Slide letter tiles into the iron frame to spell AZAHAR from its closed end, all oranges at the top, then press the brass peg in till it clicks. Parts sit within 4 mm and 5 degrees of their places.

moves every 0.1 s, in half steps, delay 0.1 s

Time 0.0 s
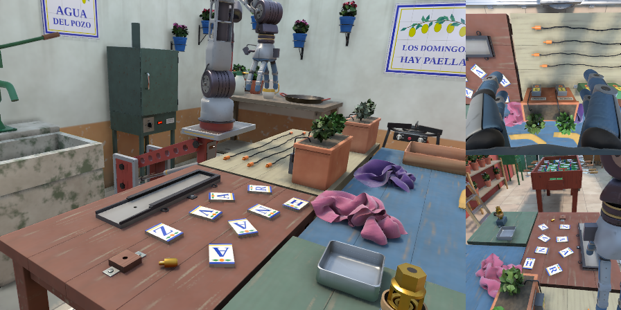C516 R527523565501600500552500585126t518426647i518574647m482574647r482426647e484424640

hold
B500497500
B500491500
B500481500
B499471500
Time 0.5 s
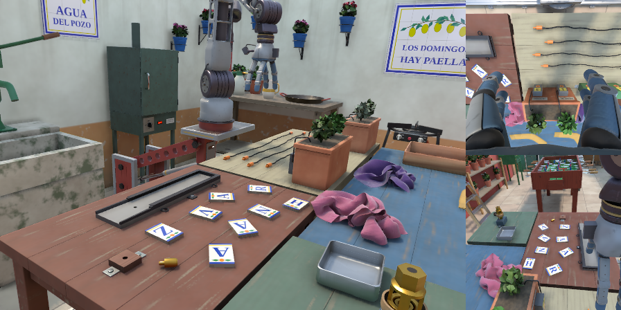C516 R526523563501600500552500585126t518426647i518574647m482574647r482426647e483424639

B499462500
B499454500
B499447500
B499441500
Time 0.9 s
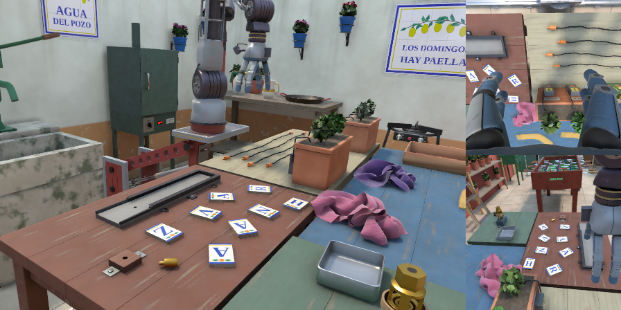C516 R516523548501600500552500585126t518426647i518574647m482574647r482426647e475424626

B499437500
B499433500
B499431500
B499430501
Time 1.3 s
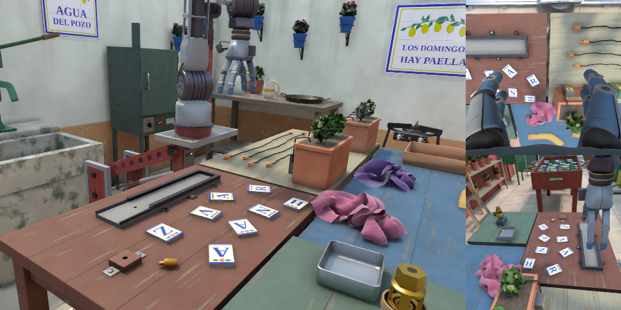C516 R502523525501600500552500585126t518426647i518574647m482574647r482426647e461424604

B498430501
B498432500
B499436500
B499440500
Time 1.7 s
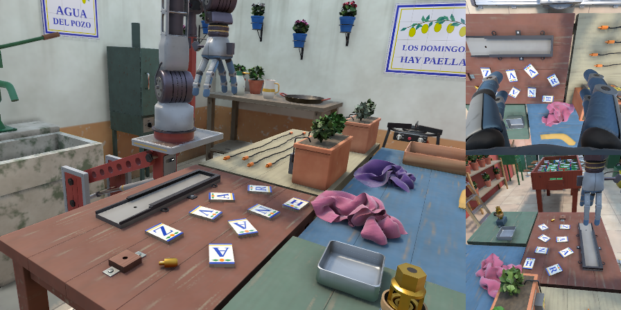C516 R486523500501600500552500585126t518426647i518574647m482574647r482426647e445424579

B499446500
B499452500
B499460500
B500468500
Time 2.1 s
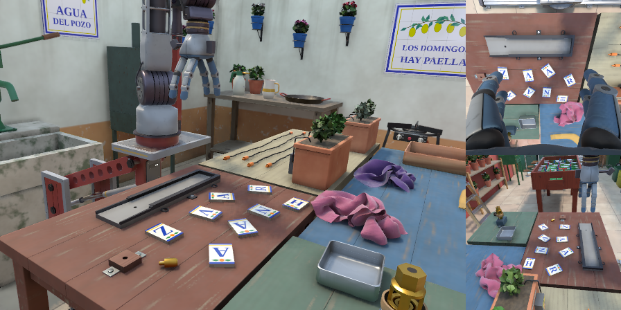C516 R474523481501600500552500585126t518426647i518574647m482574647r482426647e432424559

B500478500
B499488500
hold
hold
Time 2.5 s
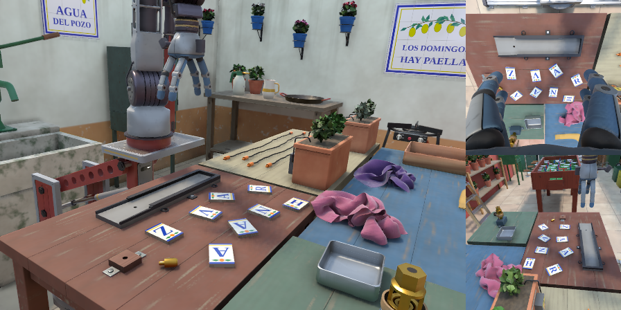C516 R469523474501600500552500585126t518426647i518574647m482574647r482426647e426424550

B500500500
hold
hold
hold
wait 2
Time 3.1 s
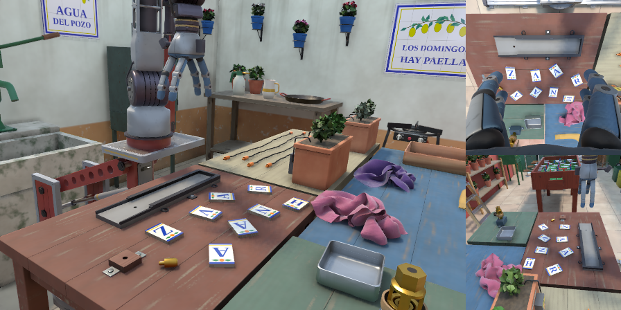C516 R469523474501600500552500585126t518426647i518574647m482574647r482426647e426424550

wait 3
R506510494500502500500t500501500i500499500m500499500r500501500
R514522486500506500500t500504500i500496500m500496500r500504500
R527540471500512500500t500508500i500492500m500492500r500508500
R537554463500518500500t500510500i500490500m500490500r500510500
R545566456500520500500t500510500i500490500m500490500r500510500
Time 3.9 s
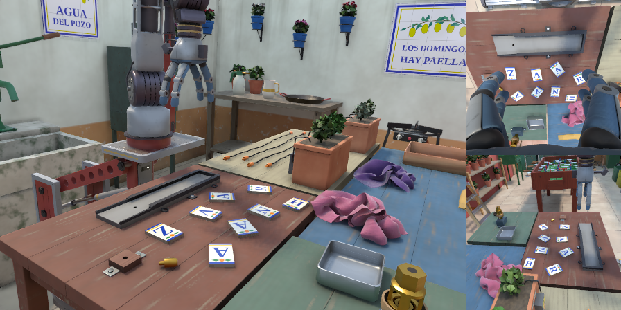C516 R472528471501600500556500583123t518430647i518569647m482569647r482431647e429425545

R544568454500520500500t500508500i500490500m500490500r500510500
R544568452500520500500t500506500i500489500m500489500r500511500
R544566452498522500500t500505500i500489500m500489500r500511500
R546568454498522500500t500506500i500489500m500489500r500511500
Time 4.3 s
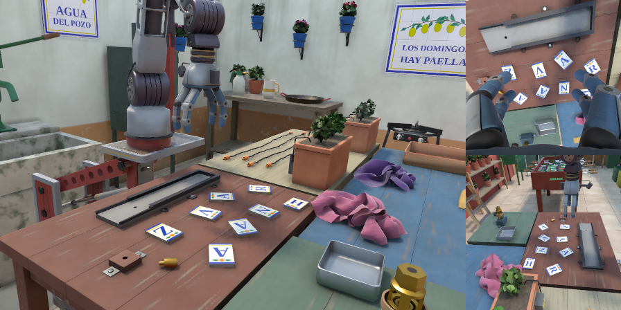C516 R482542461500600501568500573099t518442647i518557647m482557647r482443647e440428528

R546568454498520498500t500507500i500489498m500489498r500511498
R544568452500520498500t500508500i500489493m500489493r500511493
R544568452500522500500t500508500i500490490m500490490r500510490
R544568454498522500500t500508497i500496494m500496494r500504494
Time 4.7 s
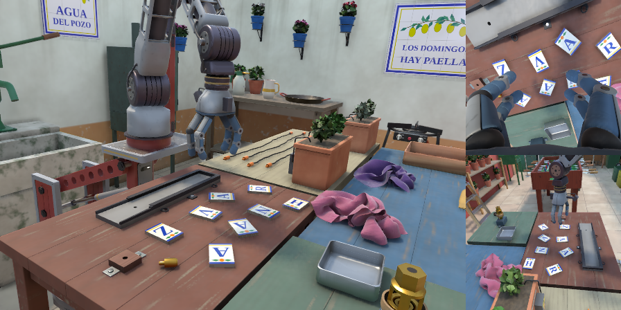C516 R491557451500600500579500562077t518450647i518542645m482542645r482458645e451436513

R544566454498520500500t500509493i500498495m500498495r500502495
R544568454500520498500t500509490
R544568454500520498500t500503500i500495498m500495498r500505498
R541564459498520500500t500499501i500500499m500500499r500500499
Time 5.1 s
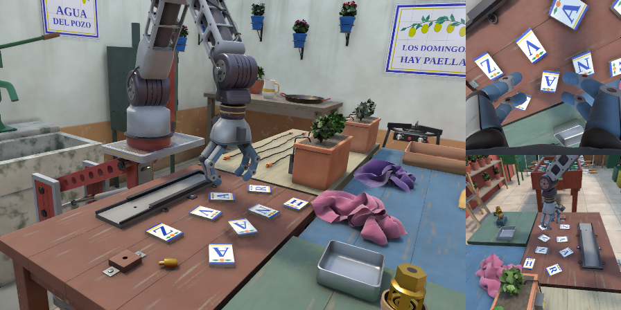C516 R501571441500600500587500549060t518461641i518537637m482537637r482463637e461446499

R537562463498518500500t500501497i500501500m500501500r500499500
R525552475t500503498i500497500m500497500r500503500
R512542486500506500500t500501497i500501501m500501501r500499501
R504526496t500500498
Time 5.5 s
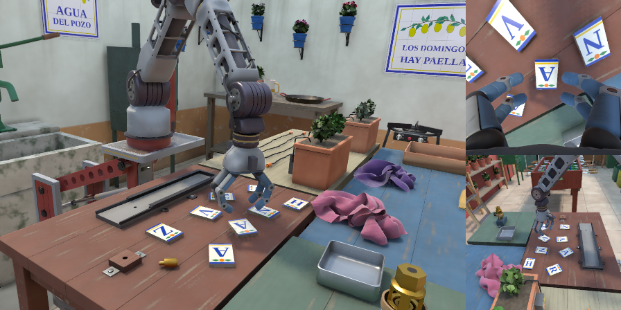C516 R509584434500600500593500538057t518463639i518536636m482536636r482464636e469457490

R502516498i500502500m500502500r500498500
R500506500
hold
hold
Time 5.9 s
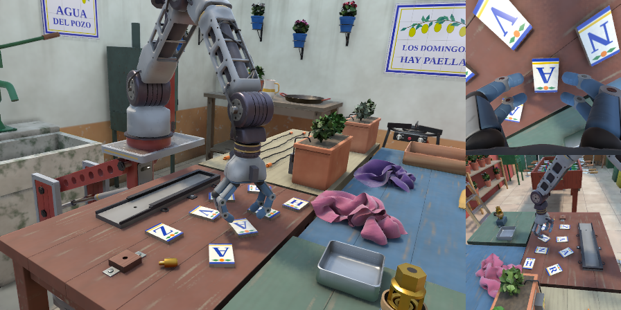C516 R509588433500600500593500536057t518463637i518536637m482536637r482464637e470460488

hold
hold
R502514504t500502499i500499500m500499500r500501500
R502528506t500504499i500495499m500495499r500505499
R504540506t500502498i500499498m500499498r500501498
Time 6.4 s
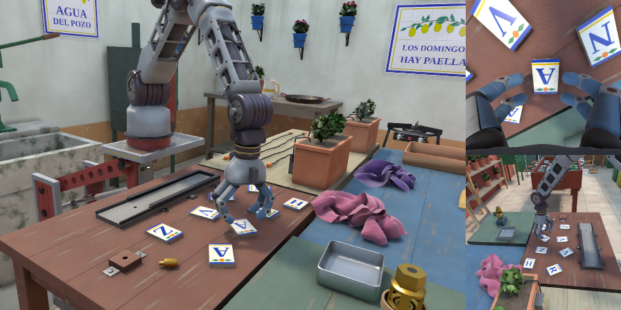C516 R510590433500600500593500536056t518464636i518536636m482536636r482464636e471461488

R504542506t500501500i500498500m500498500r500502500
R502536504t500503499i500496499m500496499r500504499
R500522502t500506498i500491498m500491498r500509498
R500510500
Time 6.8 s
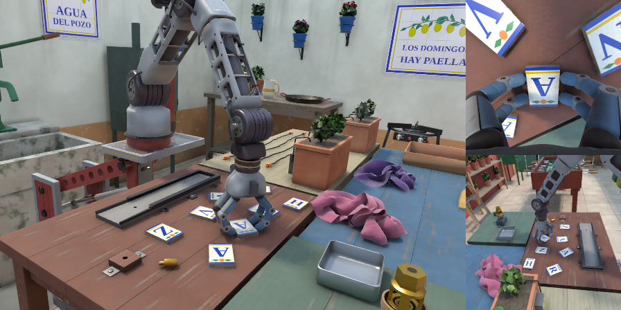C516 R510598434500600500593500536049t518468635i518532635m482532635r482468635e473465485

Rt500497500i500503499m500503499r500497499
Rt500496500i500504499m500504499r500496499
Ri500505499m500505499r500495499
Rt500497500m500504500
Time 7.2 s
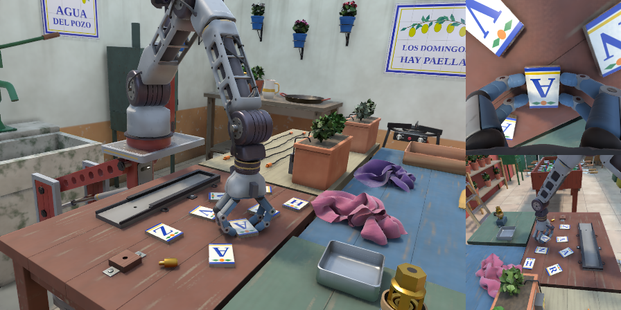C516 R510598434500600500593500536051t518466634i518533633m482533633r482467633e473465485

Rt500501497i500500498m500500498r500500498
R500504500t500502498i500499500m500499500r500501500
R500504500t500505498i500495499m500495499r500506499
Rt500506499i500491499m500491499r500509499
R498504500t500506499i500490498m500490498r500510498
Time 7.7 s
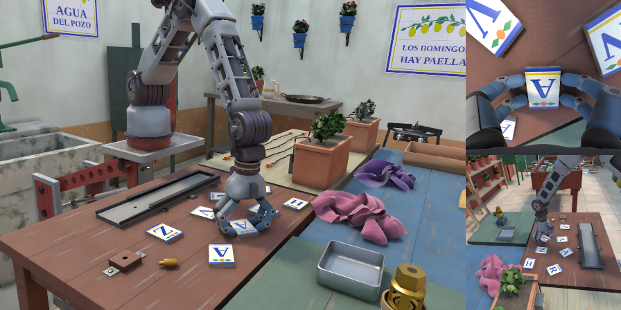C516 R510599434500600500593500536050t518468632i518533632m482533632r482466632e474466485

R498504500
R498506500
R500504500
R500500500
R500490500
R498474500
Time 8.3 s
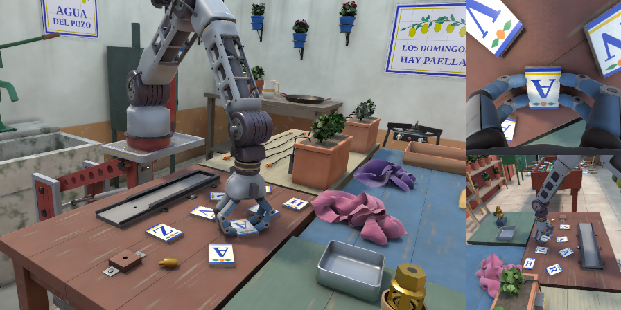C516 R510599434500600500593500536046t518469632i518531632m482531632r482469632e474466485

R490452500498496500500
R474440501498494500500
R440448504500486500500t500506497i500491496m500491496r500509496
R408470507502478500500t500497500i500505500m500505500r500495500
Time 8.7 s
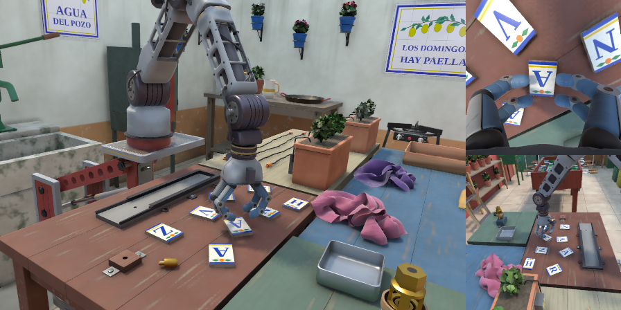C516 R506589434500600499592501540035t518473631i518524630m482524630r482475630e470460488

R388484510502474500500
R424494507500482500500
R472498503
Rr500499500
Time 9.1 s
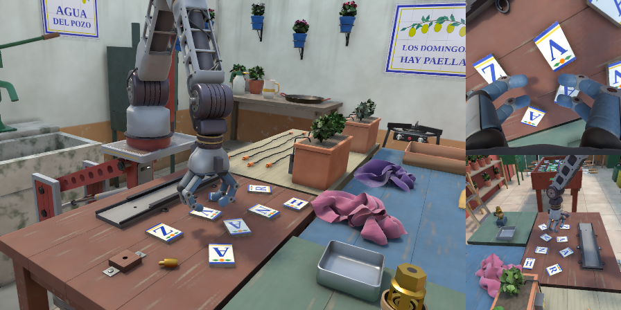C516 R488586436500600499585500553043t518470631i518529630m482529630r482470631e458452490

hold
R502500502500496500500t500496503i500504503m500504503r500496503
R506498508500486500500t500495505i500507506m500507506r500493506
R517496517500470500500
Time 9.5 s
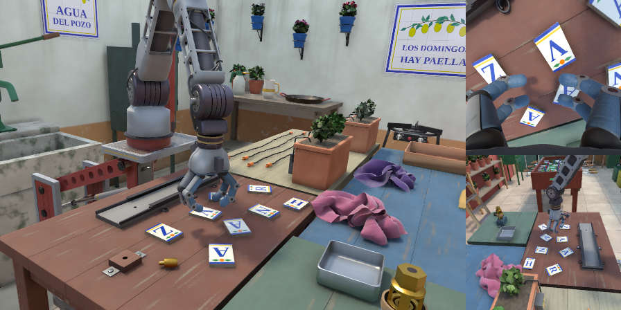C516 R489586436500600499584500555048t518468632i518532632m482532632r482468632e459452490

R531496531500444500500
R537500539502430500500
R533508535502438500500
R523516523500456500500
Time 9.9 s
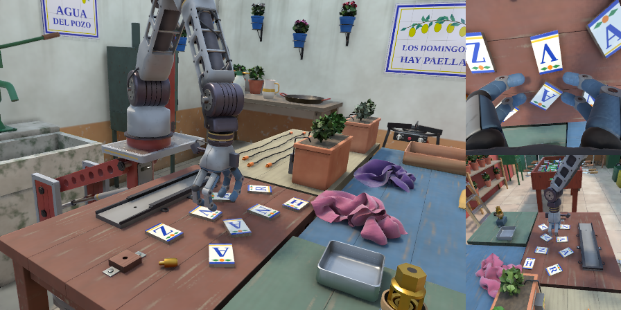C516 R495585443500600500555500583056t518465636i518537636m482537636r482463636e461451493

R512516512500478500500t500499501
R504512502
hold
hold
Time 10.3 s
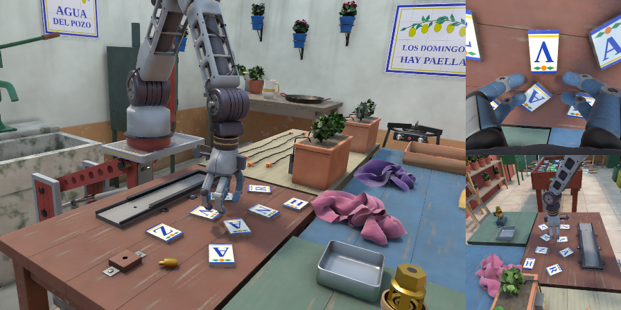C516 R497588445500600500543500591057t518464637i518537636m482537636r482463637e464452494

hold
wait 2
R504500496500510500500
R510500490500524500500
R517498479500544500500
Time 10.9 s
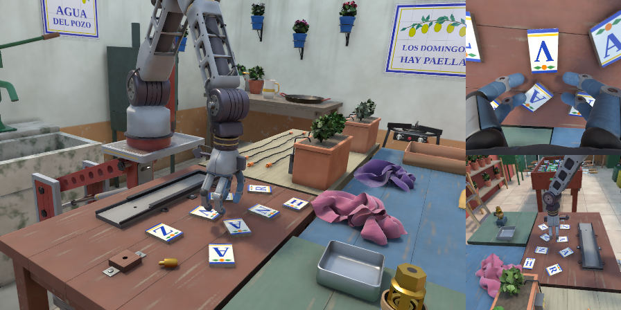C516 R498588444500600500547500588057t518464637i518537636m482537636r482463637e464452493

R525496469500564500500
R529496463500576500500
R529498463500576500500
R525500469498564500500
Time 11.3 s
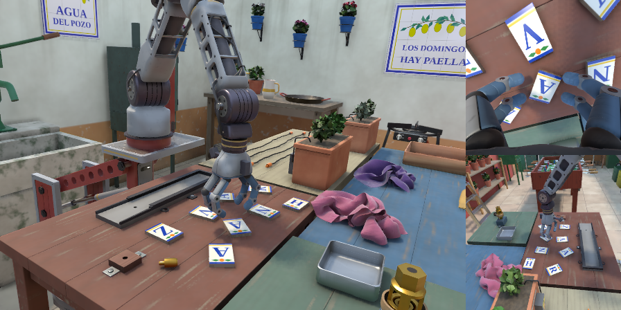C516 R503588438500600500582500557057t518464637i518537636m482537636r482463637e466455491

R519504477498548500500
R510506488500526500500
R504504496500510500500
hold
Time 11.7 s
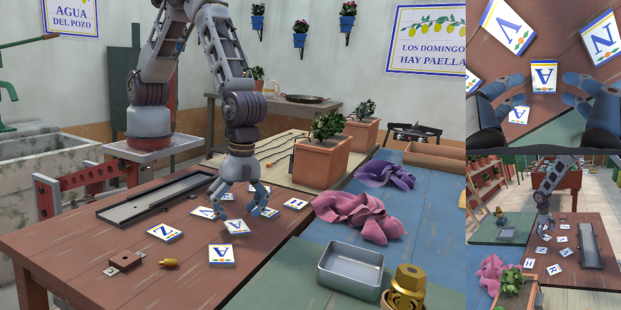C516 R506588434500600500595500530057t518464637i518537636m482537636r482463637e469459488

hold
hold
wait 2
R500514500t500502499i500498500m500498500r500502500
R500530502t500504499i500494499m500494499r500506499
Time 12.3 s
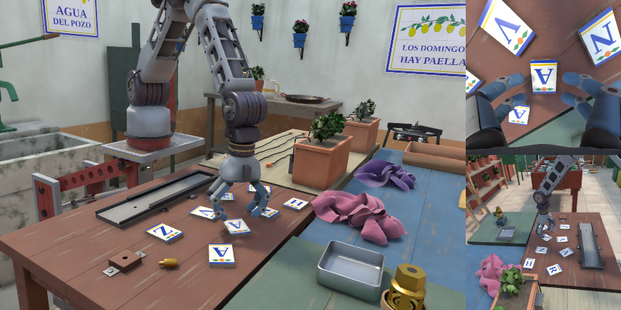C516 R506588434500600500595500530057t518464637i518537636m482537636r482463637e469459488

R500542502t500501498i500498498m500498498r500502498
R500542502t500500499i500498500m500498500r500502500
R500534502t500502499i500496499m500496499r500504499
R500520502t500506499i500491498m500491498r500509498
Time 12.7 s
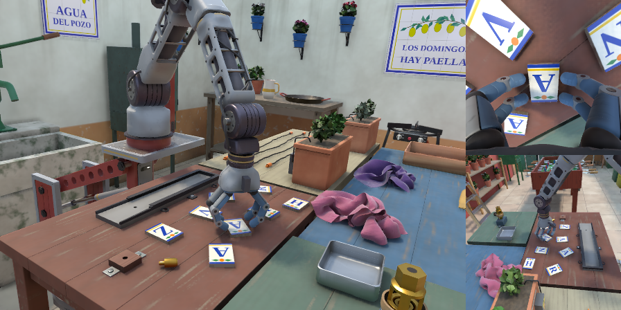C516 R506596434500600500595500530052t518466635i518534635m482534635r482466635e471463485

R500508500t500499500i500501500m500501500r500499500
R500506500t500498499i500503499m500503499r500497499
Rt500497499i500504499m500504499r500496499
Rt500498499i500504499m500504499
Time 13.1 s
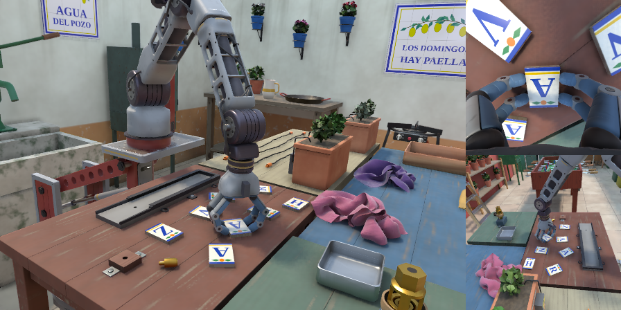C516 R506598434500600500595500530049t518467635i518532634m482532634r482468635e471464485

Rt500501497i500501498m500501498r500499498
R500506500t500503497i500500499m500500499r500501499
R500506500t500504499i500496499m500496499r500504499
Rt500505499i500492499m500492499r500508499
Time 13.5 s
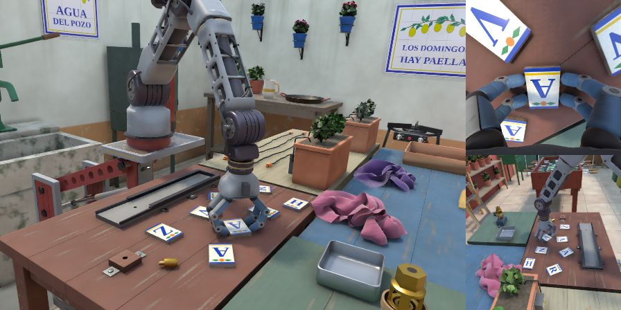C516 R507599434500600500595500530051t518467632i518534632m482534632r482466632e472464484

Rt500506499i500490498m500490498r500510498
R498506500
R498508500
R500506502
R500500502
R498490500
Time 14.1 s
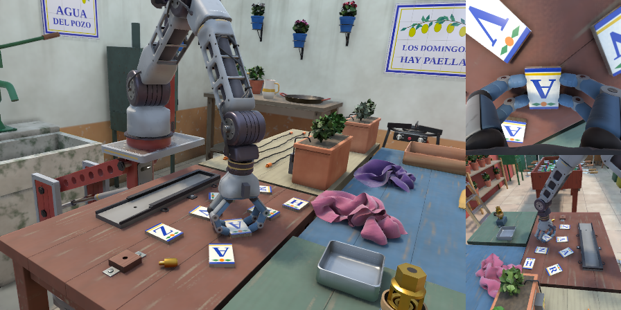C516 R507599434500600500595500530046t518469631i518531631m482531631r482469632e472465484

R498476500
R492454500500496500500
R478442501500494500500
R446448504500486500500
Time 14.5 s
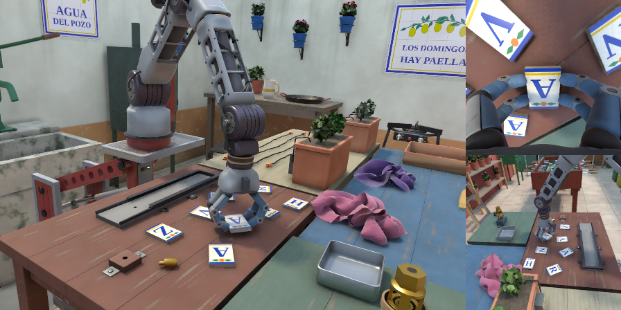C516 R506594434500600500595500531046t518469631i518531632m482531632r482469632e470461486

R414468507502476500500
R390482510502470500500
R378490510500466500500
R374492512500466500500
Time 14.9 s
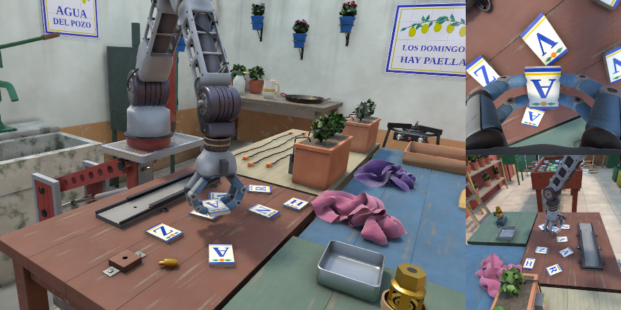C516 R489586436500600500589500545046t518469631i518531632m482531632r482469632e459453489

R374494512500466502500
R374494512500464502500
R374494510500464502500
R376494510500466500500
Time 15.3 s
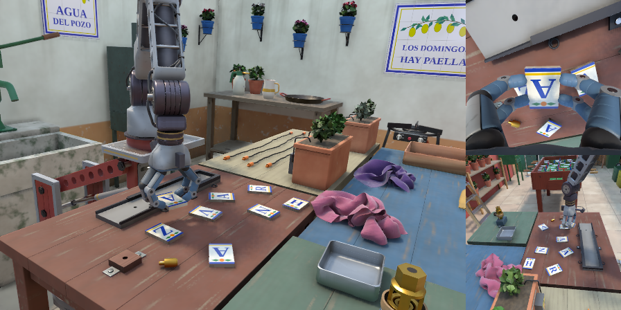C516 R462585438500600500575500567046t518469631i518531632m482531632r482469632e444446491

R382496510500468500500
R406502509500474502500
R434508506500482502500
R466512503500490502500
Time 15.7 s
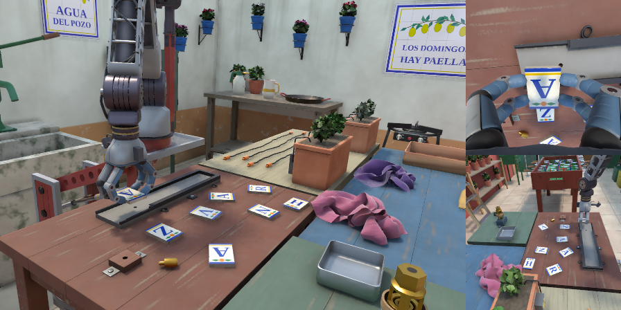C516 R438584440501600500558500582046t518469631i518531632m482531632r482469632e431444492

R488510500
hold
R500502498
hold
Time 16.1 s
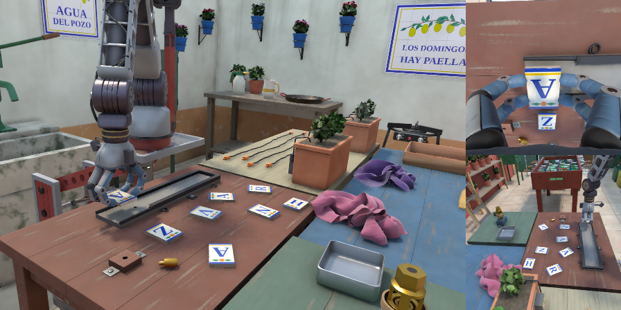C516 R433586441500600500554500584046t518469631i518531632m482531632r482469632e429444491

R500500500
hold
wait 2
R500512498
R500524496
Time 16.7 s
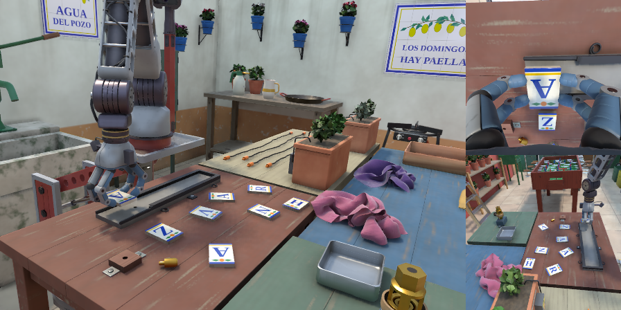C516 R433587440500600500554501584046t518469631i518531632m482531632r482469632e429444491

R500536496
R500540496
R500532498
R500520500
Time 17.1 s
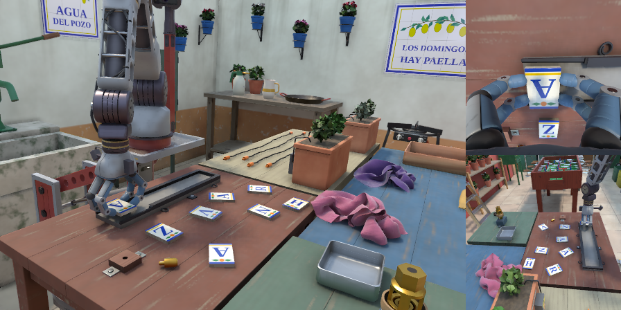C516 R433593439500600500554500584046t518469631i518531632m482531632r482469632e430449486

hold
hold
hold
hold
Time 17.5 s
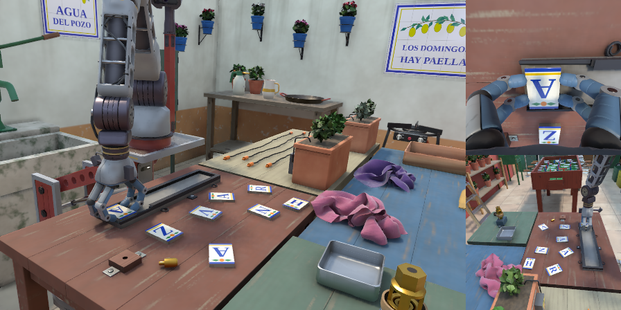C516 R433596439500600500554501584046t518469631i518531632m482531632r482469632e430450484

R502498504t500502499i500496499m500496499r500504499
R504496508t500499500i500499500m500499500r500501500
R508494514t500499501i500500501m500500501r500500501
R515494522i500501502m500501502r500499502
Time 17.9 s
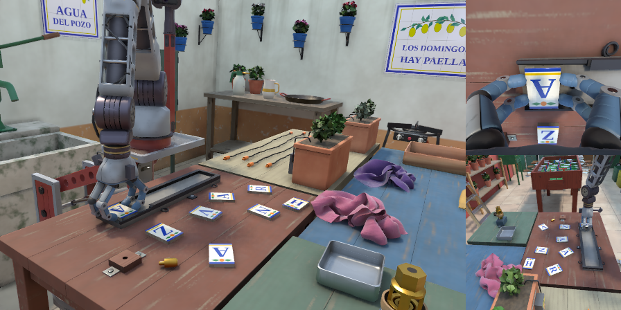C516 R434596441500600500554501584047t518468632i518531632m482531632r482468632e430450484

R521494535t500500501i500501502m500501502r500499502
R528496545t500500502i500501503m500501503r500499503
R534498551t500497504i500502503m500503503r500498503
R534500551i500502502
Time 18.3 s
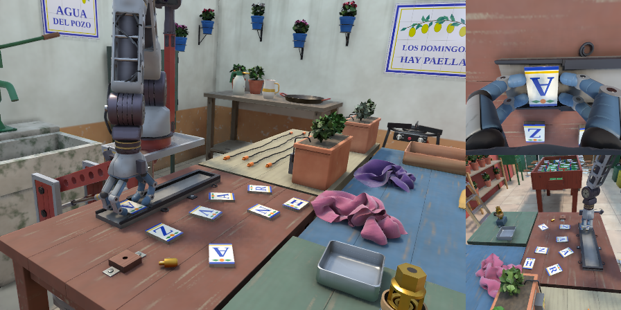C516 R439595448500600499554501584050t518468634i518533635m482533635r482467635e433447488

R527498541
R519500529i500501500r500499500
R509500516t500499500i500502500m500501500r500499500
R502500506
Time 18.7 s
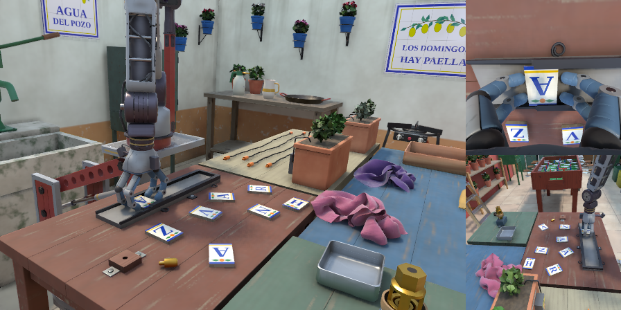C516 R444595456499600499554501584054t518465637i518535636m482535636r482465637e437445491

Rt500499500m500501500r500499500
Rm500501500r500499500
R500498500
R500486500
R502472496
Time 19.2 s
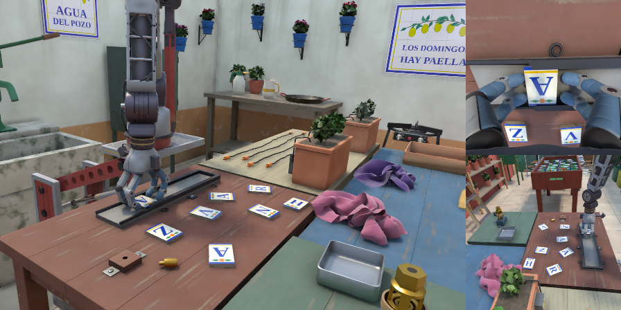C516 R444594457500600500554501584056t518464637i518536636m482536636r482464637e437445492

R511460482
R525458459
R544470428500502500500
R559486404
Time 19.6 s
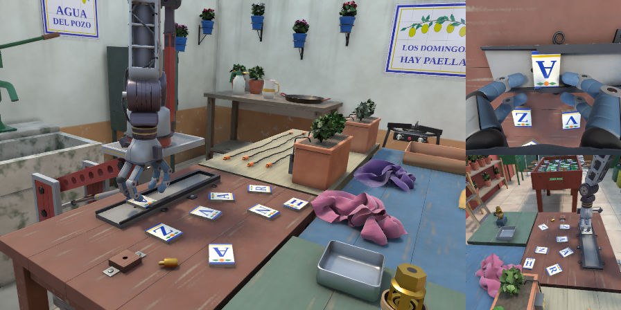C516 R448586451500600499554501584056t518464637i518536636m482536636r482464637e437441497

R566498392500504500500
R565502396500504500500
R551512418
R534516445500502498500
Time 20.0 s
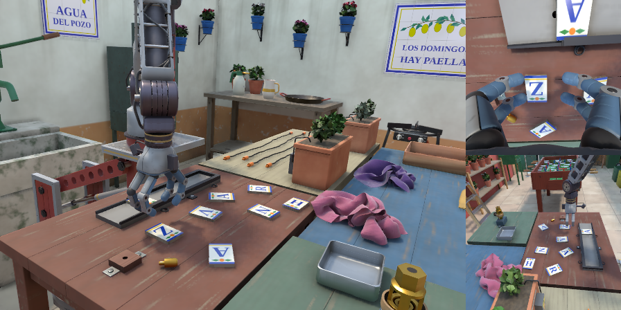C516 R462585429499600500556500583056t518464637i518536636m482536636r482464637e443449488

R517516471
R506512490
R502506500
R500504500
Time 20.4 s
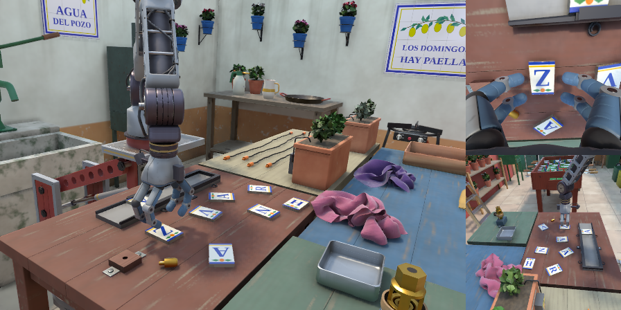C516 R465588424500600500557500582056t518464637i518536636m482536636r482464637e446454482

hold
hold
hold
R500514500t500501498i500498498m500498498r500501498
R500528498t500502499i500497500m500497500r500503500
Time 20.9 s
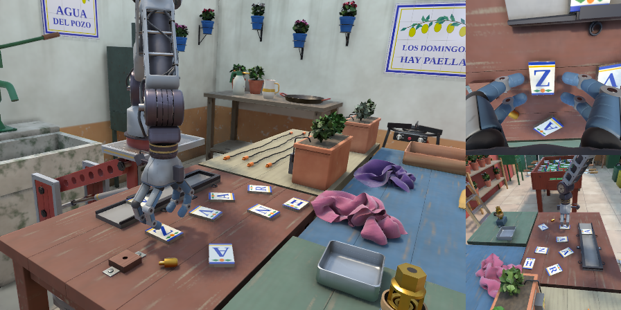C516 R465589424500600500557500582056t518464637i518536636m482536636r482464637e446454482

R500540496t500505499i500493499m500493499r500507499
R500542496t500501500i500499500m500499500r500501500
R500536498t500502500i500497499m500497499r500503499
R500522500t500503499i500495498m500495498r500505498
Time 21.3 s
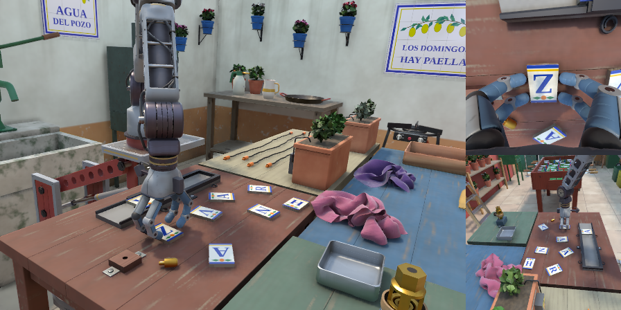C516 R465596423500600500557500582048t518468635i518531635m482531635r482468636e447459478

R500510498t500505498i500492497m500492497r500508497
Ri500493497m500492497r500508497
R500506502t500503499i500495498m500495498r500505498
Rt500501500i500498499m500497499r500503499
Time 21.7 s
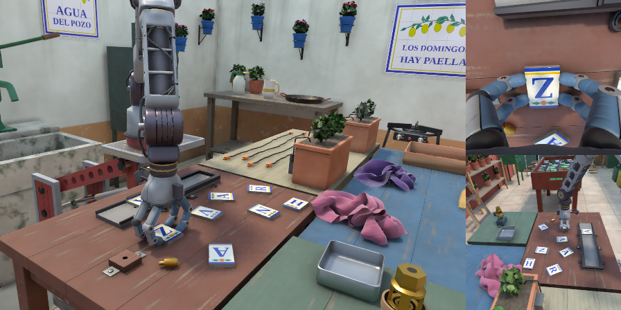C516 R465598423500600500557500582046t518468634i518530634m482530634r482469634e448460477

Rm500498499
R500508502t500504500i500495499m500495499r500507499
R500510502t500505499i500494498m500494498
R500510502
Rr500507499
R500512502
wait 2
R500506502
R500496502
R500480504
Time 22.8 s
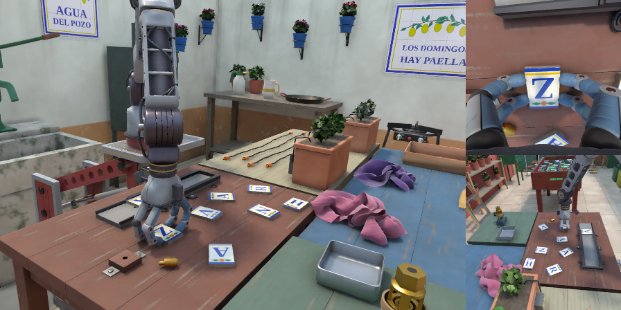C516 R465599422500600500557500582046t518468633i518530633m482531633r482469633e448461476

R490454506m500493499
R476438513
R445446528500498500500
R417462543500496500500
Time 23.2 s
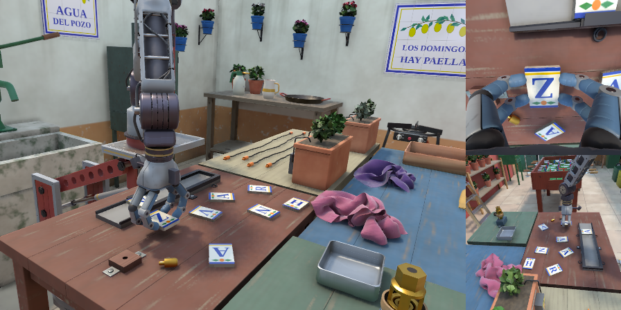C516 R461589425500600500557500582046t518469634i518530633m482531633r482469634e445455481

R398476553500496500500
R394486558
R410496547500498502500
R435504534
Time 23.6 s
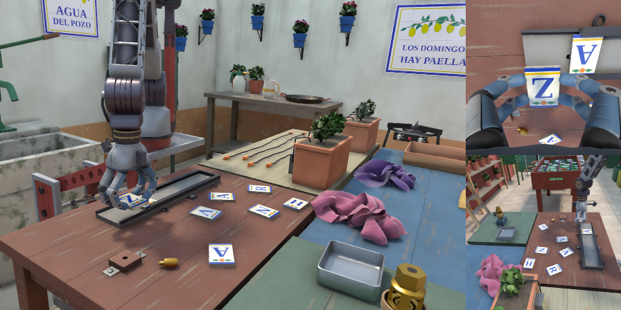C516 R440585436501600499555500583046t518469634i518530633m482531633r482469634e434446489

R465510519502498502500
R486510506
hold
R500502500500500500500
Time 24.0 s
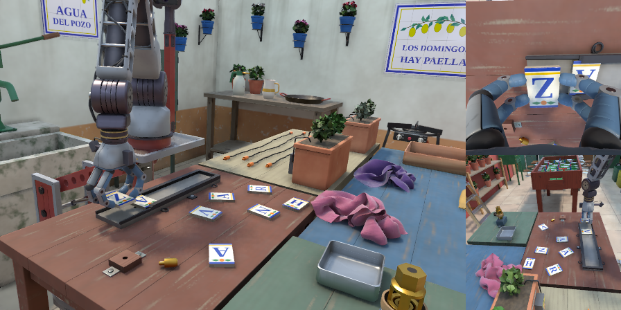C516 R433587439500600500554500584046t518469634i518530633m482531633r482469634e429445490

hold
hold
hold
R502510500
R502524500500502500500
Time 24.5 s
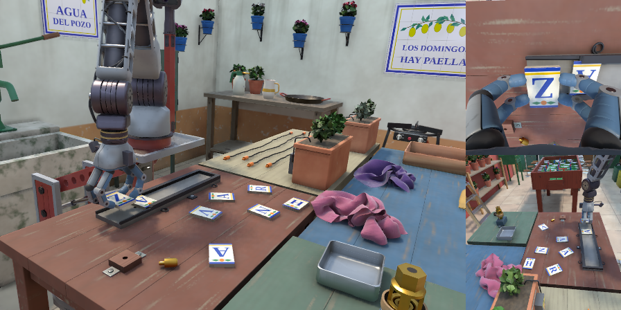C516 R433587439500600500554500584046t518469634i518530633m482531633r482469634e429445490

R502534500
R500536500
R500530500
R500518500
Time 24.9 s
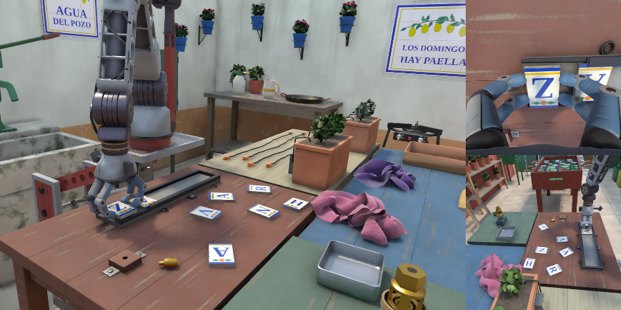C516 R433594439500600500555500584046t518469634i518530633m482531633r482469634e430449486

R500508500
hold
hold
R502500504t500502499i500497500m500497499r500504499
R506498508t500499500i500499500m500499500r500501500
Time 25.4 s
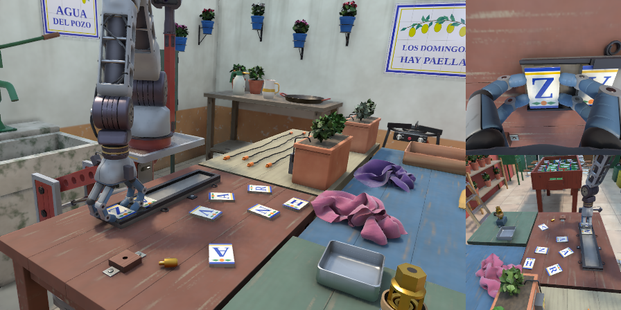C516 R433596439500600500555500584046t518469634i518530633m482531633r482469633e430450484

R511496516t500499501i500500501m500500501r500500501
R515494522i500501502m500501502r500499502
R521494533t500500501m500501502r500499502
R528496545t500499502i500501503m500501503r500499503
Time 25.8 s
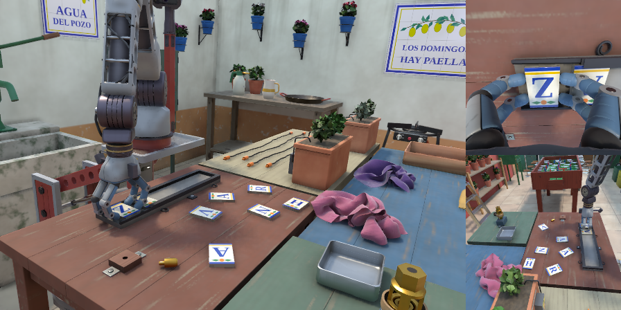C516 R435595442500600500555500584049t518467635i518532634m482532635r482468635e431449486

R532498551t500498503i500501502
R532500553500498500500t500498503i500501501r500500501
R527500543
R519500529t500499500i500501500m500501499r500500499
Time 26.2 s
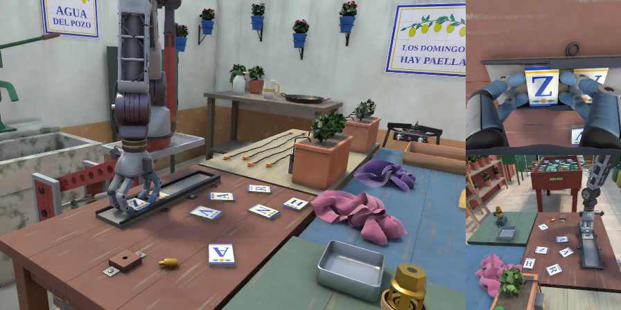C516 R442594453500600500554501584052t518466638i518533637m482533637r482467637e435446490

R508500514t500500499r500499499
Rt500499499
Ri500502500m500501500r500498500
R500500500m500502500r500498500
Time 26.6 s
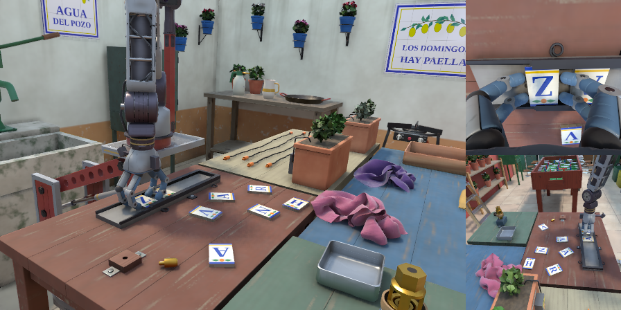C516 R444594457500600500554500584053t518465637i518534637m482534636r482466636e437445492

R500498500i500502500r500498500
R500488500
R502476500500502500500i500501500m500501500
R510464504500512500500i500501500r500499500
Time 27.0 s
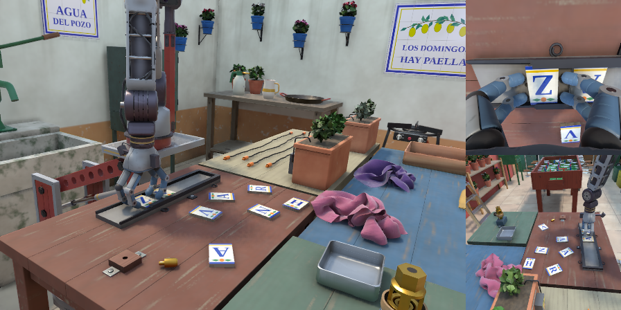C516 R444593457500600500554500584055t518464637i518535637m482536636r482464636e437444493

R520458507500526500500
R537466515500550500500
R551482522500572500500
R559494526500584500500
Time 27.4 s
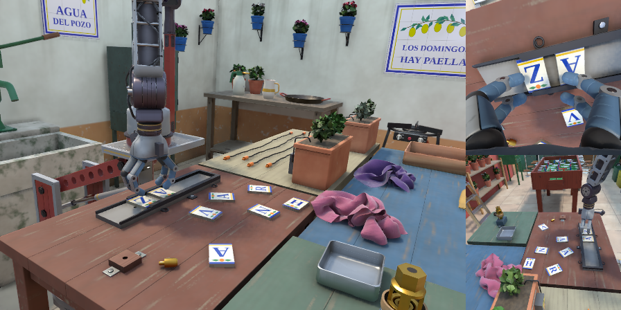C516 R450585459500600500575500566056t518464637i518536637m482536636r482464636e438439500

R563498526500588500500
R565500526500590500500
R565502528500590500500
R563500528500592500500
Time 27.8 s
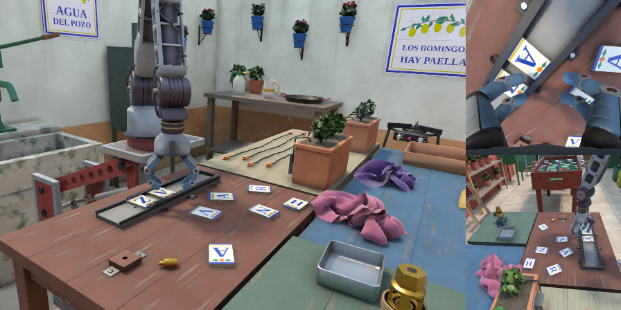C516 R464585465499600500600501508056t518464637i518536637m482536636r482464636e445439504

R565500526500592498500
R565500526500592498500
R565500528500590500500
R563500528500590500500
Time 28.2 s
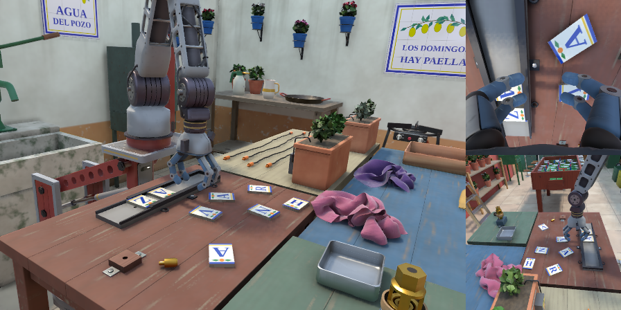C516 R478585471500600500583500444056t518464637i518536637m482536636r482464636e453439507

R563500526498590500500
R561502526498588500500
R557504524500582498500
R543510519500562498500
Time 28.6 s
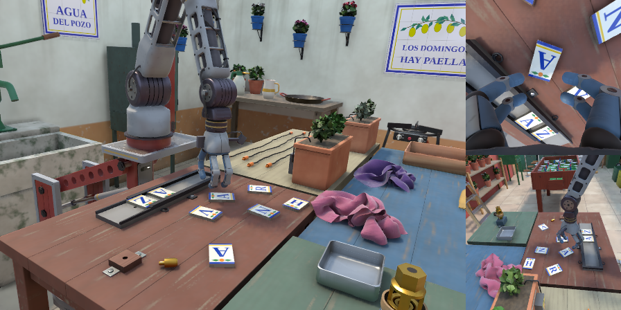C516 R491585476499600500533500405056t518464637i518536637m482536636r482464636e460440511

R528516511500540498500
R514516506500520500500
R504512502
R500506500
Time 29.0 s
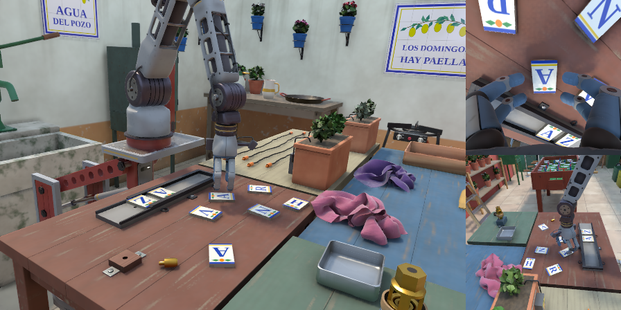C516 R496588479499600500507500400056t518464637i518536637m482536636r482464636e465442510

hold
hold
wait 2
R500514498t500501498i500499500m500499500r500501500
R500528498t500503498i500495499m500495499r500506499
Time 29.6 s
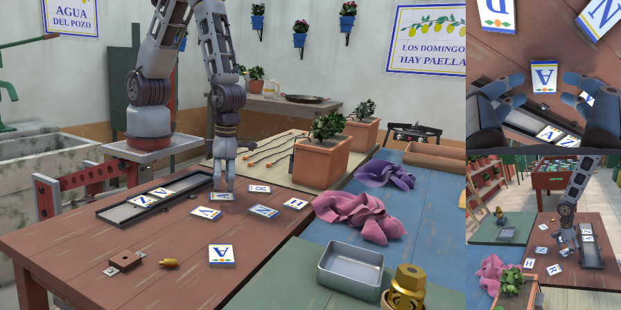C516 R496589478500600500507500400056t518464637i518536637m482536636r482464636e466443510

R500540498t500501497i500499498m500499498r500501498
R500542498t500501500i500498500m500498500r500502500
R502536498t500503499i500496499m500496499r500504499
R500522500t500499500i500501499m500501499r500499499
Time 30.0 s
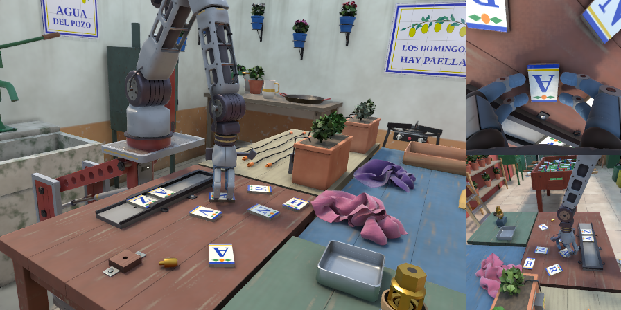C516 R496596478499600500507500400052t518466635i518534635m482533635r482466635e470447505

R500510500t500499500i500499499m500499499r500501499
Rt500498499i500503499m500503499r500497499
R500504500502500500500
Rt500498500
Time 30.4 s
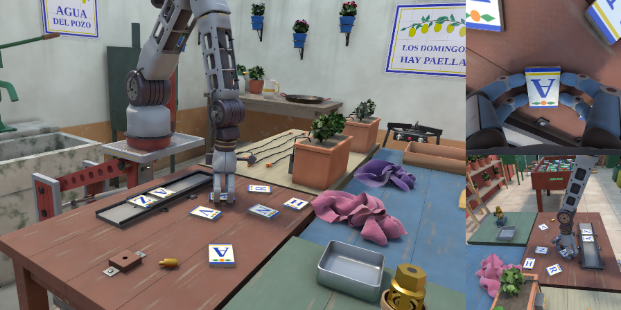C516 R496599478500600500507500400050t518467634i518532634m482532634r482467634e471449504

Ri500503500m500503500r500498500
Rt500502498i500500498m500500498r500500498
R500504500t500503498i500500499m500501500r500501500
R500504500500500498500t500504499i500495499m500496499r500505499
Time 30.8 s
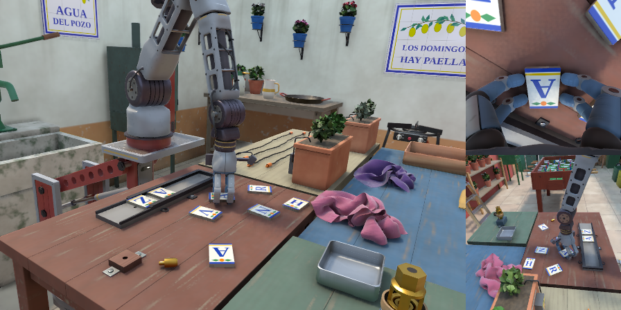C516 R496599478500600500507500400052t518466633i518534633m482534633r482466633e471449503

Rt500505498i500492498m500492498r500508498
R500504500t500506499i500490498m500490498r500510498
R500504500t500505498
R500504500
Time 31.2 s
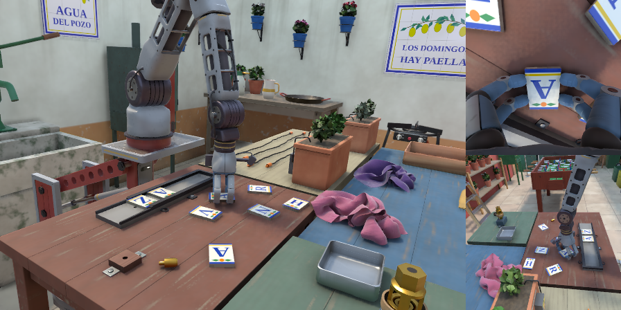C516 R496599478501600500507500400046t518469632i518531631m482531631r482469632e471449503

hold
R500498500
R500488500i500493498
R498476500
R494456496500494500500
R486442490500484500500
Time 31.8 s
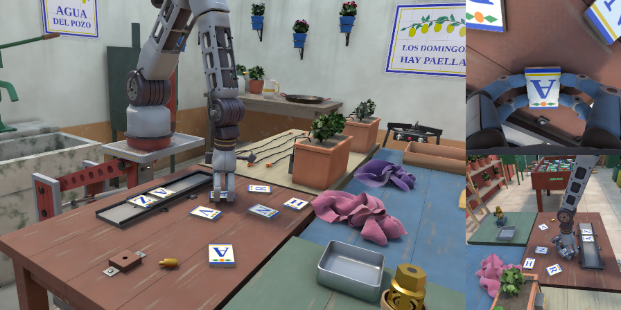C516 R496597478501600500507500400046t518469631i518531632m482531632r482469632e470448505

R467450479500462500500
R447468468500440500500
R431484458500422500500
R422492455500412500500
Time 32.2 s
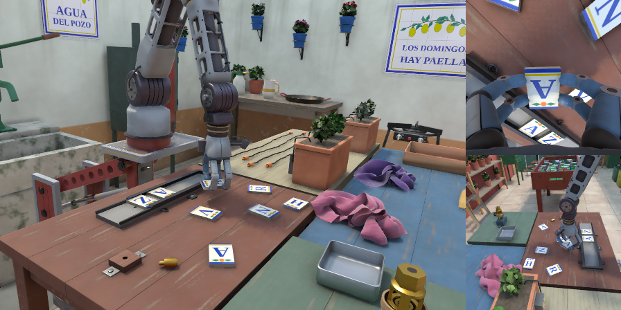C516 R490587474501600500533500406046t518469631i518531632m482531632r482469632e461441508

R422496451500408500500
R420494451500408500500
R420496451500408502500
R420496451500408502500
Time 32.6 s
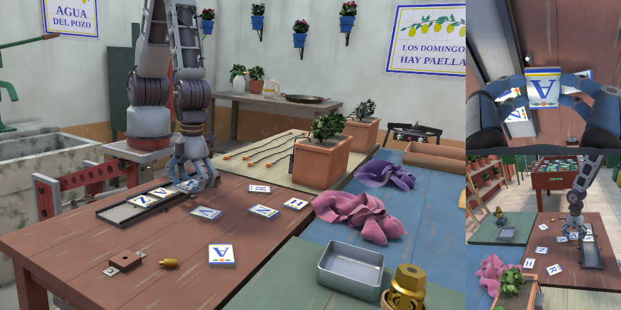C516 R473586463501600501584500446046t518469631i518531632m482531632r482469632e451440503

R422496451500406500500
R420496453500406500500
R420496453498408500500
R420496451498408500500
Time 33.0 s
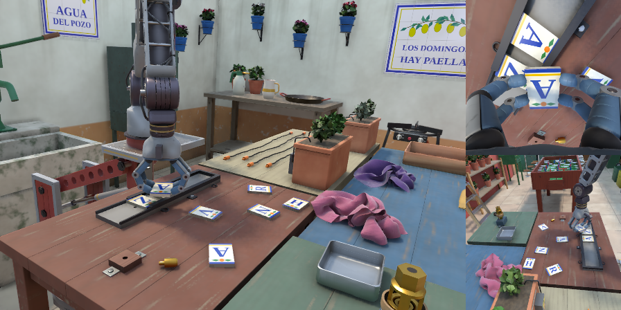C516 R456585453500600501599499511046t518469631i518531632m482531632r482469632e441441498

R422496453500410500500
R426500454500414502500
R441504464500430502500
R459510475500450500500
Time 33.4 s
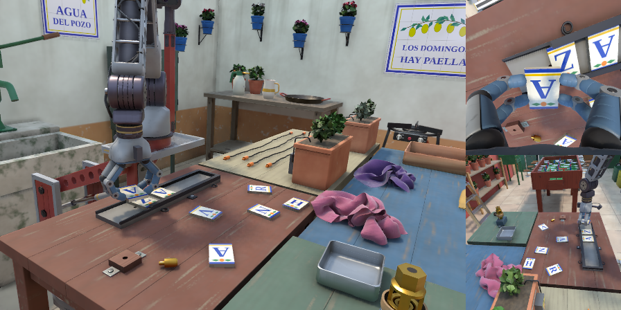C516 R439584443500600500572499569046t518469631i518531632m482531632r482469632e432443494

R480512487498474500500
R492512496
hold
R500502500500500500500
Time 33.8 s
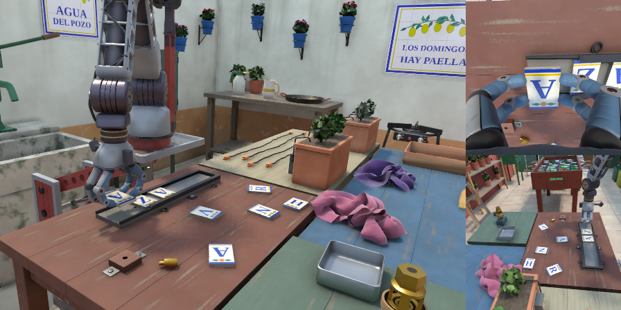C516 R433587439500600500554500584046t518469631i518531632m482531632r482469632e429445490

hold
hold
hold
R500512502
R500524502
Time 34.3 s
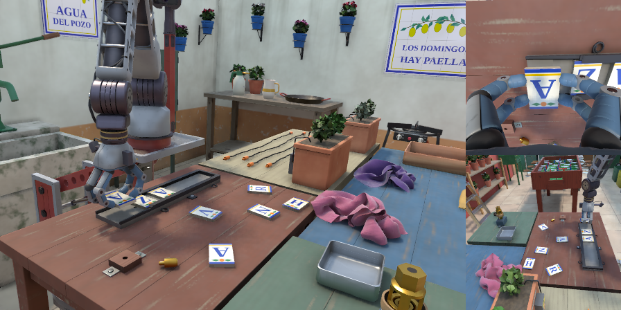C516 R433587439500600500554500584046t518469631i518531632m482531632r482469632e429445490

R502536500
R500538500
R500532500
R500520502
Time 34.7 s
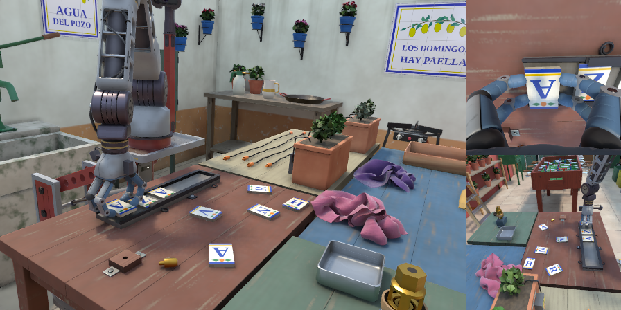C516 R433594439500600500554500584046t518469631i518531632m482531632r482469632e429449485

hold
R500502500
hold
hold
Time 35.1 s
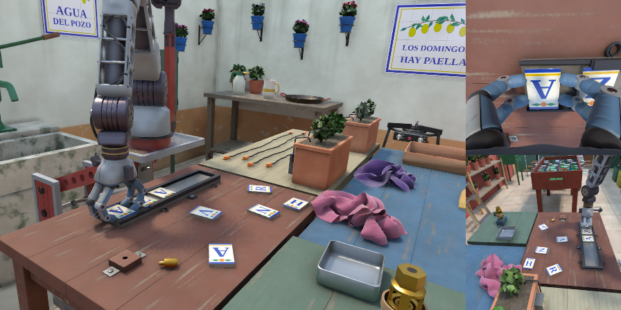C516 R433596439500600500554500584046t518469631i518531632m482531632r482469632e429450484

R502500504t500502500i500496499m500496499r500504499
R506498508t500499500i500499500m500499500r500501500
R510494514t500500501i500501501m500500501r500500501
R513492522t500500501i500501502m500501502r500500502
R521492533t500500501i500501502m500501502r500499502
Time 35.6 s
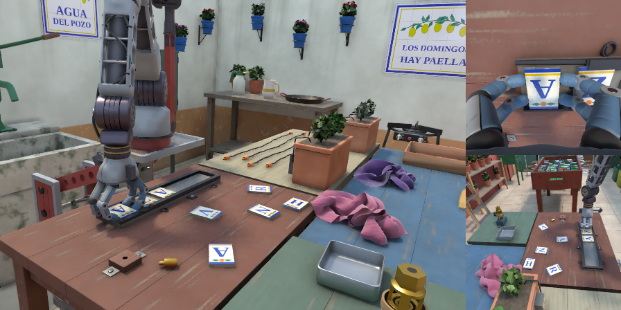C516 R434596441500600500554500584048t518468632i518531632m482531632r482468633e430449485

R529496543t500499502i500501503m500501503r500499503
R534498551t500498503i500502503m500502503r500498503
R534500553
R527500541t500499501
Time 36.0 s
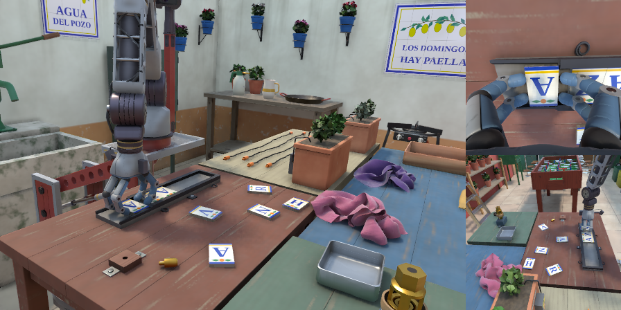C516 R440595450500600500554500584050t518467634i518533635m482533636r482466636e434446489

R519500529m500501500
R511500516t500499500i500501500m500501500r500499500
Rm500502500
Rt500498501i500502500r500498500
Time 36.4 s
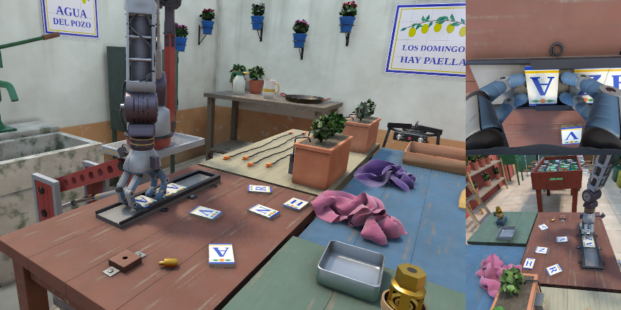C516 R444595457500600500554500584053t518466635i518534636m482535637r482466637e437445492

hold
R500498500
R500486500
R502474500
R518462501500508500500
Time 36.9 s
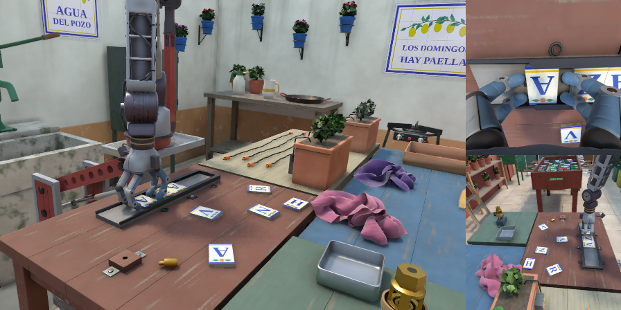C516 R445593457500600500554500584056t518464636i518536636m482536637r482464637e437444493

R542456507500520500500
R576466511500534500500
R607484514500546500500
R623498518500554500500
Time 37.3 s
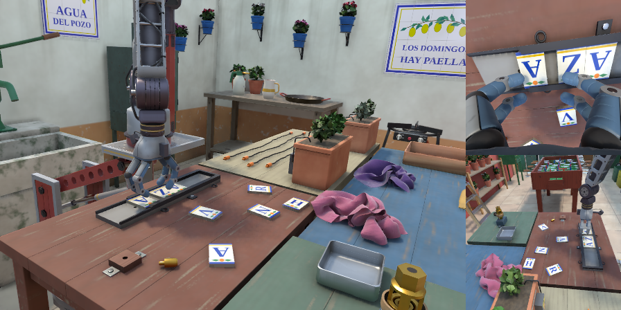C516 R453585458500600500566500576056t518464636i518536636m482536637r482464637e440440500

R627500520500558500500
R629502518500558500500
R629500518500558498500
R629500520500558498500
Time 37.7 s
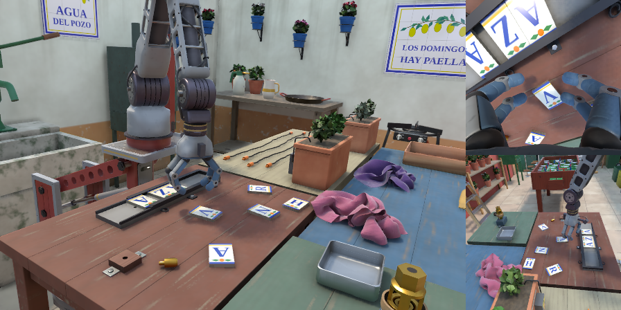C516 R480585462499600500590501543056t518464636i518536636m482536637r482464637e455442503

R629500520500560498500
R629502520500560498500
R629502518500558498500
R629502518500558500500
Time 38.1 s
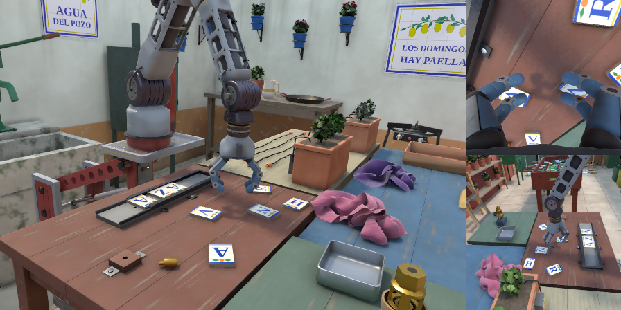C516 R508585466500600500600500501056t518464636i518536636m482536637r482464637e469446506

R629500518500558500500
R625502518500556498500
R617504518500552498500
R591510515500542498500
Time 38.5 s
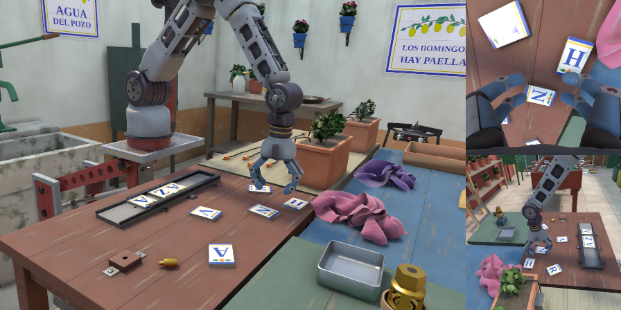C516 R535585470499600500592501460056t518464636i518536636m482536637r482464637e484454509

R560514508500528498500
R528516503500514498500
R508514502
hold
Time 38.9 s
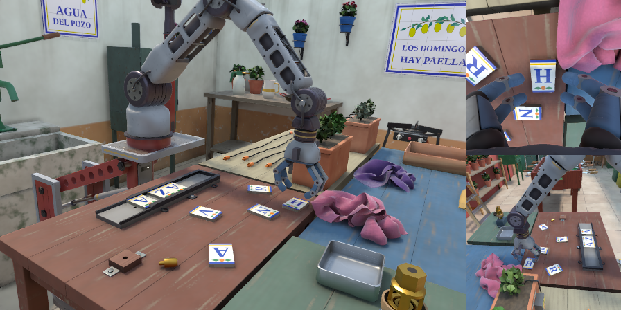C516 R550588472500600500581501441056t518464636i518536636m482536637r482464637e492461509

hold
hold
hold
hold
R496512496t500501499i500499500m500499500r500501500
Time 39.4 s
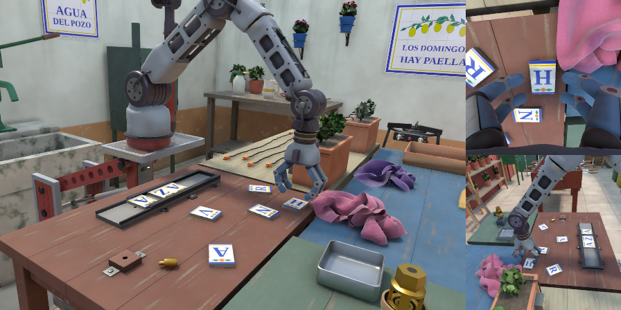C516 R550588473500600500581500441056t518464636i518536636m482536637r482464637e492461509

R494524492t500504498i500495499m500495499r500505499
R494538492t500501498i500499498m500499498r500501498
R496544494t500501500i500498500m500499500r500502500
R498538498t500502499i500496499m500496499r500504499
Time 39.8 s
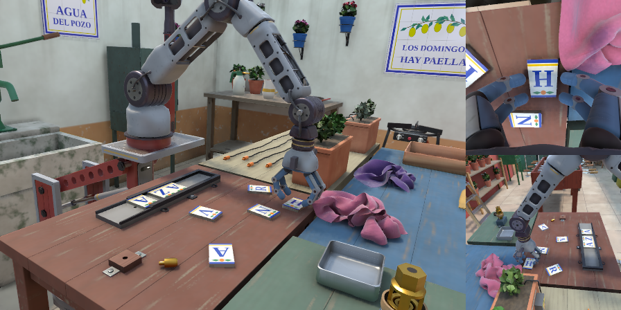C516 R549594471500600500581500441051t518466635i518534635m482533635r482466636e493463507

R498524500t500506498i500491498m500491498r500509498
hold
Rt500497500i500503499m500503499r500497499
R500506500i500505499m500504499r500496499
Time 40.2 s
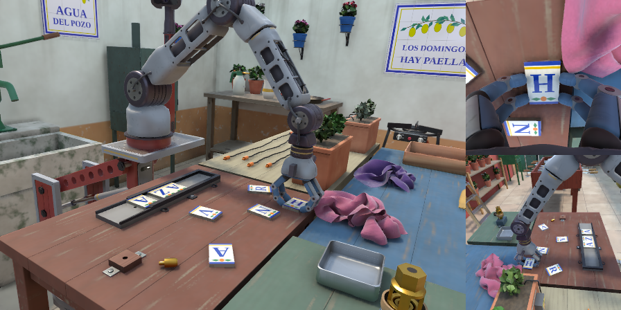C516 R548598471500600500581500441046t518469634i518531634m482531634r482469635e495466506

Rt500496500m500505499r500495499
Rt500498500i500505500
Rt500500499r500497500
hold
Rt500505497i500496497m500496497r500504497
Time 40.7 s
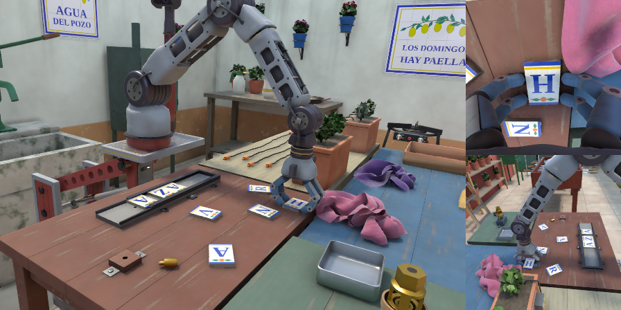C516 R548598471500600500581500441054t518465633i518535633m482535633r482465633e495467506

R498506500t500503499i500496499m500496499r500504499
Rt500505499i500492499m500492499r500508499
Rt500505498i500490498m500490498r500510498
R500504500t500505498
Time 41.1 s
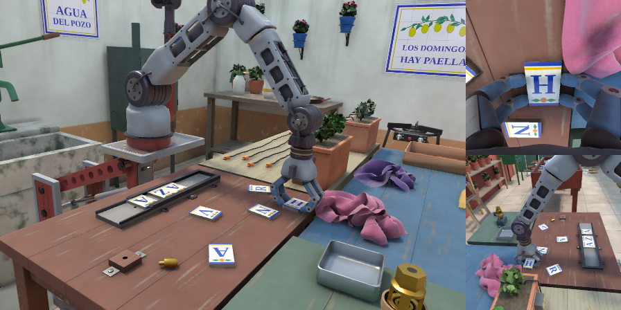C516 R548599471500600500581500441046t518469632i518531632m482531632r482469632e495467506

R500506500
Rt500505499r500508498
R500502502
R500494502
R500482500t500505498i500491496m500492496r500509496
R494462498500498500500
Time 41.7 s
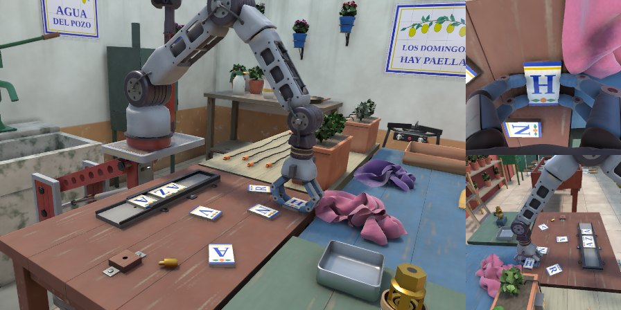C516 R548598471500600500581500441046t518469631i518530631m482530631r482469631e495467506

R484444495500494500500
R460442489500484500500
R427460480500470500500
R399478471500458500500
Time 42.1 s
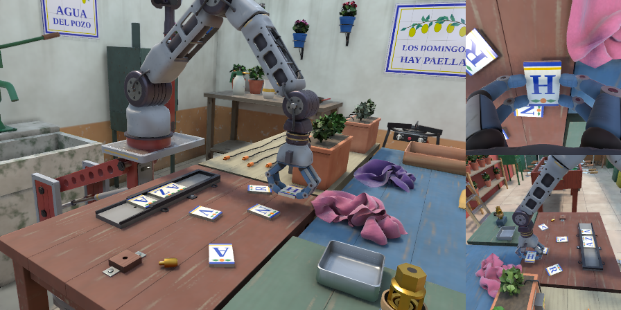C516 R542588469500600500585500448045t518469631i518530630m482530630r482469631e489460508

R383490466500452502500
R375496466500450502500
R373496466502448502500
R373496466502448500500
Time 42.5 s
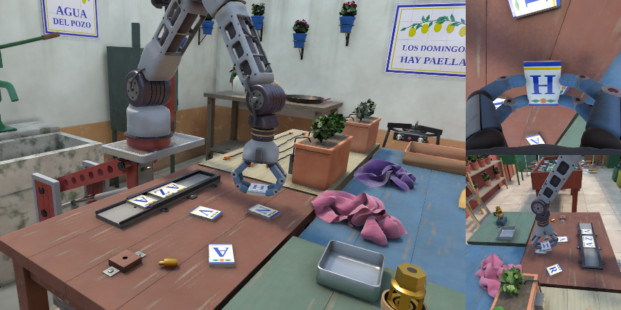C516 R517586462500600500598500481045t518469631i518530630m482530630r482469631e476451504

R375496466500448500500
R373496466500448500500
R373496466500448502500
R375496464500448502500
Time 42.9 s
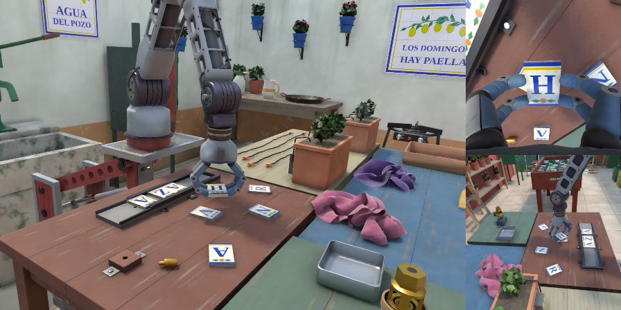C516 R490585455501600500598499519045t518469631i518530630m482530630r482469631e461446500

R375496464500446502500
R375496464500446500500
R375496466500448500500
R375498466500448502500
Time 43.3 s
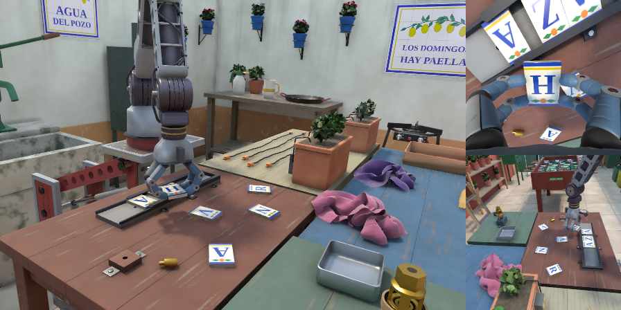C516 R463584447501600500584499555045t518469631i518530630m482530630r482469631e446443496

R377498466498448502500
R391500470498454502500
R417506475500466502500
R449512484500478502500
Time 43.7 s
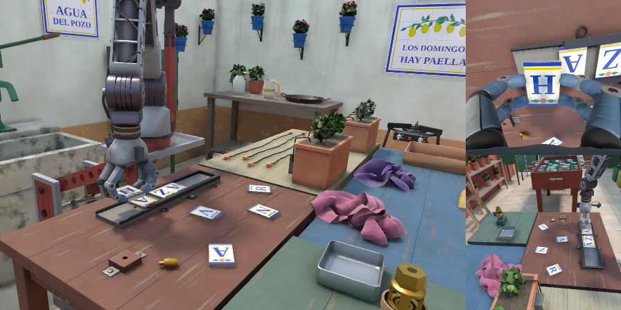C516 R438584441500600500560500580045t518469631i518530630m482530630r482469631e433443493

R478514493
R494508498500496500500
R500504500
hold
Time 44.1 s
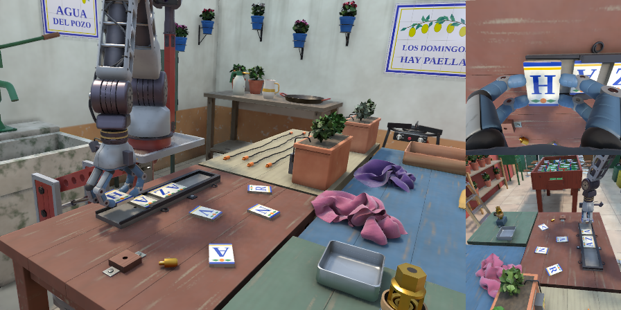C516 R433587439500600500554500584045t518469631i518530630m482530630r482469631e429445490

hold
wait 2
R504512498
R508526496500502500500
R510538496
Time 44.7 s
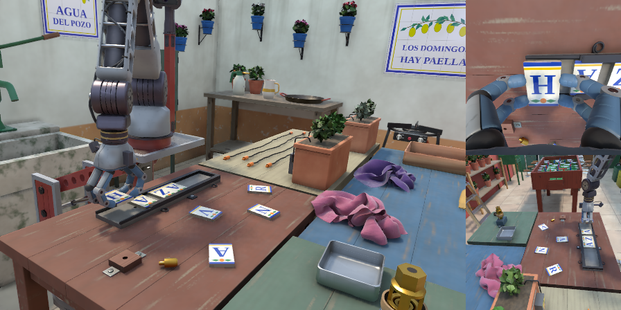C516 R434588439500600500554500584045t518469631i518530630m482530630r482469631e429446489

R508540496
R504532498
R502520498
hold
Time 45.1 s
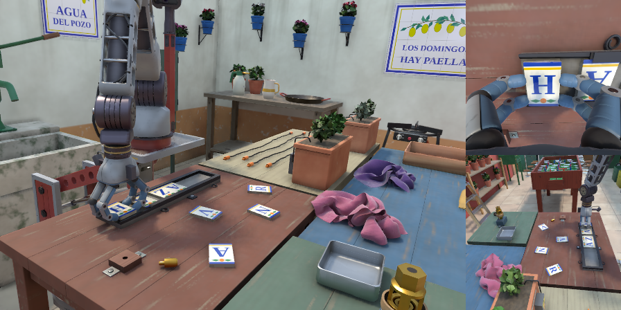C516 R435595438500600500555500584045t518469631i518530630m482530630r482469631e431450484

R500502500
Ri500493498m500493498r500507498
Rt500504499i500495499m500495499r500505499
Rt500502499i500497499m500497499r500504499
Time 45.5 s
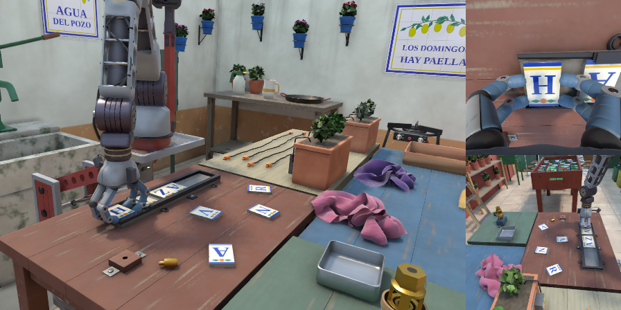C516 R435596438500600500555500584045t518469631i518530630m482530630r482469630e431451483

R502498504t500501500i500498500m500499500r500501500
R502496510t500499500i500499500m500499500r500500501
R505492518i500500499m500500499r500499500
R509490524t500499500i500501500m500500501r500500501
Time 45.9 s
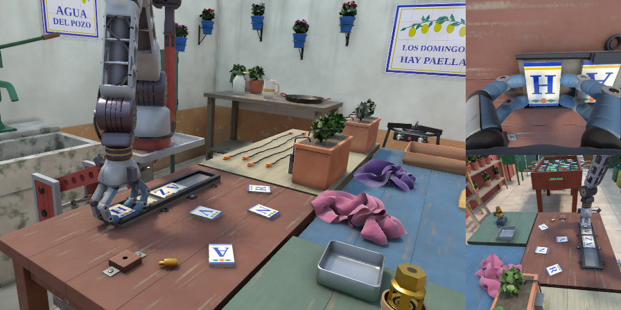C516 R435596439500600500555500584047t518468631i518531631m482531630r482468631e431450483

R513492534t500499500i500501501m500501501r500499501
R517496543t500497502i500503504m500503504r500497504
R528498553t500496505i500504506m500505507r500496506
R534500555m500504505
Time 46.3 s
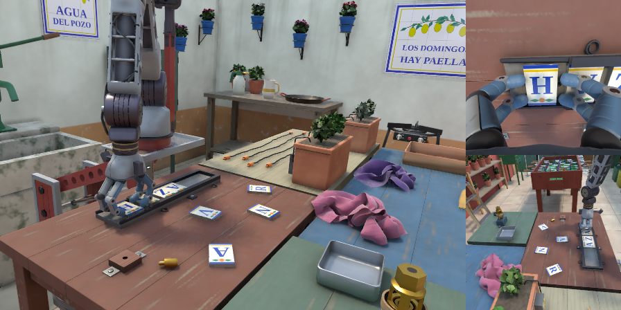C516 R438595446500600500555500584051t518467631i518533632m482533632r482466632e433447487

R530502547t500499503i500503504m500503504
R521502533i500501501m500500501r500501500
R511500518r500500499
hold
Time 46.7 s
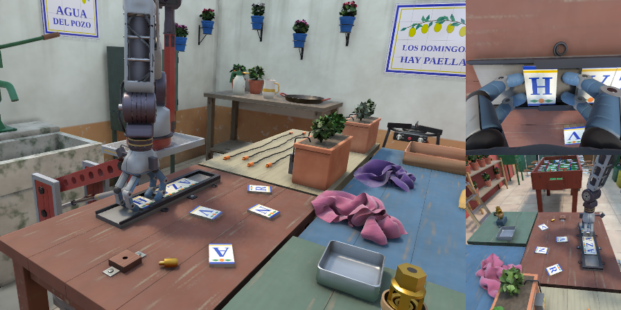C516 R444595456500600500555500584057t518464636i518537637m482537637r482463637e437445491

R500500502m500500499
hold
R500498500
R500488500
R502476498
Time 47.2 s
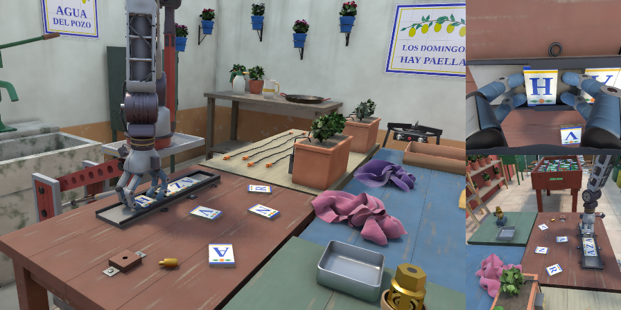C516 R445595457500600500555500584057t518464636i518537637m482536636r482463636e437445492

R512462488500506500500
R527456473500514500500
R552466448500526500500
R572484428500536500500
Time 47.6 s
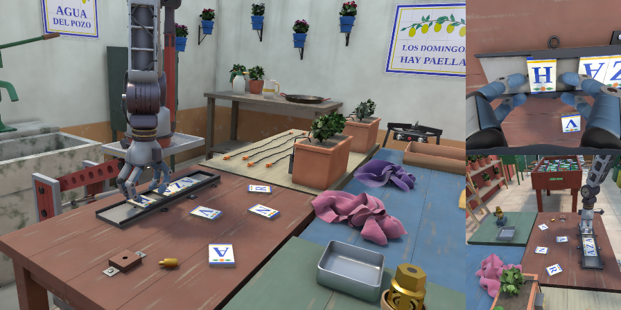C516 R447587454500600500559500581057t518464636i518537637m482536636r482463636e437441497

R585496417500540500500
R589500413500544500500
R591502411500544500500
R589502411498544500500
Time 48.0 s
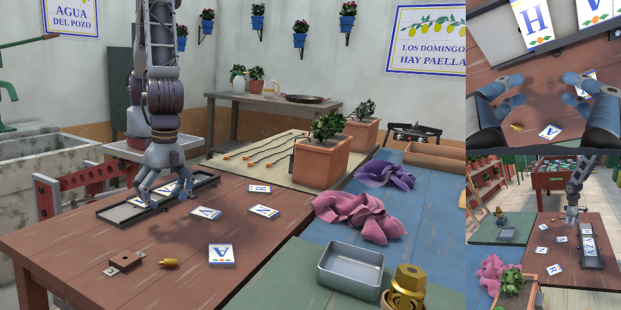C516 R464585437500600500579500561057t518464636i518537637m482536636r482463636e446447491

R589500411498544500500
R591502411498546500500
R587502415498544498500
R579504421498540498500
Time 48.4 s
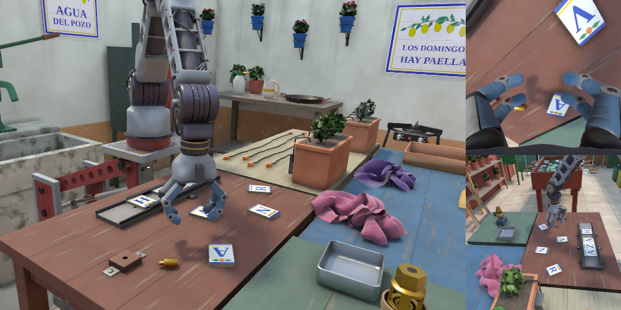C516 R484585418499600500595501532057t518464636i518537637m482536636r482463636e456459481

R562510440500530498500
R541518461500520500500
R519516481
R506512494
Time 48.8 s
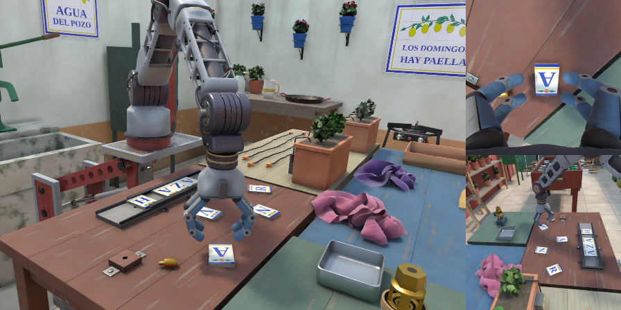C516 R497587405500600501600500509057t518464636i518537637m482536636r482463636e463471474

R500504498498500498500
hold
hold
hold
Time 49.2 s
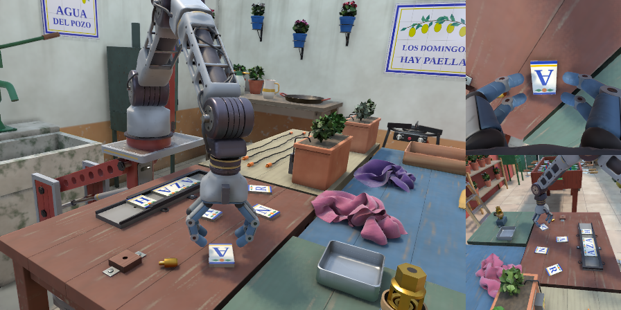C516 R498588404500600500600500508057t518464636i518537637m482536636r482463636e463472473

hold
R500514502t500502499i500498500m500499500r500502500
R502530502t500504499i500494499m500494499r500506499
R502542500t500501499i500498498m500498498r500502498
R502542498t500500501i500498499m500498499r500502499
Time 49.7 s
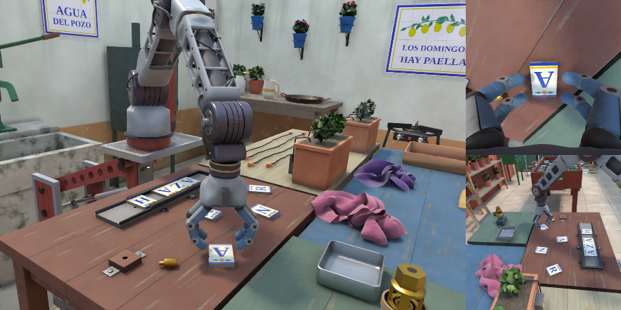C516 R498592405500600500600500508054t518466635i518535637m482535636r482465636e464473473

R502534500t500502500i500496499m500496499r500504499
R502520500t500499499i500501498m500501499r500499499
R500508500500500500500t500501500i500499499m500499499r500501499
R500508500t500503500i500496499m500496499r500505499
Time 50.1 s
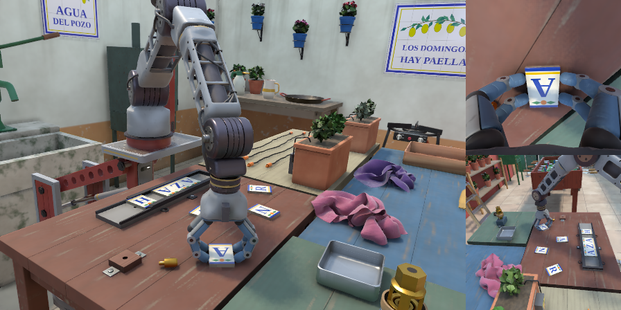C516 R499598405500600500600500508049t518467635i518532635m482532635r482468635e465477471

Rt500502500i500497500m500497499r500504499
Rt500500501i500500501m500500501r500501500
Rt500498501i500502501r500499500
Rt500501500i500498500m500497499r500503499
R500508500502500502500t500504500i500494499m500493499r500508498
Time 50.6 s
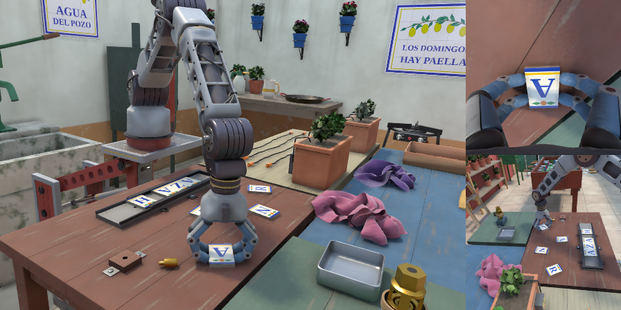C516 R499598404500600500600500508048t518467634i518531634m482531634r482468634e465477470

Rt500505500i500493499
Rt500506498i500492497m500492497r500509496
R498510502t500505497
hold
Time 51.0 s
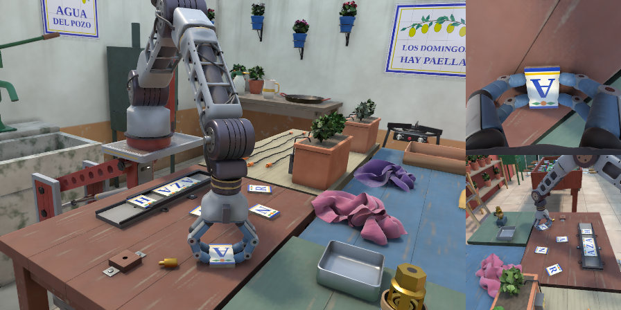C516 R499598404499600501600501508046t518468634i518530633m482530633r482469633e465478470

hold
R498502502
R498492502
R496476502
R492454504500496500500
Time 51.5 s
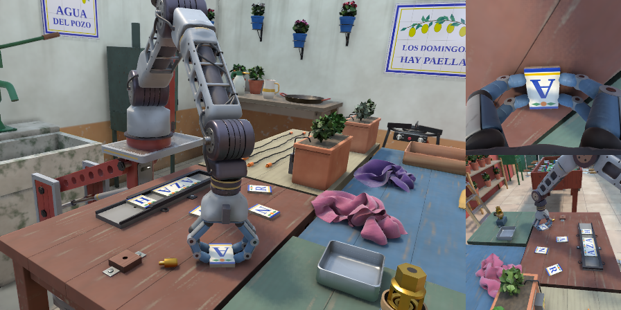C516 R499598405499600501600501508046t518468633i518530632m482531632r482469632e465478470

R480440511500492500500
R453448526500482500500
R423468541500470500500
R402482551500460500500
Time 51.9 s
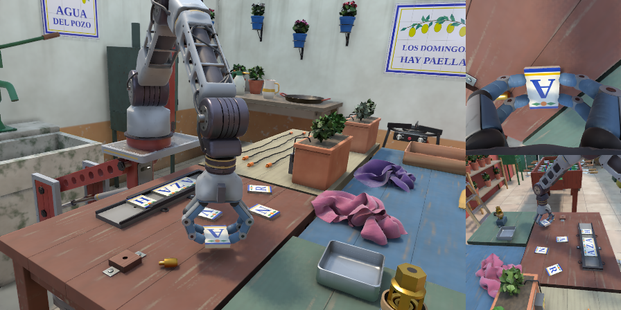C516 R494588407499600501599501515046t518468633i518530632m482531632r482469632e461469475

R392490558500456500500
R386494560502454500500
R386494560502454500500
R386494562500454500500
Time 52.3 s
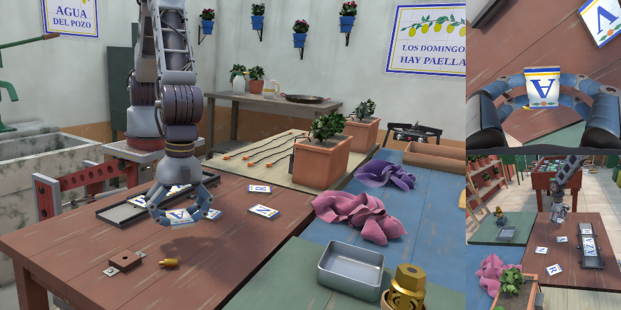C516 R471585419500600500589500545046t518468633i518530632m482531632r482469632e449456481

R388494562500454500500
R390496560500456502500
R396496556502458502500
R415502545502466502500
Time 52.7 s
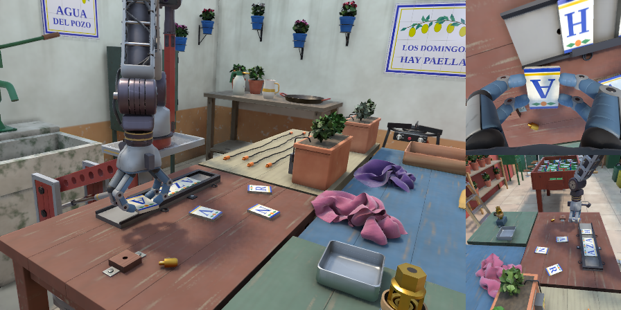C516 R447585432500600499570500572046t518468633i518530632m482531632r482469632e436447488

R441510532500476500500
R471512517500486500500
R488510504
hold
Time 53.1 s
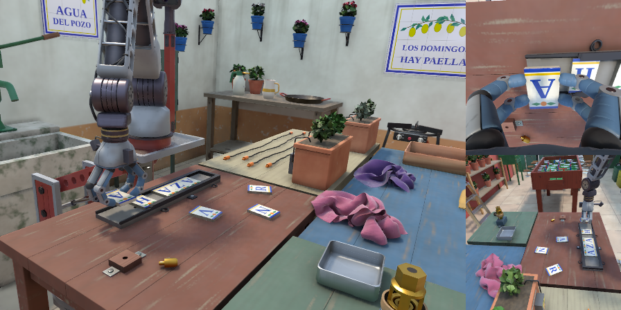C516 R433586439500600500555500584046t518468633i518530632m482531632r482469632e429444491

R500502500
hold
hold
hold
R502512500
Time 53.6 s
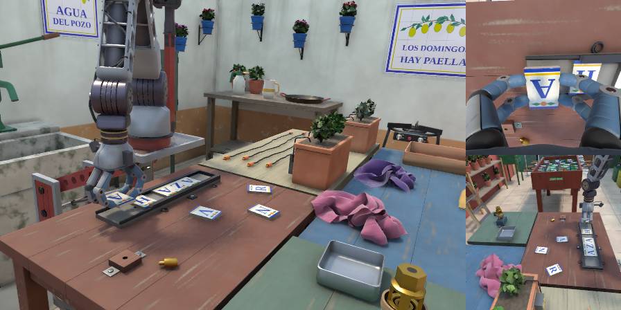C516 R433587439500600500555500584046t518468633i518530632m482531632r482469632e429445490

R502524502
R500536502
R500538502
R500532500
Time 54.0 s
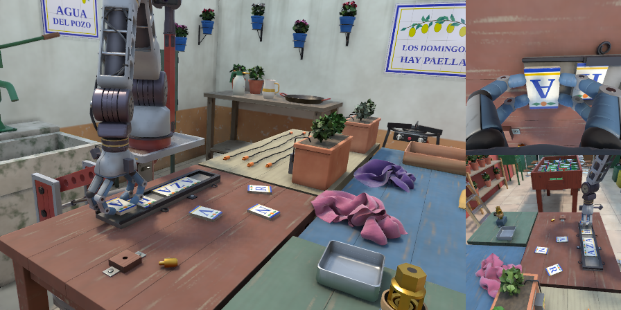C516 R433593440500600500555500584046t518468633i518530632m482531632r482469632e429447487

R500518500
R500508500
hold
hold
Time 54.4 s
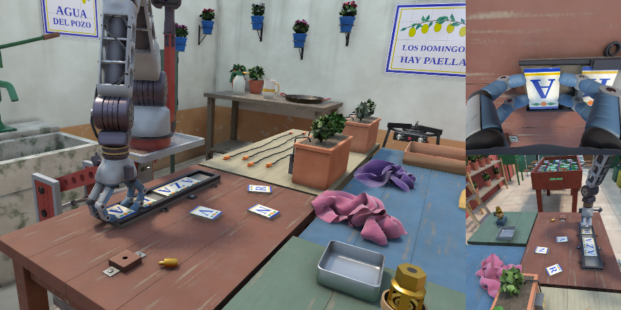C516 R433596440500600500555500584046t518468633i518530632m482530632r482469632e430450484

R504500504t500502500i500497499m500496499r500504499
R508498510t500500501i500499500m500499500r500501500
R513494520t500499501i500500501m500500501r500500501
R517492527t500499501i500501502m500501502r500500502
R525494541t500499502i500501503m500501503r500499503
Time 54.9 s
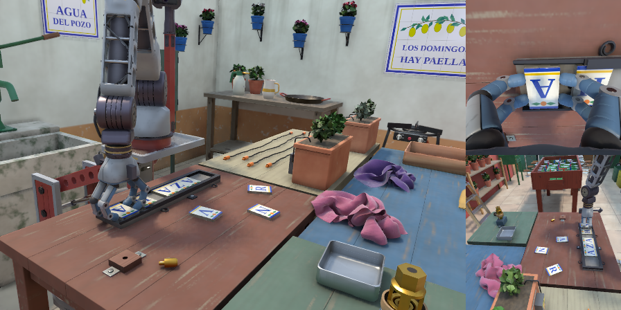C516 R435595442500600500555500584048t518467634i518531633m482531633r482468633e431449485

R534496551t500499503i500501503m500501503
R538498561t500498503r500499503
R538500563500498500500t500499501i500501501m500501501
R532500553m500501501
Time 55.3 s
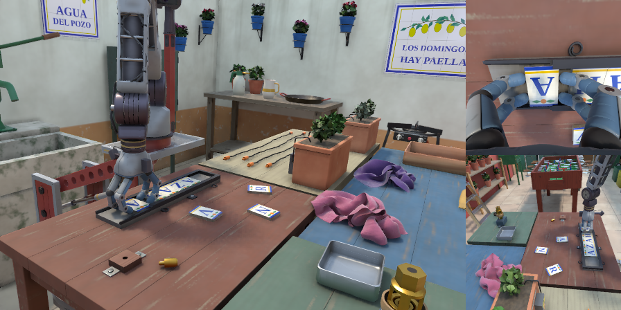C516 R441595452500600500555501584051t518466637i518532636m482533636r482467636e435446490

R523500537
R513500520i500501501m500501501r500499500
Rt500499500i500502500m500501500
Ri500502500m500502500r500498500
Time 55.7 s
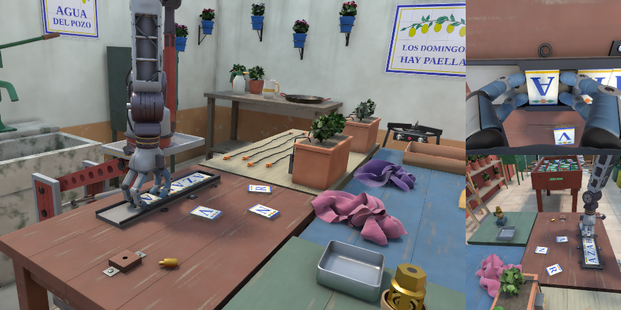C516 R447595461499600499554501584052t518465637i518533637m482534637r482466637e439444493

Ri500502500
R500498500t500499500i500502500m500502500r500498500
R500488500
R504476502
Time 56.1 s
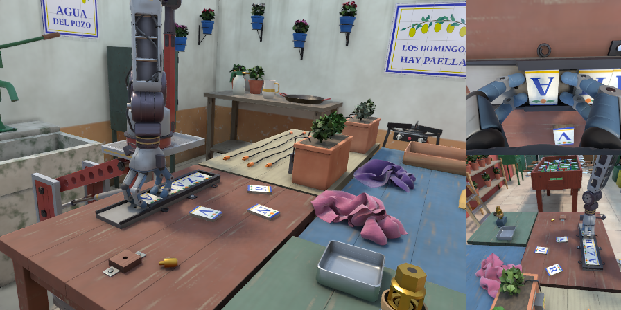C516 R447595461500600500554501584055t518464637i518535637m482535637r482465637e439444493

R514462506500496500500
R533456515500494500500
R561466528500488500500
R589484541500482500500
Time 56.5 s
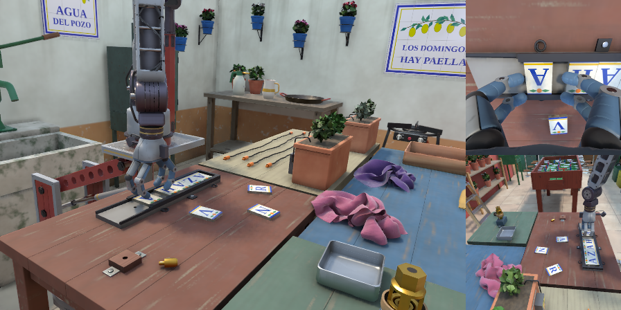C516 R450587462500600500552501585056t518464637i518536637m482536637r482464637e439439501

R606494548502480500500
R612498552502480500500
R614500552500478498500
R614502552500478498500
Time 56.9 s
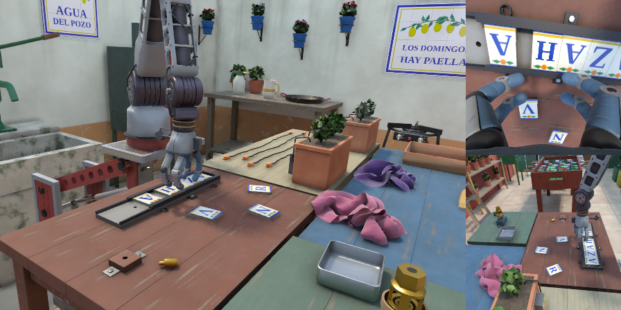C516 R471585472499600500540501592056t518464637i518536637m482536637r482464637e451438508

R614502552500480498500
R614502552502478498500
R614500552502478498500
R614500550500480498500
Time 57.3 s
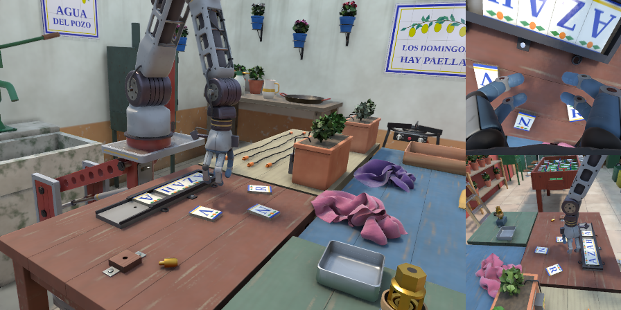C516 R496585483499600500525501597056t518464637i518536637m482536637r482464637e464439515

R608502550500480498500
R600504547502480498500
R575510535502486500500
R549514520500490500500
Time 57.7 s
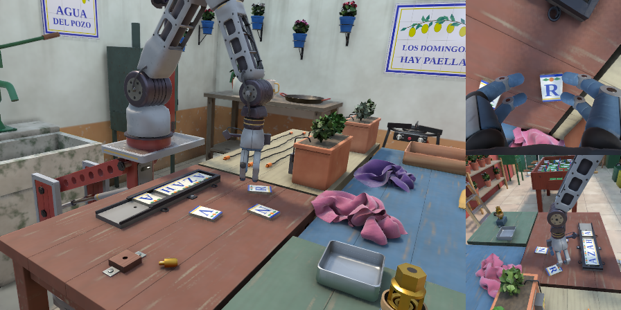C516 R519585494500600500510500600056t518464637i518536637m482536637r482464637e476443521

R524516509
R508512504
R500506500
hold
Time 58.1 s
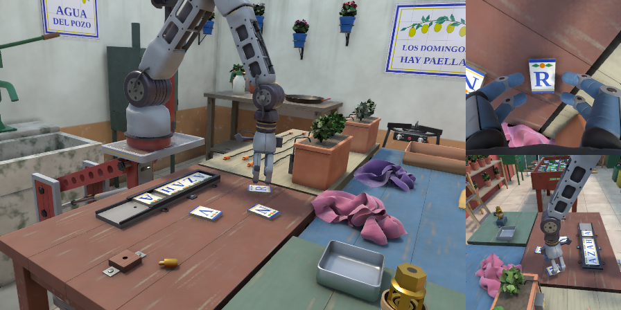C516 R525588497499600500505500600056t518464637i518536637m482536637r482464637e481446522

hold
hold
hold
R498514498t500502498
R498528498t500504498i500495499m500495499r500505499
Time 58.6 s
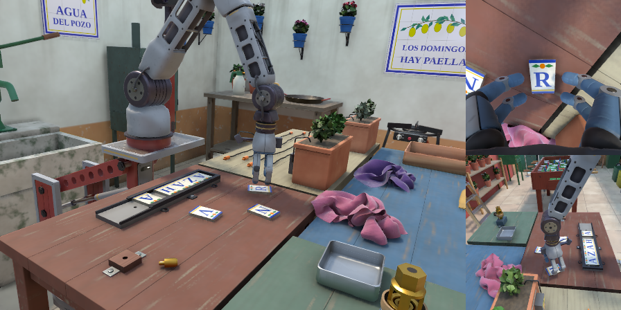C516 R525589497500600500505500600056t518464637i518536637m482536637r482464637e481446522

R498542500t500501498i500499498m500499498r500501498
R496544500t500500501i500499500m500498500r500502500
R498536500t500502500i500496499m500496499r500504499
R500520500t500506499i500491498m500491498r500509498
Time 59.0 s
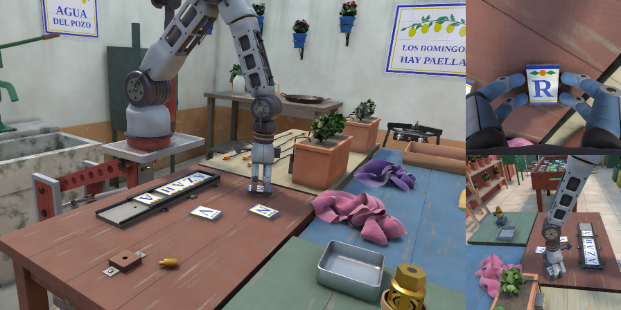C516 R525597497499600500505500600053t518466635i518534636m482534636r482466636e486451519

R500510500t500506498
Rt500505498i500493498m500493498r500508498
Rt500504498r500507498
Rt500503499i500495499m500495499r500506499
hold
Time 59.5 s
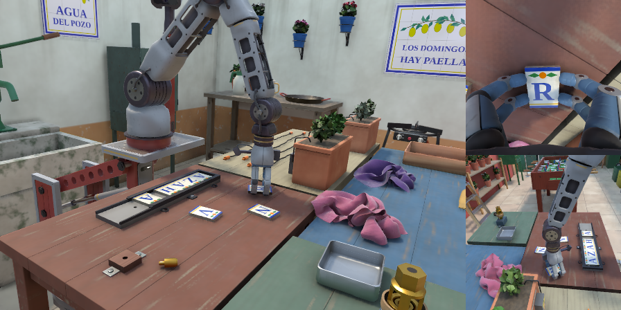C516 R525598497500600500505500600046t518469634i518531634m482531634r482469634e487452518

R500508500i500494499m500494499
R500512500t500504499
hold
hold
R498514500i500494499r500507499
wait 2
R500508500
R500498500
R498482500500502502500
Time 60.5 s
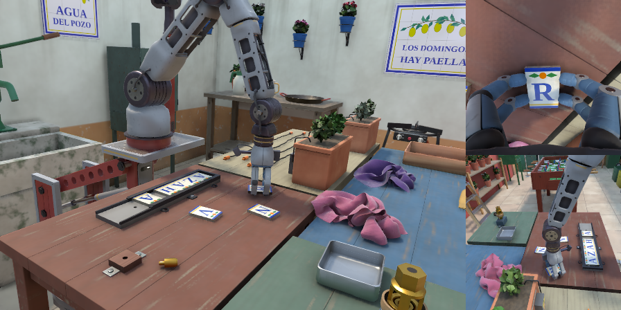C516 R525599497500600500505500600046t518469634i518531634m482531634r482469634e487452518

R492458496500508502500
R484442491500518500500
R465450477498540500500m500493498
R445468464498564500500
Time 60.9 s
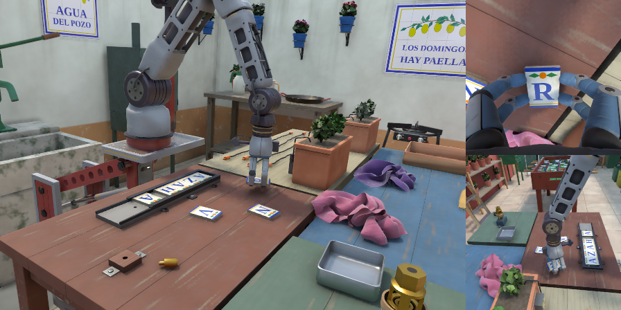C516 R522590495500600500515500599046t518469634i518531634m482531635r482469634e482447520

R428484454500582500500
R420494451500592500500
R418498451500594500500
R418496449500594500500
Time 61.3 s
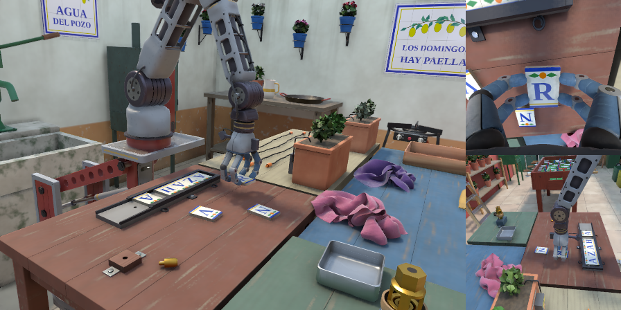C516 R507587486500600500570500572046t518469634i518531634m482531634r482469634e472443516

R418496449500594502500
R418496449500594502500
R418496451500594502500
R420496449498594502500
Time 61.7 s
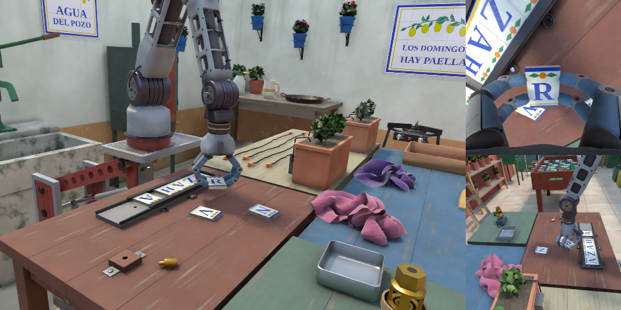C516 R489586475500600501600500510046t518469634i518531634m482531634r482469634e462441510

R420498449498594502500
R418496451500594500500
R418496451500594500500
R420496449498594502500
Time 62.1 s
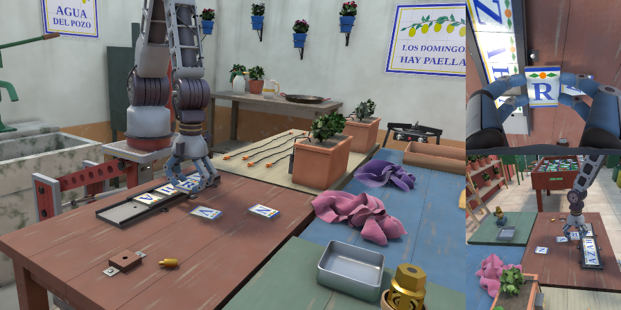C516 R472585464501600501582500443046t518469634i518531634m482531634r482469634e451440504

R420498449500594502500
R418496449500594502500
R418496449498594502500
R420496449498592502500
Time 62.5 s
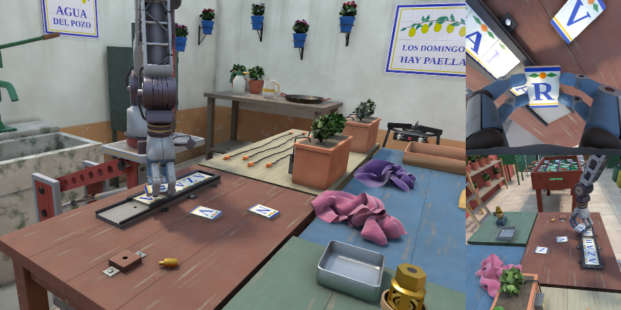C516 R454585453501600501527501404046t518469634i518531634m482531634r482469634e441441499

R420498449500592500500
R424500453500588500500
R439506462500572502500
R457510473498552502500
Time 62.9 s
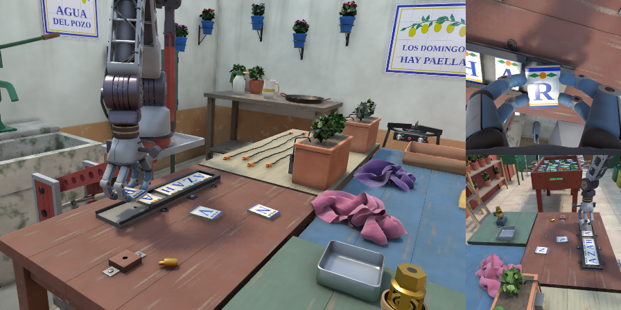C516 R438584442501600501462501407046t518469634i518531634m482531634r482469634e432443494

R477512485498528502500
R492510494
hold
R500502500500500500500
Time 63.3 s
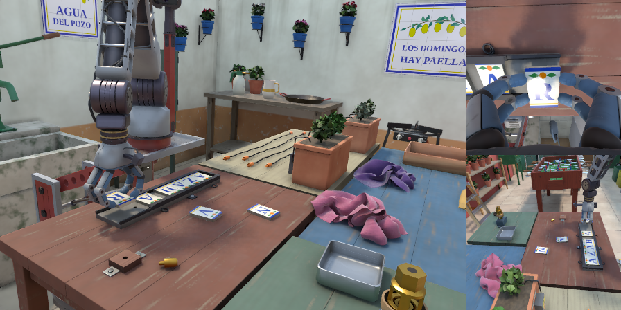C516 R433587439501600500446500416046t518469634i518531634m482531634r482469634e429445490

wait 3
R502510500
R502522500
R502534498500502500500
R502536498
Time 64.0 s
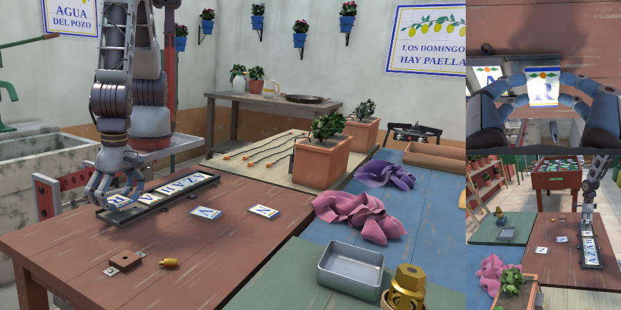C516 R434589439501600500446500416046t518469634i518531634m482531634r482469634e429446488

R502530498
R502518500
hold
R500502500
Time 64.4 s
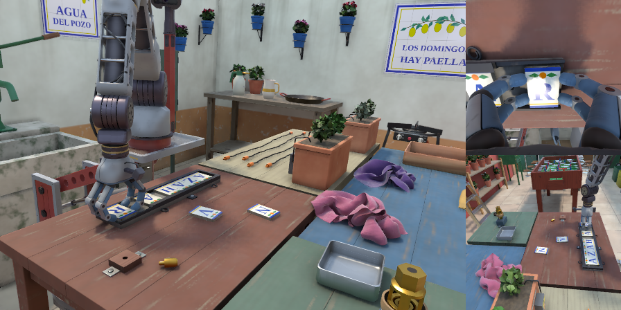C516 R434595439501600500445500416046t518469634i518531634m482531634r482469634e430450484

hold
hold
R500500502502500498500t500502499i500497499m500497499r500503499
R502496502504500498500t500501500i500499500m500499500r500501500
R502492506510500494500t500499501i500500501m500500501r500500501
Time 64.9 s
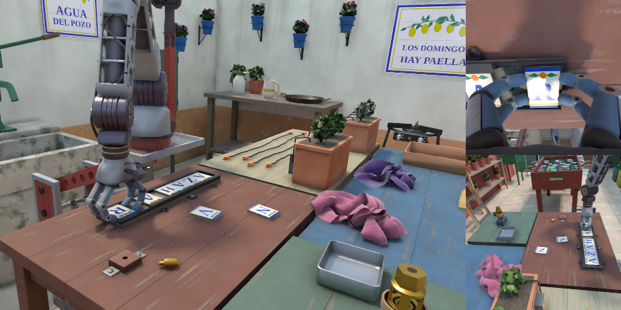C516 R434595439501600500445501416046t518469634i518531634m482531634r482469634e430450484

R506490510516500489500i500501502m500501502r500499502
R511490518520500487500t500499502i500501503m500501503r500499503
R517490527520500487500t500499502
R525494539512500492500t500498503i500501501m500501501r500499501
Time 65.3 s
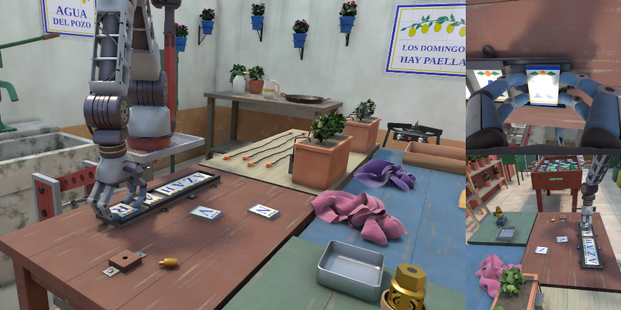C516 R436594442507599510446513417049t518467636i518532636m482532636r482467636e428450483

R534498549t500497501i500502500m500502500r500498500
R536498553502500500500m500502499r500498499
R532498549i500502499r500498499
R523500537m500501499
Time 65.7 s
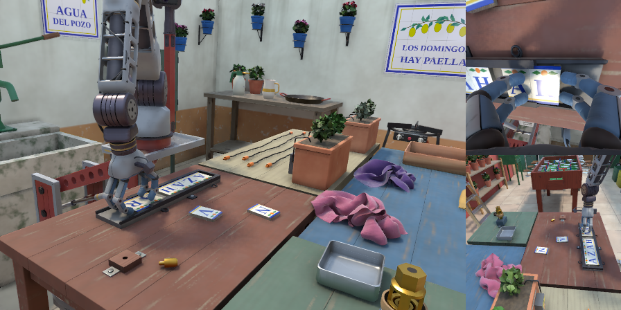C516 R442593452511598516446519418054t518465638i518534637m482534637r482466637e431448486

R517500527i500501500m500501500r500499500
R515500522t500500499i500501500m500501500r500499500
R513500520i500501500
R509500516
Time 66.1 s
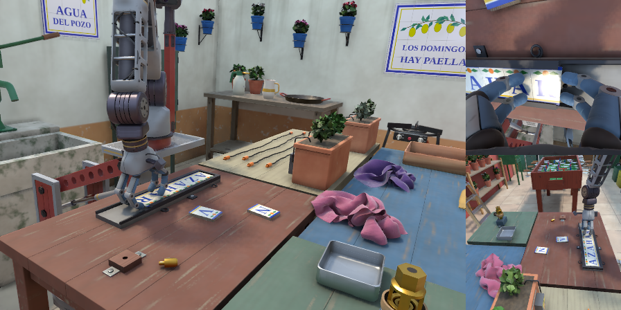C516 R446593458511598516446519418056t518464637i518535637m482535636r482465637e433446489

R506500512
hold
Ri500496500m500496500
R498498500i500495500m500494500
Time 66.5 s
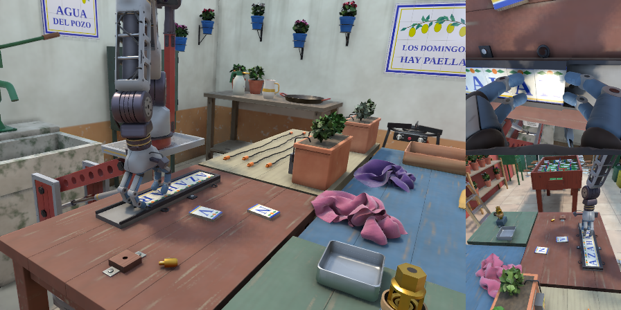C516 R448592460511598516446519418060t518464637i518540637m482540637r482464637e434446490

R494490494i500494500
R494478490i500494499m500493499
R494466488m500497499
R494466490i500501500m500501500
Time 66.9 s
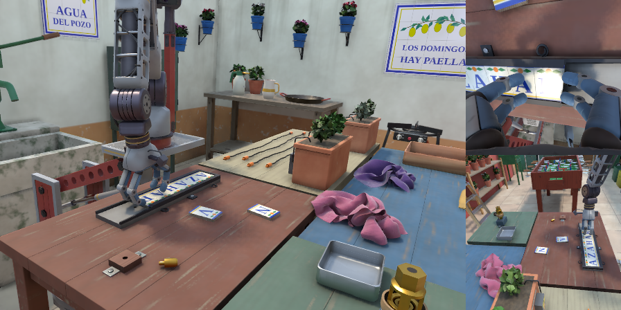C516 R447590459511598516446519418055t518464637i518535637m482535637r482464637e433445491

R496474494
hold
R500496500
R500500500m500501500
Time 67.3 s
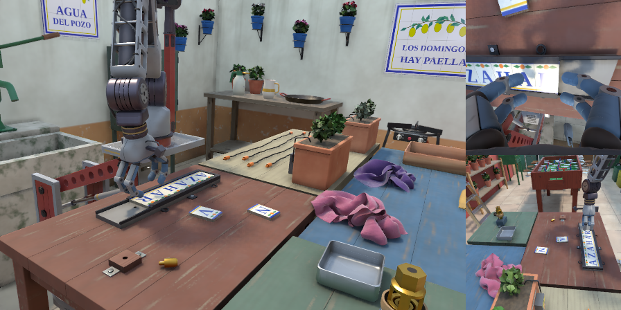C516 R446584458511598516446519418056t518464636i518536637m482536636r482464637e432442495

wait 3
Rt500498502i500502502m500502502r500498502
Rt500489507i500511507m500510507r500489507
Rt500479510i500524510m500524510r500476510
Rt500470508i500530508m500530508r500470508
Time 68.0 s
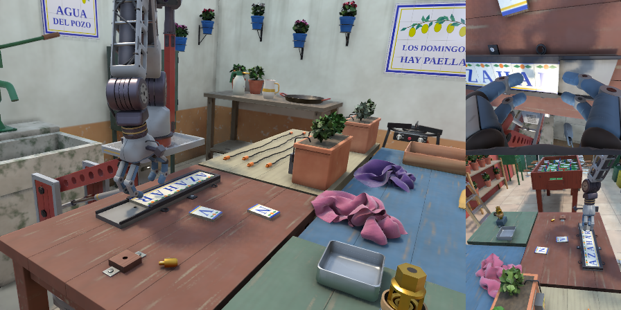C516 R446584458511598516446519418063t518461639i518539639m482539639r482461639e432442495

Rt500474504i500526504m500526504r500474504
Ri500516500m500516500r500484500
Rt500493499
Rt500497499
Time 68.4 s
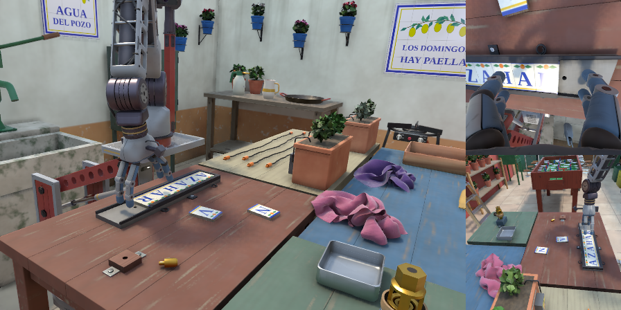C516 R446584458511598516446519418126t518428647i518572647m482572647r482428647e432442495

Rt500499499
R500496500t500508500i500497500m500496500r500503500
R500492498t500512500i500493500m500493500r500507500
R506488490500496500500t500512500i500490500m500490500r500510500
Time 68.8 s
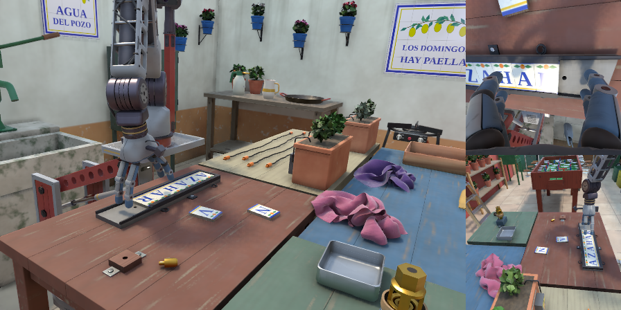C516 R446584458511598516446519418126t518428647i518573647m482573647r482427647e432442495

R513486476498490500500t500509500i500489500m500489500r500511500
R523488459496486502500t500506500i500489500m500489500r500511500
R528494447496482502500t500504500i500489500m500489500r500511500
R532498441496478502500t500504500i500489500m500489500r500511500
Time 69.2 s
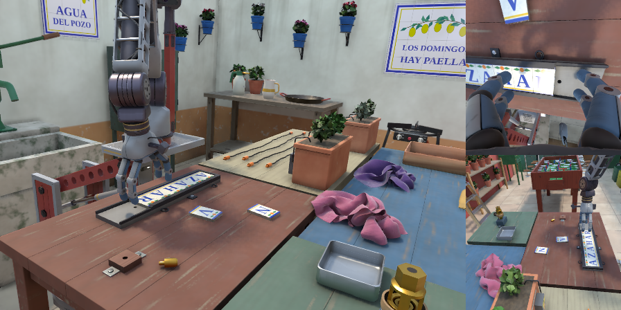C516 R449581453509598515451518415103t518442647i518560647m482560647r482440647e434442495

R532500439494478502500t500505500i500489500m500489500r500511500
R534502437494478502500t500506500i500489500m500489500r500511500
R534500437494478502500t500507500i500489500m500488500r500511500
R532500437494478502500t500508500i500489500m500488500r500511500
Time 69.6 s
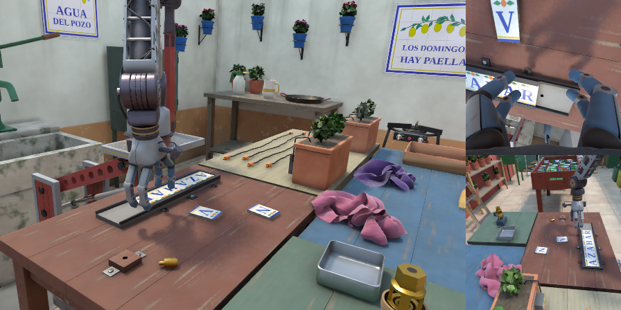C516 R455581440505599513466514407084t518448647i518547647m482547647r482453647e439446490

R532500439494478502500t500508500i500488500m500488500r500512500
R534502439494478500500t500508500i500488500m500488500r500512500
R532500439494478500500t500508500i500488500m500488500r500512500
R532500437494478500500t500509500i500494500m500495500r500506500
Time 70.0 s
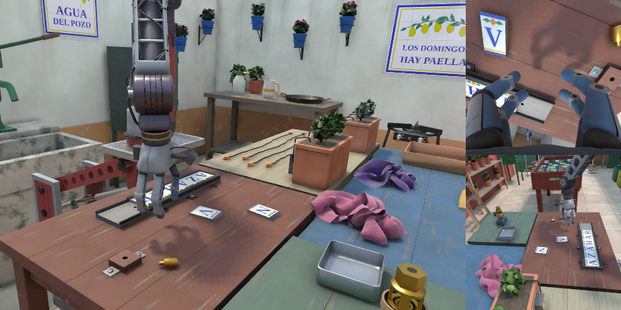C516 R462581426502599510481510402061t518457647i518534647m482533647r482466647e443452484

R534500439494478500500t500510500i500494500m500495500r500506500
R532502439494478500500t500511500i500496500m500496500r500504500
R532500439494478500500i500498500m500499500r500502500
R532500437494478500500t500504499i500492498m500492498r500508498
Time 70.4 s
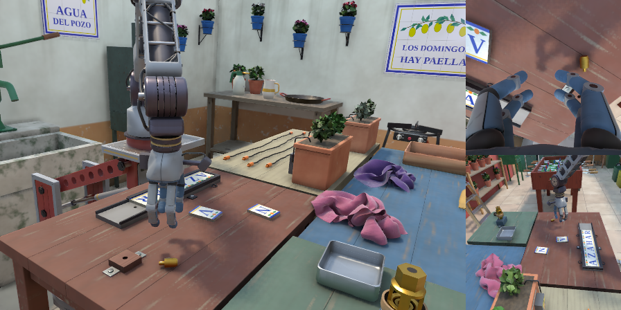C516 R469581413500600506497506400041t518469647i518526647m482526647r482474647e447459478

R532500439494478500500t500502500i500499500m500499500r500501500
R530504443494480498500i500499500m500499500r500501500
R526504451494484498500t500506499i500495499m500495499r500505499
R519508465496488498500t500503500i500501500m500501500r500499500
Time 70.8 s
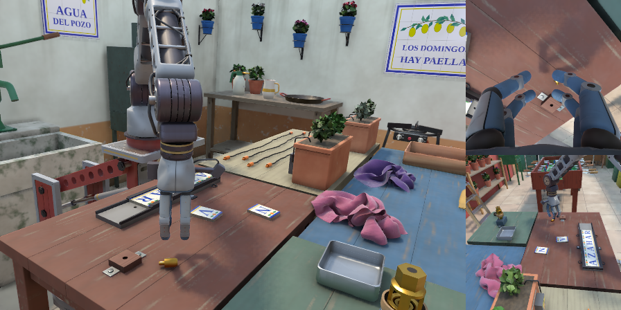C516 R476581400499600502513502401033t518473647i518523647m482523646r482477647e451466473

R509512482i500502500r500498500
R504514494498498500500m500504501
R502510498
R500504500
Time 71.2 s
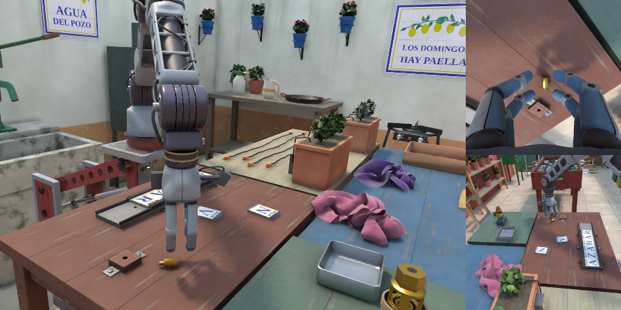C516 R479584395500600500519500402031t518477647i518523646m482523646r482477646e453470470

hold
hold
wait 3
R502510500t500503500i500497500m500497500r500503500
R504522498t500504499i500495499m500494499r500505499
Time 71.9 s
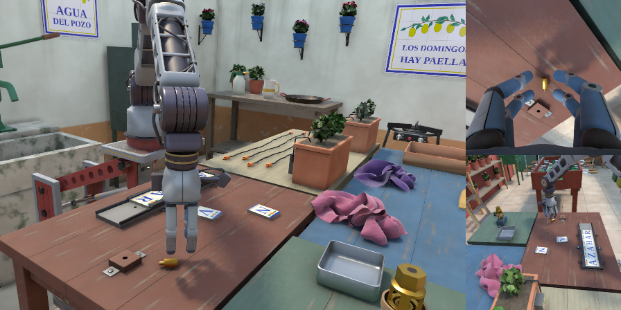C516 R479584395500600500519500402031t518476647i518524646m482524647r482476646e453471470

R506532498t500501500i500499500m500499500r500501500
R504536498t500502500i500498500m500498500r500502500
R502536500t500500501i500500501m500501501r500500501
R500530500
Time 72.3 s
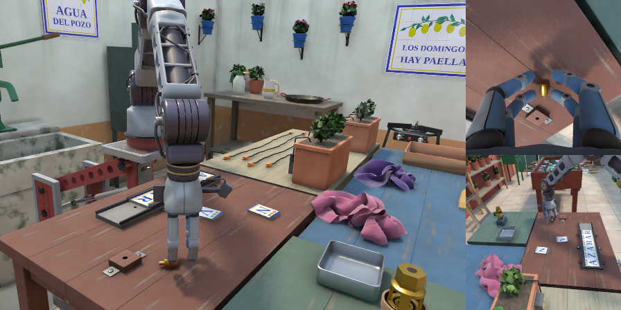C516 R479590395500600500519500402026t518479646i518521646m482521646r482479646e454474468

R500522500t500499500
R500514500
R500506500
Ri500501500m500500499
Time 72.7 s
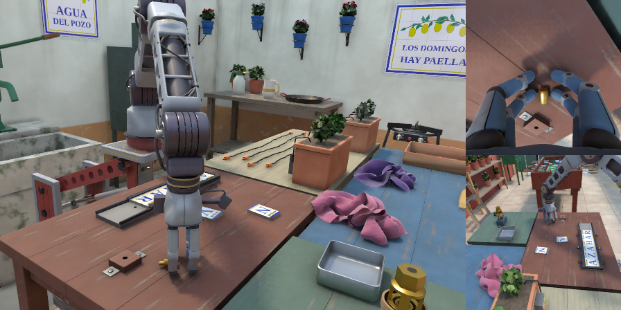C516 R480595395500600500519500402025t518479647i518520647m482521647r482479647e454477466

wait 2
R500506500t500504500i500496500m500496500r500504500
Rt500505500m500493500r500505500
Rt500505500m500494501
R500504500t500505500i500495500r500505500
Rt500505500m500496500r500505500
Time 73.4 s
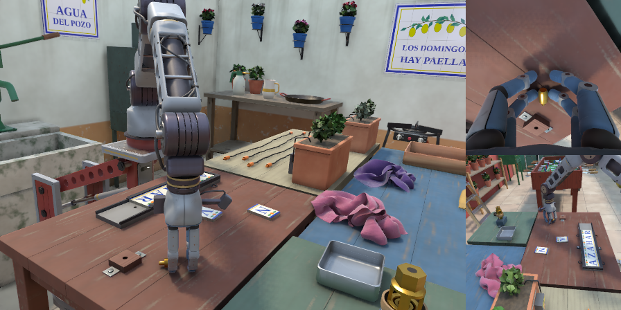C516 R480595395500600500519500402018t518484647i518518646m482515647r482483647e454477466

Rt500504500i500495500m500499500r500501500
Rt500502499i500498499m500496498r500504498
R500502502t500505498i500492497m500490496r500510496
R500494502t500508495i500488494m500484493r500516493
R500482500t500508496i500487494m500483493r500518493
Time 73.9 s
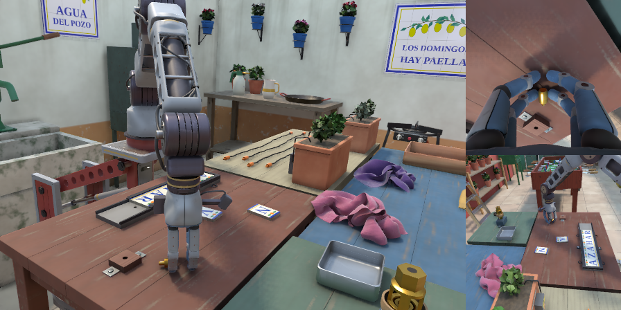C516 R480595395500600500519500402007t518489646i518512645m482514646r482484646e454477466

R500460500r500517493
R498446502500500498500t500501500i500498499m500487495r500513495
R487446518504494486500t500496502i500506503m500495499r500504499
R471456539507486474500
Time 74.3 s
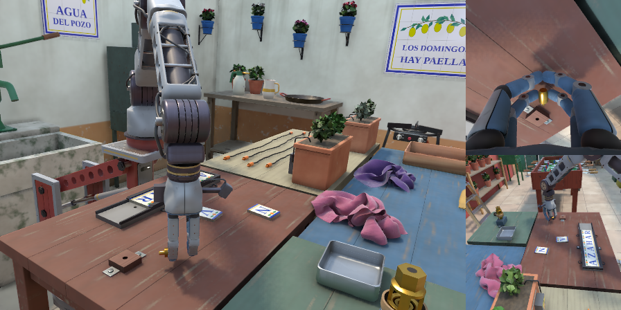C516 R480588395500600500519500402000t518493644i518506643m482514646r482485646e453473469

R452470564515476457500
R441484580520468445500t500502499i500496498m500489495r500511496
R431490586526464439500t500507497i500489495m500483492r500517493
R431490588530462437500t500507497i500489495m500483492
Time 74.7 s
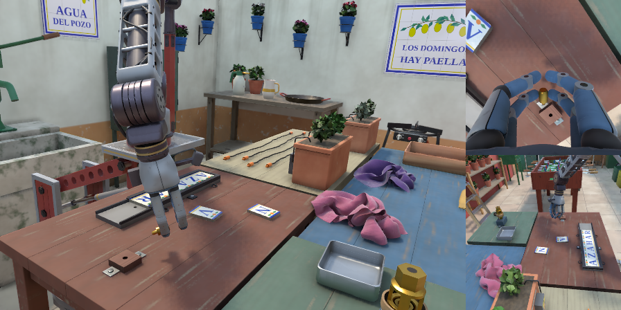C516 R471581407527596511535501406004t518490645i518510645m482514647r482484646e440463473

R431494586534462439500i500493497
R433496584538462441500t500498501i500503502m500493498r500508498
R433500584544462444500t500496502i500506503m500496499r500505499
R433500582548462448500i500505502
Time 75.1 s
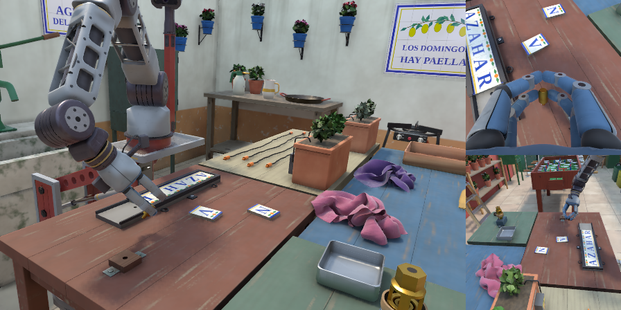C516 R458579427557570542560500420000t518493644i518506643m482514646r482485646e423468467

R437504580550462452500t500499500i500501500m500492497r500508497
R442506574549464458500t500505497i500493496m500486494r500514494
R456512558539472471500t500508497i500489495m500483493r500517493
R471516537527482481500t500506497i500491496m500483493r500517493
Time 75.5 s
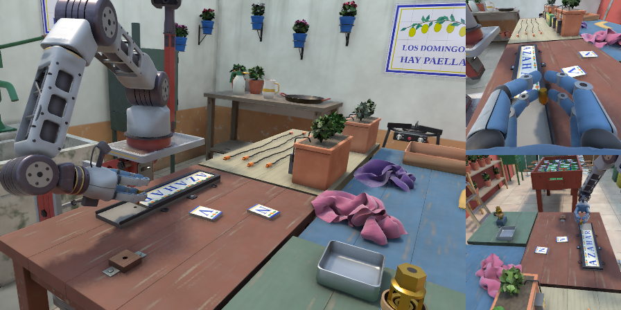C516 R445578444559529575579499438002t518491645i518508644m482514646r482485647e414487457

R485516519516490491500t500501499i500498499m500487495r500513495
R494512506t500496501i500506502m500495498r500505498
R500506502t500496502
hold
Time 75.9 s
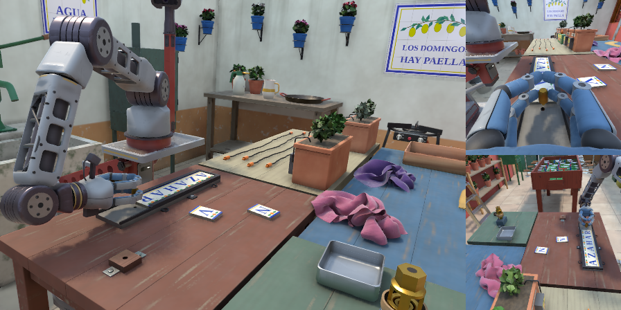C516 R441580449555514583583500445000t518492644i518506643m482514646r482485646e412496453

Rt500502499i500497499m500489496r500511496
Rt500508496i500489495m500483493r500517493
hold
Rt500505498i500493497
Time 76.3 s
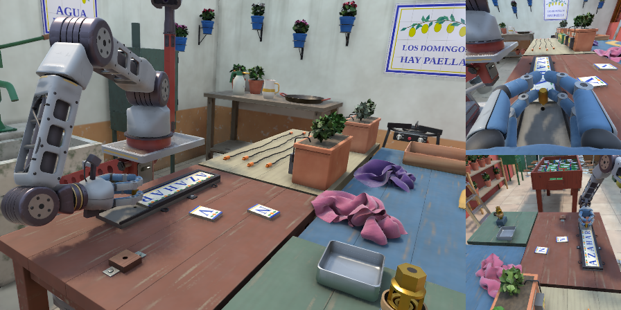C516 R441581449554514583584500445000t518492644i518507643m482514646r482485646e412496453

Rt500498502i500503502m500493498r500508498
Rt500496503i500506503m500496499r500505499
R500502500500500498500t500496501i500505502
R498508500t500499500i500501500m500492497r500508497
R498514500502500498500t500505497i500493496m500486494r500514494
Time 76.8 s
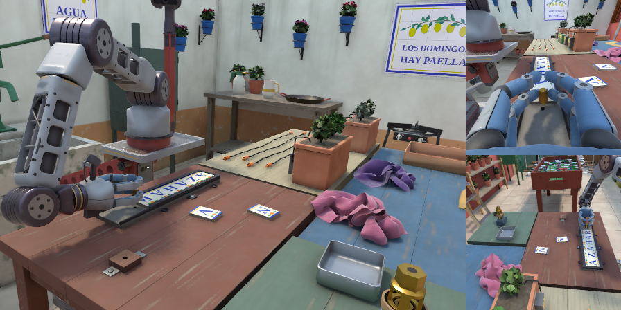C516 R441581449554514583584500445005t518490645i518510645m482514647r482484647e412496453

R498514500t500508496i500489495m500483492r500517492
R498512500502500500500t500506497i500491496r500517493
Rt500501500i500498500m500487495r500513496
R500504500t500496502i500506503m500495499r500504499
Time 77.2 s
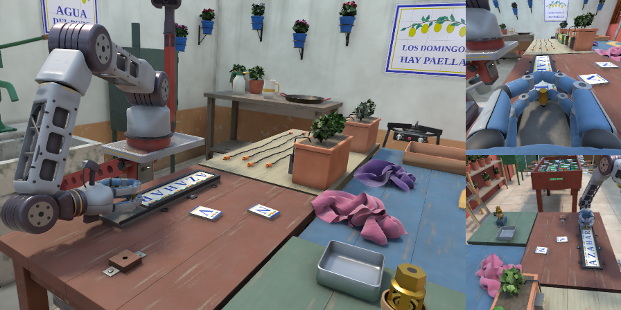C516 R440584449554512583584500445000t518493643i518505642m482514646r482485646e412499452

hold
Rr500505498
Rt500502499i500497498m500489495r500511496
Rt500507497i500489495m500483492r500517493
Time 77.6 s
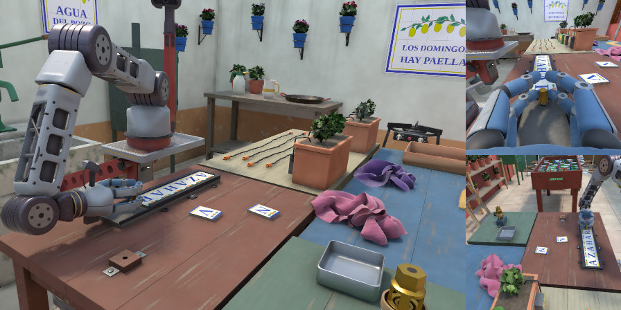C516 R440584449554512583584500445005t518490645i518511645m482514647r482484647e412500452

R502502502t500507497r500517493
R502506504
R502508502t500498501i500503502m500493498r500508498
R500508502t500496502i500506503m500496499r500505499
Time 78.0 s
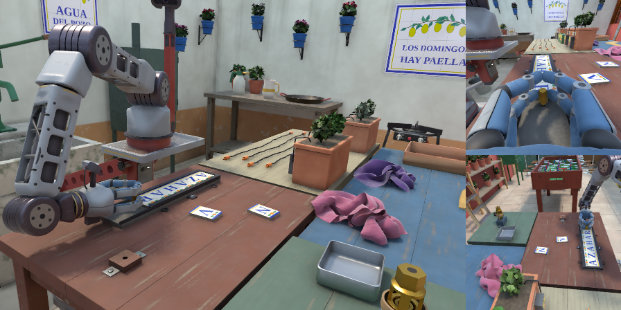C516 R441585450554512583584500445000t518493644i518505643m482513646r482485646e412500452

R500506500
Rt500499500i500501500m500493497r500508497
Rt500505497i500493496m500486494r500514494
Rt500508497i500489495m500483493r500518493
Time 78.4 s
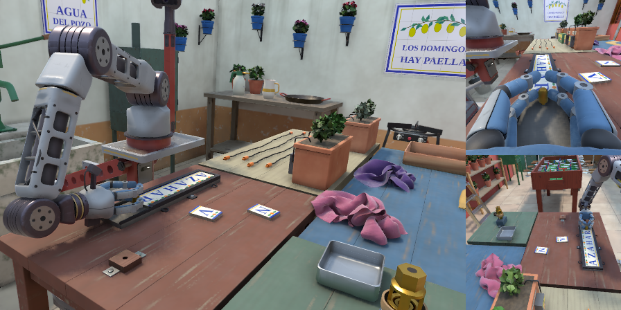C516 R441586450554512583584500445004t518490645i518510645m482514646r482484647e412501452

Rt500506497i500491496r500517493
Rt500501499i500498499m500488495r500513495
Rt500496501i500506502m500496498r500505498
Rt500496502
hold
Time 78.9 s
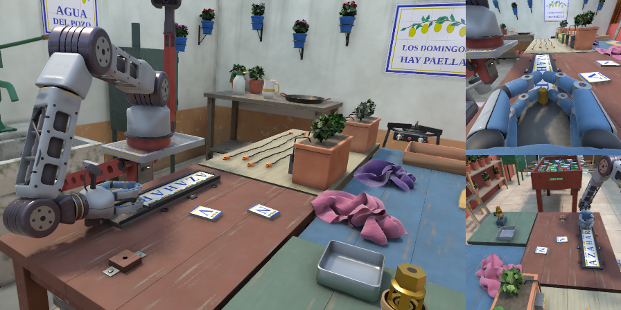C516 R441586450554512583584500445000t518491644i518508643m482514646r482484646e412501452

R500502500498500500500t500502499i500497499m500489496r500511496
R498506500496500502500t500508496i500489495m500483493r500517493
R498508500494500504500
R500506500494500504500t500505498i500493497
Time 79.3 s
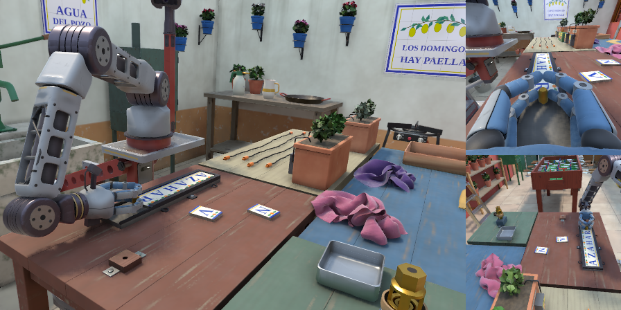C516 R440586450554514583584500445000t518493643i518506643m482514646r482485646e412501452

R502506500t500498502i500503502m500493498r500507498
Rt500496503i500506503m500495499r500504499
R500504500498500500500t500496502i500505502
Rt500499500i500501500m500492497r500508497
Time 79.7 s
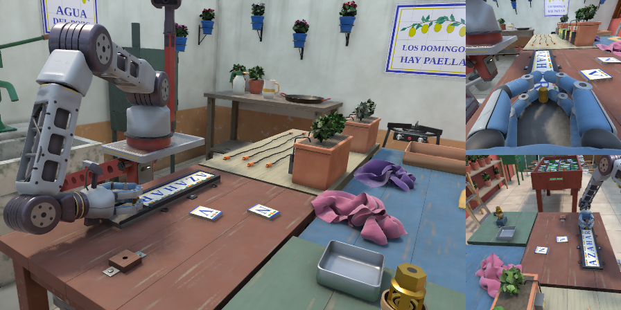C516 R440587450554517582584500445002t518491645i518509644m482514646r482484647e412499452

R500502500t500505497i500493496m500486494r500514494
Rt500508496i500489495m500483493r500517493
Rt500506497m500483493
Rt500501499i500498499m500487495r500512495
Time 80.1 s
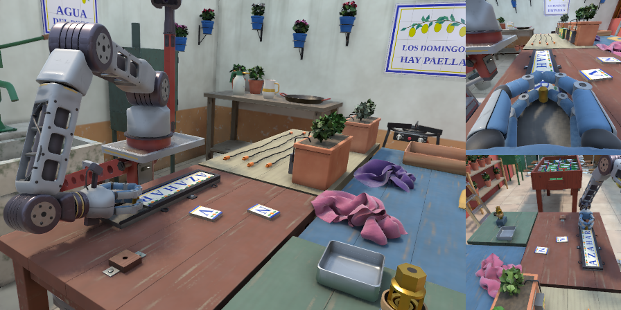C516 R440587450554517582584499445000t518493644i518505642m482514646r482485646e412499452

Rt500497501i500503502m500493498r500507498
R500504500t500495502i500506503m500496499r500504499
Rt500491503i500510504m500502500r500499500
Rt500489502i500512503m500506500r500495500
Ri500510502m500506500r500495500
Rm500505500r500495500
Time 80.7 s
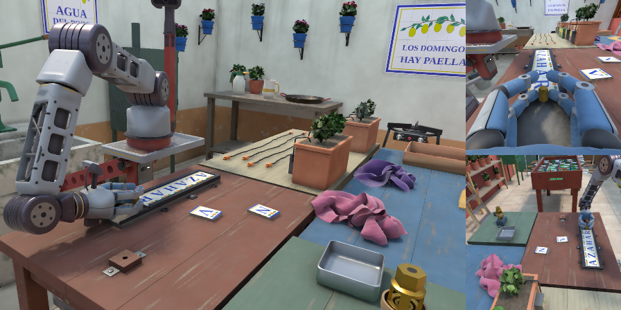C516 R440587450554518582584499445014t518484646i518514646m482516647r482483646e412499452

Ri500503500r500498500
Rm500501500
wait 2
R500494500
R500486500
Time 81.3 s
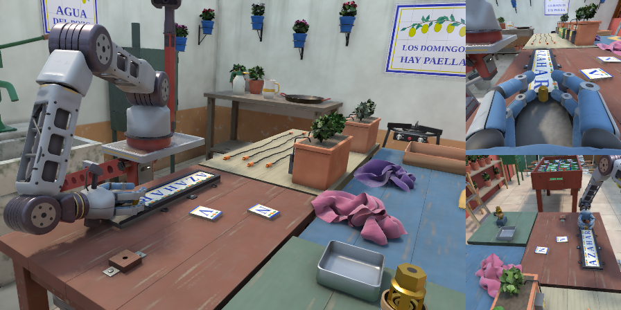C516 R440588450554517582584500445025t518480646i518520647m482521647r482479646e412499452

R500474500
R500468500
R500472500
R500482500
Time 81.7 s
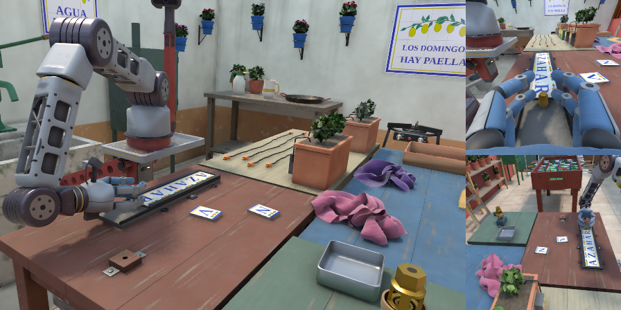C516 R440583450554518582584499445025t518480646i518520647m482521647r482479646e412496453

R500490498
hold
hold
hold
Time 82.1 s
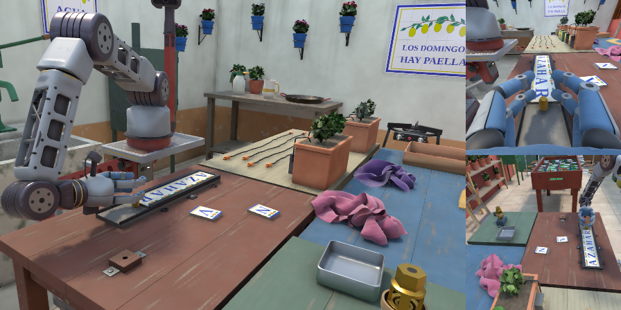C516 R440580450554517582584500445025t518480646i518520647m482521647r482479646e413494454

hold
Rt500503500i500496500m500497500r500503500
R500502502t500505500i500495500m500495500r500505500
Ri500495500
R502502502t500505500i500495500m500495500r500505500
R502502500t500504500i500495500m500495500r500505500
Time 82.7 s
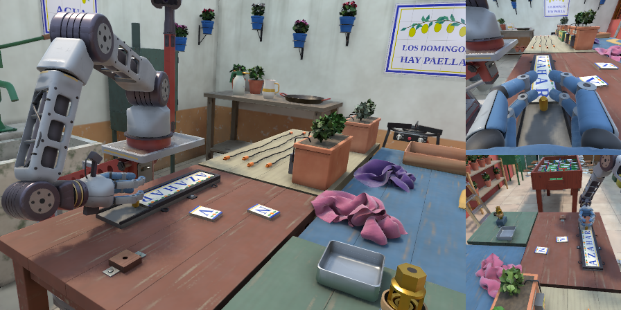C516 R440580450554517582584500445016t518484646i518516647m482517647r482483646e413494454

R502502500t500504500i500495500m500495500r500505500
R500502500t500505500i500495500m500495500r500505500
Ri500495500m500495500r500505500
R500504500t500504500i500495500m500495500r500505500
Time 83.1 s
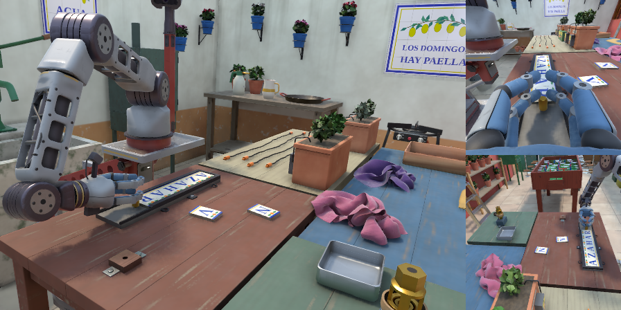C516 R441581450554517582584500445005t518490646i518510647m482511647r482489647e413494454

R500508500t500505500i500495500m500495500r500505500
R500512500i500496500m500495500r500505500
R500512500t500506498i500490496m500491496r500509496
R500512500t500508496i500486494m500487494r500513494
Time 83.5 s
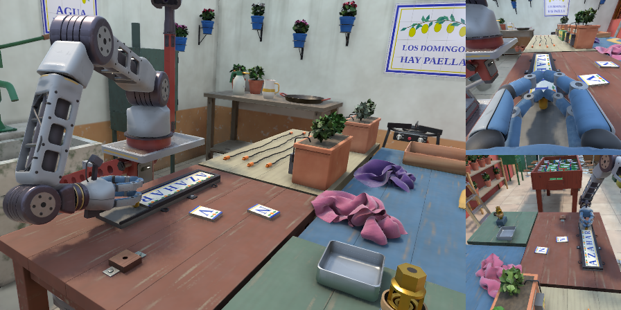C516 R441582450554517582584499445000t518494647i518507648m482507647r482493647e413495454

R500516500t500504498i500492497m500493497r500507497
R500518500i500493497r500506498
R500518500
R502522504i500494497m500494498
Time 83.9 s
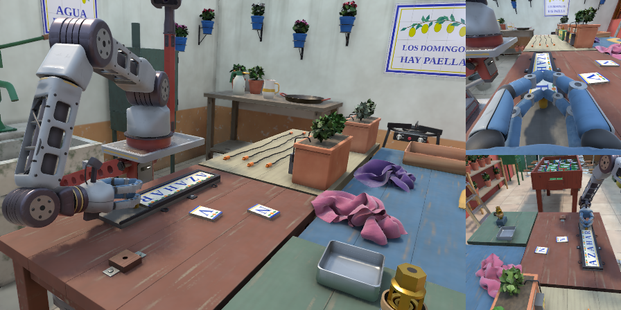C516 R440584450554517582584499445000t518494647i518506647m482506647r482494646e412497453

R502526506500500502500
R502530506t500503498
R502500500500500500500r500505498
hold
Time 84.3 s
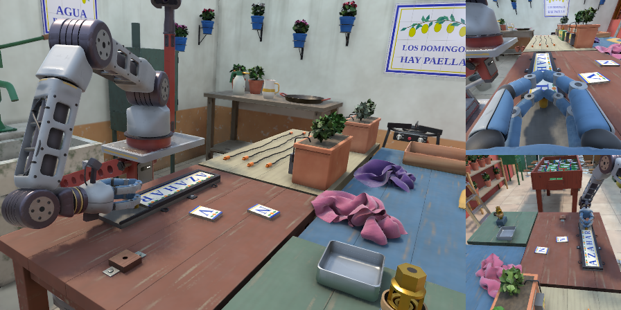C516 R440584450554517582584500445000t518493646i518506647m482507647r482494646e412497453

Ri500495498
R500504502
hold
Rm500495498
R500502504500500502500t500499500i500499499m500498499r500501499
R500498504t500478506i500522506m500521506r500479506
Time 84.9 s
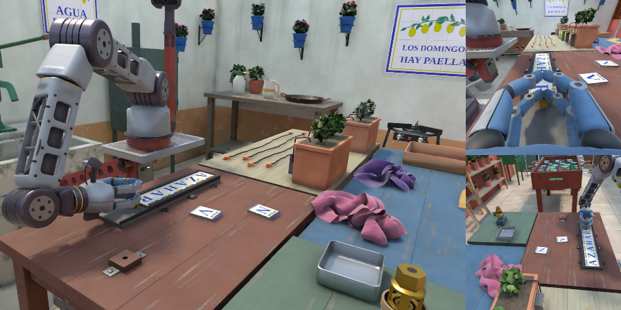C516 R440583450554517582584499445000t518493646i518506647m482506647r482494646e412497453

R500492502t500452506i500554505m500553505r500447505
R500484502498500500500t500439500i500567499m500565499r500435500
R500472500494500502500t500453495m500550494r500449495
R500462498486500508500t500474493i500526493
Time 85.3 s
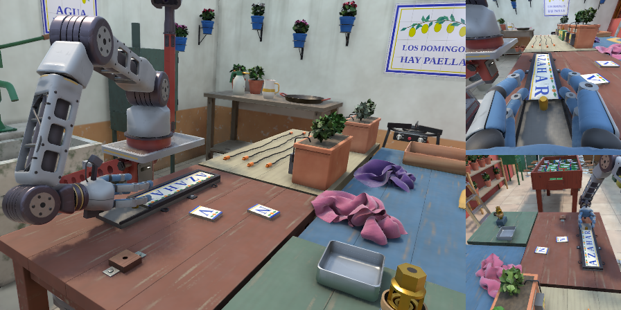C516 R441582450554518582584500445083t518450653i518549654m482549654r482452653e413495454

R498454496477500517500t500491496
R496446494465500525500
R496442494457498529500i500500499r500500499
R498440494453498530500t500501500
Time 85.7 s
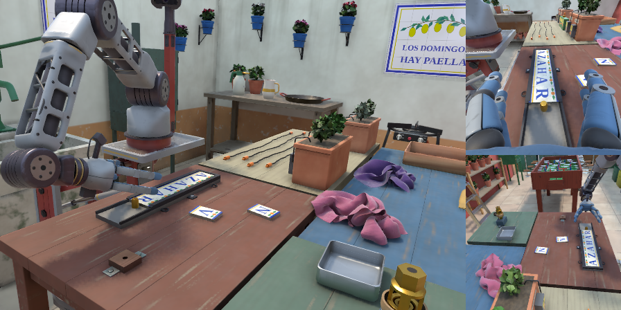C516 R440573449551537578583500445126t518425646i518575647m482574647r482425647e414478461

R498442494453500530500
R496446494455500530500
R496454494461500525500
R498468496471500519500
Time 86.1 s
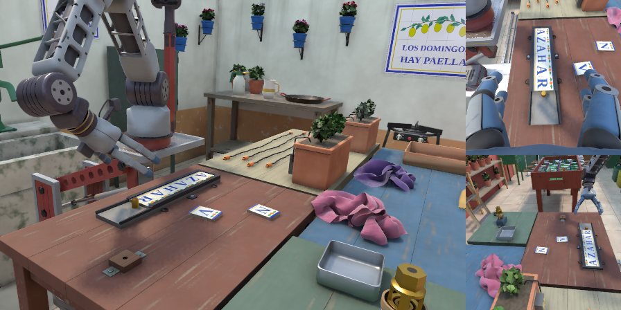C516 R439562448539571559584500445126t518426646i518574646m482574647r482426647e419454480

R498480498482500511500
hold
hold
hold
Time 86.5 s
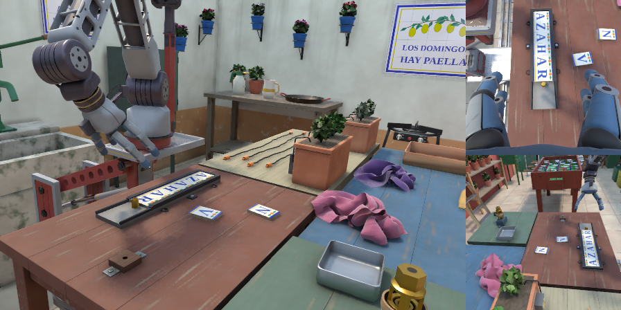C516 R438557447532582548584499445126t518426646i518574646m482574647r482426646e421446489

hold
hold
hold
hold
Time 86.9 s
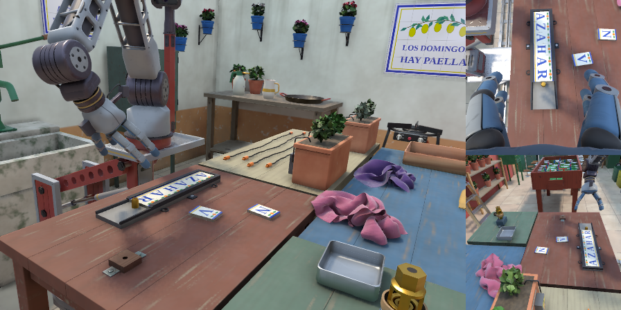C516 R438557447532582548584499445126t518426646i518574646m482574647r482426646e421446489

hold
hold
hold
hold
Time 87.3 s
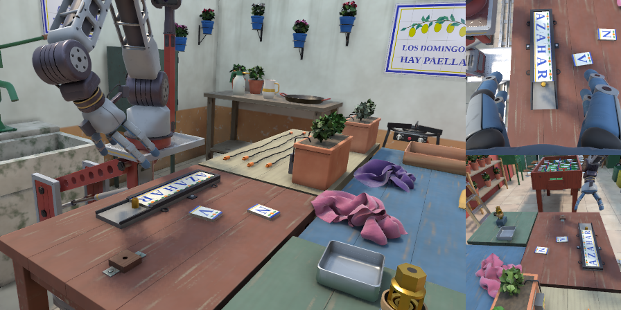C516 R438557447532582548584499445126t518426646i518574646m482574647r482426646e421446489

done
